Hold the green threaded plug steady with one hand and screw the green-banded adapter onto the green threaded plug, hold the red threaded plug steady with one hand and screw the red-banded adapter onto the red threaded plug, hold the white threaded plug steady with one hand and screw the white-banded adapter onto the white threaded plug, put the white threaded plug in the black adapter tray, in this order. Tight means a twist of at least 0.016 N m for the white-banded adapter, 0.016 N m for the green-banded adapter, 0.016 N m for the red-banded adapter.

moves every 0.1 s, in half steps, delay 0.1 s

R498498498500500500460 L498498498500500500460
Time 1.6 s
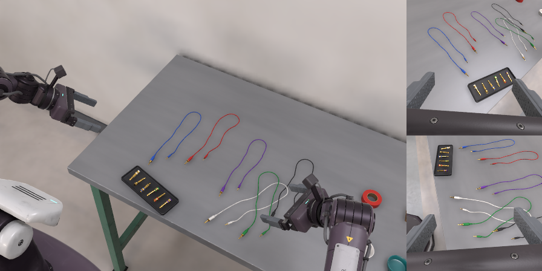C549 R555740401448564556568492573110e555699293 L431732466578561514527488404110e327716406

R489502502498506500460 L498498498480484496460
R475506511496512501460 L498500498449458491460
R459510518493522503500 L498500498429444487500
R445514525491530502500 L498500498423440485500
R436514529489534502460 L497498497423440485460
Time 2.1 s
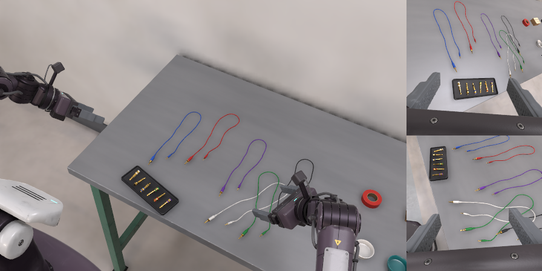C549 R549743405454566560577496564089e555701291 L431732467578561514552450430088e328717407

R436516529489534502460 L497498497425440486460
R439518528489534502460 L498500498425440486460
R439516528489536502462 L500500498423440485465
R437516527489536502500 L498500498423440485500
R439518528489534504500 L498498498423440485500e503502503
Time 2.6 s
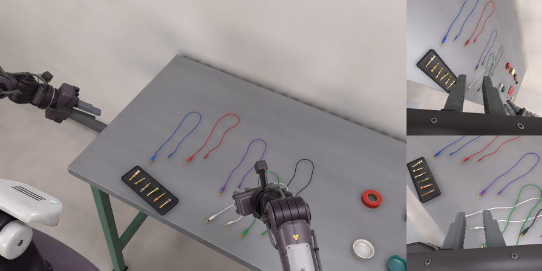C549 R531748413474572564594503535017e556702293 L431732467578561514559421516017e329720408

R439516526489534504500 L499498496423440485500
R437516525489534502500e495480577 L499498496425440486500
R437518525489534502500e489476588 L499500496423440487500e507508506
R439518526487536501500 L498500498423440487500e502494502
R440518524487536503500 L498498498423440485500
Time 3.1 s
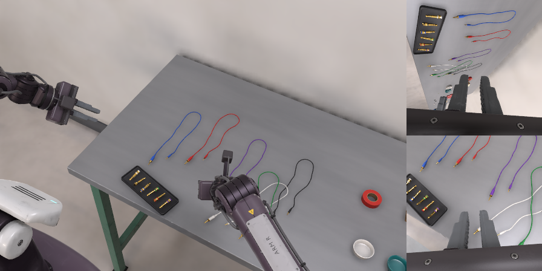C549 R514753422493579561600507502015e555698311 L431732466578561514517458589017e330720408

R438516523489534502500 L499498496425440486500
R438516523489534502500 L501500496423440485500e503502503
R438516523489536504500e440478606 L501498496423440485500
R438516521489536504500e425462598 L499496496425440486500
R438516521489534502500e412452591 L499498496425440486500e503502503
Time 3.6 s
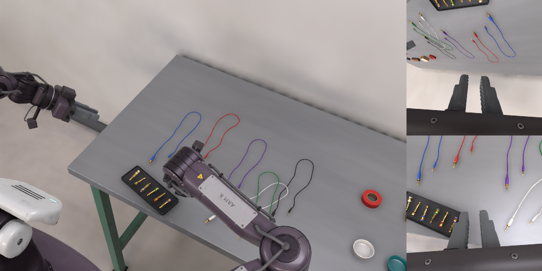C549 R496758429510585551594508468015e544692340 L431732467578561514461529587017e329720408

R438516523487534501500e402454583 L499498496445456490500e498490500
R438518521487534503500e396460573 L501498496477482495500
R438518521489536504500e390468564
R438516521489536502500e383478556
R438520521489534502500e381492548 L501500496500500500500
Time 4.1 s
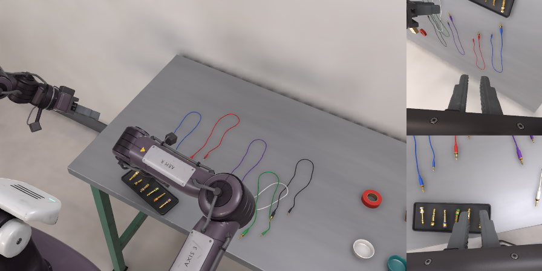C549 R479764436523591535578504437015e517680361 L430732467578561514444557560017e329719407

R440528522489534502500e378506541
R456536521491526502500e399516531
R482542517496514501500e440524520
R498532508500506502500
hold
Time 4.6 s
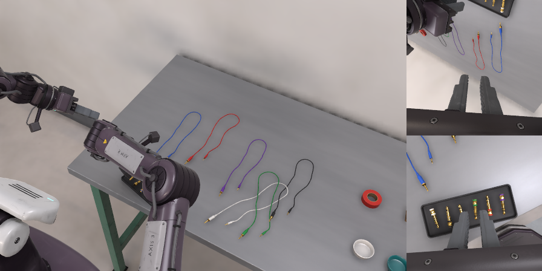C549 R468773443529593521561499421015e490681371 L430732467578561514444557560017e329719408

R503500497 L501496494
hold
hold
hold
hold
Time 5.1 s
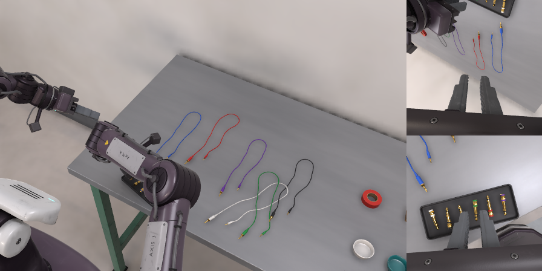C549 R468774443528593522561500421015e490683372 L430732466578561514444557560017e329719407

R501498494 L501498494
hold
hold
hold
R502500498
R504510499
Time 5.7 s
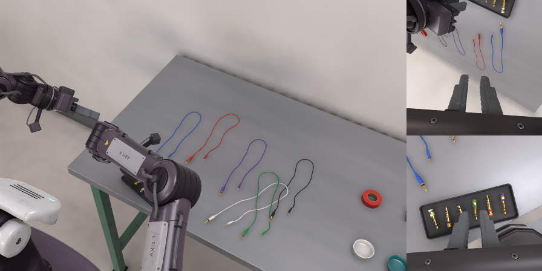C549 R468774442528593522561500421015e490682372 L430732466578561514444557560017e329719407

R506522499
R508532502
R511540505
R511544505
R509542504
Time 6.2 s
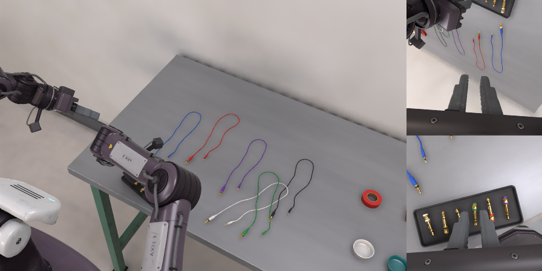C549 R470781444528593522561500421015e490687373 L430732466578561514444557560017e329719407

R508534502
R508524502
R508520502e499528506
R506518501e496530507
R506514499e497522505
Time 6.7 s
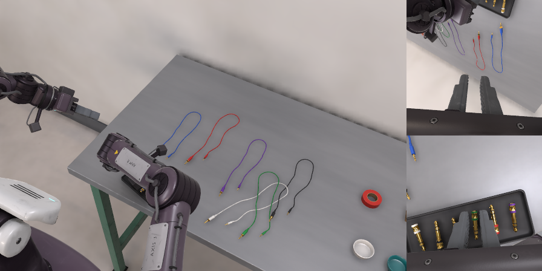C549 R472790445528593522561500421015e490694375 L430732466578561514444557560017e329719407

R504508499
R504504499
R502502498
hold
hold
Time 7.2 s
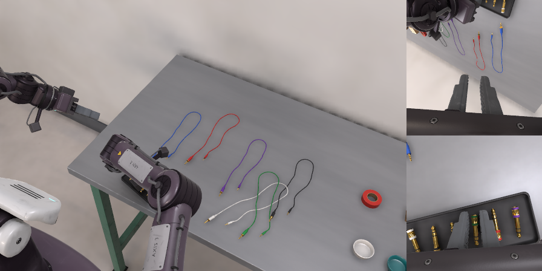C549 R473793446528593522561500421015e491696375 L430732466578561514444557560017e329719407

R503498497500500500485
hold
hold
R501500496
hold
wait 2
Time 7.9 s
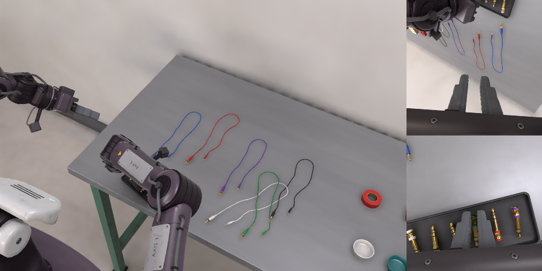C549 R473793446528593522561500421008e491696375 L430732466578561514444557560017e329719407

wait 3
R501476496500502500500 L514510485497498495500
R503452497502504502500 L529522471492494490500
R508438493504512511500 L544532458488492487500
R511436488506518520500 L554540450487490483500
R515446489507522524500 L559544447486490481500
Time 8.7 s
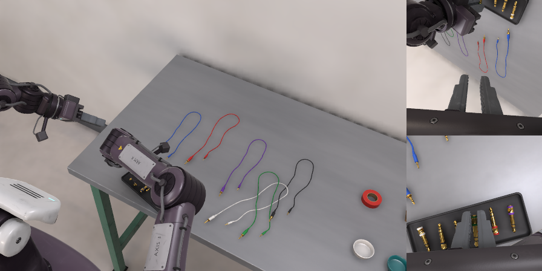C549 R473785446526594522557503418008e494692374 L436736461581557514446564555017e326719404

R512458490507524524500 L558544449486490481500
R512466492507524524500 L556544451486490481500
R512470492507524524500 L554546450484490480500
R512472490507524524500 L556546449484490480500
R512472490507522524500 L556544449485490482500
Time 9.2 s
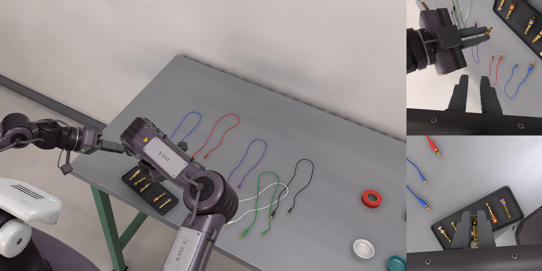C549 R477773444509596525535520408008e511687367 L452749448589544515454580539017e325726400

R512472490507522524500 L558540459489490485500
R512472490507522524500 L557534472492492490500
R510478492506518520500 L544522485495498495500
R507484495503514513500 L529512496498500498500
R503492497 L512504501
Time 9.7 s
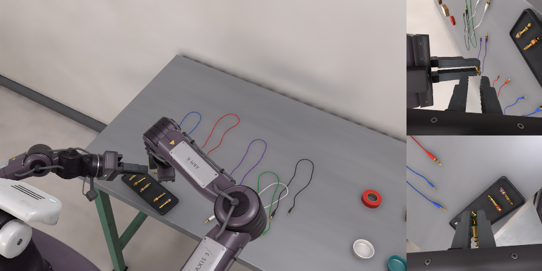C549 R480766442494595531510531406008e525689360 L467760439592534517462588528017e333745399

L502500498
hold
hold
hold
L500498498
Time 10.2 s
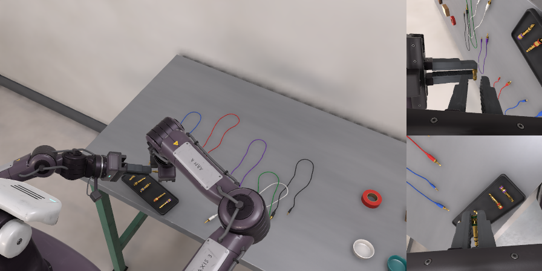C549 R480765442493595531506532405008e526689359 L469760439592534517462588528017e335746400

hold
R503498497
hold
hold
hold
L515504499
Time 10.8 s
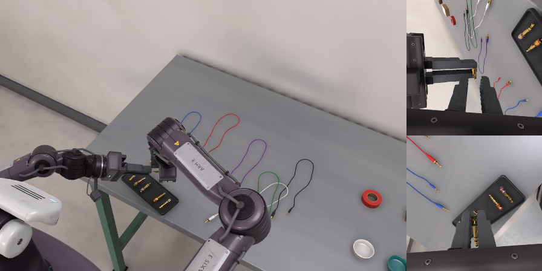C549 R481765442493595531506532405008e526689359 L469760440592534517462588528017e335746400

L528510502
L534512503
L532510505
R500498498502500502500 L518504502
L505500497
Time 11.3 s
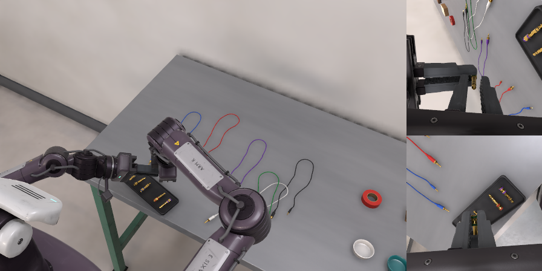C549 R481765442493595531506532405008e526689359 L476763441592534517462588527017e342752402

R499498496500500500500
L501498496500500500484
L500498498
hold
hold
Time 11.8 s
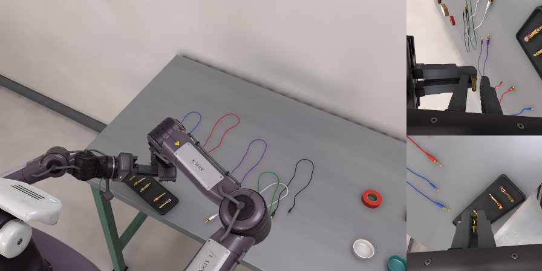C549 R481765442492595532506532405008e526689359 L476763441592534517462588527010e343752402

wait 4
R501498496500500500514
R501498496500500500508
hold
hold
hold
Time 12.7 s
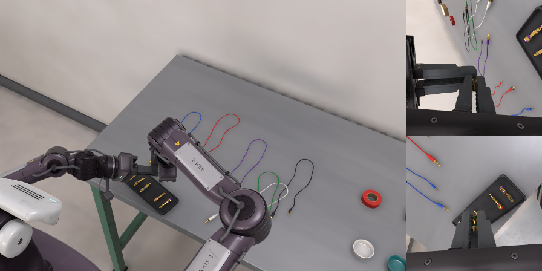C549 R481765442492595532506532405015e526689359 L476763441592534517462588527005e343752402

hold
R513498495
R535496491500498498500
R556498477499490494500e521488478 L507498487502498500500
R572508461497480487500 L515496468e508506502
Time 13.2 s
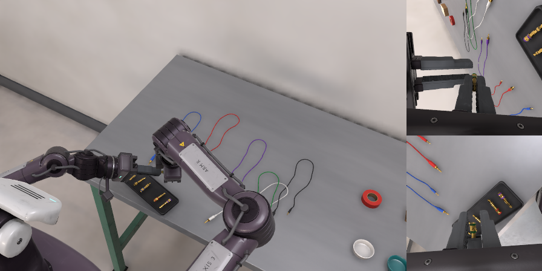C549 R486765441493595531508532406016e528689357 L476763441592534517462588527005e343752402

R579516448494474480500 L526494448500496500500
R580518444495472478500 L535492432500494500500
R577516445494472480500 L541492423500492500500
R577516445494470480500 L544492420500492500500
R576518445494470480500 L544492420500492500500
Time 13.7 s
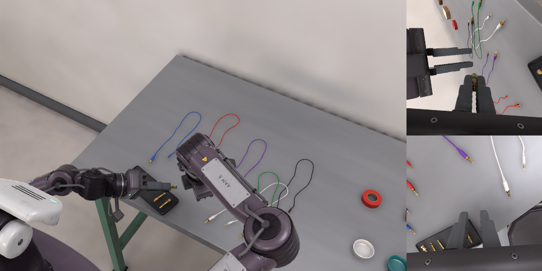C549 R507769427503597526537523410016e537686346 L485762425591534522461588525005e347758400

R577518445495472478500e525492458 L542492419500492500500
R577518445495472478500e522490458 L542492419500492500500
R575518447494472480500e524496454 L542492421500492498500
R575522447494474480500e524504456 L542492421500494498500
R575530449494474480500e521506460 L542490421500494500500
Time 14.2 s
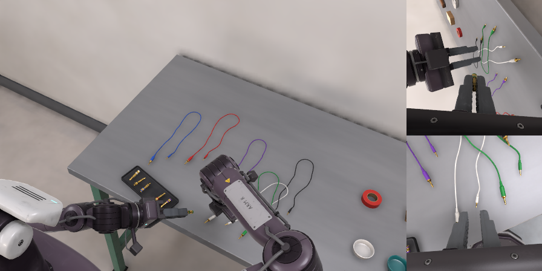C549 R529775412515596523564509423016e545684333 L497760403589534529459589522005e361770393

R558538459495478485500 L536492430500492500500
R531542478498488491500 L526496446
R510534492499496496500e508526502 L513498468502496500500
R498514500 L503498488
R496502499500500498500
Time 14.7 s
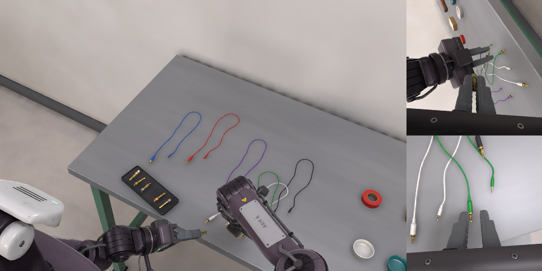C549 R540785405521595523574500433016e549688326 L505759388588534533458588521005e378774392

hold
hold
hold
hold
R496496501
R494496501
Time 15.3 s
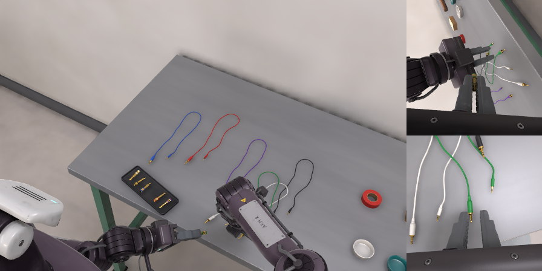C549 R539785405522595523574500433016e549689326 L505759388588534533458588521005e379774392

hold
hold
hold
R501520513
R505542522
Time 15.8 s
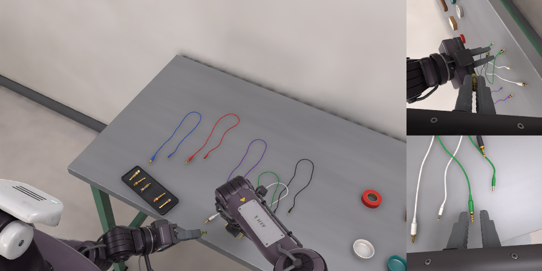C549 R539785406522595523574500433016e549689327 L505759388588534533458588521005e379774392

R506540518
R504524509
R502512502
R500508500
R498504500e504520499
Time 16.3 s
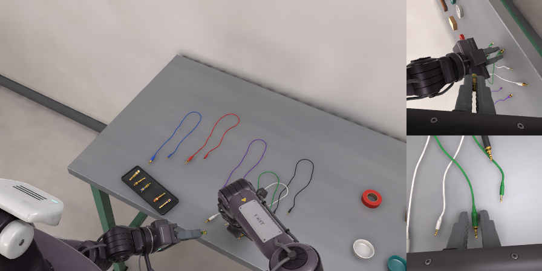C549 R541793409522595523574500433016e549693331 L505759388588534533458588521005e379774392

R498502500
hold
R498498500
R498498500500502500484
R498500500
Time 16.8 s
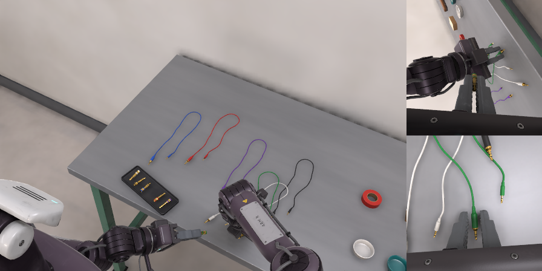C549 R541794409522595523574500432016e549695331 L505759388588534533458588521005e379775392

hold
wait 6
L497498497
hold
hold
R498476498
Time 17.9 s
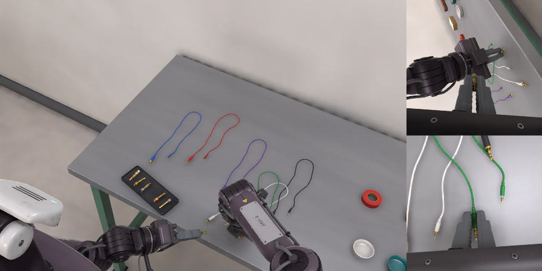C549 R541794410522595523573500432007e549696331 L505759388588534533458588521005e379775392

R498452498502502502500
R497438495504510509500
R497438487502518517500
R497448487504522521500
R497464487503524523500 L502500500
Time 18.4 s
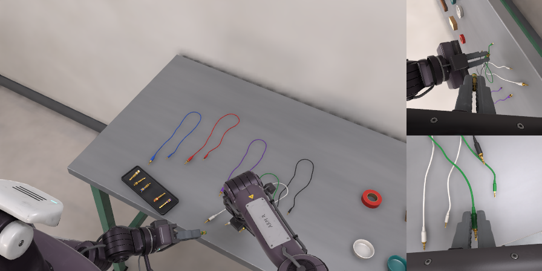C549 R541781408515596524566508425007e551692325 L505759388588534533458588521005e379775392

R497474487503524523500 L517508506
R496480489505524524500 L534514514
R497484487505524524500 L555522520e534504493
R495486487503524523500 L568526525e544502493
R496488489504524521500 L562524524e545502491
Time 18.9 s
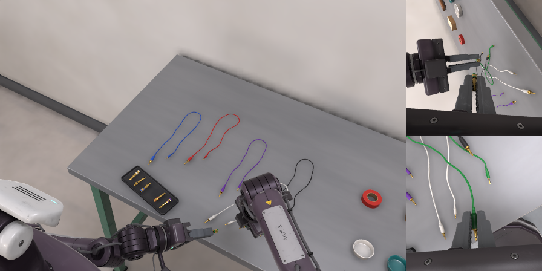C549 R541775404499597526543524413007e554693316 L515763392588534533457588521005e383775391

R496490489504524521500 L549520521e536502494
R494490489504520517500 L534512514
R495492493503514513500 L521506507
L507502504
R498498500
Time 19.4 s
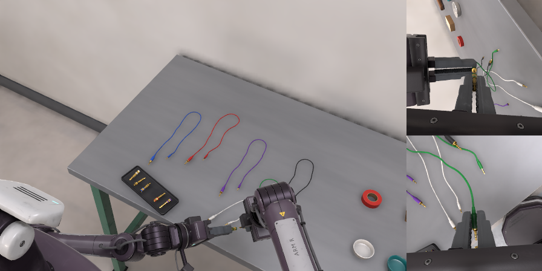C549 R540773402488595530522532408007e555696308 L527768396588535533457588521005e393775389

R498498500500500500500
hold
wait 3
R496498499 L496498499
hold
L496498499
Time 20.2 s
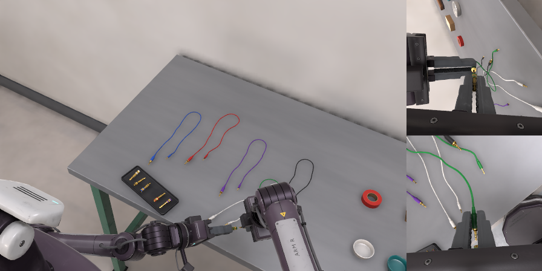C549 R540773402488595530522532408007e555696308 L526768397588534533458588521005e393775389

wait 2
L502500500
L505500503
L509500504
L513502505
L513506505
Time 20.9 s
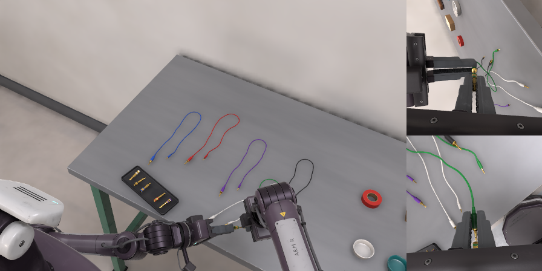C549 R540773402488595530522532408007e555696308 L528768398588534533458588521005e394775389

L513506505
L509502504
L505500503506502501500
L502500502540516513500
L500500502578530529500e504454577
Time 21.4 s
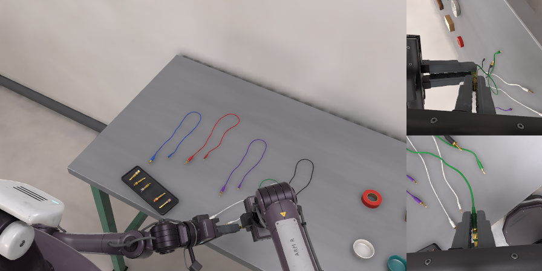C549 R541773402488595530522532408007e555696308 L532769399588534533457588522005e397775389

L500500502593536535500
L500500502597536536500
L498500500596536537500e516428575
L498498500596536537500
L500498502597538536500
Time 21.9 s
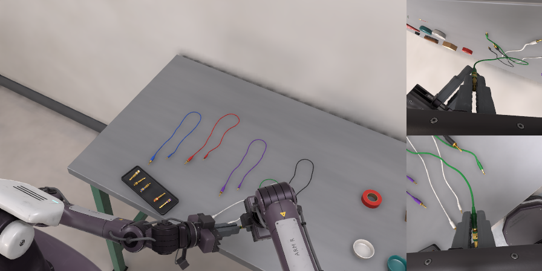C549 R541773402489595530522532408007e555696308 L532770399588534533458524587005e398759410

L500498502595538535500e524416550
L498498502595536535500
L498498500596536537500
L500500500596538537500e535408526
L500498500597538536500
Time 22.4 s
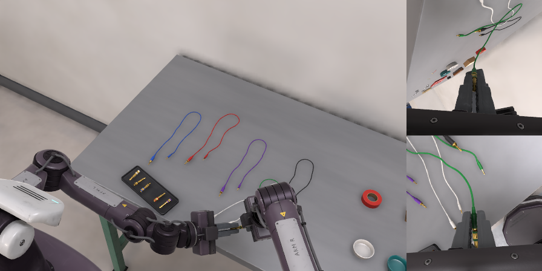C549 R541773402489595530522532408007e555696308 L532769399588534533497434575005e405737423

L498498502597536536500
L498498502596536537500
L498498502596538537500e545402491
L500500502596538537500
L500500502595536535500
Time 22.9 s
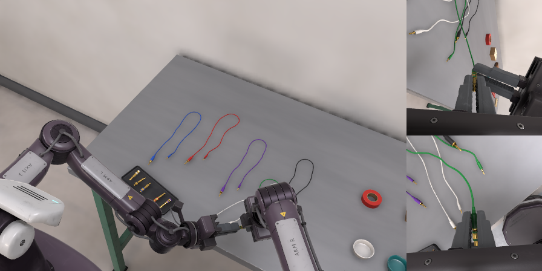C549 R540773402488595530522532408007e555696308 L532769399588534533540409488005e415710425

L498500502595536535500e550410458
L498498502596536537500
L497498503596536537500e544432448
L497500503596536537500e526464467
L497500503596536537500e511490486
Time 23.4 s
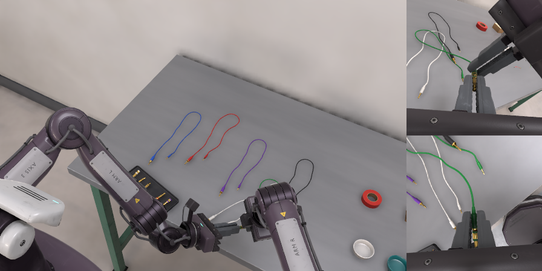C549 R541773402488595530522532408007e555696308 L532769399588534533543474413005e428687413

L497500505596536537500e505498495
L497500505596536537500e505500497
L497500503596536537500e502500498
L500500502596536537500e502502498
L499500504596536537500e502502498
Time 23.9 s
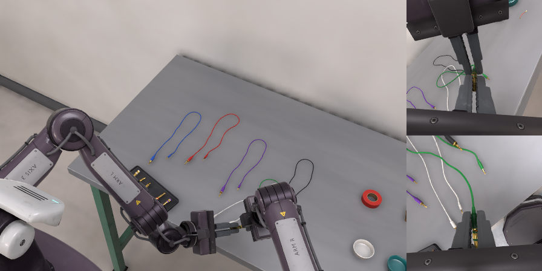C549 R540773403488595530522532408007e555696308 L532769399588534533504565424005e430684411

L497498503591534534500e503498497
L497498503557520521500e502502498
hold
hold
hold
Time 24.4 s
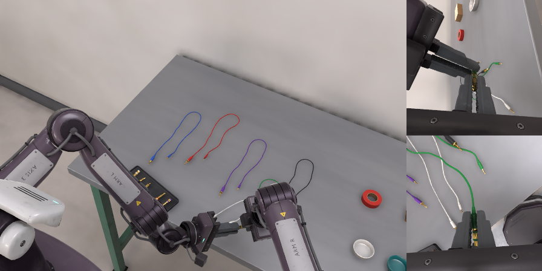C549 R540773402488595530522532408007e555696308 L532769398588534533473593477005e430683410

L499500504498498500515
L497500503489494495509
L497500503456482484500
L497500503422468471500
L497500503408462463500
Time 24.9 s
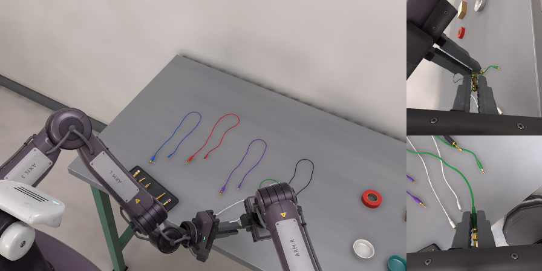C549 R540773402488595530522532408007e555696308 L532769399588534533483587454014e428687413

L496498501406462463500
L496498499406464463500
L498498498406464463500
L498498498408464463500
L496498499408464463500
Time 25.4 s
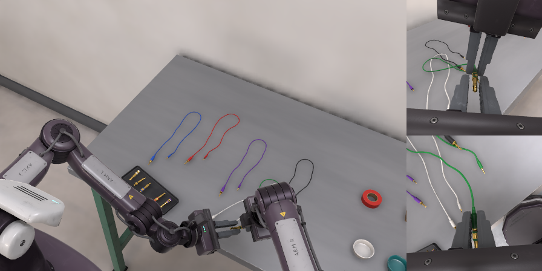C549 R540773402488595530522532408007e555696308 L532769399588535533531513406014e414712425

L497498497408464463500
L498498498408464463500
L498498498408464463500
L498498500408464463500
L497498497408464463500
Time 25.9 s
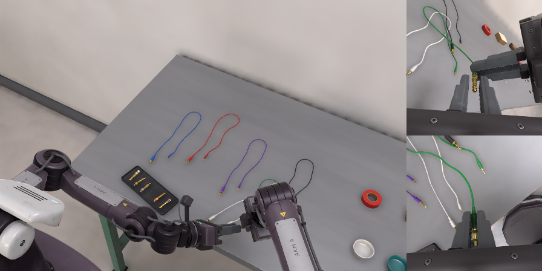C549 R540773402488595530522532408007e555696308 L532769399588535533547427451014e404739422

L497500497408462463500
L498498498408462463500
L498496498406464463500
L498498500408464463500e488566434
L496498499408464463500
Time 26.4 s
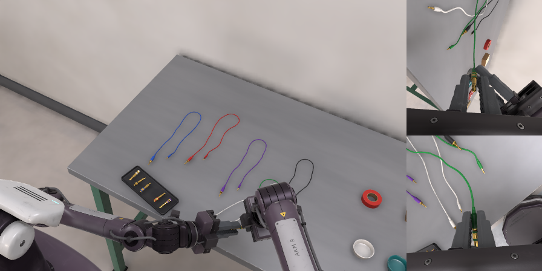C549 R540773402488595530522532408007e555696308 L532770399588535533517413546014e398762408

L498496498408464463500
L498498498406462463500
L498498500408462463500
L496498499408464463500
L497498497408464463500
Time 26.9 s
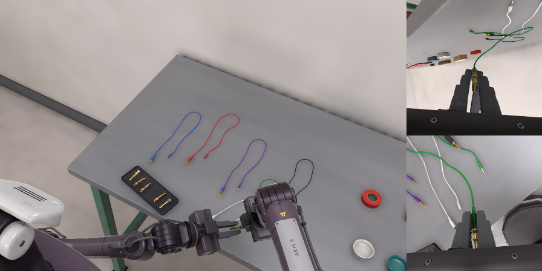C549 R540773402488595530522532408007e555696308 L532770399588534533470485594014e397777384

L498496498408464463500
L498498500407464465500e519506424
L496498499405464465500e512500466
L496498501406462463500e506500491
L498498502413466467486e503500503
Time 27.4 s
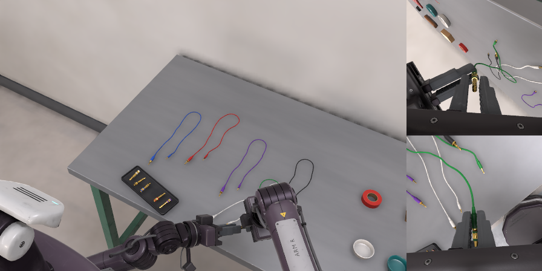C549 R540773402488595530522532408007e555696308 L532770399588534533453572551014e401781361

L498498498449480481500e502498509
L498498498495498497500
L498498498544516516500
L496498499578530529500
L496496501593536535500
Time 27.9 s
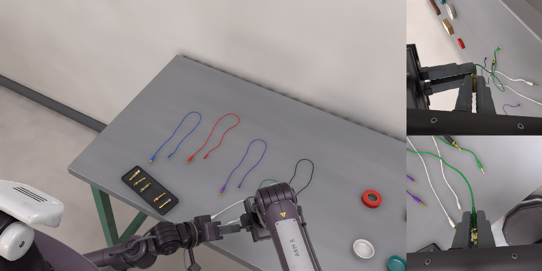C549 R540773402488595530522532408007e555696308 L532770399588534534453578543005e400781367

L496498499595538535500e491468608
L498498498595538535500
L498496498595536535500
L497496497595536535500
L496498499593536535500
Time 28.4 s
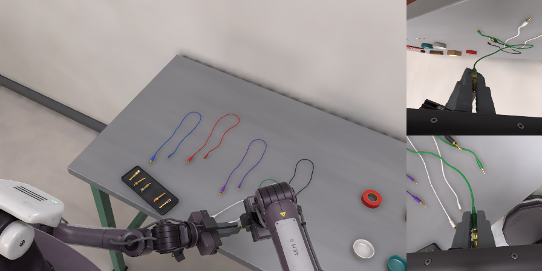C549 R540773402488595530522532408007e555696308 L532770399588534533467494594005e397772395

L496498499593536535500e510430576
L496498499594538537500
L498498500594536537500
L496498499593536535500
L496498499593536535500
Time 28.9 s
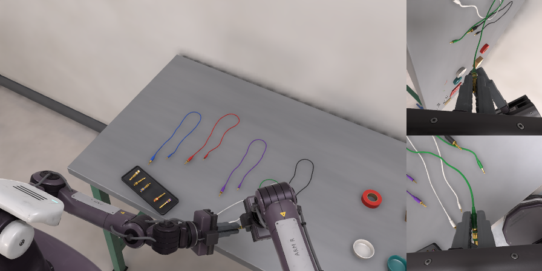C549 R540773402488595530522532408007e555696308 L532770399588534533513416552005e400752415

L496498499593536535500e528412539
L496498499592536537500
L496498499594536537500
L496498499595536535500
L496498499593536535500
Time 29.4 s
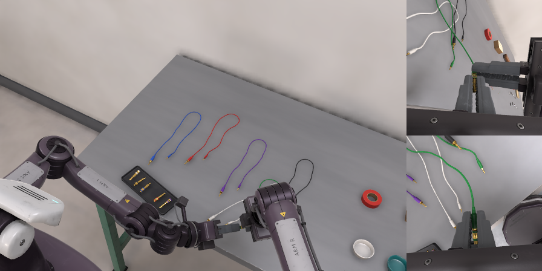C549 R540773402488595530522532408007e555696308 L532769399588534533546421459005e408728425

L496498499592536537500e544404493
L496498499594536537500
L496498499593536535500
L496498501593536535500
L496498501595536535500
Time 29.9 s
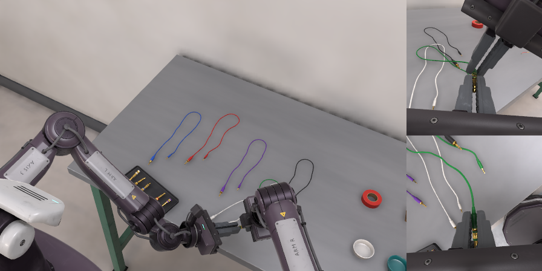C549 R540773402488595530522532408007e555696308 L532769399588534533534504406005e420701422

L496498501595536535500
L496498501592534537500e537448453
L496498501592534537500e517480477
L496500501593534535500e505498495
L496500501587532533500e502504500
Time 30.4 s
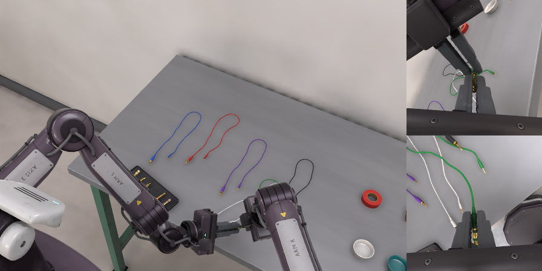C549 R540773402488594531522533408007e555696308 L532769399588534533488583445005e430684410

L496498501553520522500e500504502
L496498499517506506500
hold
hold
L496498499500500500500
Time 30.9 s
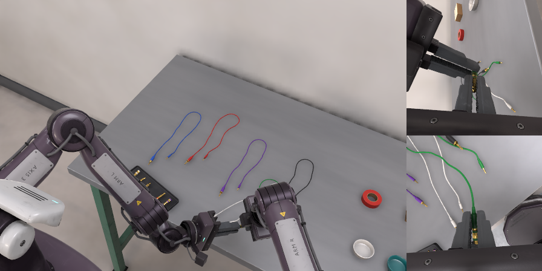C549 R540773403488594531522533408007e555696308 L532769399588534533472594478005e430683410

hold
hold
hold
L496498499495496497514e495514511
L496498499485492495509e484532527
L496500499453480481500e465560550
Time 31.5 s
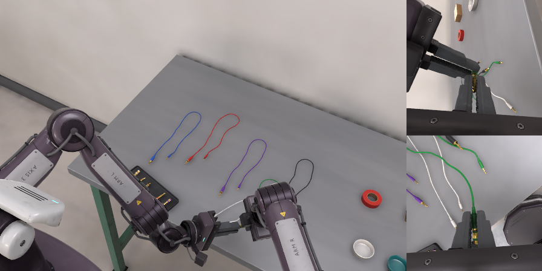C549 R540773403488594531522533408007e555696308 L532769399588534533472594478005e430683410

L496500499419468468500
L496498501404462463500
L497498497402462462500
L497498495404462463500
L499498496404462463500
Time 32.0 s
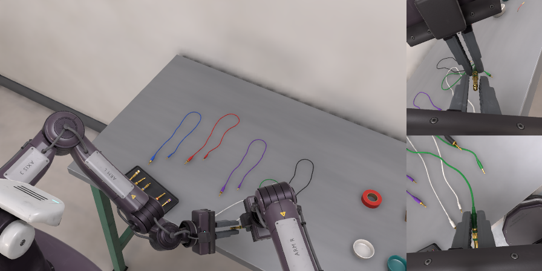C549 R540773402488595530522532408007e555696308 L532770399588534533508558419014e418704423

L498498498406464463500
L498498500408464463500
L498498500408464463500
L498498500408464463500
L496498499406464463500
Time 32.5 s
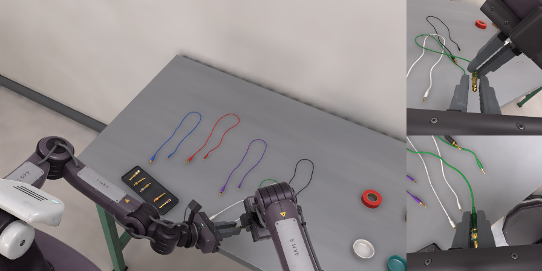C549 R540773402488595530522532408007e555696308 L532770399588535533545465418014e407731424

L496498499408462463500
L498498498408462463500
L498498498408464463500
L498498498408464463500
L498496498408464463500
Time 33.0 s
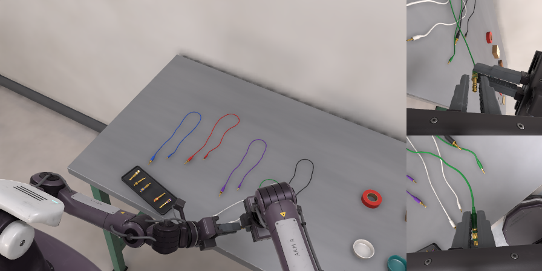C549 R540773402488595530522532408007e555696308 L532770399588535533537407498014e399755413

L496498499408462463500
L497498497408462463500
L498496498408464463500
L498498500408464463500
L496498499406462463500
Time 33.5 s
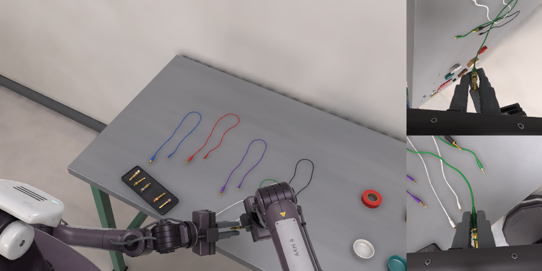C549 R540773402488595530522532408007e555696308 L532769399588534533493441580014e397774391

L497498497406464463500e513528403
L498496498408464463500
L498498500408462463500e521512413
L498500500407462465500e515504442
L498498502407464465500e509500479
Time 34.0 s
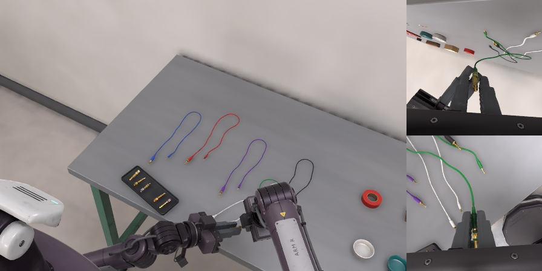C549 R540773402488595530522532408007e555696308 L532770399588534533456533583014e400781364

L496496499406464463500e502500500
L496498499414466465486e500500508
L498498500449480479500e500498510
L498498498495498497500
L497498497541516517500
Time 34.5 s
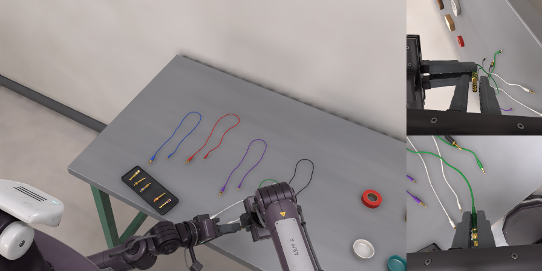C549 R540773402488595530522532408007e555696308 L532770399588534533458589520009e400781362

L497498497578530529500
L498498500593538535500
L498498500596538537500
L497498497595536535500e495458605
L497498497593536535500
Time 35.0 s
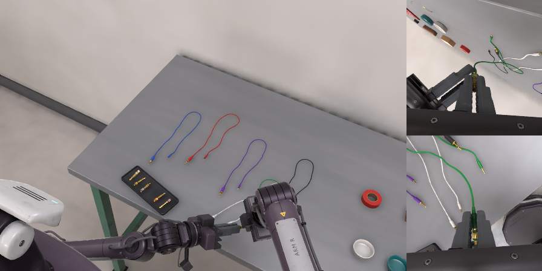C549 R540773402488595530522532408007e555696308 L532770399588534533454541579005e397777384

L496498499592538537500
L496498499594536537500
L496498499595536535500
L498498500592536537500e516426567
L496498499592536537500
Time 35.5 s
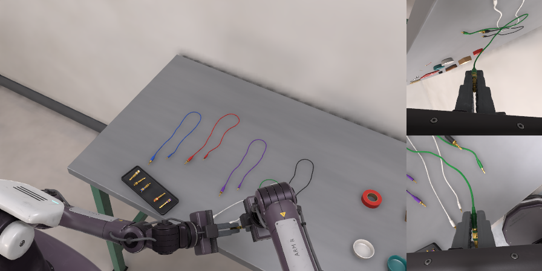C549 R540773402488595530522532408007e555696308 L532770399588534533488448584005e398761409

L496498499593536535500
L496498499595536535500
L496498499594536537500
L496498499592536537500e532410530
L496498499593536535500
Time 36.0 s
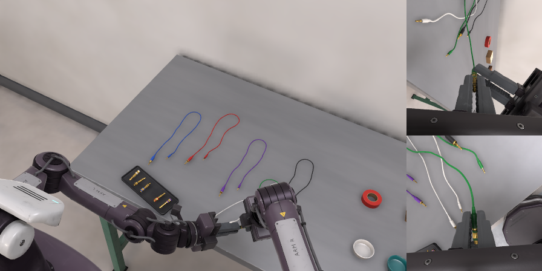C549 R540773402488595530522532408007e555696308 L532769399588534533534406507005e404738422

L496498499593536535500
L496498499593536535500
L496498499595536535500
L496498499595534535500
L496498499593534535500e549408472
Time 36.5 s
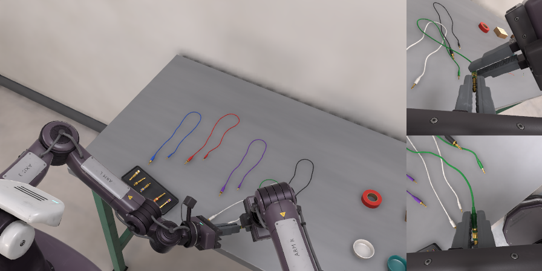C549 R540773402488595530522532408007e555696308 L532770399588534533546457422005e415712425

L496498501593536535500
L496498501594536537500
L496498499594536537500
L496498501593536535500e531456462
L496498501593534535500e511488486
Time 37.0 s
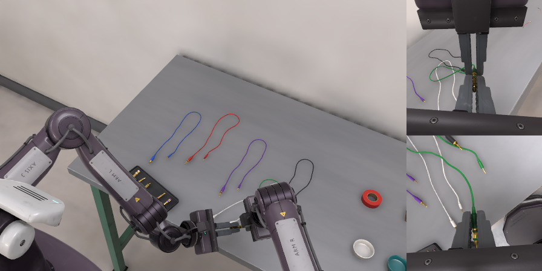C549 R540773402488594531522533408007e555696308 L532770399588534533512550414005e428687413

L496500501593534535500e505502497
L496498501587532533500e502502498
L496498499553520522500e502504500
L497498497517506508500
L496498499502500500500
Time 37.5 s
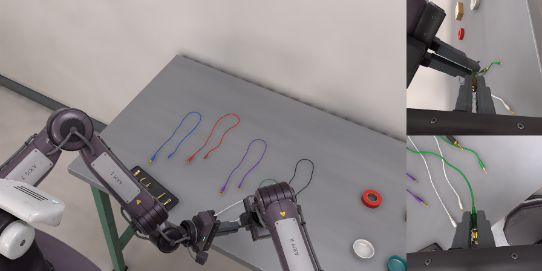C549 R540773403488594531522533408007e555696308 L532769399588534533473593477005e430684411

hold
hold
L496498499500500500500
hold
hold
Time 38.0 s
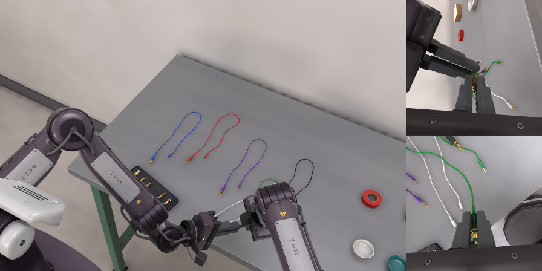C549 R540773403488594531522533408007e555696308 L532769399588534532471594480005e430683410

hold
L496498499495496497514
L496500499483492492509
L496500499451480481500
L496500499419468470500
L497500495406462463500
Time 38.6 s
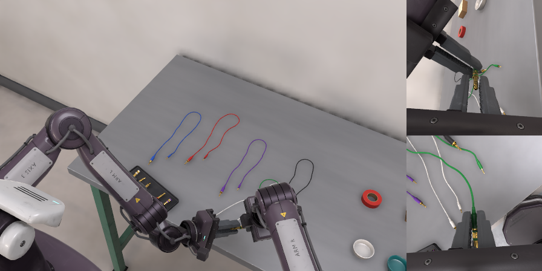C549 R540773402488595530522532408007e555696308 L532770399588534533483587454014e427687414

L497498497404462463500
L498498498404464463500
L499498496406464463500
L498498498408464463500
L496498499408464463500
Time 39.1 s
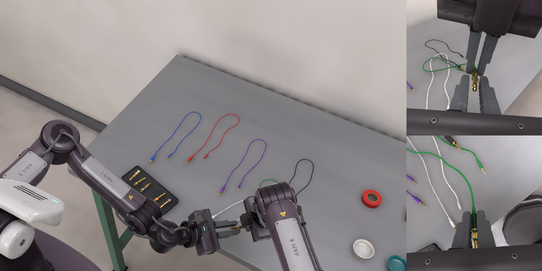C549 R540773402488595530522532408007e555696308 L532770399588535533531513406014e414713425

L496498499408464463500
L498498498408464463500
L498498498408464463500
L498498498408462463500
L498496498408462463500
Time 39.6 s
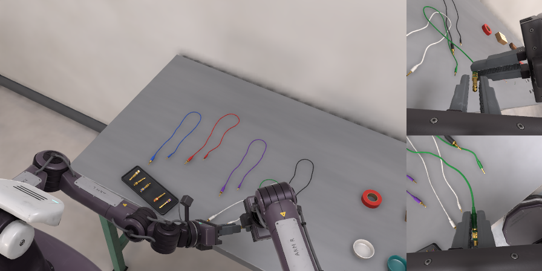C549 R540773402488595530522532408007e555696308 L532770399588535533547427451014e404739422

L497498497408464463500
L497498497406464461500
L498496498406464461500
L498498500408464463500
L498498500407464465500
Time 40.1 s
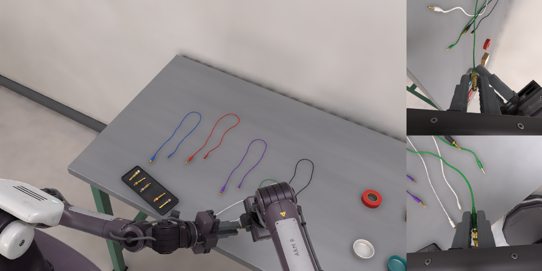C549 R540773402488595530522532408007e555696308 L532769399588534533517412545014e398762407

L496498499407464465500
L497498497408462463500e504546415
L498496498408462463500
L498498498408464463500
L498498500406464463500
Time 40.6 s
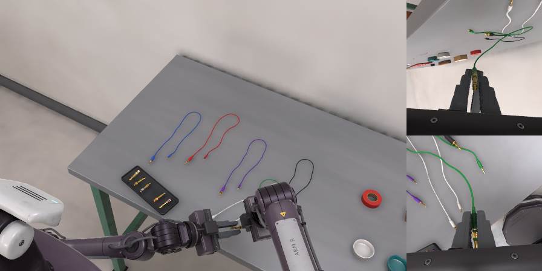C549 R540773402488595530522532408007e555696308 L532769399588534533470485594014e397777383

L498496500406464463500
L496498499407462465500e518506428
L496498499407462465500e509502477
L498498502408464463500e502500502
L498498500414466465486e500500508
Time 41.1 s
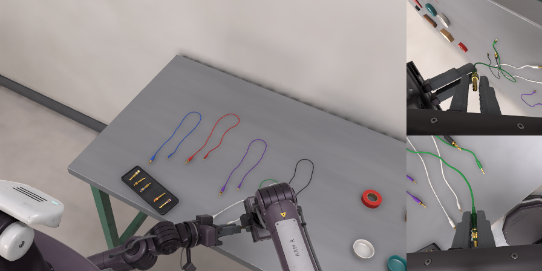C549 R540773402488595530522532408007e555696308 L532770399588534533452572551014e401781362

L496498499449480481500e500498508
L497498497495498497500
L498498498542516515500
L498498498578530529500
L498498500593536535500e488476610
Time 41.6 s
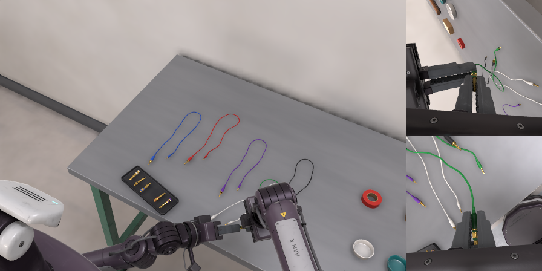C549 R540773402488595530522532408007e555696308 L532770399588534534454578542005e399781367

L498498500594538537500
L498498500594538537500
L498498498595538535500
L498498498593536535500
L498498500592536537500e511436582
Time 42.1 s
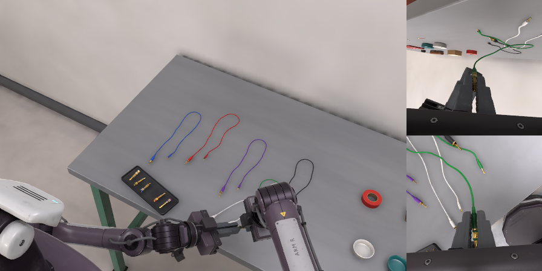C549 R540773402488595530522532408007e555696308 L532770399588534533467494594005e397771396

L498498500594536537500
L498498500595536535500
L498498500593536535500
L496498499592536537500
L496498499594536537500e527416545
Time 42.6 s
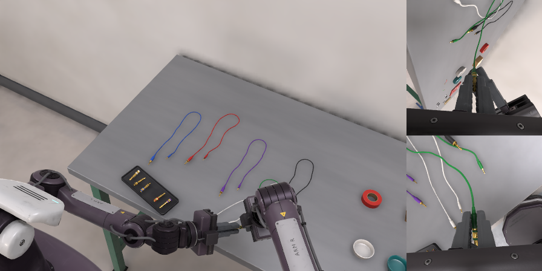C549 R540773402488595530522532408007e555696308 L532769399588534533513416553005e400752416

L498498500595536535500
L498498500593536535500
L498498500593536535500
L496498499593536535500e539408511
L496498499594536537500
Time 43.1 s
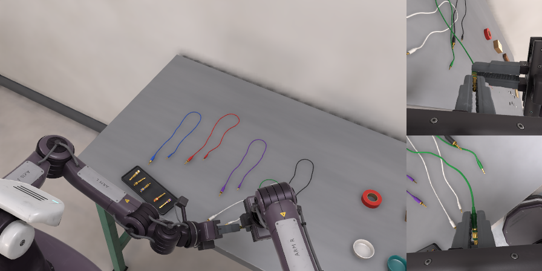C549 R540773402488595530522532408007e555696308 L532769399588534533546421459005e408727425

L498498500594536537500
L498498502593536535500
L496498501593536535500e549408472
L496498501595536535500
L496498499595536535500
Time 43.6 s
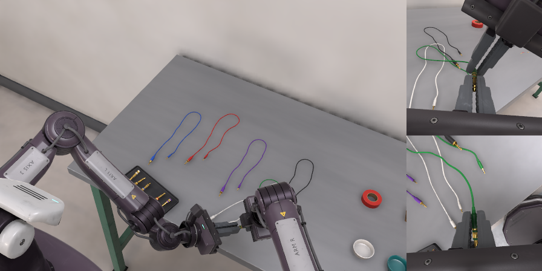C549 R540773402488595530522532408007e555696308 L532769399588534533533504406005e420701422

L498498502593534535500
L498498502593534535500e531456460
L496498501595536535500e512486484
L496498501594536537500e503498497
L495498503587532533500e502502498
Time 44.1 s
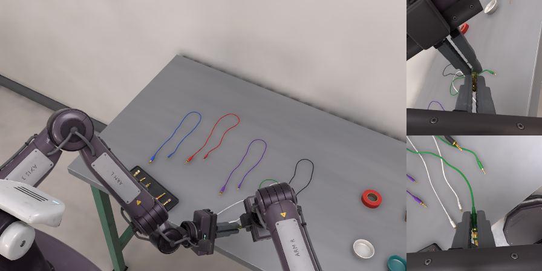C549 R540773402488594531522533408007e555696308 L532770399588534533488583446005e430685411

L496498501551520519500e502506500
L498498500517506506500
hold
hold
L496498499500500500500
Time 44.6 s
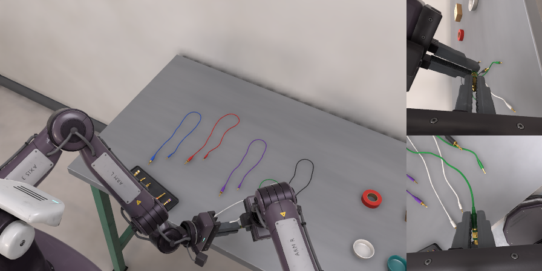C549 R540773402488594531522532408007e555696308 L532770399588534533472594479005e430684410

hold
hold
hold
L498498500493496496514
L498498502483492494509
L496498501453480481500
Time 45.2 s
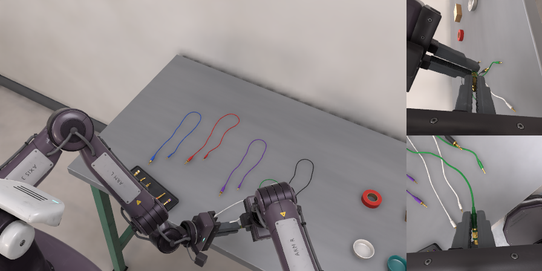C549 R540773402488595530522532408007e555696308 L532770399588534533472594478005e430684410

L496498499421468468500
L497500497406464463500
L498498500406464463500
L498498498408464463500
L497498495408464463500
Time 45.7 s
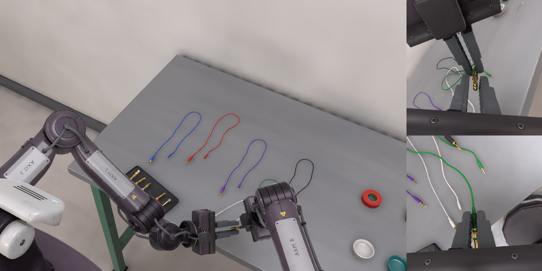C549 R540773402488595530522532408007e555696308 L532770399588534533507559419014e419702422

L497498497408464463500
L498498500408464463500
L498498500408464463500
L498498498408464463500
L497498497410466464500
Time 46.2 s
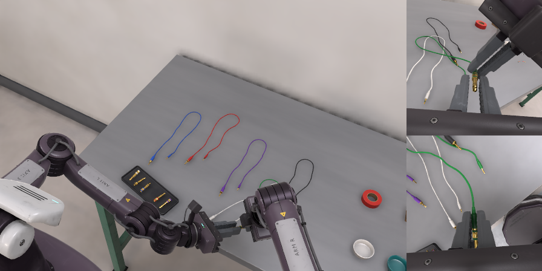C549 R540773402488595530522532408007e555696308 L532770399588535533545467417014e408728425

L496498499410466464500
L498498498410464464500
L498498498410464464500
L498498498408464463500
L497498497408464463500
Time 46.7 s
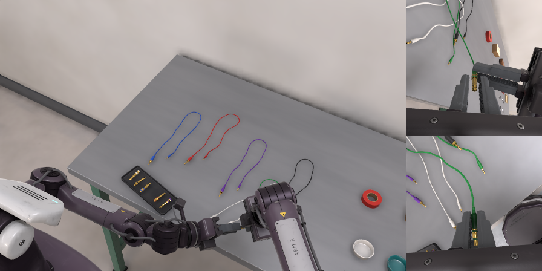C549 R540773402488595530522532408007e555696308 L532770399588534533538408493014e400752415

L497498497409464466500
L498496500409464466500
L498498500410464464500
L498498500410464464500e501548418
L498498498408464463500
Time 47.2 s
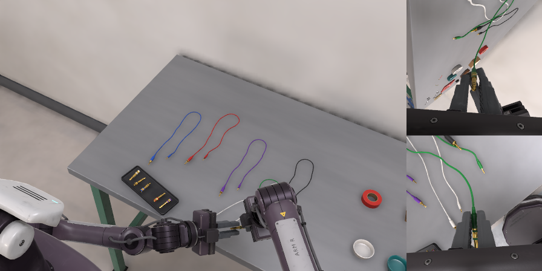C549 R540773402488595530522532408007e555696308 L532770399588534533496436577014e397771395

L497498497415466467496
L496498499449480481500
L498496500485494493496
L498498500502500500500
L496498499511504505497
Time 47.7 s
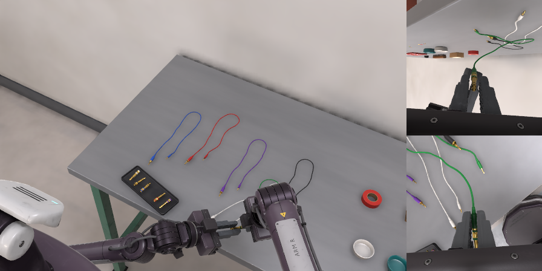C549 R540773402488595530522532408007e555696308 L532770399588534533467493594012e398779378

L496498499544518516497
L498498498578530529500
L498498500591534534497
L498498500593536535500
L498498500593536535500
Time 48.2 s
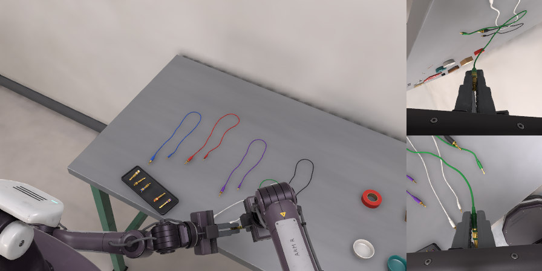C549 R540773402488595530522532408007e555696308 L532769399588534533491443582005e397772393

L496498499593536535504
L496498499593536535500
L498498500592536537500
L498498500592536537500
L498500500591536534500e523416552
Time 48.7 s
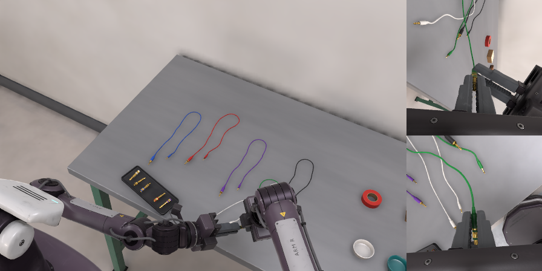C549 R540773402488595530522532408007e555696308 L532769399588534533536407502005e400755413

L496500499591536534500
L496498499593536535500
L498498500593536535500
L498498500592536537500
L498498500592534537500
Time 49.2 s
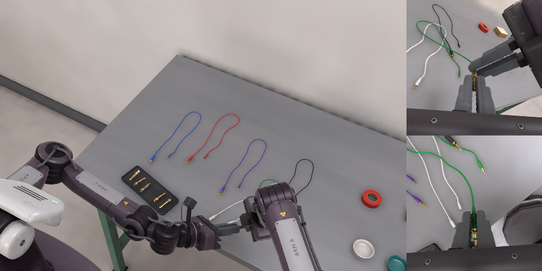C549 R540773402488595530522532408007e555696308 L532770399588534533545459421005e407730425

L496498499591534534500
L496498501591536534500
L498498502592536537500
L498498500592534537500
L498498500591534534500
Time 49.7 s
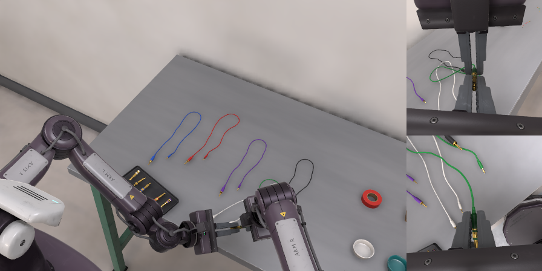C549 R540773402488595530522532408007e555696308 L532770399588534533512552415005e418704423

L498498500593536535500
L498496502585532533500
L496496501551518519500
L496498499517506506500
hold
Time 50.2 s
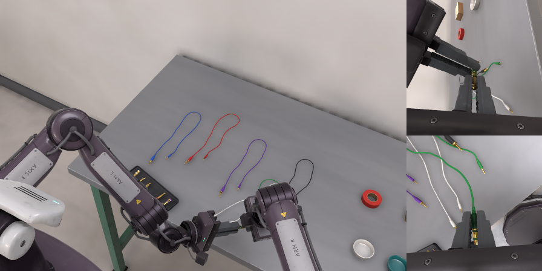C549 R540773402488594530522532408007e555696308 L532769399588534533473593476005e429685411

hold
L498498500500500500514
L498498500500500500511
hold
hold
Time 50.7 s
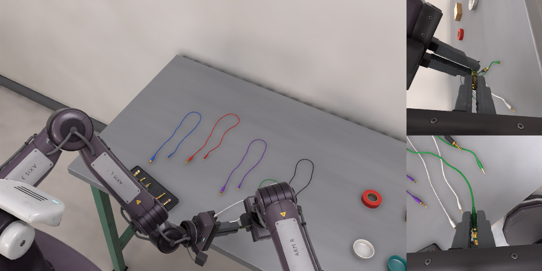C549 R540773402488595530522532408007e555696308 L532770399588534533472593478005e429684411

hold
hold
R500498500 L495496497
R507504506499496496500 L480490489
R514510509498490491500 L461484483
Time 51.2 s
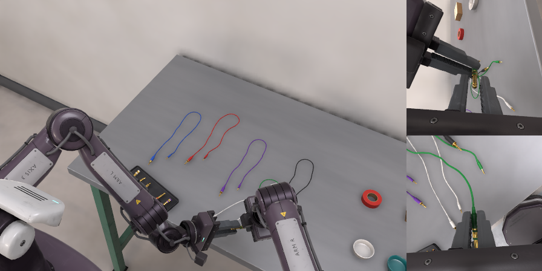C549 R541773402488595530523532408007e555696308 L531769399588534533472593478016e429684411

R510510512497484485500 L440476477
R502508511496480479500 L426470474
R496506509497476477500 L421470470
R494506509497476477500 L423470469
R494506509497476477500 L438476474
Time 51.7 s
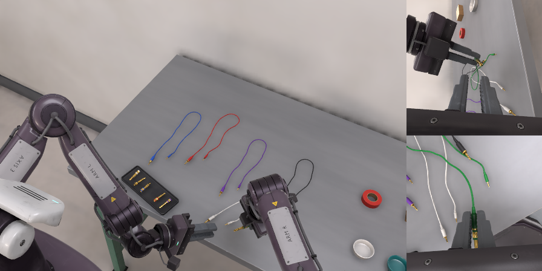C549 R543777406499597526544523413007e554694315 L513762392588534533472593478016e421678414

R494508509495476476500 L457482482
R494512509495476476500 L477490491
R494514509497476477500
R492524508497476477500
R492536508496478479500e488502536
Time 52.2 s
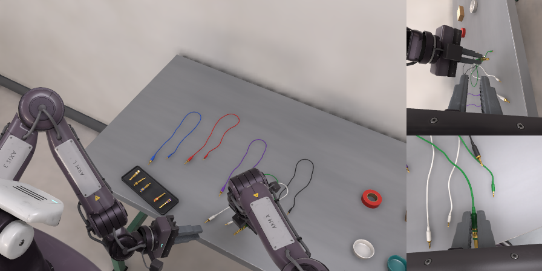C549 R542780408516596523567507426007e551692324 L506759389588534533472593478016e415676417

R495544505497486487500e488506534
R498544502499494494500 L496498499
R496536499
R496524499
R498516498
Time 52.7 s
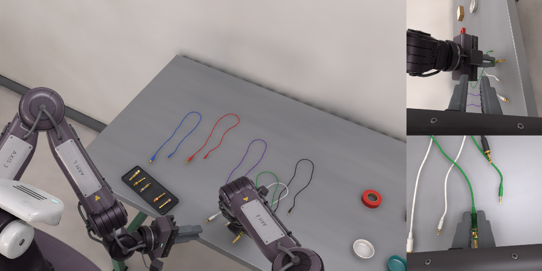C549 R541792410522595523574500432007e549695330 L506759389588534533472593478016e415676417

R498510500
R498506500
R498502500
hold
hold
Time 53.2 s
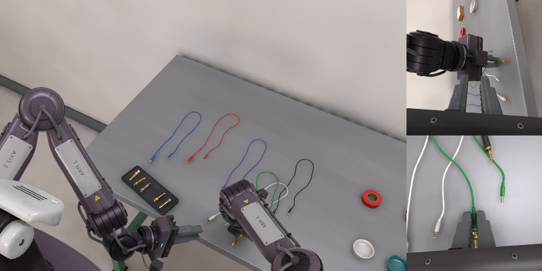C549 R541794410522595524573500432007e550696331 L506759389588534533472593478016e415676417

R497498497500500500514
R497498497500500500506
hold
R498498500
hold
hold
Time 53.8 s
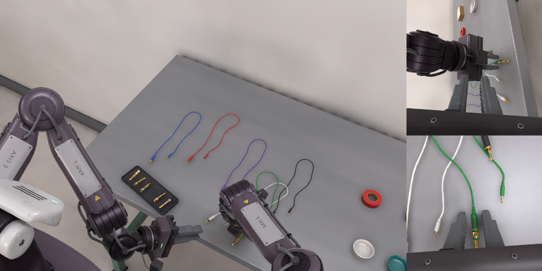C549 R541794410522595524573500432016e550696330 L506759389588534533472593478016e415676417

R496496499 L497498497495498497500
R493478494 L497498497468486487500
R490456488 L498500500440476477500
R494434482 L496500501428472472500
R501420478500500500503 L497498497426472472500
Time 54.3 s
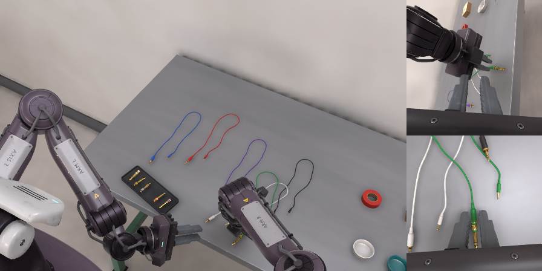C549 R540788408522595524574500432013e550694329 L506760389588534534488584447016e411682421

R516418473 L499498496426472472500
R526422473e502468464 L498498500432474473500
R524438477e501474469 L490502510454478486500e452570522
R516456483 L482506518477484503500e442588522
R508476493 L470512532481486512500e430604511
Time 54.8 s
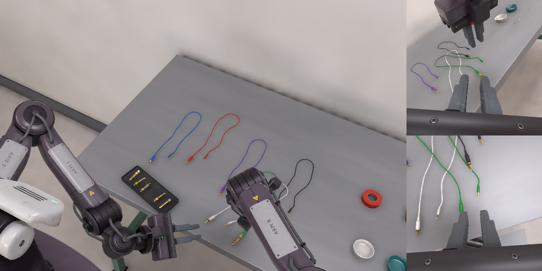C549 R546768401521595524573501432016e552686317 L504760391586537535519541411016e400701430

R500492498 L464516541481482514500e437618498
L459518546480480516500e452622483
L459516546478478516500e478596477
L460518544478478518500e503568478
L462518543478478518500e515534487
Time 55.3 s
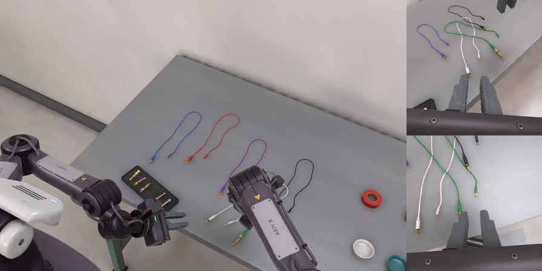C549 R546766401521595524573500432016e552686315 L495765403573556540530526408016e386731428

L462516543478478518500e516488503
L460516542478478518500e509452516
L460514542478478518500e500436518
L458514542478478518500e493436515
L458514540478478518500e487440513
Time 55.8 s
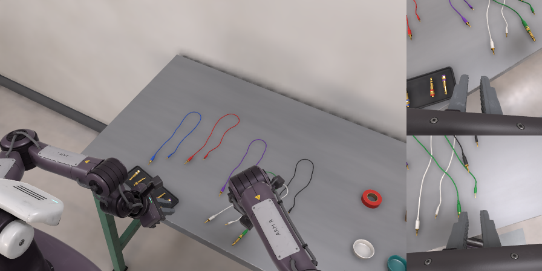C549 R546767401521595524573500432016e552686315 L484770415553576538546512412016e387727429

R496498499 L458516540478478518500e486446509
L460516540478478518500e486450507
L460516540478480516500e483448504
L462524543476480515500e485454503
L466530542478480516500e498464502
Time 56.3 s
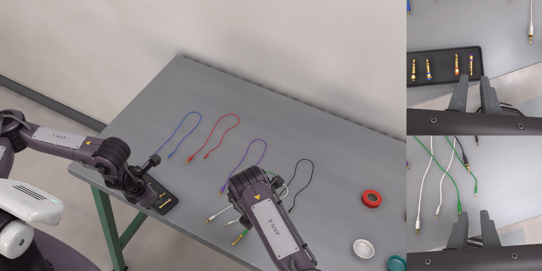C549 R546767401521595524573500432016e552686315 L473775427533590529562503422016e383711432

L481536533485486511500e508478502
L493538521492492507500e512490501
Re499506506 L496526507e508498500
L498506502
hold
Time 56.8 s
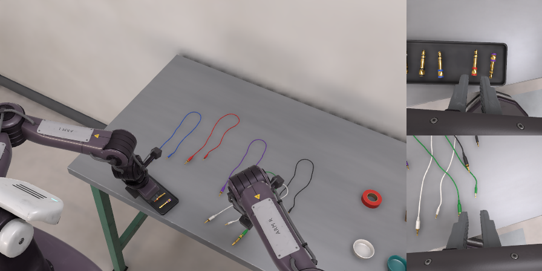C549 R546767401521595523573500432016e552685316 L470784434523595522569500428016e383705432

hold
L505522503
L512542511
L510538510
L505522505
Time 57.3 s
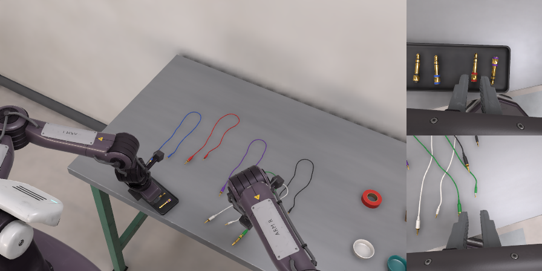C549 R546767401521595524573500432016e552686315 L472790435523595522569500428016e385708432

L500514500
L500510500
L500506500
L500502500
hold
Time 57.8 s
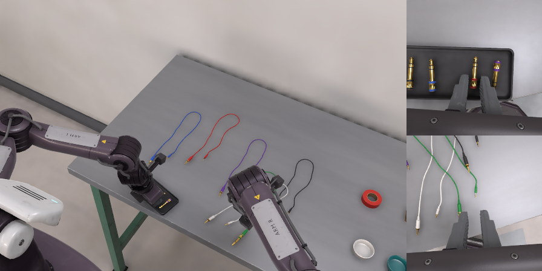C549 R546766401521595524573500432016e552686315 L473793436523595522569500428016e386710432

L498500500
L497500497500500500484
hold
L498500500
hold
hold
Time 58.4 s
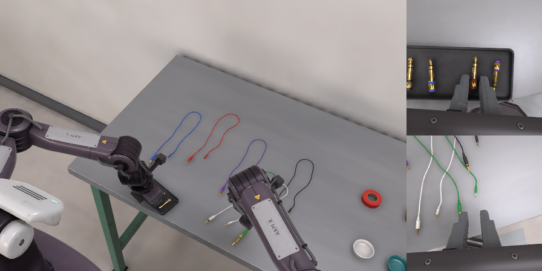C549 R546766401521595524573500432016e552686315 L473793436523595522569500428009e386710432

hold
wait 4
R487498505503494505500 L498480500
R474496515506490511500 L498460500502504498500
R461496520510484519500 L500452500505512495500
R452496524513480523500 L500452500510520492500
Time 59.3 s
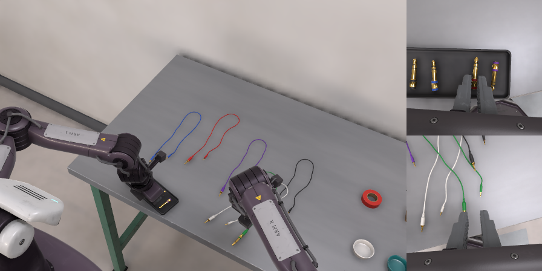C549 R544766403516595526576505435016e552687315 L473789436524595523568500427008e385709432

R449494526513480525500 L500458500510524492500
R449492528513480525500 L500468500510526492500
R449494526512478527500 L500476500510526492500
R447494525514478528500 L502476500510524492500
R449494526515480526500 L502478500512524490500
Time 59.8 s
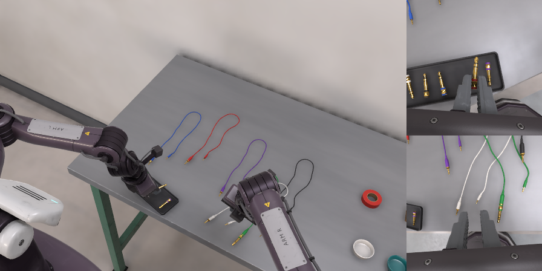C549 R530765410487592538583531453016e554692311 L473779436536590525550504414008e376705431

R450492524513480525500e503512505 L500480500512524490500
R448490523513478525500e502512511 L498482498510524492500
R450490524515478526500e501518513 L500482498510526492500
R452492524515480526500 L500484498510526492500
R450490524515480526500 L500484498510524492500
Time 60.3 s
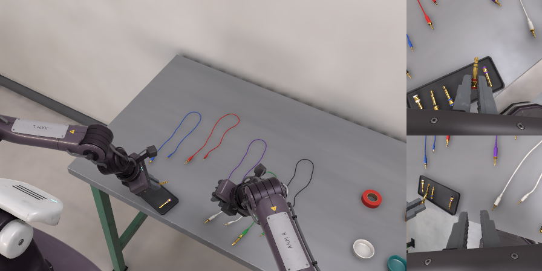C549 R516763418457579544579556476016e555696312 L474774437549584524529510405008e367705430

R450490522513480525500 L500482498510524492500
R450490522513478525500 L498482500510524492500e473496492
R450490522515478526500 L498484498510526490500
R451490520515480526500 L500484498512526490500
R451490520512480527500 L501484496512524492500
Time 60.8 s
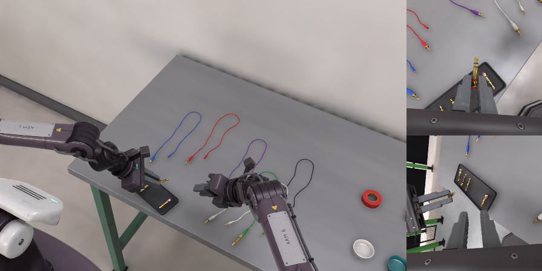C549 R503761424431560541566575499016e554702318 L474770437560578519507519402008e358705427

R453490520513480525500 L501484496510524492500
R446494523513480523500 L501484496510526492500
R442498524511482523500 L498484498510524492500
R451502518507490514500 L498488498508518493500
R465506509503498505500 L499490496505514495500
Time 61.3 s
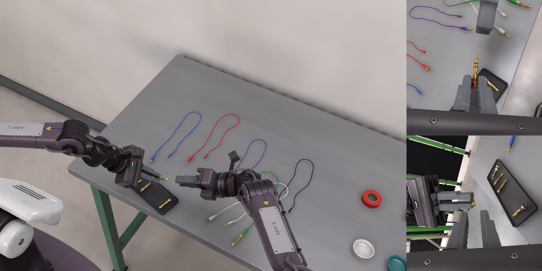C549 R489760431413537532544588520016e551712329 L475765436569571511486529405008e352706425

R483504502
R494500499 L498496498502502498500
L500498498
L500500498
hold
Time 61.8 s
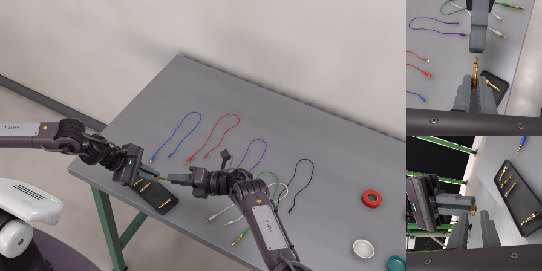C549 R484761433412534531542588521016e550714332 L475764436572569509480533408008e350706424

hold
R501498496
L501500496
hold
hold
hold
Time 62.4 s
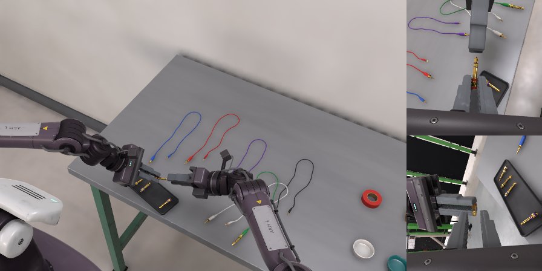C549 R484761433412535532542588521016e550714332 L475765436572569509480533408008e350706424

R487504501
R474508505
R470510506
R472510506
R483506502
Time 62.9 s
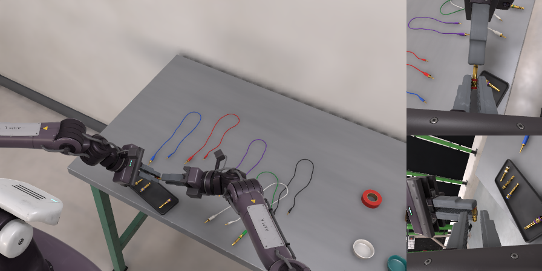C549 R479763434412535531542588521016e549715334 L475765436572569509480532408008e350706424

hold
hold
R500498498500500500484
hold
hold
hold
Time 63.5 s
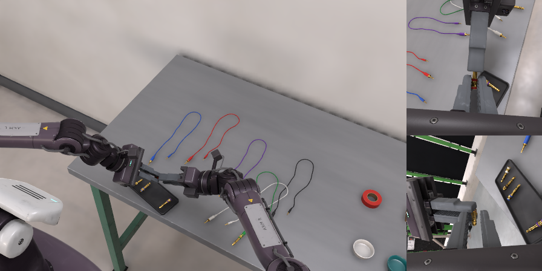C549 R478763435412535531542588521016e548716335 L475765436572569509480533408008e350706424

hold
hold
hold
L500498498500500502500
hold
hold
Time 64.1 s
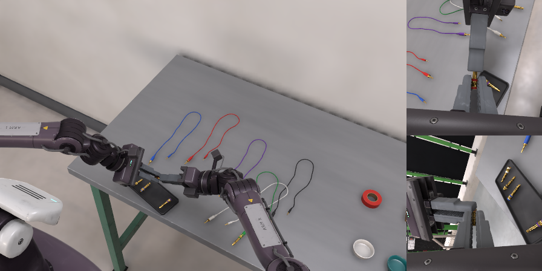C549 R478763435411534531542588521005e548716335 L475765436572569508480532407008e350706424

hold
L498498498500500500514
L498498498500500500508
R498500498
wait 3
R503496497500504500500
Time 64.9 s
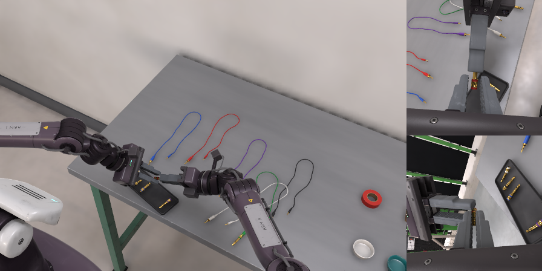C549 R478763435412535531542588521005e548716335 L475765436572569508480532407016e350706424

R507494495500510500500
R511494494500520500500 L489498502500498500500
R517492496502528500500 L470498508500496500500
R520490494502532500500e517506450 L472500516498490502500
R520490494500534500500e516500456 L494506529491478504500
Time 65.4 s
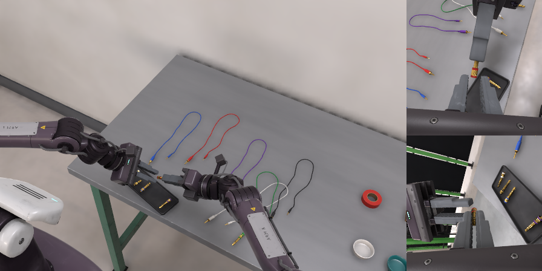C549 R480762435417535544545588515005e551717328 L472764437571569509481532407016e348706423

R522490495500534500500 L517510536489470506500e542498522
R524490495500534500500 L527512537489468506500e550494523
R524490493500534500500 L527512535489468506500e553494522
R522490493502534500500 L525512534489468506500e557494521
R520488492502532500500 L525508534489468506500e559494519
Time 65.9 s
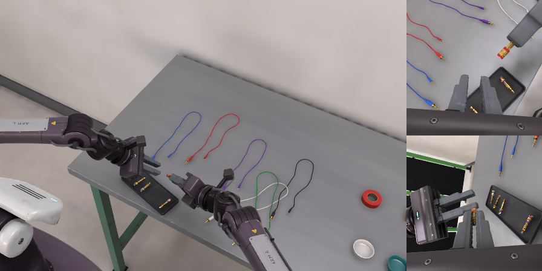C549 R487760433436535568547588500005e555717315 L475768447564574520505521402016e356706427

R520490492500532500500 L523510534489468506500e560500517
R522490493500534500500 L525510536489468506500
R522492493500534500500 L523514534489470506500
R524490493500534500500 L525510534489470506500
R522490493500532500500 L523510534489468506500
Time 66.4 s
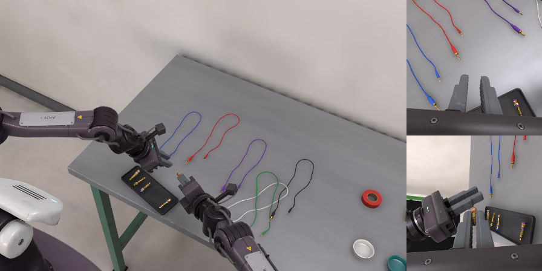C549 R493757432461534585545588485005e556718307 L483771457553580528534511406016e372705431

R520490492500530500500 L523510534489468506500
R514494493500524500500 L523510534490468506500
R508496493500514500500 L523510534490468506500
L523512534489468506500
L524518532489470506500
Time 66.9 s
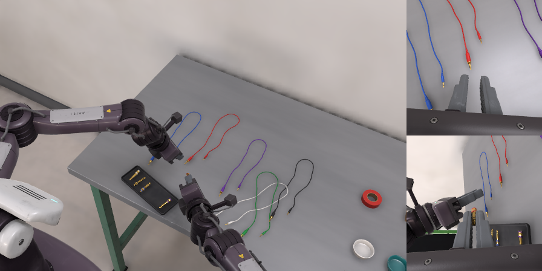C549 R498756430482535592539588474005e556719305 L490774467538586533560504420016e391705431

L522526531489470506500
L517532526490474506500
L509538514495484503500
L503532505498492500500
R496498499
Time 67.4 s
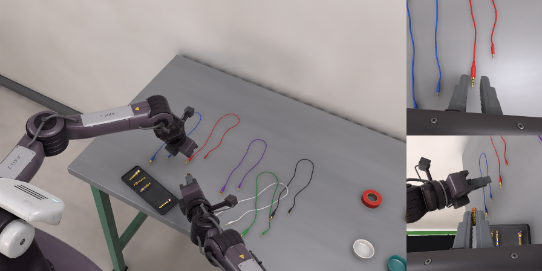C549 R498756430482535592539588474005e556719304 L496783475525591532578500437016e409708427

hold
hold
hold
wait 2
R496498499 L496498499
hold
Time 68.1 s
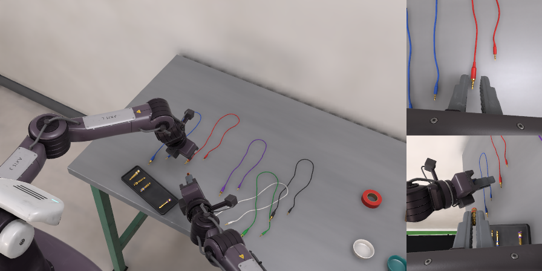C549 R498756430482535592539588474005e556719304 L496785475525591532579500438016e409710427

R496498499
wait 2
L501520506
L506540511
R498500500 L508538510
L505522507502498500500
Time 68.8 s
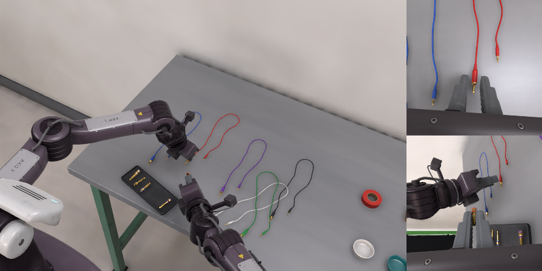C549 R498756430482535592539588474005e556719305 L497789476525591532579500438016e412712426

L501514504
L500508502500500500500
L498504500
L498502500
hold
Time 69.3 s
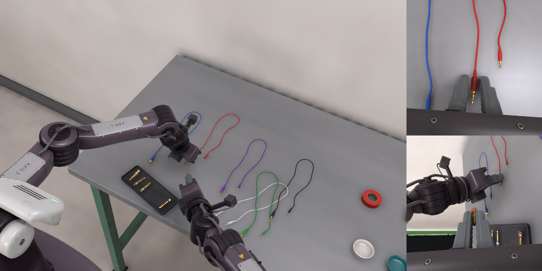C549 R498756430482535592539588474005e556719305 L498794478525591532579500439016e415714424

hold
L497498497500500500484
hold
hold
L496500499
hold
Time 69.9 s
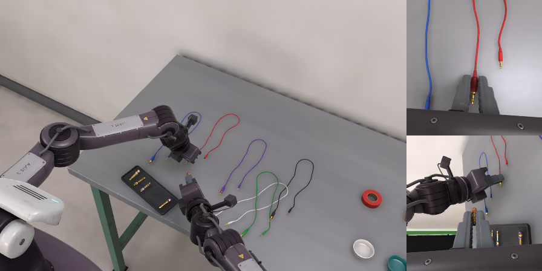C549 R498756430482535592539588474005e556719305 L499794478525592532579500439008e415714424

hold
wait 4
L497476497
L495452497498496498500
L490440498493486494500
L486444497487476493500
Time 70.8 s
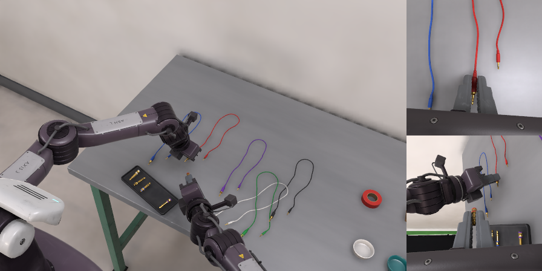C549 R498756430482535592539588474005e556719305 L499789478525591532580499440008e414712425

L487454495486470491500
L487468495486468491500
L486478497486470491500
R497500503 L484482497486470491500
R494506519 L484484497486470491500
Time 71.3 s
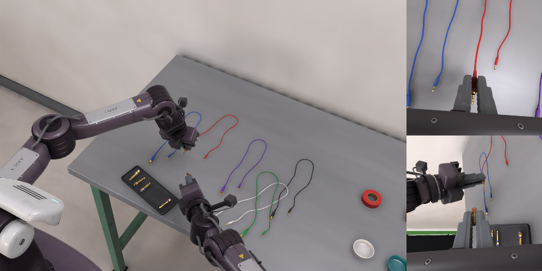C549 R498756430482535592539588474005e556719305 L496778478525593527592486464008e412708426

R489512539 L487486495484470490500
R485520560 L486490497484470490500
R483526576 L484492497485470493500
R482530582 L486490497485470493500
R481528578 L486490497486470491500
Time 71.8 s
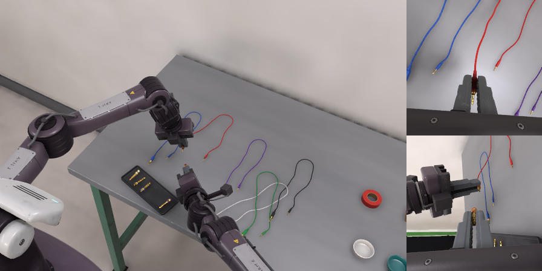C549 R496761443482535592539588474005e553723318 L493775477526595520597475495008e410709427

R483524566 L487492495486470491500
R486518554 L487492493486472491500
R492512537 L489494494489478494500
R495506521e486500528 L491496496493484494500
R498502510 L495496495497490497500
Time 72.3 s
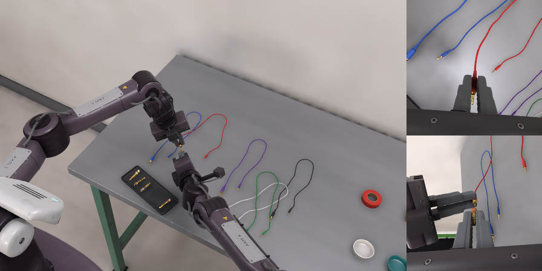C549 R492767461482535592539588474005e546728334 L490773477528595515592469525008e407710428

hold
hold
hold
hold
R498498498
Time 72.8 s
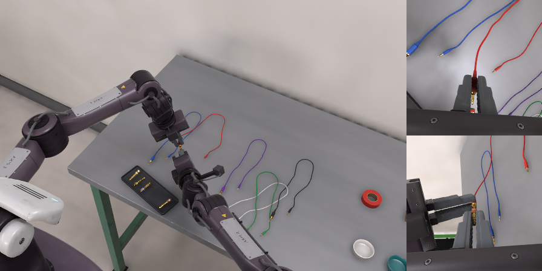C549 R492768462482535592539588474005e546727335 L489773477529595514590468529008e406710428

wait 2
R500500502
R499500506
R496502509
R495504511
R495504513
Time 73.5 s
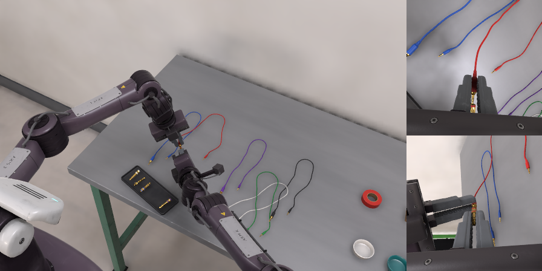C549 R492768464482535592539588474005e545727337 L489773477529595514590468529008e406710428

R495504513
R498502510
R497500505501504506500
R498500502493516540500
R500498500485528577500 L499498496
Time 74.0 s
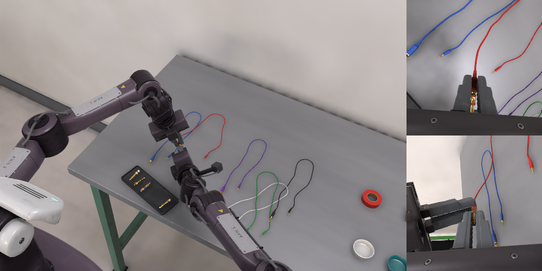C549 R491769467483534592533590473005e543729339 L489773477529595515590468529008e406710428

R500498500482534592500
R500498500481536596500e483546492
R500498500481536596500
R500498500481536594500
R498498500481536594500
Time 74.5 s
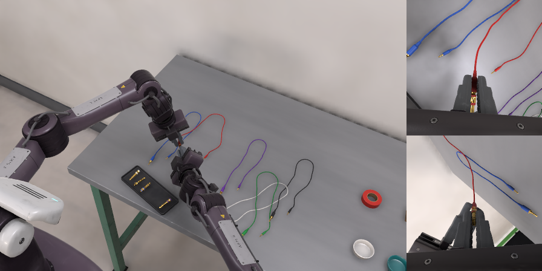C549 R491769468482534592443573462005e540741335 L489773477529595514590468529008e407710428

R498498500481536596500
R500498500481536596500e470544496
R500498500481536594500
R500498500481536594500
R498498500483538597500
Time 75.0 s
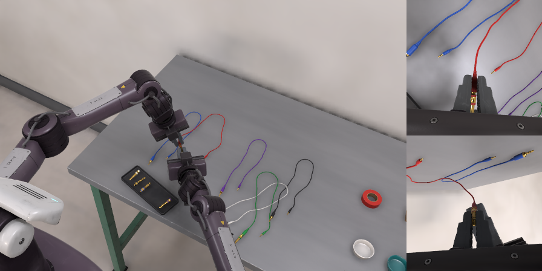C549 R491769468482535592402490485005e532754332 L489773477529595514590468529008e407710428

R498498500483538597500
R500498500481536596500e449538501
R500498500481534594500
R500498500483536595500
R500500500483538597500
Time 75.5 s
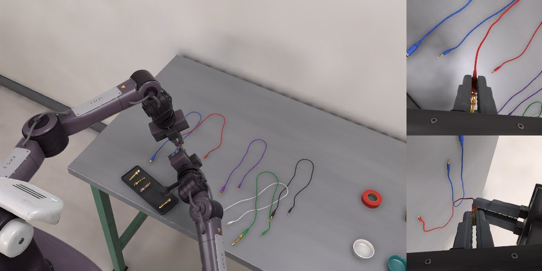C549 R491769467482534592450416522005e519766330 L489773477529595515590468529008e407710428

R500498500481536596500e431530507
R500498500481536594500
R500498500481536594500
R500498500483536597500
R500500500483534588500e423506514
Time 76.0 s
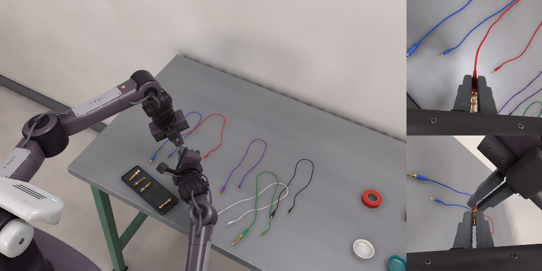C549 R491769468482534592544419539005e498775331 L489773477529595515590468529008e407710428

R500500498488522555500
hold
R502500498500502502500
hold
R500498498500500500515
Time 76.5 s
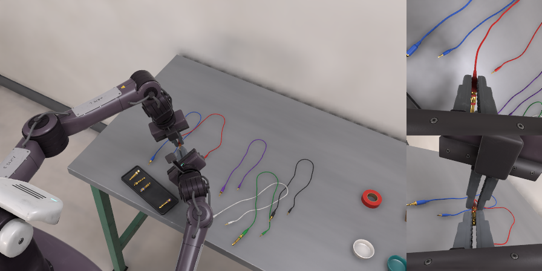C549 R491770468482534592573441536005e487776333 L489773477529595515590468529008e407710428

R500498500501500496509
R500498500503496486500
R500498498508484453500
R498498498516470418500
R500496498519464404500
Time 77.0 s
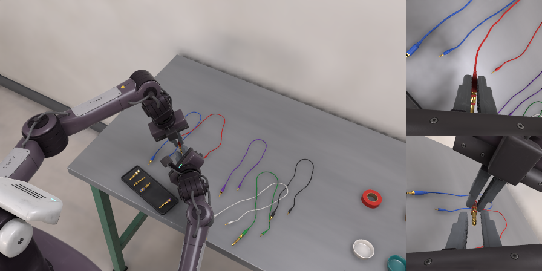C549 R491770468483534592552423538014e491776332 L489773477529595514590468529008e407710428

R501498496519462402500e591474497
R499498496519462402500
R500498498520464400500
R498496498519464402500
R498498498517462401500
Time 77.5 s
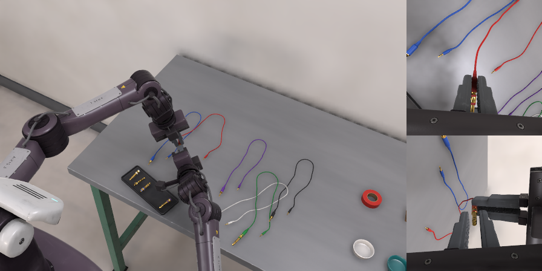C549 R491770468483534593454414523014e514769330 L489773477529595514590468529008e407710428

R498498498517462401500e561450511
R500498498519464402500
R498498498519464402500
R498498498519464402500
R498496498519462402500
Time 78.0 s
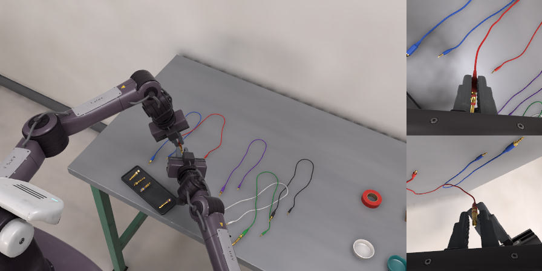C549 R491770468483534592402489486014e530757332 L489773477529595514590468529008e407710428

R498498498518462400500e535446518
R498498498520464400500
R498498498519464402500
R498498498517464401500
R498498498518464400500
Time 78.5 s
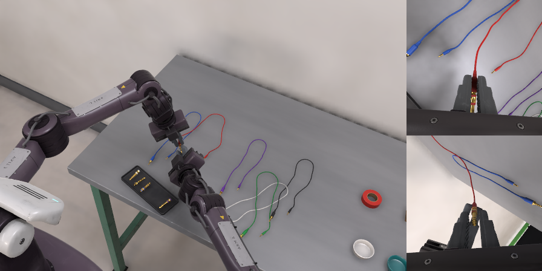C549 R491769468483534592446575462014e539743335 L489773477529595514590468529008e407710428

R498498498519462402500e514446519
R500498498519462402500
R500498498520464400500
R498500498520464400500
R498498498519464402500
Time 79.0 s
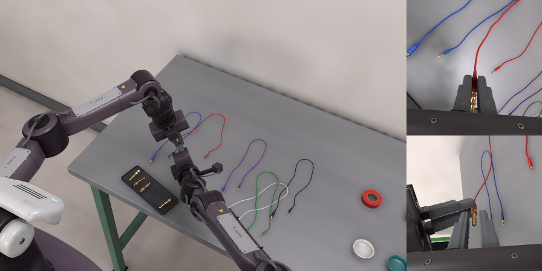C549 R491770468483534592544587476014e543729339 L489773477529595514590468529008e407710428

R498498498517464401500e497446524
R497498497517462401500
R498498500519462402500
R500498498519464402500
R498498498518466408486e484450527
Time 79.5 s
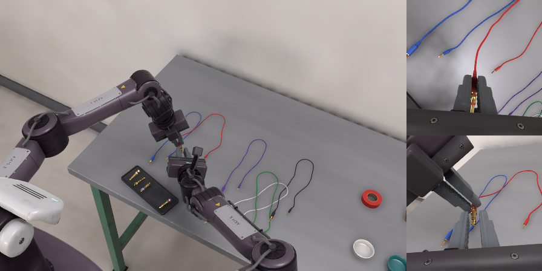C549 R491770468483534592598513514014e542715345 L489773477529595514590468529008e407710428

R498498498510480447500
R498498498501498494500
R498500498493516543500
R500498498484530582500
R500498498481536598500
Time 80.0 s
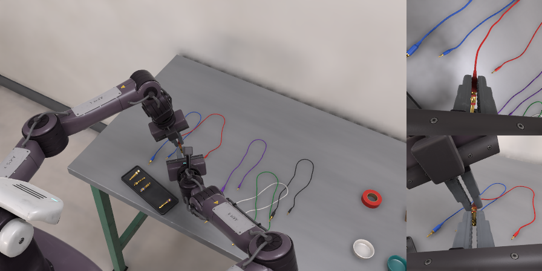C549 R491769468482534592598503518005e541710347 L489773477529595515590468529008e407710428

R500498498481538598500e503552486
R498498498481538598500
R498498498483538599500
R498500498483536599500
R498498498481536598500e492548488
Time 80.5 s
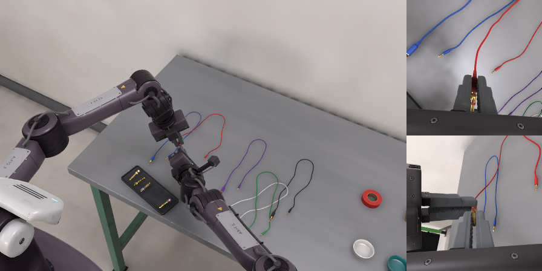C549 R491769468483534592553583479005e543725341 L489773477529595514590468529008e407710428

R500498498481536598500
R498498498483538599500
R498498498481538598500
R498498498480536600500e479546491
R498498498482536600500
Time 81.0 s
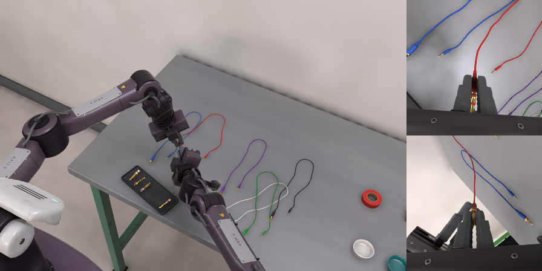C549 R491769468483535592455580461005e540739336 L489773477529595514590468529008e407710428

R498498498483538599500
R498498498481536598500
R498498498481536598500e468544495
R498498498481538598500
R500498498483538599500
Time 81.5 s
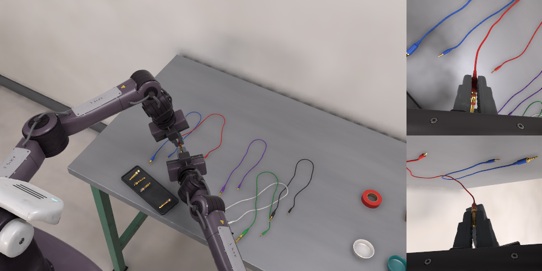C549 R491770468483535592402499482005e533753333 L489773477529595514590468529008e407710428

R500498498483536599500
R500498498481536598500
R498498498481538598500e447540501
R498498498483538599500
R500498498483536599500
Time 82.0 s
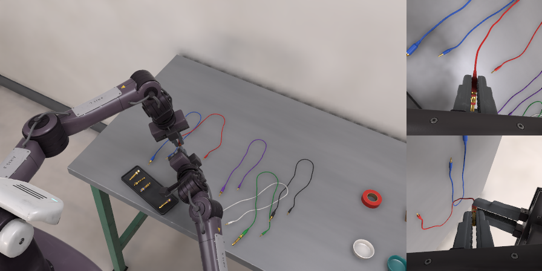C549 R491770468483535592446419520005e520766330 L489773477529595514590468529008e407710428

R500498498481536598500
R500498498481538598500
R500498498481538598500e424520510
R500498498483538599500
R500498498484536591500
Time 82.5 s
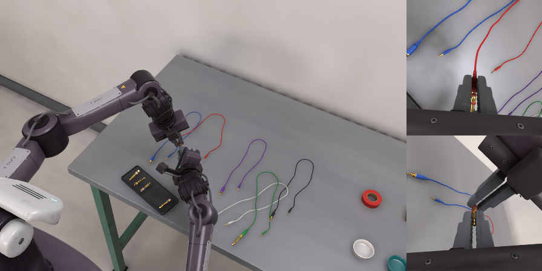C549 R491769468482534592543419539005e499775331 L489773477529595514590468529008e407710428

R500498498490522555500
R500498498496506518500
hold
hold
R501498496501500496514
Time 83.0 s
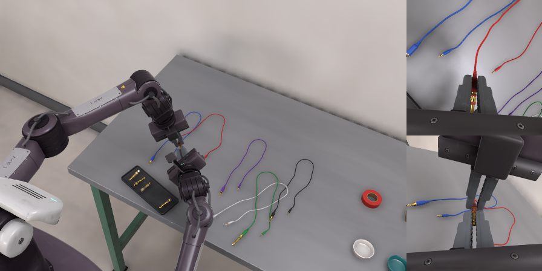C549 R491770468482534592573442536005e487776333 L489773477529595514590468529008e407710428

R501498496503496486509
R500498498509484451500
R500498498516470418500e581488495
R500496498519464404500
R501498496520462400500
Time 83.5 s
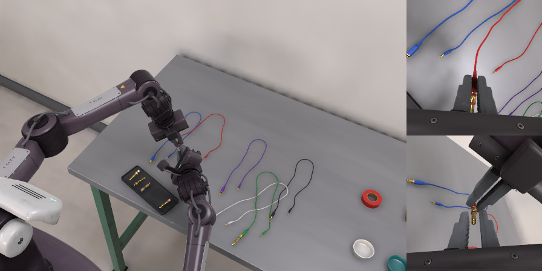C549 R491770468483534592534414538014e497775331 L489773477529595514590468529008e407710428

R499498496520462400500
R497498497519462402500
R498496498517464401500e572458508
R500498498517464401500
R498498498519462402500
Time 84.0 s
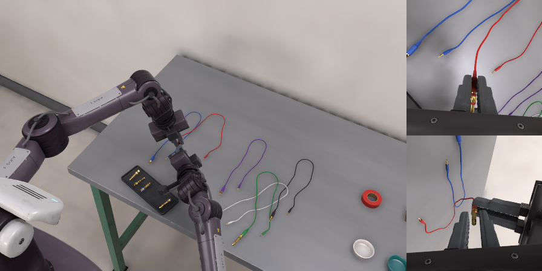C549 R491769468483535592437424517014e518767330 L489773477529595514590468529008e407710428

R498498498519462402500
R498498498519464402500
R498498498519464402500e542446515
R498498498520462400500
R500498498517464401500
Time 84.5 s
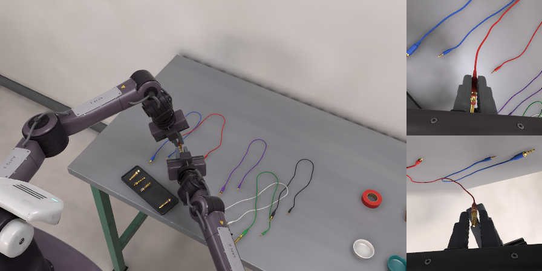C549 R491769468483534592403509478014e532754332 L489773477529595514590468529008e407710428

R498498498517464401500
R498496498520462400500
R498498498519462402500
R498498498519464402500e516448520
R498498498520464400500
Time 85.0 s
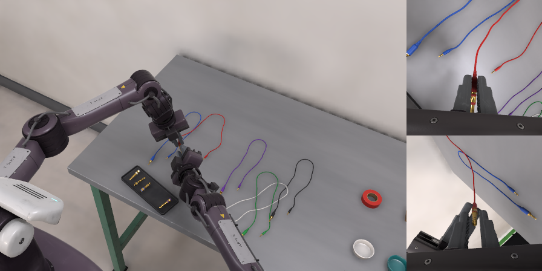C549 R491769468482534592464585462014e540740336 L489773477529595514590468529008e407710428

R498498498519464402500
R498498498519464402500
R498498498517464401500
R498498498518464400500e501444523
R498498498520462400500
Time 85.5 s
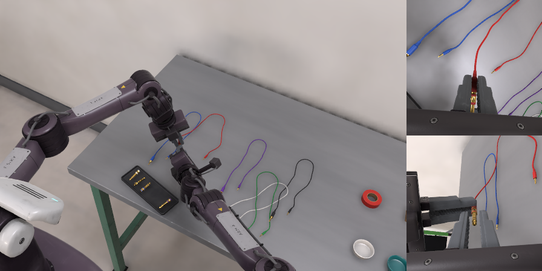C549 R491769468483535592561577482014e543726340 L489773477529595515590468529008e407710428

R498498498519462402500
R498500498519464402500
R498498498519464402500e486448526
R498498500518466408486
R500498500510480447500
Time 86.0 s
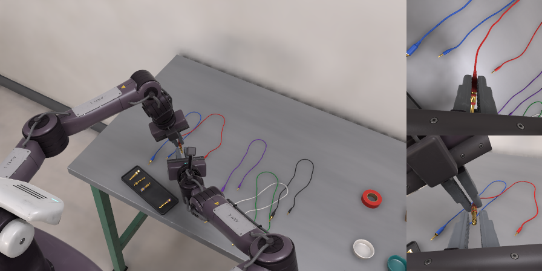C549 R491769468483534592598494521014e542711346 L489773477529595515590468529008e407710428

R500498498501498494500
R501498496491516543500
R501498496484530582500
R498500498481536598500e508554483
R498500498480538600500
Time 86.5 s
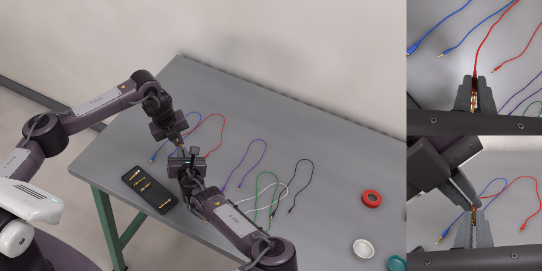C549 R491769468482534592597522510005e542713345 L489773477529595514590468529008e407710428

R498498498481538598500
R498498498483538599500
R498498498483538599500e495550487
R500498498481536598500
R500498498481536598500
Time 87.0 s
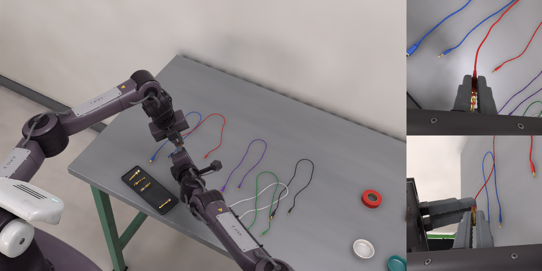C549 R491769468483534592534590473005e543727340 L489773477529595514590468529008e407710428

R498498498483538599500
R498498498483538599500e484548488
R498498498480536600500
R498498498481536598500
R498498498483538599500
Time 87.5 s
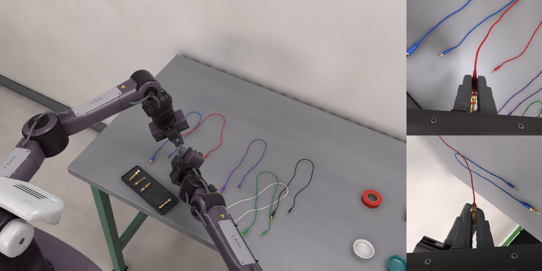C549 R491769468482535592438569462005e540741336 L489773477529595514590468529008e407710428

R498498498483538599500
R498498498481536598500e469544493
R500498498481536598500
R500498498483538599500
R498498498483538599500
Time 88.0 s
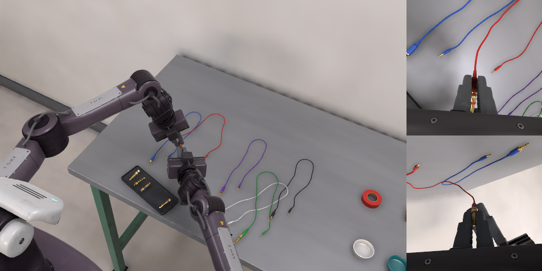C549 R491770468483534592403480489005e531755332 L489773477529595514590468529008e407710428

R498498498481536598500e451542498
R500498498483536599500
R500498498482538600500
R500498498480538600500
R498498498481536598500e433530506
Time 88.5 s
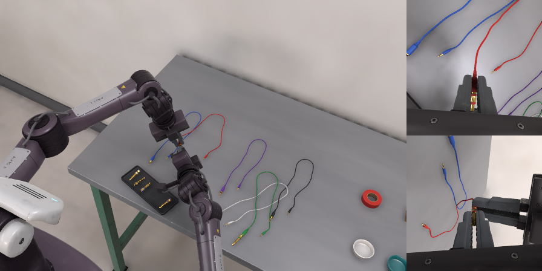C549 R491770468483534592464411527005e516768330 L489773477529595515590468529008e407710428

R500498498483536597500
R500498498481538596500
R500498498481538598500
R500498498484534593500
R501498496490522555500
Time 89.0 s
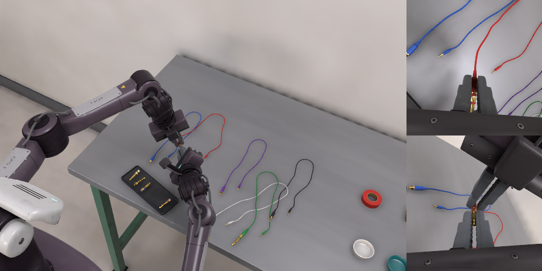C549 R491770468482534592560429538005e494776332 L489773477529595514590468529008e407710428

R501498496496508518500e493500505
hold
hold
R501498496501498494514
R500498498503496484509
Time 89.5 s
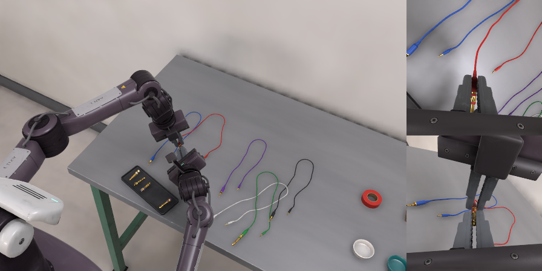C549 R491770468482534592573442536005e488776333 L489773477529595514590468529008e407710428

R500496498509482451500
R499496496516468418500
R501498496519464402500
R500498498520464400500e589472497
R498496498519462402500
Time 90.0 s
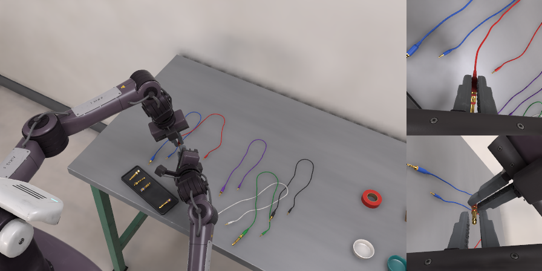C549 R491770468483534592513408537014e501774331 L489773477529595514590468529008e407710428

R498498498519462402500
R498498498519464402500
R500498498519464402500
R498498498517462401500
R499498496518464400500e555448512
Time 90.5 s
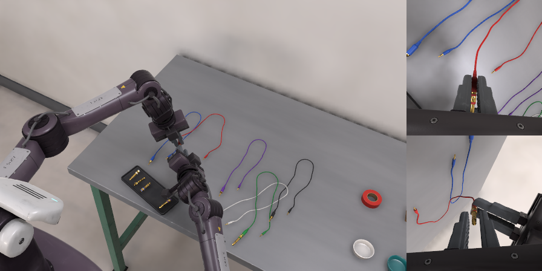C549 R491770468483534592423437509014e522764330 L489773477529595514590468529008e407710428

R498496498520464400500
R500498498519462402500
R500500498517462401500
R498498498517464401500
R497498497519464402500
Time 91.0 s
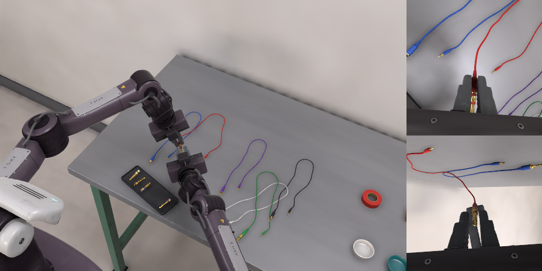C549 R491770468483535592408529472014e534751333 L489773477529595514590468529008e407710428

R498498498519462402500e525448518
R498498498520462400500
R500498498520464400500
R498498498519464402500
R498498498519464402500e509446523
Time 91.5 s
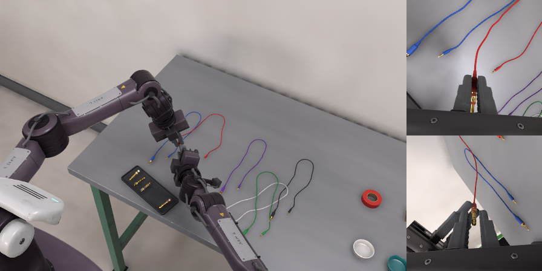C549 R491770468483534592484592463014e541737337 L489773477529595514590468529008e407710428

R498498498517464401500
R500498498517464401500
R498498498520462400500
R498498498520462400500
R498498498519464402500
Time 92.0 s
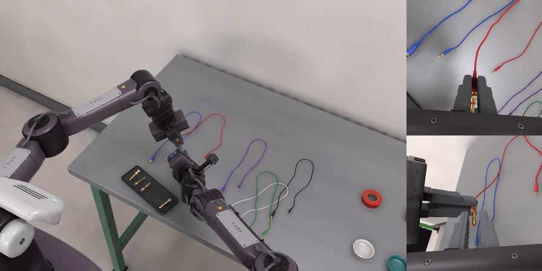C549 R491770468483534592576564491014e543723341 L489773477529595514590468529008e407710428

R498498500519464402500e488446528
R498498500519464402500
R498498498518466410486
R498498498510480447500
R498498498502498492500
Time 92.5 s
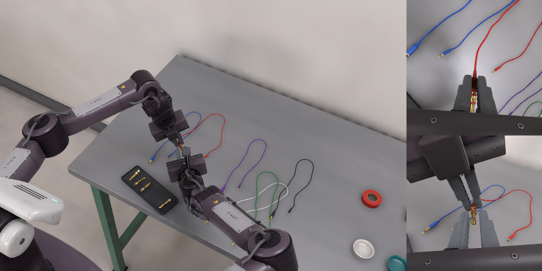C549 R491770468482534592595481525014e541708347 L489773477529595514590468529008e407710428

R500500498491516543500
R500500498484530582500
R501498496481536598500e507552485
R501498496480538600500
R498498498481538598500
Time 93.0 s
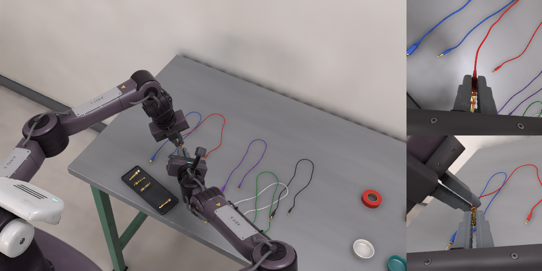C549 R491769468483534592591541502005e543715344 L489773477529595514590468529008e407710428

R498500498481536598500
R498498498483536599500
R498498498483538599500e492550488
R498498498480538600500
R498498498481536598500
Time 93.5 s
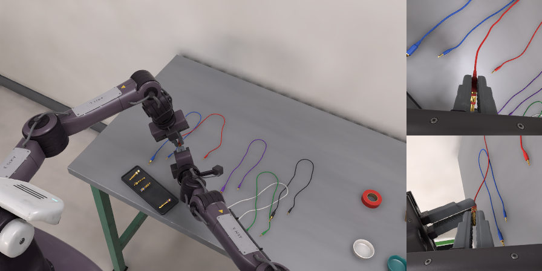C549 R491770468483534592514594468005e543730339 L489773477529595514590468529008e407710428

R498498498483536599500
R498498498483536599500
R498498498481536598500e479544491
R498498498481536598500
R498498498481538598500
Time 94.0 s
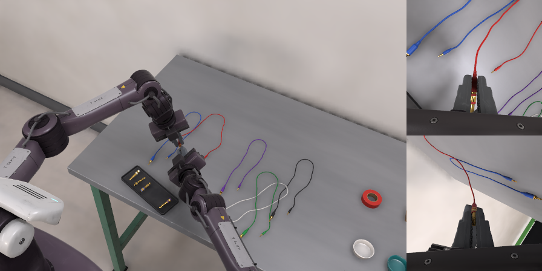C549 R491770468483534592423554465005e538744335 L489773477529595514590468529008e407710428

R498498498481538598500
R498498498483536599500
R500498498483536599500e460544495
R500498498483538599500
R500498498481538598500
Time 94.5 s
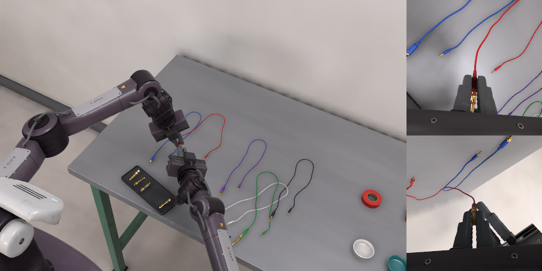C549 R491770468482534592408461497005e529758331 L489773477529595515590468529008e407710428

R498498498481536598500
R498498498483538599500e442538502
R500498498483538599500
R500496498483538599500
R500498498481538598500
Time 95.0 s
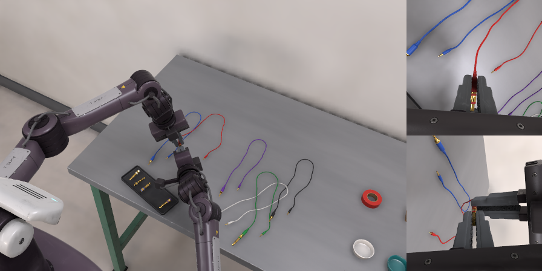C549 R491770468483534592483407532005e513770330 L489773477529595515590468529008e407710428

R500498498481536598500
R500498498483538599500e421516513
R500498498482536590500
R501498496490522555500
R501498496498508518500
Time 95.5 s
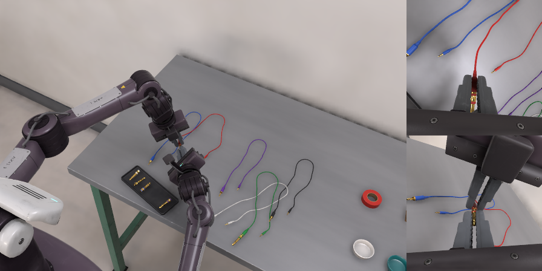C549 R491769468483535592570439536005e491776332 L489773477529595514590468529008e407710428

hold
hold
R500498498501498496515
R500498498503494486509
R501498496508484453500
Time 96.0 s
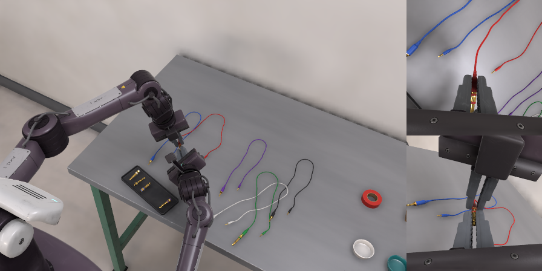C549 R491770468482534592572440536005e488776332 L489773477529595515590468529008e407710428

R501498496515472421500
R500496498518466408500
R500498498518466408500e584474498
R498498498518464408500
R498498498518464408500
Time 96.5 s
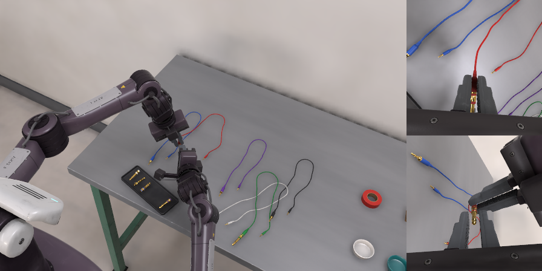C549 R491770468483534592499406535014e506773330 L489773477529595515590468529008e407710428

R498498498518466408500
R499498496518466408500
R499498496518466408500
R500498498516466407500e555452512
R498498498516466407500
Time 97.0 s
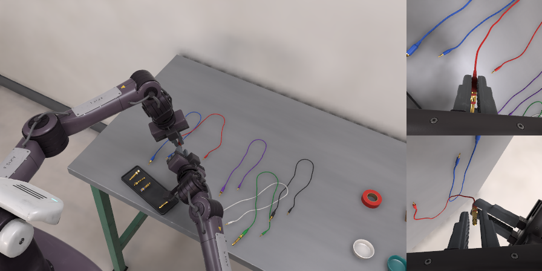C549 R491770468483534592418443506014e523763330 L489773477529595515590468529008e407710428

R498498498518466408500
R498498498518466408500
R498496498518464408500
R498498498518464408500e529448517
R500500498518466408500
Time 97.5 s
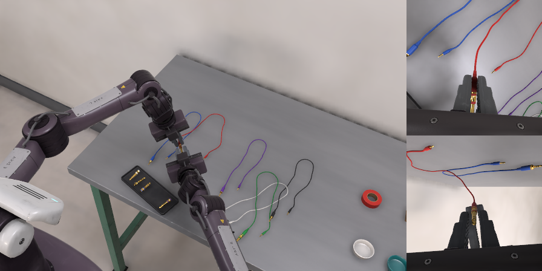C549 R491769468482534592409530472014e535751333 L489773477529595514590468529008e407710428

R500498498518466408500
R498498498516466407500
R498496500518466408500
R498498498518466408500
R498498498518466408500e510450521
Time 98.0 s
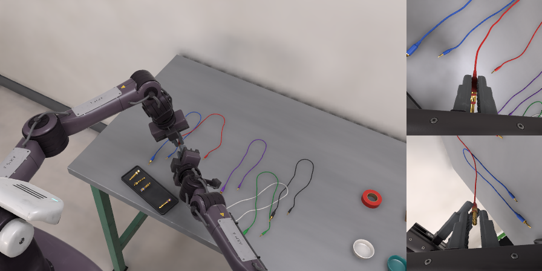C549 R491770468482534592480590463014e541737337 L489773477529595514590468529008e407710428

R498498498518466408500
R500498498519466406500
R498498498519466406500
R498498498518466408500
R498498498516468416496e495452523
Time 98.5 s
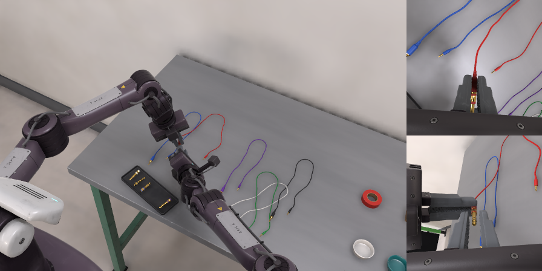C549 R491770468483534592568572486014e543724341 L489773477529595514590468529008e407710428

R498498498509480449500
R498498500503494484496
R498500498500500500500
R498498498497504512497
R498498498491516543500
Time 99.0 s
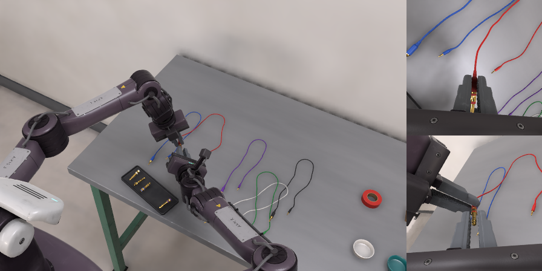C549 R491769468483534592588548499006e543717344 L489773477529595514590468529008e407710428

R498500498485530577497
R498500498482534590500
R498498498482534592500
R498498498482534592504e492546488
R498498498484534593500
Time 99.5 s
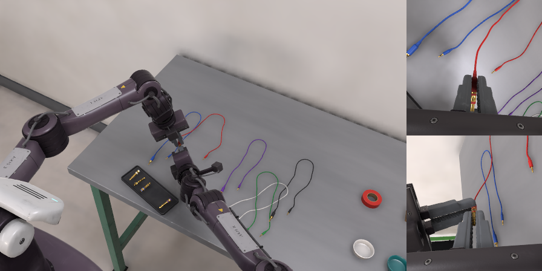C549 R491769468483535592527592471004e543728340 L489773477529595514590468529008e407710428

R498498498484534593500
R498498498482534592500
R498498498482534592500e481542492
R498498498482534592500
R498498498482534592500
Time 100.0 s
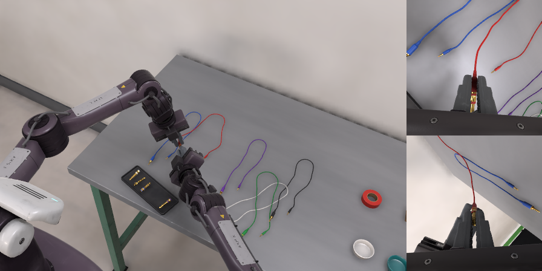C549 R491769468483534592437568463005e540741335 L489773477529595514590468529008e407710428

R498498498482534592500
R498498498484536593500
R498498500484536593500e468542495
R498498498482534592500
R500496498482534592500
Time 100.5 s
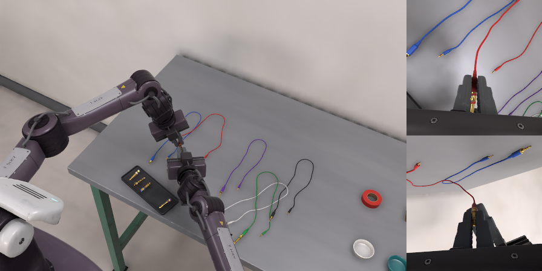C549 R491770468483534592402484488005e532754332 L489773477529595514590468529008e407710428

R500498498484534593500
R500498498484534591500
R500498498482534590500
R500498498482536592500e444534502
R500498498482536592500
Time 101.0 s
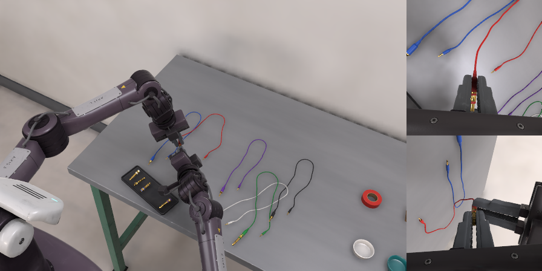C549 R491769468482535592453415523005e519767330 L489773477529595514590468529008e407710428

R498498498484534593504
R498498498484534593500
R498498498482534592500
R498498498482534592500e426514512
R498498498484532584500
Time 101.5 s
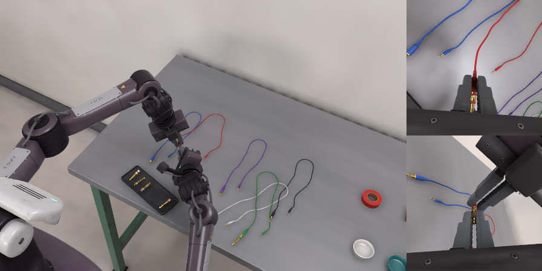C549 R491770468482534592545420539005e499775331 L489773477529595514590468529008e407710428

R500498498491520551500
hold
R500498498500502502500
hold
hold
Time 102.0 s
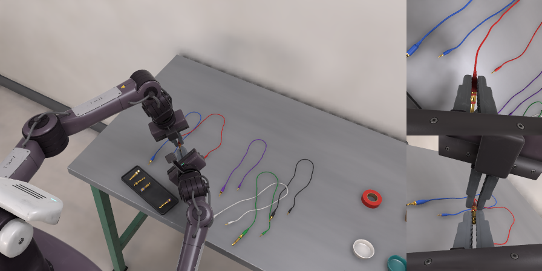C549 R491770468483534592573441535005e489776332 L489773477529595514590468529008e407710428

R498496498500500500514
R498496498500500500511
hold
R500498498
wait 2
R499496494 L498500498
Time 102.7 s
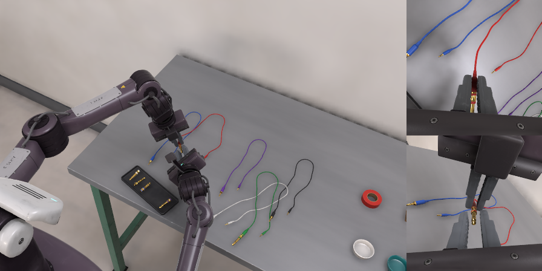C549 R491770468483534592573441536016e489776332 L489773477529595514590468529008e407710428

R504490474 L499504506502506500500
R509482451 L499508514505512503500
R514472427e475516466 L504506511511520506500
R517466412e467516462 L507504504515528507500
R517464403 L509504498515530507500
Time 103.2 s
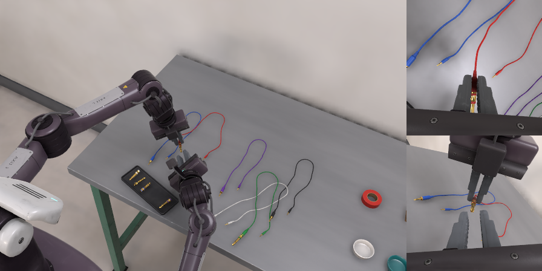C549 R493766458483534592573441535016e486779327 L490775480528595516593470519008e409710427

R517464405 L510504494514530509500
R515472423 L510504494514530509500
R512480447501496494500 L509504496514530509500
R506490473507484460500 L511504496514530509500
R500496492515472423500 L511504494515528507500
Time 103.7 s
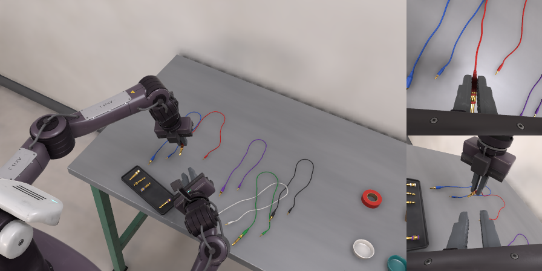C549 R497758436483534592571440536016e482782317 L492777480525594521597477487008e412709426

R498498498518466408500 L510506494517528508500
R498498498518464408500 L508508493516530510500
R498498498518464408500 L507510495514530509500
R498498498519466406500 L509514496514530509500
R498498498519466406500 L510524494514530509500
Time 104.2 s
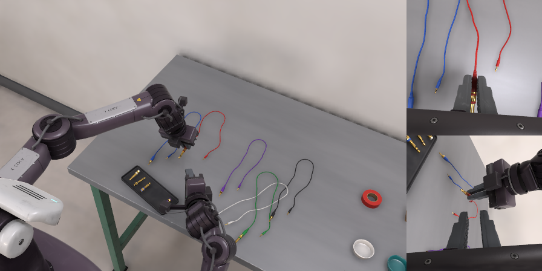C549 R497757435483534592491406533016e500780310 L496779479524593528590489458008e413708426

R498498498519464406500 L510532494513528507500
R498498498518464408500 L505538495509518504500
R498498500518466408500 L503542497505508503500
R498500500519466406500 L498538498502504500500
R498498498519466406500 L496526499
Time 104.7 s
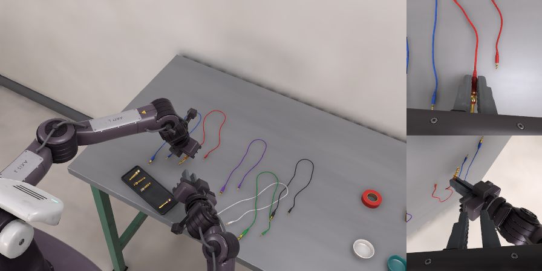C549 R497757435483534592414450502016e518773305 L498789478524592532580500439008e415712425

R497498497518466408500 L494518499
R497498497516466407500 L497510497
R498498498517466405500 L498504498
R498500498517466412500 L498502498
R498500500512480447500 L497502497
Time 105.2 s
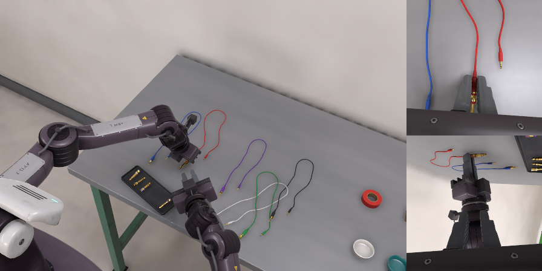C549 R497757435483535592413538470016e532763304 L498794478525591532579500439008e415715425

R500498500504494482500
hold
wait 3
R496498499
hold
hold
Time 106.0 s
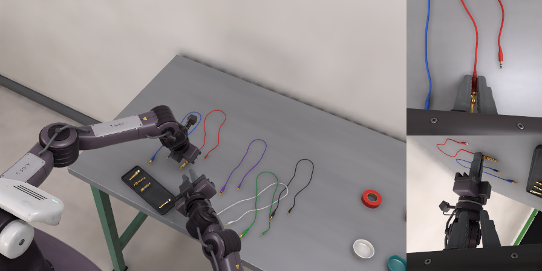C549 R497757435483534592427559465016e535761303 L499794478525591532579500439008e415715425

hold
L494500499500500500515
L494500499500500500506
hold
hold
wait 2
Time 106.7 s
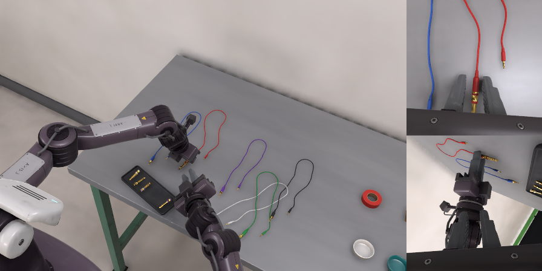C549 R497757435483534592427559465016e535761304 L498794478525591532579500439019e414715425

R498500500505492479500 L493488494
R496500499511478441500 L488468487
R497498497517468414500 L472452478500500500500e468470515
R497496497519466406500 L448448468498500502500
R497496497519466406500 L424458465
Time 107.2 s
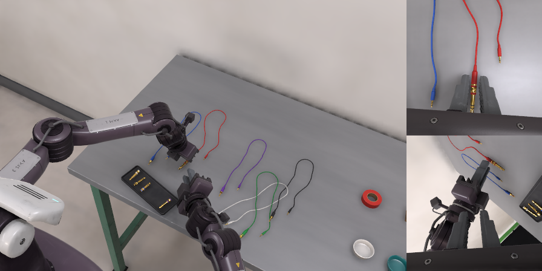C549 R497758436483534592461584462016e539756303 L495789476525591532579500439014e409711427

R498498500519464406500 L412478464495500503500
R498500500514472427500 L405490465
R498500500505488466500 L405494467495498503500
L407494467495498503500
R498498498 L407494465495500503500
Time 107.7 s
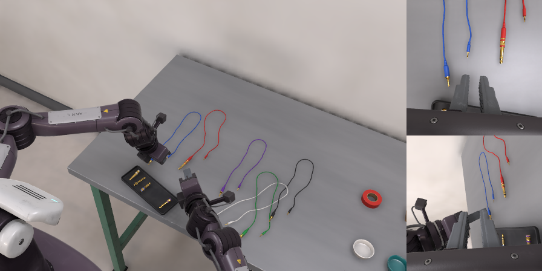C549 R497758436483535592534590473016e544749304 L472782467523593530580500439014e384708432

L419502470495500503500
L442512477
L468514487498500502500
L487508495
hold
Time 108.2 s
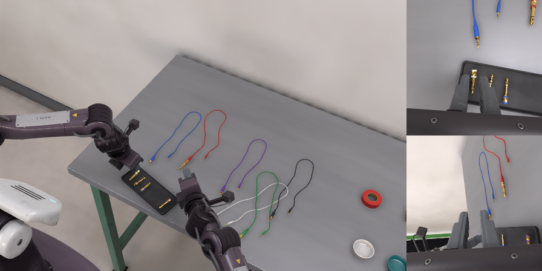C549 R497757435483535592534590473016e544749304 L454784460521594527580500440014e367709430

hold
hold
hold
L500498498
R501498496 L502496498
hold
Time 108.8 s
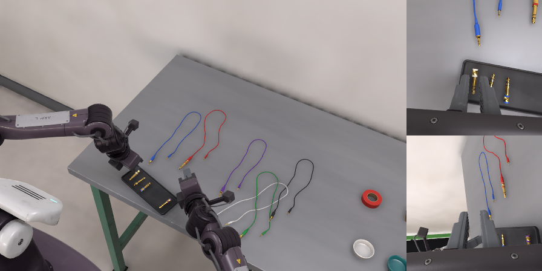C549 R497758435483535592533590472016e544749304 L453784460521594527580500440014e367709430

hold
hold
L505522505
L510542510
L508538508
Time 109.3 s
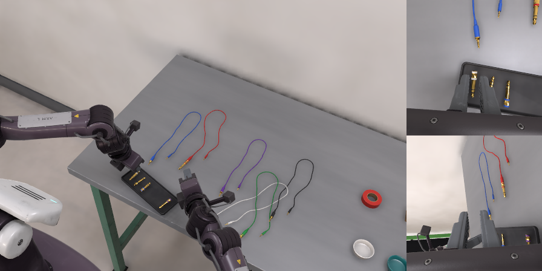C549 R497757435483535592533590473016e544749304 L455787461521594527580500440014e368710430

L505524505
R498498498 L502514500
L500508500
L500504500
L500504500
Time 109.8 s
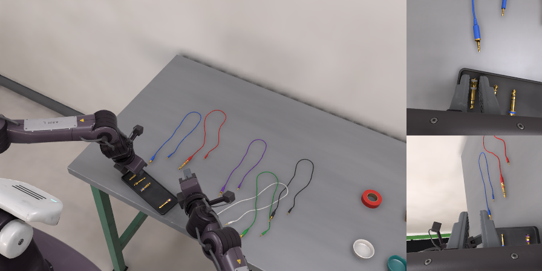C549 R497757435483535592533590473016e544749304 L456793463521594527580500440014e370713431

hold
hold
L498498498500500500487
L498500498
hold
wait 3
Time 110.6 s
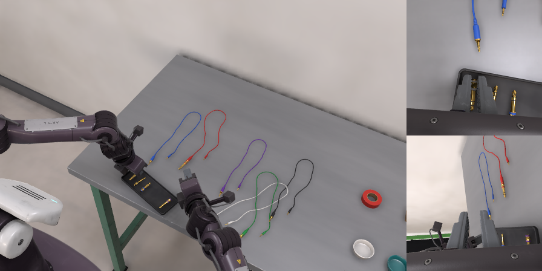C549 R497757435483535592533590472016e544749304 L456793463521594527580500440008e370713431

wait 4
R489498502500498498500 L500476500500498500500
R478500507500496498500 L500454500498494500500
R467500511500494498500 L500444500493484494500
R462500514500494498500 L500450498488474491500
R458500515500494498500 L502458500486470491500
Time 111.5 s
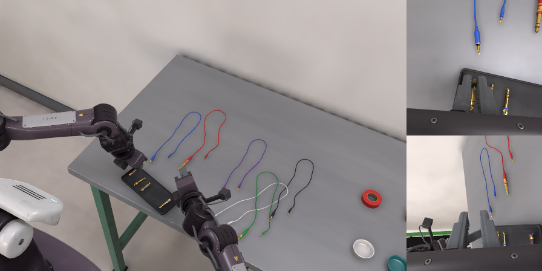C549 R493758437480534592535590474016e543751307 L456786463521594526583497445008e370710431

R458500515502492498500 L502468502485470493500e512486503
R460500516502492498500 L502472502485468493500
R458500515500494498500 L502474500488468491500
R458498513500494498500 L502478500488470491500e504480499
R458500513500492498500 L500480502486470491500e506468499
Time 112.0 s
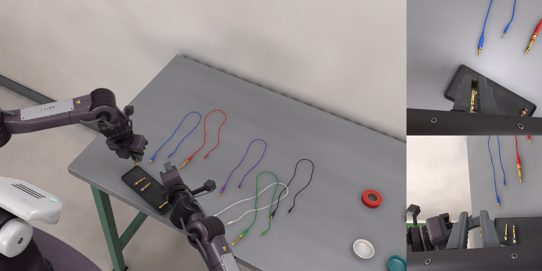C549 R481758442475534591538589477016e539754316 L457777464522596519595484473008e371707431

R460500516500492498500e488504536 L502480502486470491500e502476498
R460498516500494498500 L502480500488470491500e504480499
R460498516501494496500 L502480502488470491500e504478499
R460502514500494498500 L502480500486470491500e502480498
R466502517502494498500 L502480500486470491500e500482498
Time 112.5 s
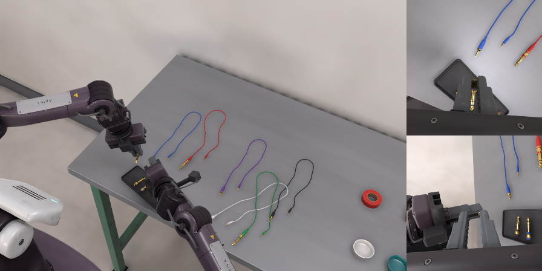C549 R470758447470535589542588480016e535756325 L457772465525596513596474505008e370700430

R471504518 L502482500488470491500
R479506520500496500500 L503480503488470491500
R486506519500498500500 L502482500488470491500
R490504516 L502486500489476494500
R495502511 L502488498493484496500
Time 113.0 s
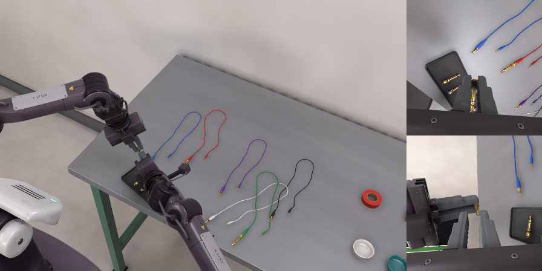C549 R463760453467534588543588482016e530756332 L458767466531595509588468536008e369698430

R499502504 L503492497497492497500
hold
hold
L498498498500500500500
hold
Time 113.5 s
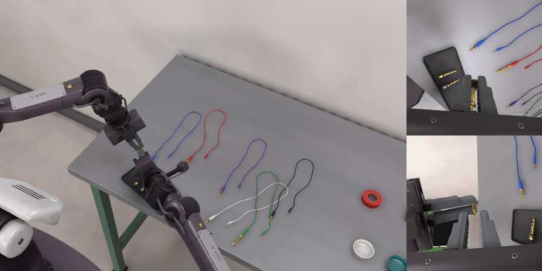C549 R462761455467534588544588482016e529756333 L458765466532594508584468544008e369699430

hold
hold
R503498497
hold
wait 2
R496502509
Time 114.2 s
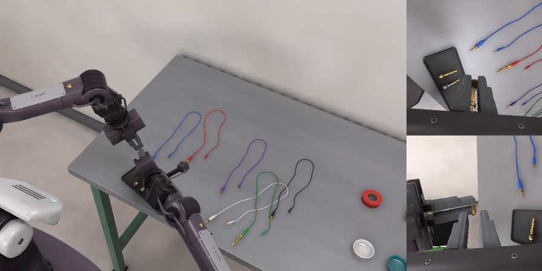C549 R462761455467534588543588482016e529756333 L458765466532594508584468544008e368699430

R489508522
R486510528
R488508526
R493504515
L501498496
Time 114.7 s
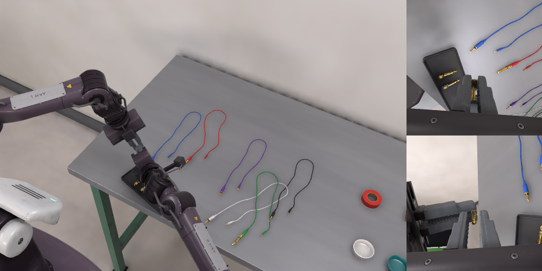C549 R459763462467534588544588482016e526757338 L458765466532594508584468544008e369699430

hold
R503498497500500500484
hold
hold
hold
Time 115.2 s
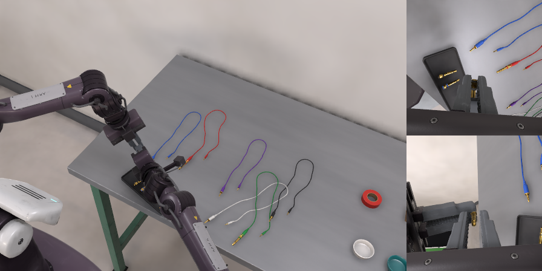C549 R460763462467534588544588482016e526756338 L458765466532594508584468544008e369699430

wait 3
R501498496
hold
hold
L500498498500498500514
L500498498500498500508
hold
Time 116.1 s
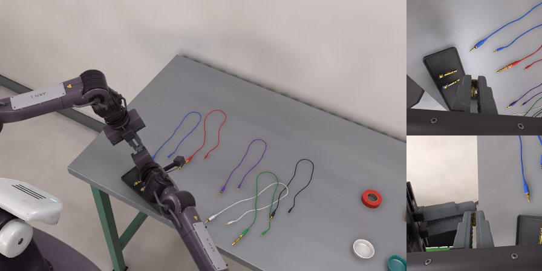C549 R459763462467534588543588482005e526756338 L458765466532594507584468544008e369699430

L500498498502500500500
L501498496
hold
hold
hold
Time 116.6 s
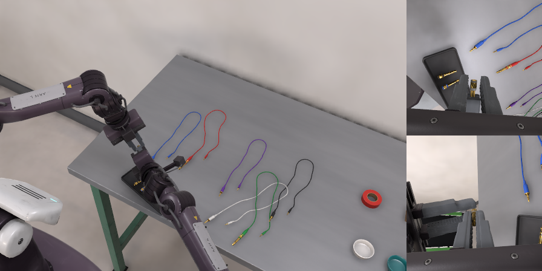C549 R459763462467534588544588482005e526756338 L458765466532594508584468544016e369699430

R507496487 L498496502500502500500
R519494469 L495494511502506500500
R534492448 L508496502505514503500
R548490429 L530502476511524505500
R555488418 L546508457513532505500
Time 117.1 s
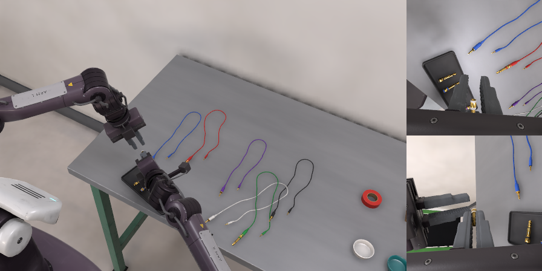C549 R465762454467534588544588482005e530757332 L459765467532595508587468536016e370698430

R555488416 L550510451513532507500
R555488418 L550510451513532507500
R554488420 L549510455515532505500
R552488419 L549510455513532505500e549488501
R552488419 L549508453513532505500
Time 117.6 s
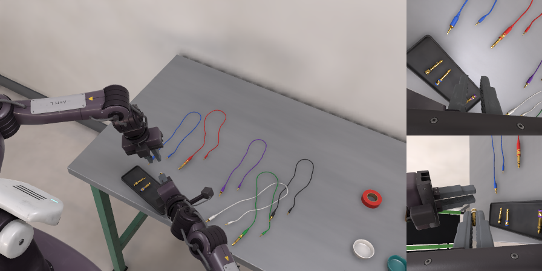C549 R480759431467534588544588482005e542751309 L473768455529595511595470503016e380697431

R555490418 L549508453513532505500
R555490418 L547510453513532505500
R554488420 L547510455513530505500
R552488419 L547510455513530507500
R551490419 L547510455513532507500
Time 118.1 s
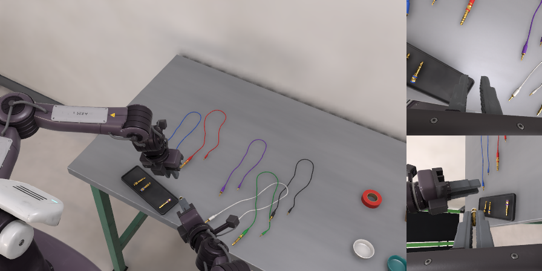C549 R496756408467534588543588482005e550731281 L487771442528595515593478471016e393695430

R551488419 L546508457513532505500
R550488421 L546508457513532505500
R552490421e457362462 L546510457513532505500
R552490419e447384470 L546510457511532505500
R552488419 L547510455511532505500
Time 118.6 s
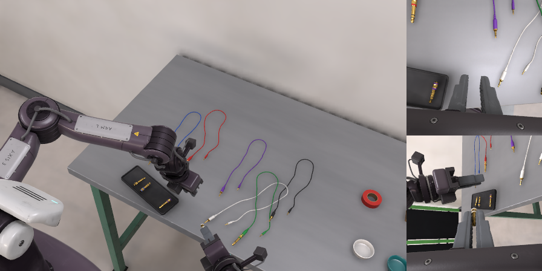C549 R510754386467535588543588482005e543690263 L501775430527595518580489441016e409694426

R552488419 L547514455513530505500
R554490420 L547522455513530505500
R548492429 L537532463511526505500
R537494445 L521540480506516501500
R519496467 L506534493502506498500
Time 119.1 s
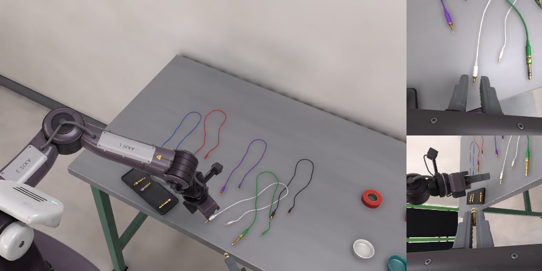C549 R525751365467534588543588482005e527667258 L513781418527594521561500421016e424695419

R505496489 L498514498
R498498498 L496500499500500500500
hold
L498498498
hold
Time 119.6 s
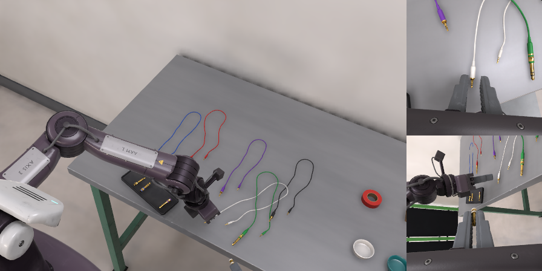C549 R526751362467534588543588482005e525665258 L514785418528594521560500420016e425697418

hold
R494500501
hold
R496498501
hold
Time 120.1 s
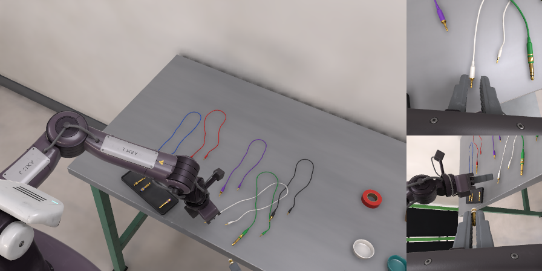C549 R526751362467534588543588482005e525666258 L514785418528594521560500420016e425697418

hold
L503520507e510506494
L509540514
L508536512500498500500
L505524507
L502514502
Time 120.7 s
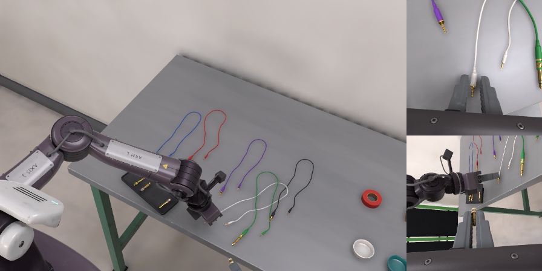C549 R526751362467534588543588482005e525666258 L516791420527594521561500421016e427700417

L500508502
L500504502
L498504500
hold
hold
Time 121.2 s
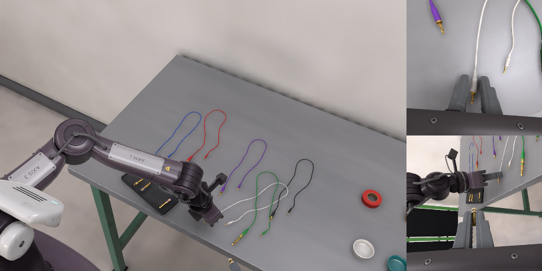C549 R526751362467534588543588482005e525666258 L516794421528594521561500421016e428702416

L498498500500500500484
hold
L498500500
hold
hold
hold
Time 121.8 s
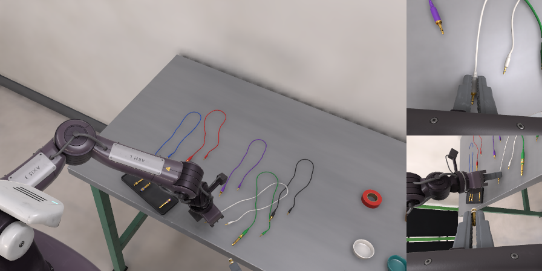C549 R526751362467534588543588482005e525666258 L517794421528594521561500421008e429702416

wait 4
L496474501500498498500
L494450501498494498500
L492442498493482496500
L489450495489470495500
L486460497489466494500
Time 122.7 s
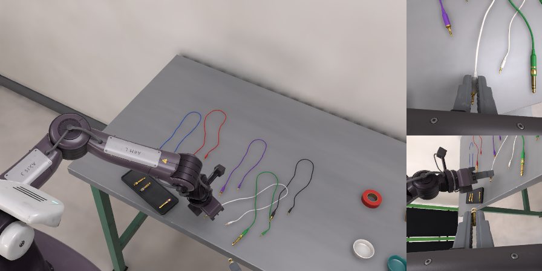C549 R526751362467534588543588482005e525666258 L516785421528594521568496427008e426698418

L486472497487466493500
L486480499487466493500
L486484499487464493500
L486486497489464494500
R496500501 L486486497489466494500
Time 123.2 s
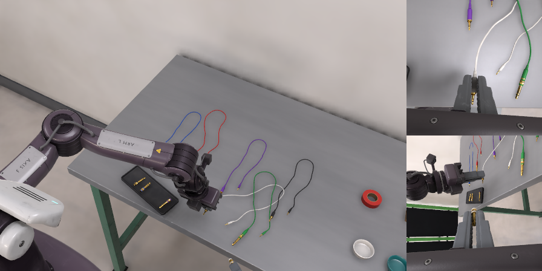C549 R526751362467534588543588482005e525666258 L512778421527594519588484456008e422698420

R490506518 L486488497487466493500
R481514541 L486488499487466493500
R474524564 L486492499487464493500
R468530579 L488492497487464493500
R465532584 L488492499489466494500
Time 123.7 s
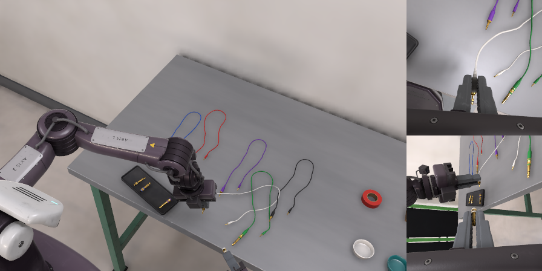C549 R522755373466534588543588482005e533673259 L509776420527595516596474490008e419700422

R465530584 L486492499489466494500e489502506
R465530584 L486492497487466493500e489488504
R466530583 L486492497487466493500e489488504
R467528575 L486494497487466493500e489502506
R472522563 L486496497487466493500e489506506
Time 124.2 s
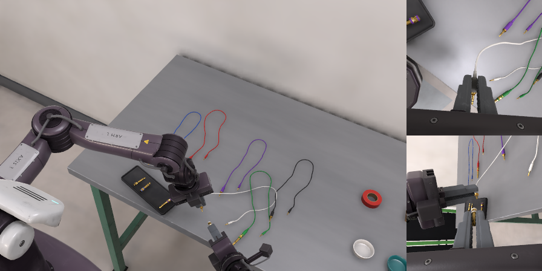C549 R513764397467534588543588482005e548705267 L506774420528595515592469525008e415699424

R480516543 L488496499491472494500
R487508524 L492494498495482497500e496496501
R494502511 L495496497497490497500e502492498
hold
L496498499500500500500
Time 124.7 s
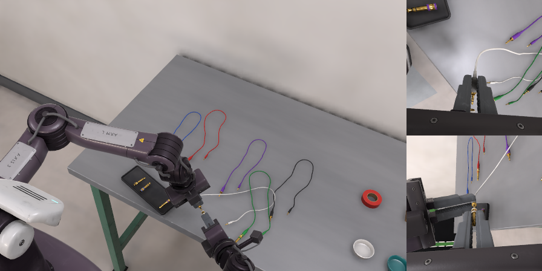C549 R510768406467534588543588482005e549723274 L505773420529595514584468544008e413699425

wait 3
L496500499
hold
hold
L496498499
hold
hold
R495500503
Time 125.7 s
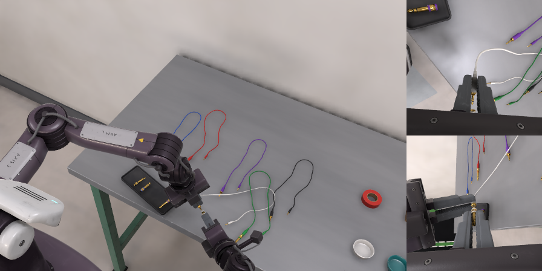C549 R510768406467534588543588482005e549723274 L504773420529595514584468544008e413699425

R492502507
R490502510
R491504512
R491504514
R491504514
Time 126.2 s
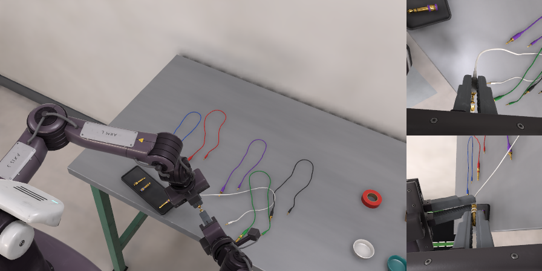C549 R508769409467534588543588482005e549727276 L504773420529595514584468544008e413699425

R491504512
R494502509499502506500
R495500503486514538500
R496500499472528574500
R496500499466534589500
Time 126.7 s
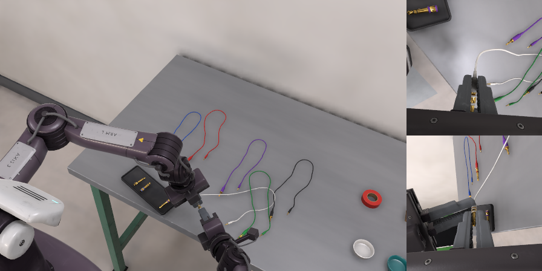C549 R508770411467534588523593472005e549731278 L504773420529595514584468544008e413699425

R496500499464536588500
R498498502464536590500
R496498501466536591500
R496500499466536591500
R498498500464536590500
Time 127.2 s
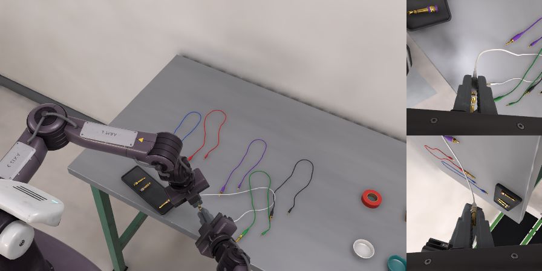C549 R507770411467534588436561453005e548734277 L504773420529595514584468544008e413699425

R498498500464534590500e497510503
R496500501466536591500
R496500501466536591500
R496498499466536591500
R498498500466534591500
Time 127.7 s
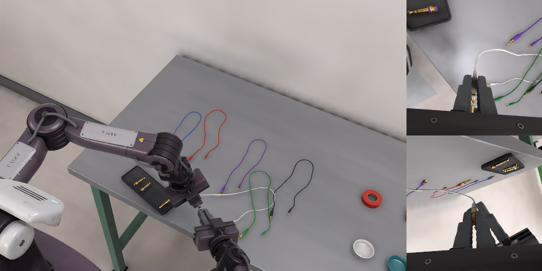C549 R507770411467534588407473475005e546736277 L504773420529595514584468544008e413699425

R498498500466534591500
R498500502464536590500
R496500501466536589500
R496500499466534589500e491518502
R496498499466534591500
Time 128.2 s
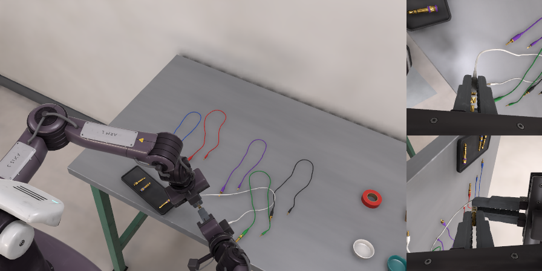C549 R507770411467534588461410520005e544741276 L504773420529595514584468544008e413699425

R498498500466536591500
R498500500467534585500
R498500502480520553500
hold
hold
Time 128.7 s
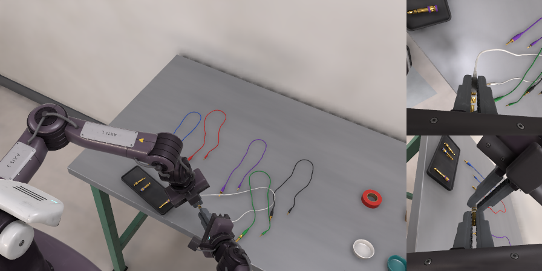C549 R508770411467534588531416544005e541746275 L504773420529595514584468544008e413699425

hold
R496498499501500496514
R496498499505496489509
R496498499516482454500
R498500500530470421500
R498498500537464408500
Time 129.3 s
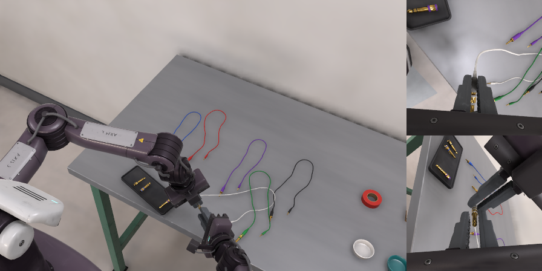C549 R507770411467534588514410541014e542745275 L504773420529595514584468544008e413699425

R498498500537462406500
R498498500535464405500
R497498497535464405500
R497498497535462405500
R496498499537462406500
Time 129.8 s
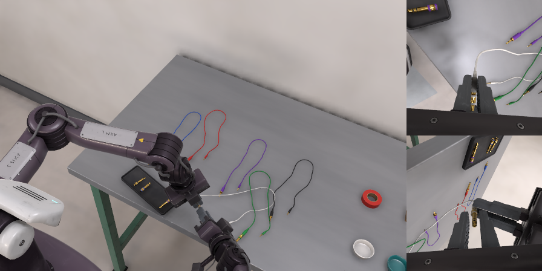C549 R507770412467534588428431500014e545739276 L504773420529595514584468544008e413699425

R498498500537464404500
R498498498537464404500
R498498498535464405500
R498500500535464405500
R496500499537462406500
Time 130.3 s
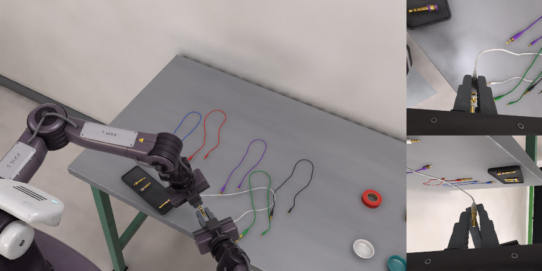C549 R508770412467534588411520459014e547735277 L504773420529595514584468544008e413699425

R498498500537462406500
R498498500535464405500
R497498497535464405500
R497498497537464406500
R496498499537464406500
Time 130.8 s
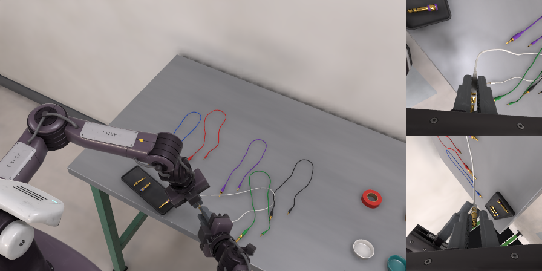C549 R507770412467535588482589458014e548733278 L504773420529595514584468544008e413699425

R498498500537462404500
R498498500535462405500
R498498500535464405500
R496498499537464406500
R497500497537462406500
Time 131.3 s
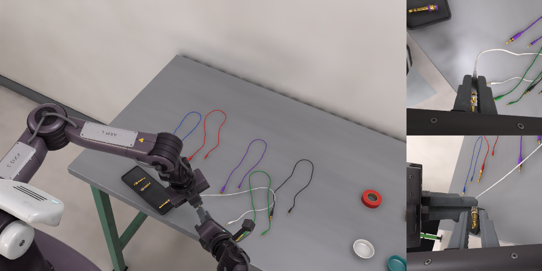C549 R507770412467535588571570499014e549731278 L504773420529595514584468544008e413699425

R498500498537462406500
R498498500537464406500
R498498500535464405500
R496498499535464405500
R496498499533466413486
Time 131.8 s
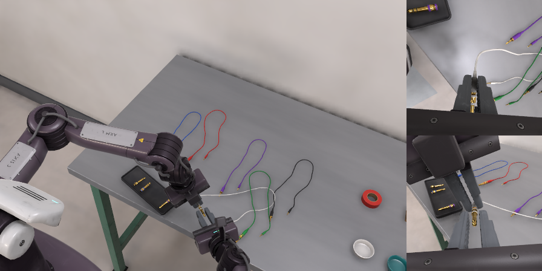C549 R508770412467534588590482541014e550729279 L504773420529595514584468544008e413699425

R498498500520480447500
R498498500504496493500
R497500497485516542500e501498504
R498500498471530578500
R498498500465536593500
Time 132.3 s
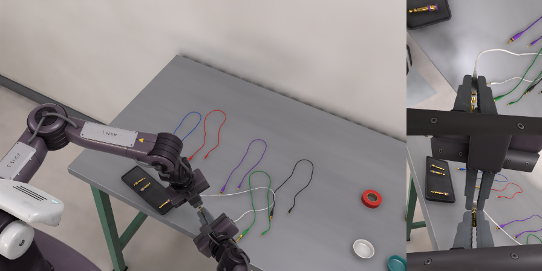C549 R507770412467534588577456546005e550728279 L504773420529595514584468544008e413699425

R496498499463536594500
R496498499463536594500
R496498499465538595500
R498498498465538595500
R498498498463536594500
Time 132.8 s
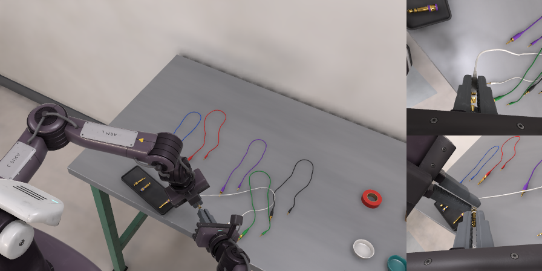C549 R507770412467534588587548514005e550729279 L504773420529595514584468544008e413699425

R498498500463536594500
R496500499465536593500
R497500497465536593500
R497498497463538594500
R496498499463536594500
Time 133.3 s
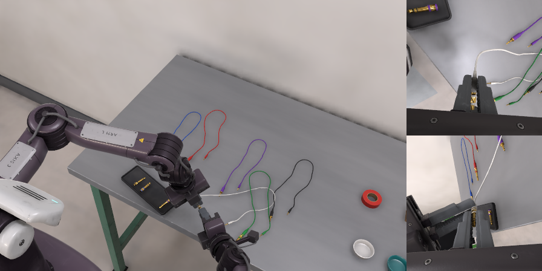C549 R508770412467534588512594468005e549732278 L504773420529595514584468544008e413699425

R496498499465536595500
R498498498463536594500
R498498498463536594500
R496498499465538595500e498510502
R496498499465538595500
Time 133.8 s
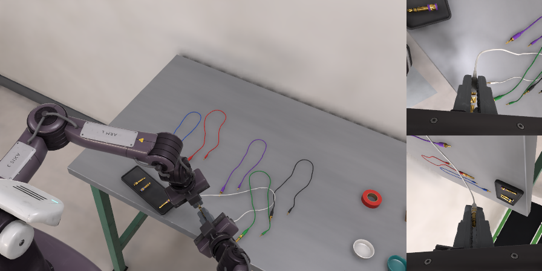C549 R508770412467534588425547453005e547734277 L504773420529595514584468544008e413699425

R498498500463536594500
R498498498465536595500
R498498498465536595500
R497498497463536594500
R498498500465536595500
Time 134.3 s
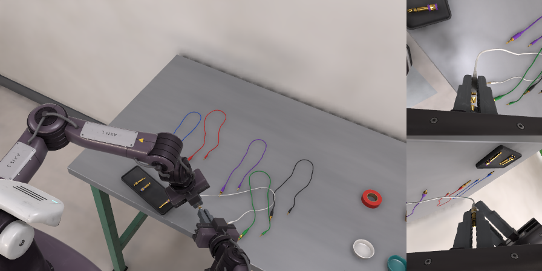C549 R507770412467534588413454485005e546737277 L504773420529595514584468544008e413699425

R496500499465536595500
R498498498463536594500
R498498498463538594500
R496498499465538593500e489520502
R497498497467534587500
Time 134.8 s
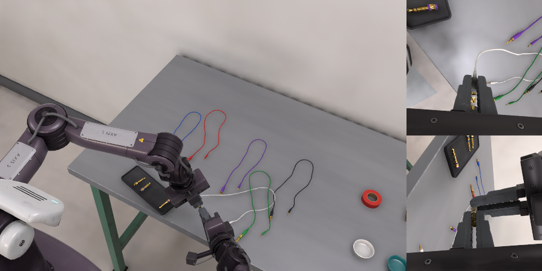C549 R507770412467534588486406532005e543743276 L505773420529595514584468544008e413699425

R498498498480520555500
hold
hold
R498498498500500500500
hold
hold
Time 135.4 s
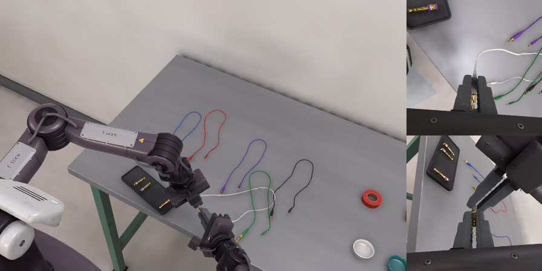C549 R508770412467534588531416544005e541745275 L505773420529595514584468544008e413699425

R496498499501498496515
R496498499505496487509
R498498498518484455500
R498498498529470422500
R498498500534464409500
R496498499535462405500
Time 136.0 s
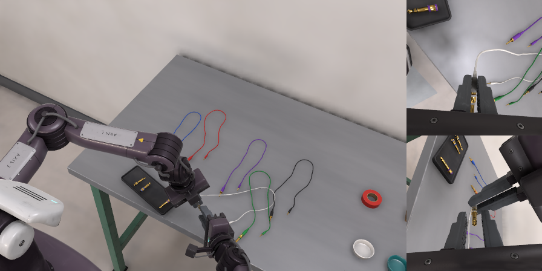C549 R508770412467534588496406535020e543743276 L504773420529595514584468544008e413699425

R497500497536462403500
R497498497537462404500
R498498500537464406500
R498498500537464406500
R498498500535464405500
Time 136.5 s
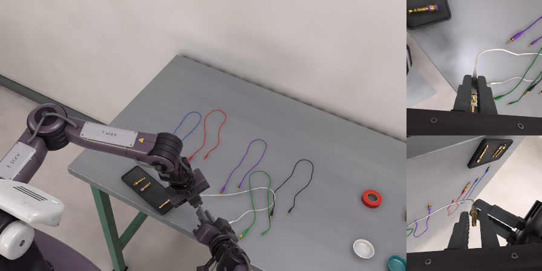C549 R507770412467534588417446490014e546738276 L504773420529595514584468544008e413699425

R498498500535464405500
R496498499535462405500
R497500497535462405500
R498498498537464406500
R498498500537464406500
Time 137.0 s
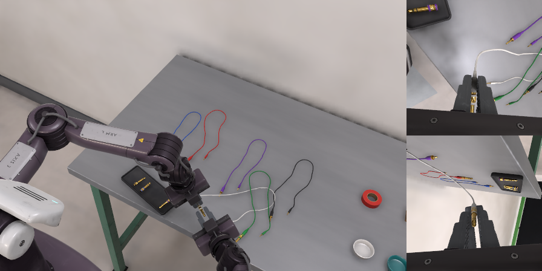C549 R507770412467535588420538454014e547735277 L504773420529595514584468544008e413699425

R496498499537464406500
R498498498536462403500
R498498498536462403500
R498498500537464406500
R496500499537464406500
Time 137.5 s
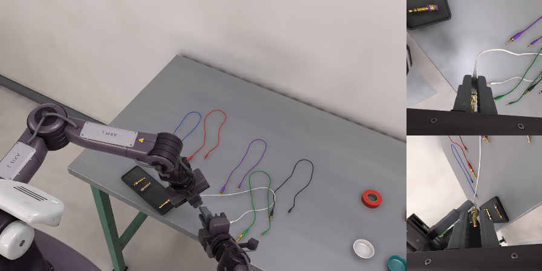C549 R508770411467535588502593464014e549732278 L504773420529595514584468544008e413699425

R496498499537464406500
R498498500535464405500
R498498500535462405500
R498498500537462406500
R497500497537464406500
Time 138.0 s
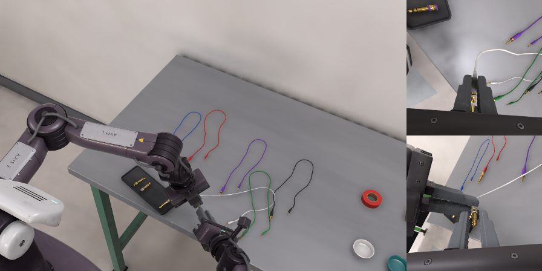C549 R507770412467534588582556509014e549730279 L504773420529595514584468544008e413699425

R497498497535464405500
R496498499535462405500
R498498500537462406500
R498500500533466413486
R498498500520480447500
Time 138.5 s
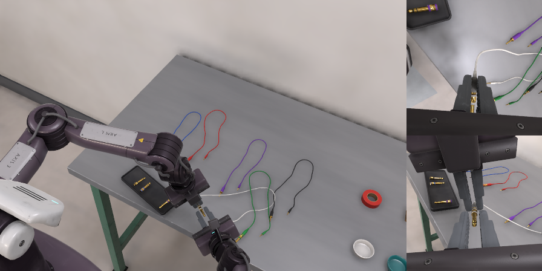C549 R507770411467534588582464545014e550729279 L504773420529595514584468544008e413699425

R496498499504498493500
R497498497485516542500e501498504
R497498497471530578500
R498498500463536592500
R496500499463536594500
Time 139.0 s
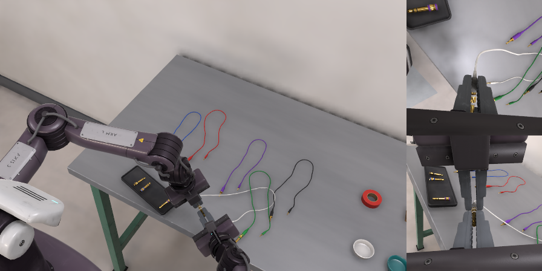C549 R508770411467534588586472543005e550728279 L504773420529595514584468544008e413699425

R498500500465536595500
R498498500465538595500
R497498497463538594500
R496498499463536594500
R496498499465536595500
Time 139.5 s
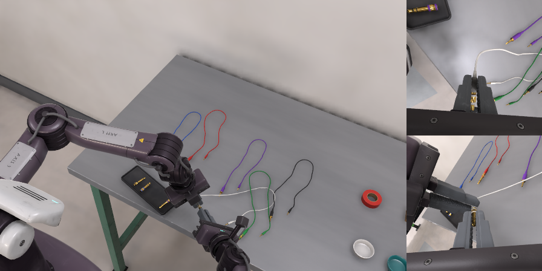C549 R508770412467534588577564504005e550730279 L504773420529595514584468544008e413699425

R498498500465538595500
R498498498463536594500
R498498498463536594500
R496500499463536594500
R496500499465538595500
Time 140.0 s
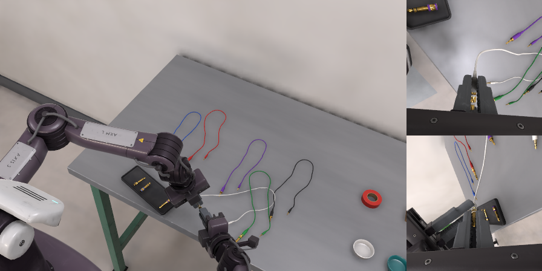C549 R508770412467534588492592461005e549732278 L505773420529595514584468544008e413699425

R498498500463538594500
R498498498463536594500
R498498498465536595500e497506503
R496500499465536595500
R498498500463536592500
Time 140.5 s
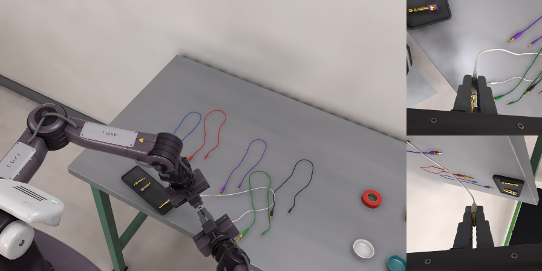C549 R507770412467534588415529457005e547734277 L504773420529595514584468544008e413699425

R497498497463536594500
R497498497465538595500
R496498499465538595500
R498498500465536595500
R498498500465536595500
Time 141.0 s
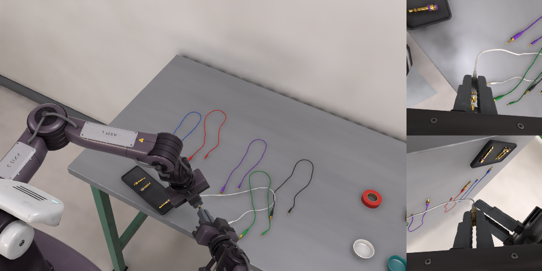C549 R507770412467534588422438495005e545738276 L504773420529595514584468544008e413699425

R498498498463536594500
R497498497463536594500
R496500499465536595500
R496498499467534587500
R498498498480522553500
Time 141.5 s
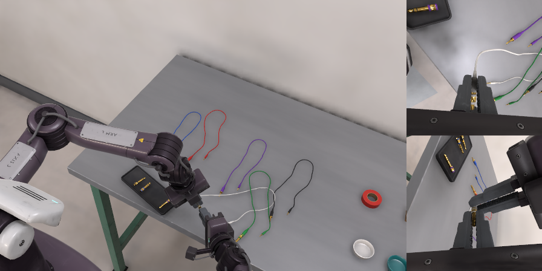C549 R507770412467534588506408538005e542744276 L504773420529595514584468544008e413699425

R498498498494508517500
hold
R498498500500500500500
R498498500500500500514
R497498497501498496509
R497498497505494487500
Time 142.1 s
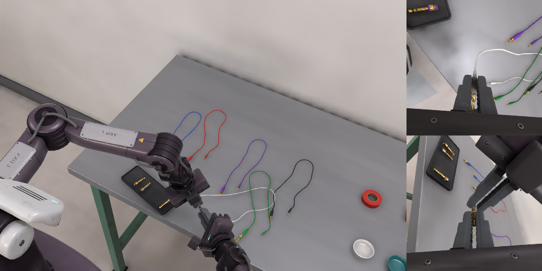C549 R507770412467534588531416544005e541746275 L504773420529595514584468544008e413699425

R497498497518482455500
R498498500529470422500
R498498500535464407500
R498498498535464405500e515476507
R497498497537464406500
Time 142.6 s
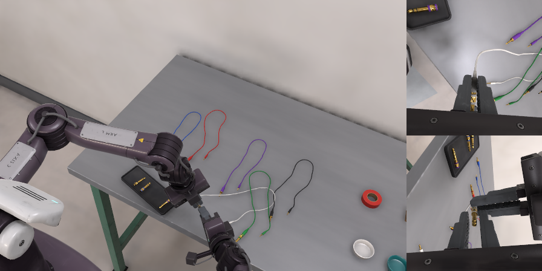C549 R508770412467534588467409523014e543742276 L504773420529595514584468544008e413699425

R496498499537462406500
R498500500535462405500
R498498500535464405500
R498498498537464406500
R497498497537464406500
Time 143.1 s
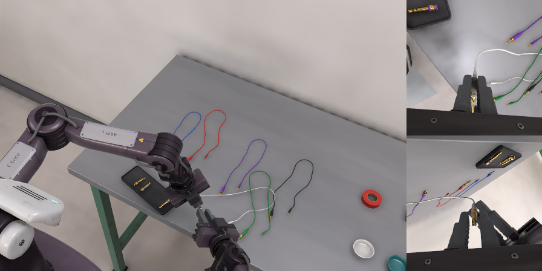C549 R507770412467534588407472476014e546737277 L504773420529595514584468544008e413699425

R498498500535464405500
R498500500535464405500
R498498500537462404500
R496498499537462404500
R497498497535464405500
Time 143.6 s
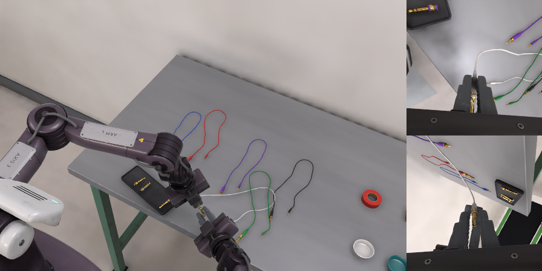C549 R508770412467534588439563452014e548734277 L504773420529595514584468544008e413699425

R497498497535464405500
R498498500537464406500
R498498500537464406500
R498500500535464405500
R496498499535462405500
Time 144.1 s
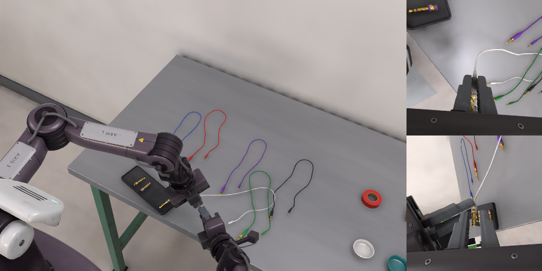C549 R507770412467534588531592476014e549731278 L504773420529595514584468544008e413699425

R498498500537462406500
R498500498537462406500
R498498498537464406500
R496498499537464404500
R496498499535464405500
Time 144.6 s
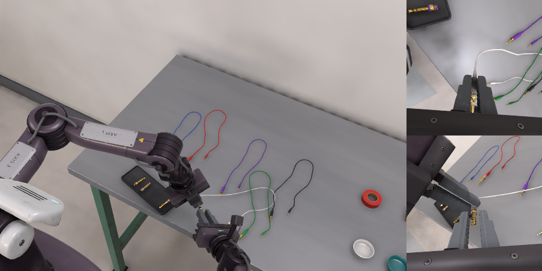C549 R508770411467534588592530523014e550730278 L504773420529595514584468544008e413699425

R496498499535464405500
R498498500537462404500
R498500500533466413486
R498498500519480449500
R497498497502496492500
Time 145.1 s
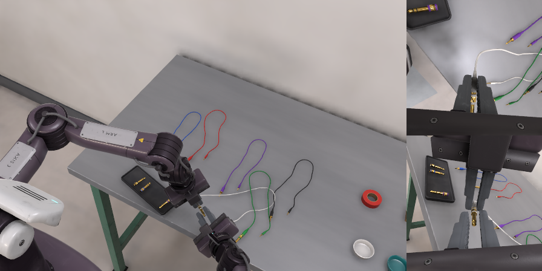C549 R508770412467534588569445547014e550728279 L504773420529595514584468544008e413699425

R497498497483516541500
R496498499471530578500
R496500499466536591500
R498500500465538595500e499506504
R498498500465538595500
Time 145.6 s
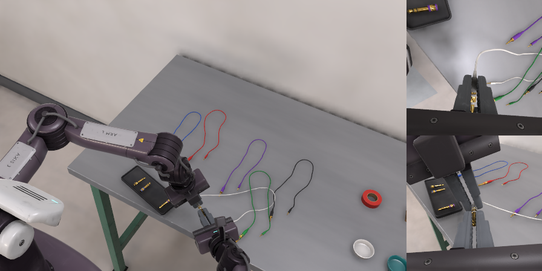C549 R507770412467534588594501535005e550729279 L504773420529595514584468544008e413699425

R498498500463536594500
R496498499463536594500
R496498499465538595500
R496500499465536595500
R496498499463536594500
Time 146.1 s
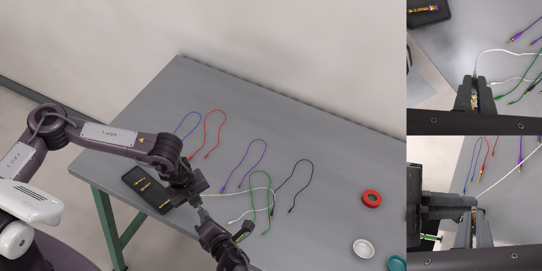C549 R507770412467534588556582490004e549730278 L504773420529595514584468544008e413699425

R498498500463536594500
R496498499465536595500
R496500499463536594500
R496498499463536592500
R498498500463538592500
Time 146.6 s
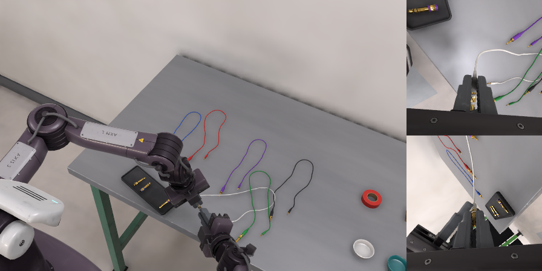C549 R507770412467534588464581455004e548733278 L504773420529595514584468544008e413699425

R496498499465538595500e498508502
R496500499465536595500
R498498500463536594500
R498498498463536594500
R496498499465536595500
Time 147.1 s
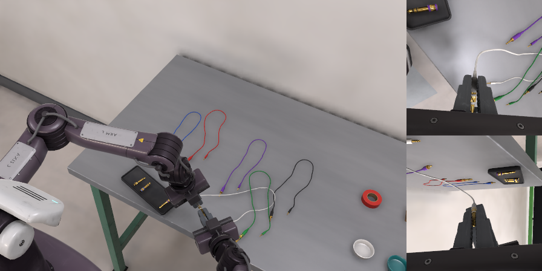C549 R508770412467535588407501465004e547735277 L505773420529595514584468544008e413699425

R496500499465538595500
R498498500465538595500
R498498500463536594500
R498498500463536594500
R498500500465536595500
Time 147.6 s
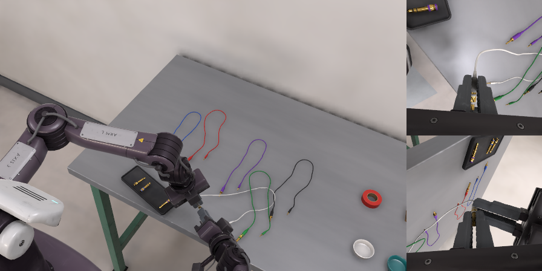C549 R508770412467535588442419510004e545739276 L504773420529595514584468544008e413699425

R496500499465536595500e490518500
R497498497463538594500
R498498498467534587500
R498498500480520553500
hold
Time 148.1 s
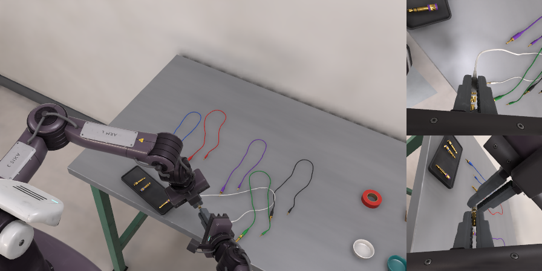C549 R507770412467534588528415544004e542744275 L504773420529595514584468544008e413699425

R498498500500502502500
hold
hold
R497498497501498496515
R497498497505494487509
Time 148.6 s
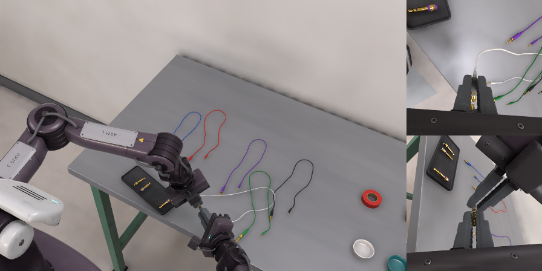C549 R507770412467534588531416544004e541745275 L504773420529595514584468544008e413699425

R498498500518482455500
R498498500529470422500
R498498498534464409500
R497498497537464406500
R496500499537464406500
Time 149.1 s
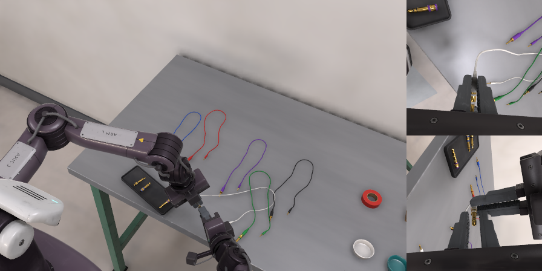C549 R508770412467534588467408523013e543741276 L504773420529595514584468544008e413699425

R496498499535464405500
R498498500535464405500
R498498500537462404500
R498500498536462403500
R498498498535464405500
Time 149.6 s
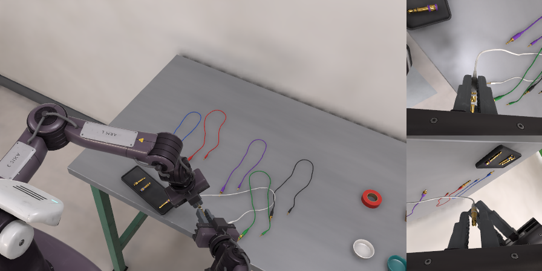C549 R507770412467534588407472476013e546737277 L504773420529595514584468544008e413699425

R496498499537464406500
R496498499537462406500
R498498500535464405500
R498500498535464405500
R497498497537462406500
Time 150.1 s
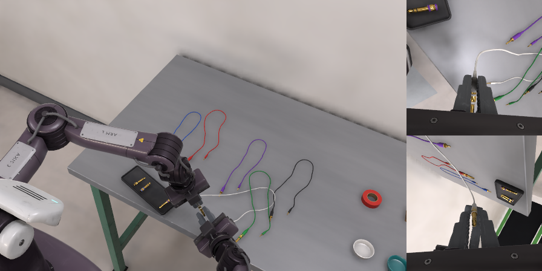C549 R507770412467534588438563452013e548734277 L504773420529595514584468544008e413699425

R498498500537462404500
R498498500537464406500
R498498500537464406500
R496498499535464405500
R496498499535464405500
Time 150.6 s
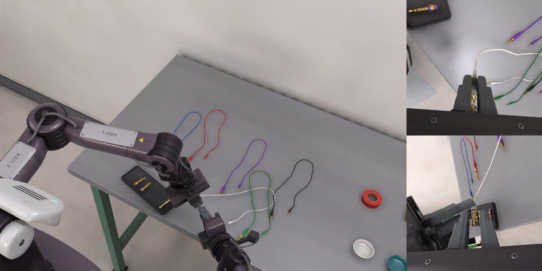C549 R508770412467534588530592476013e549731278 L504773420529595514584468544008e413699425

R496498499537462404500
R498500498537462406500
R498498498537464406500
R496498499535464405500
R498498500535464405500
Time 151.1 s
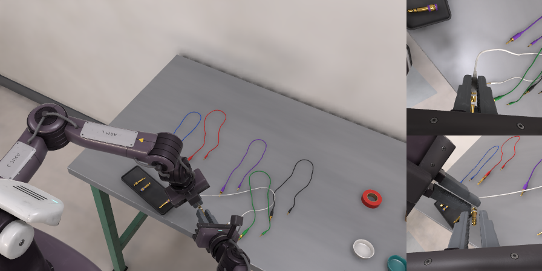C549 R507770411467534588592531523013e550729279 L504773420529595514584468544008e413699425

R498500500537462406500
R498498500537462406500
R496498499534466411496
R496498499520480447500
R497498497505494485496
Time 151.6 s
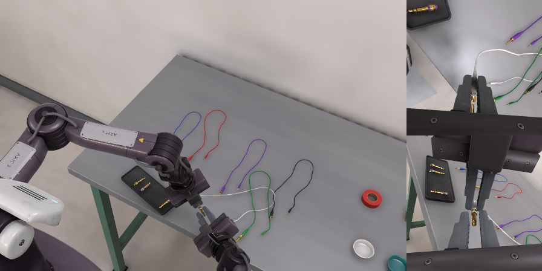C549 R507770412467534588568444547013e550728279 L504773420529595514584468544008e413699425

R498498498500500500500
R498498500496504509500
R498500500484516544497
R496500499471530578500
R496500499463536592500
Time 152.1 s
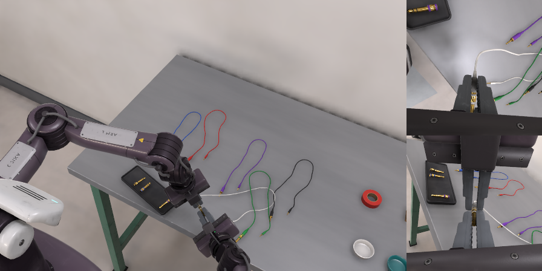C549 R508770412467534588582464545005e550728279 L504773420529595514584468544008e413699425

R496498499463536594497
R496498499465538595500e501502504
R498498500465538595500
R498498500463536594504
R497498497463536594500
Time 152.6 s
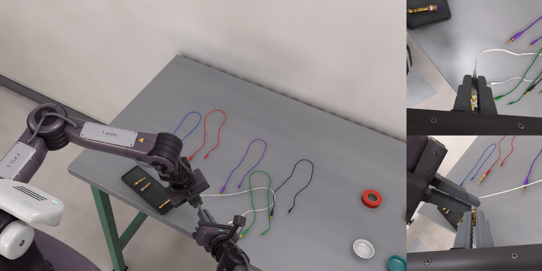C549 R508770412467534588582556509004e550729279 L504773420529595514584468544008e413699425

R497500497463538594500
R496500499463536594500
R498498500465536593500
R498498500465538593500
R496498499463536594500
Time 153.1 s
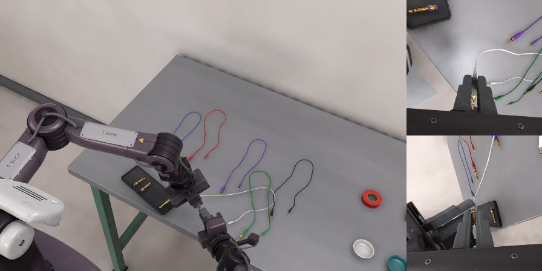C549 R508770412467534588502594465005e549731278 L504773420529595514584468544008e413699425

R496498499463536594500
R496498499465538595500
R498498500465538595500
R498498500463536594500
R498498500463536594500
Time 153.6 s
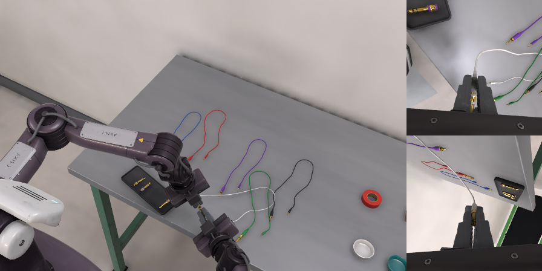C549 R507770412467534588419538455005e548734277 L504773420529595514584468544008e413699425

R496500499465536595504
R497500497465536595500
R498498498463536594500
R498498500463536594500
R498498500465538595500
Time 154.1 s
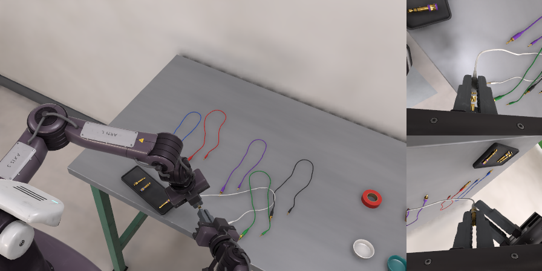C549 R508770412467534588417445490005e546737277 L504773420529595514584468544008e413699425

R498498500465538593500e492516500
R496498499463536594500
R497498497463536594500
R498498498465538595500
R498498500469536587500
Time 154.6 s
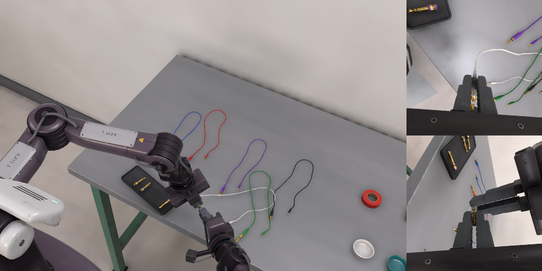C549 R507770412467535588496406535005e543742276 L504773420529595514584468544008e413699425

R496500499480520553500
R498498500494506519500
hold
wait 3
R497498497
hold
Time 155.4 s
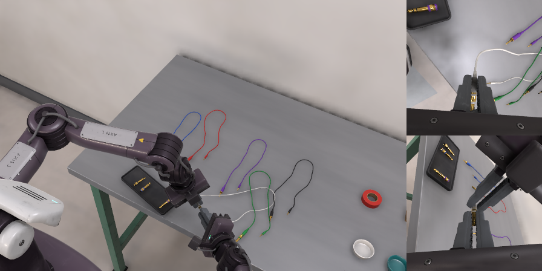C549 R508770412467534588531416544005e541745275 L504773420529595514584468544008e413699425

hold
R496498499500500500514
R496498499500500500511
hold
hold
hold
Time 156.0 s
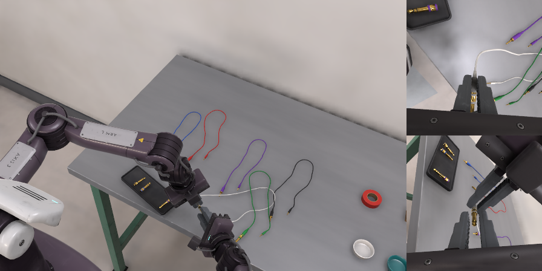C549 R507770412467534588531416544016e541745275 L504773420529595514584468544008e413699425

hold
R500496492 L496500501
R512484466e485498466 L491500512502506500500
R522472435e465502435 L488500526504514501500
R526470420e455500425 L488490526506522499500
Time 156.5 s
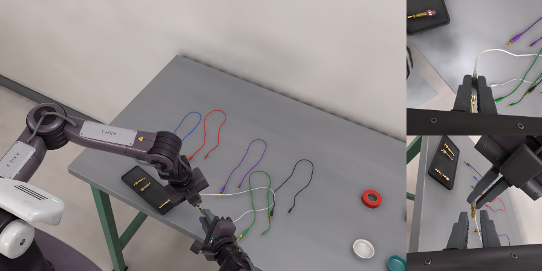C549 R510767407467534588531416544016e540745272 L504774422529595514585468541008e412699426

R525472424e453498432 L490482518510530500500
R516482454e471500463 L493480515510534502500
R505494485 L495480515510534502500
L494482517510534500500
L493480515510534500500
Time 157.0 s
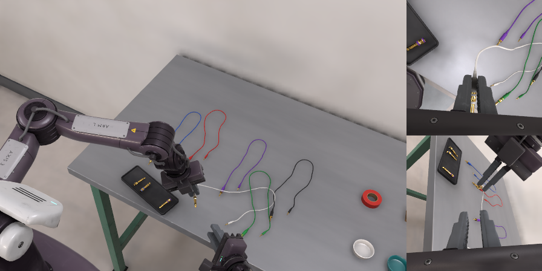C549 R514763394467534588531416544016e530744257 L502769427532594513594467511008e407696427

L493478513510534502500
L493478513510534502500
R497498497 L491480512510534502500
L489484512510534502500
L491486512510534500500
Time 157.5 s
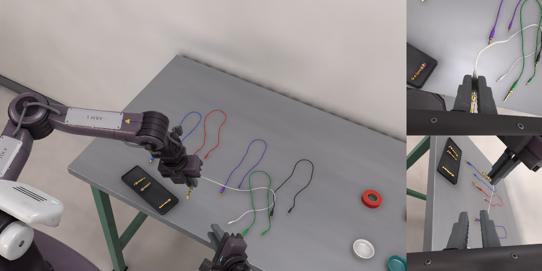C549 R514763394467534588531416544016e530744257 L501764431534593511592469476008e404692427

L489488512508534500500
L487490512510534502500
L488492510510534502500
L486494509510534500500
L484498509510534500500
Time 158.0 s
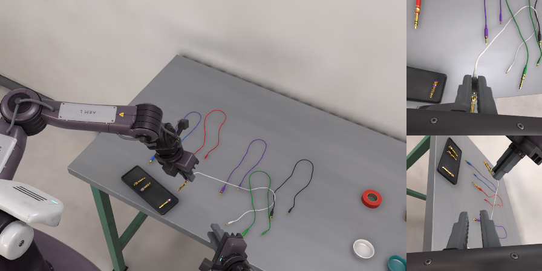C549 R514763394467534588531416544016e530744258 L498762435536593508579474445008e400689427

L482500508510534502500
L480504508510534502500
L478508507510534502500e485492501
L476510505510534502500e485494501
L476514505510532500500e481498502
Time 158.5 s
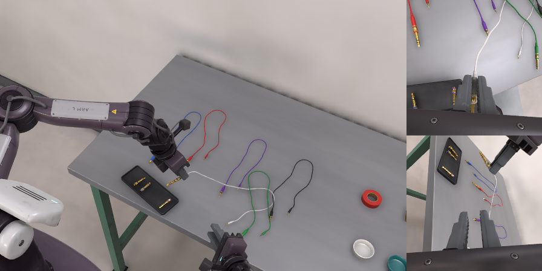C549 R514763394467534588531416544016e530744257 L494763437536593505556482419008e395687428

L474520505510534500500
L472522504508534502500
L471526504508534502500
L469534503510534502500
L467542503510534502500
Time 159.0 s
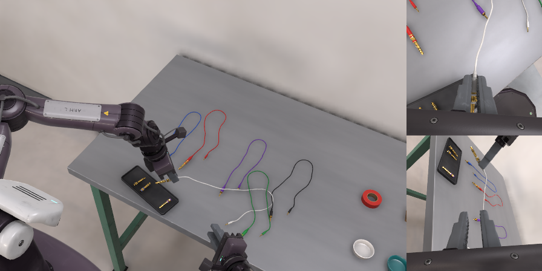C549 R514763394467534588531416544016e530744257 L487770439536593501527490404008e389687429

L465552502510534502500
L463560500510532500500
L466554499508526500500
L474538498506518501500
L486518499502510500500
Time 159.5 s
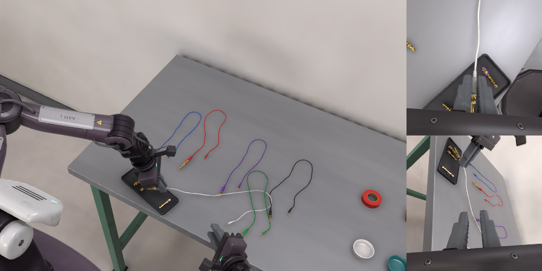C549 R514763394467534588531416544016e530744257 L478784439535594499498499400008e384692430

hold
L498498500
hold
hold
hold
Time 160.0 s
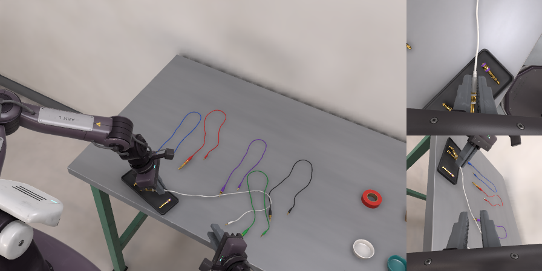C549 R514763394467534588531416544016e530744257 L477786439535594498496500400008e384693430

hold
L498512500
L498524500
L498524500
L496520499
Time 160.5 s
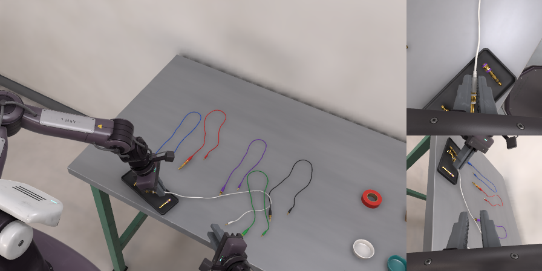C549 R514763394467534588531416544016e530744257 L477789440535594498496500400008e384694431

L497516497
L498510498
L498506500
L498504500
hold
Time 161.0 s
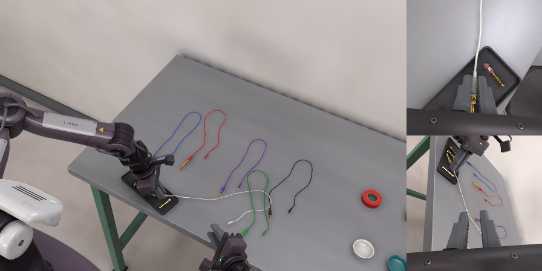C549 R514763394467534588531416544016e530744257 L477793439535594498496500400008e385696431

hold
hold
L496498499502500500515
L496498499502500500506
hold
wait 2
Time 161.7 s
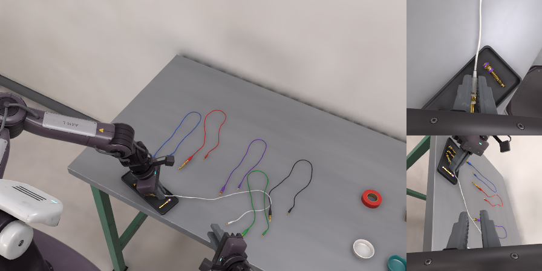C549 R514763394467534588531416544016e530744257 L477793439535594499496500400008e385696431

hold
L496492499
L492480498
L486464499500500500527
L478448499e479470493
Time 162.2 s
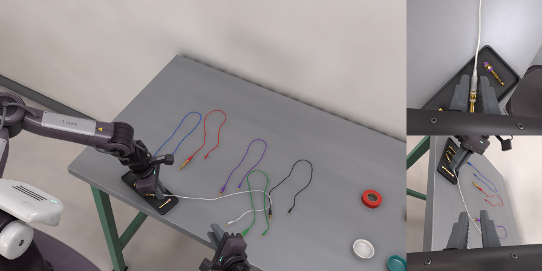C549 R514763394467534588531416544016e530744257 L477791439535594499496500400014e384695431

L473436500e469464491
L469426499e468466489
L473430500e468470489
L480446500e477478491
L486466499e487488495
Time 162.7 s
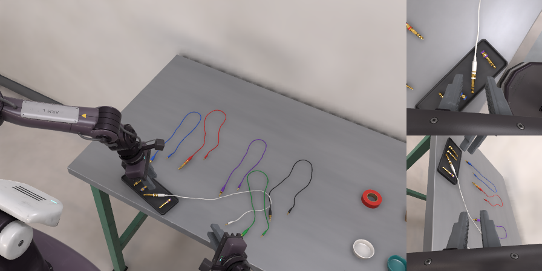C549 R514763394467534588531416544016e530744257 L470774440535594499496501400039e375686428

Le497492497
hold
hold
L498498500
hold
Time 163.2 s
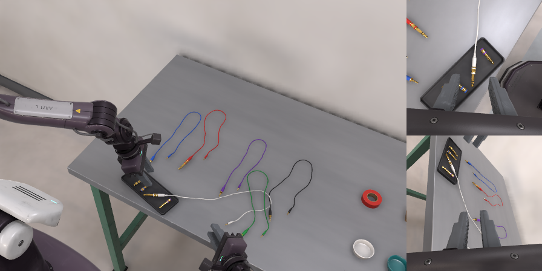C549 R514763394467534588531416544016e531744258 L469770440535594499496500400041e373684427

hold
hold
hold
hold
hold
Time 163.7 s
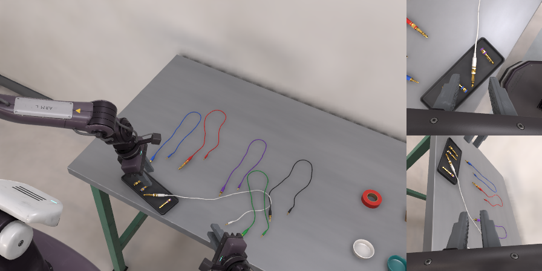C549 R514763394467534588531416544016e530744258 L468770440535594499496500400041e373684427

hold
hold
hold
hold
hold
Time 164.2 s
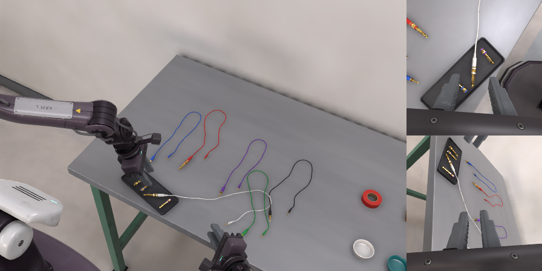C549 R514763394467534588531416544016e530744258 L469770440535594499496500400041e373684427

done
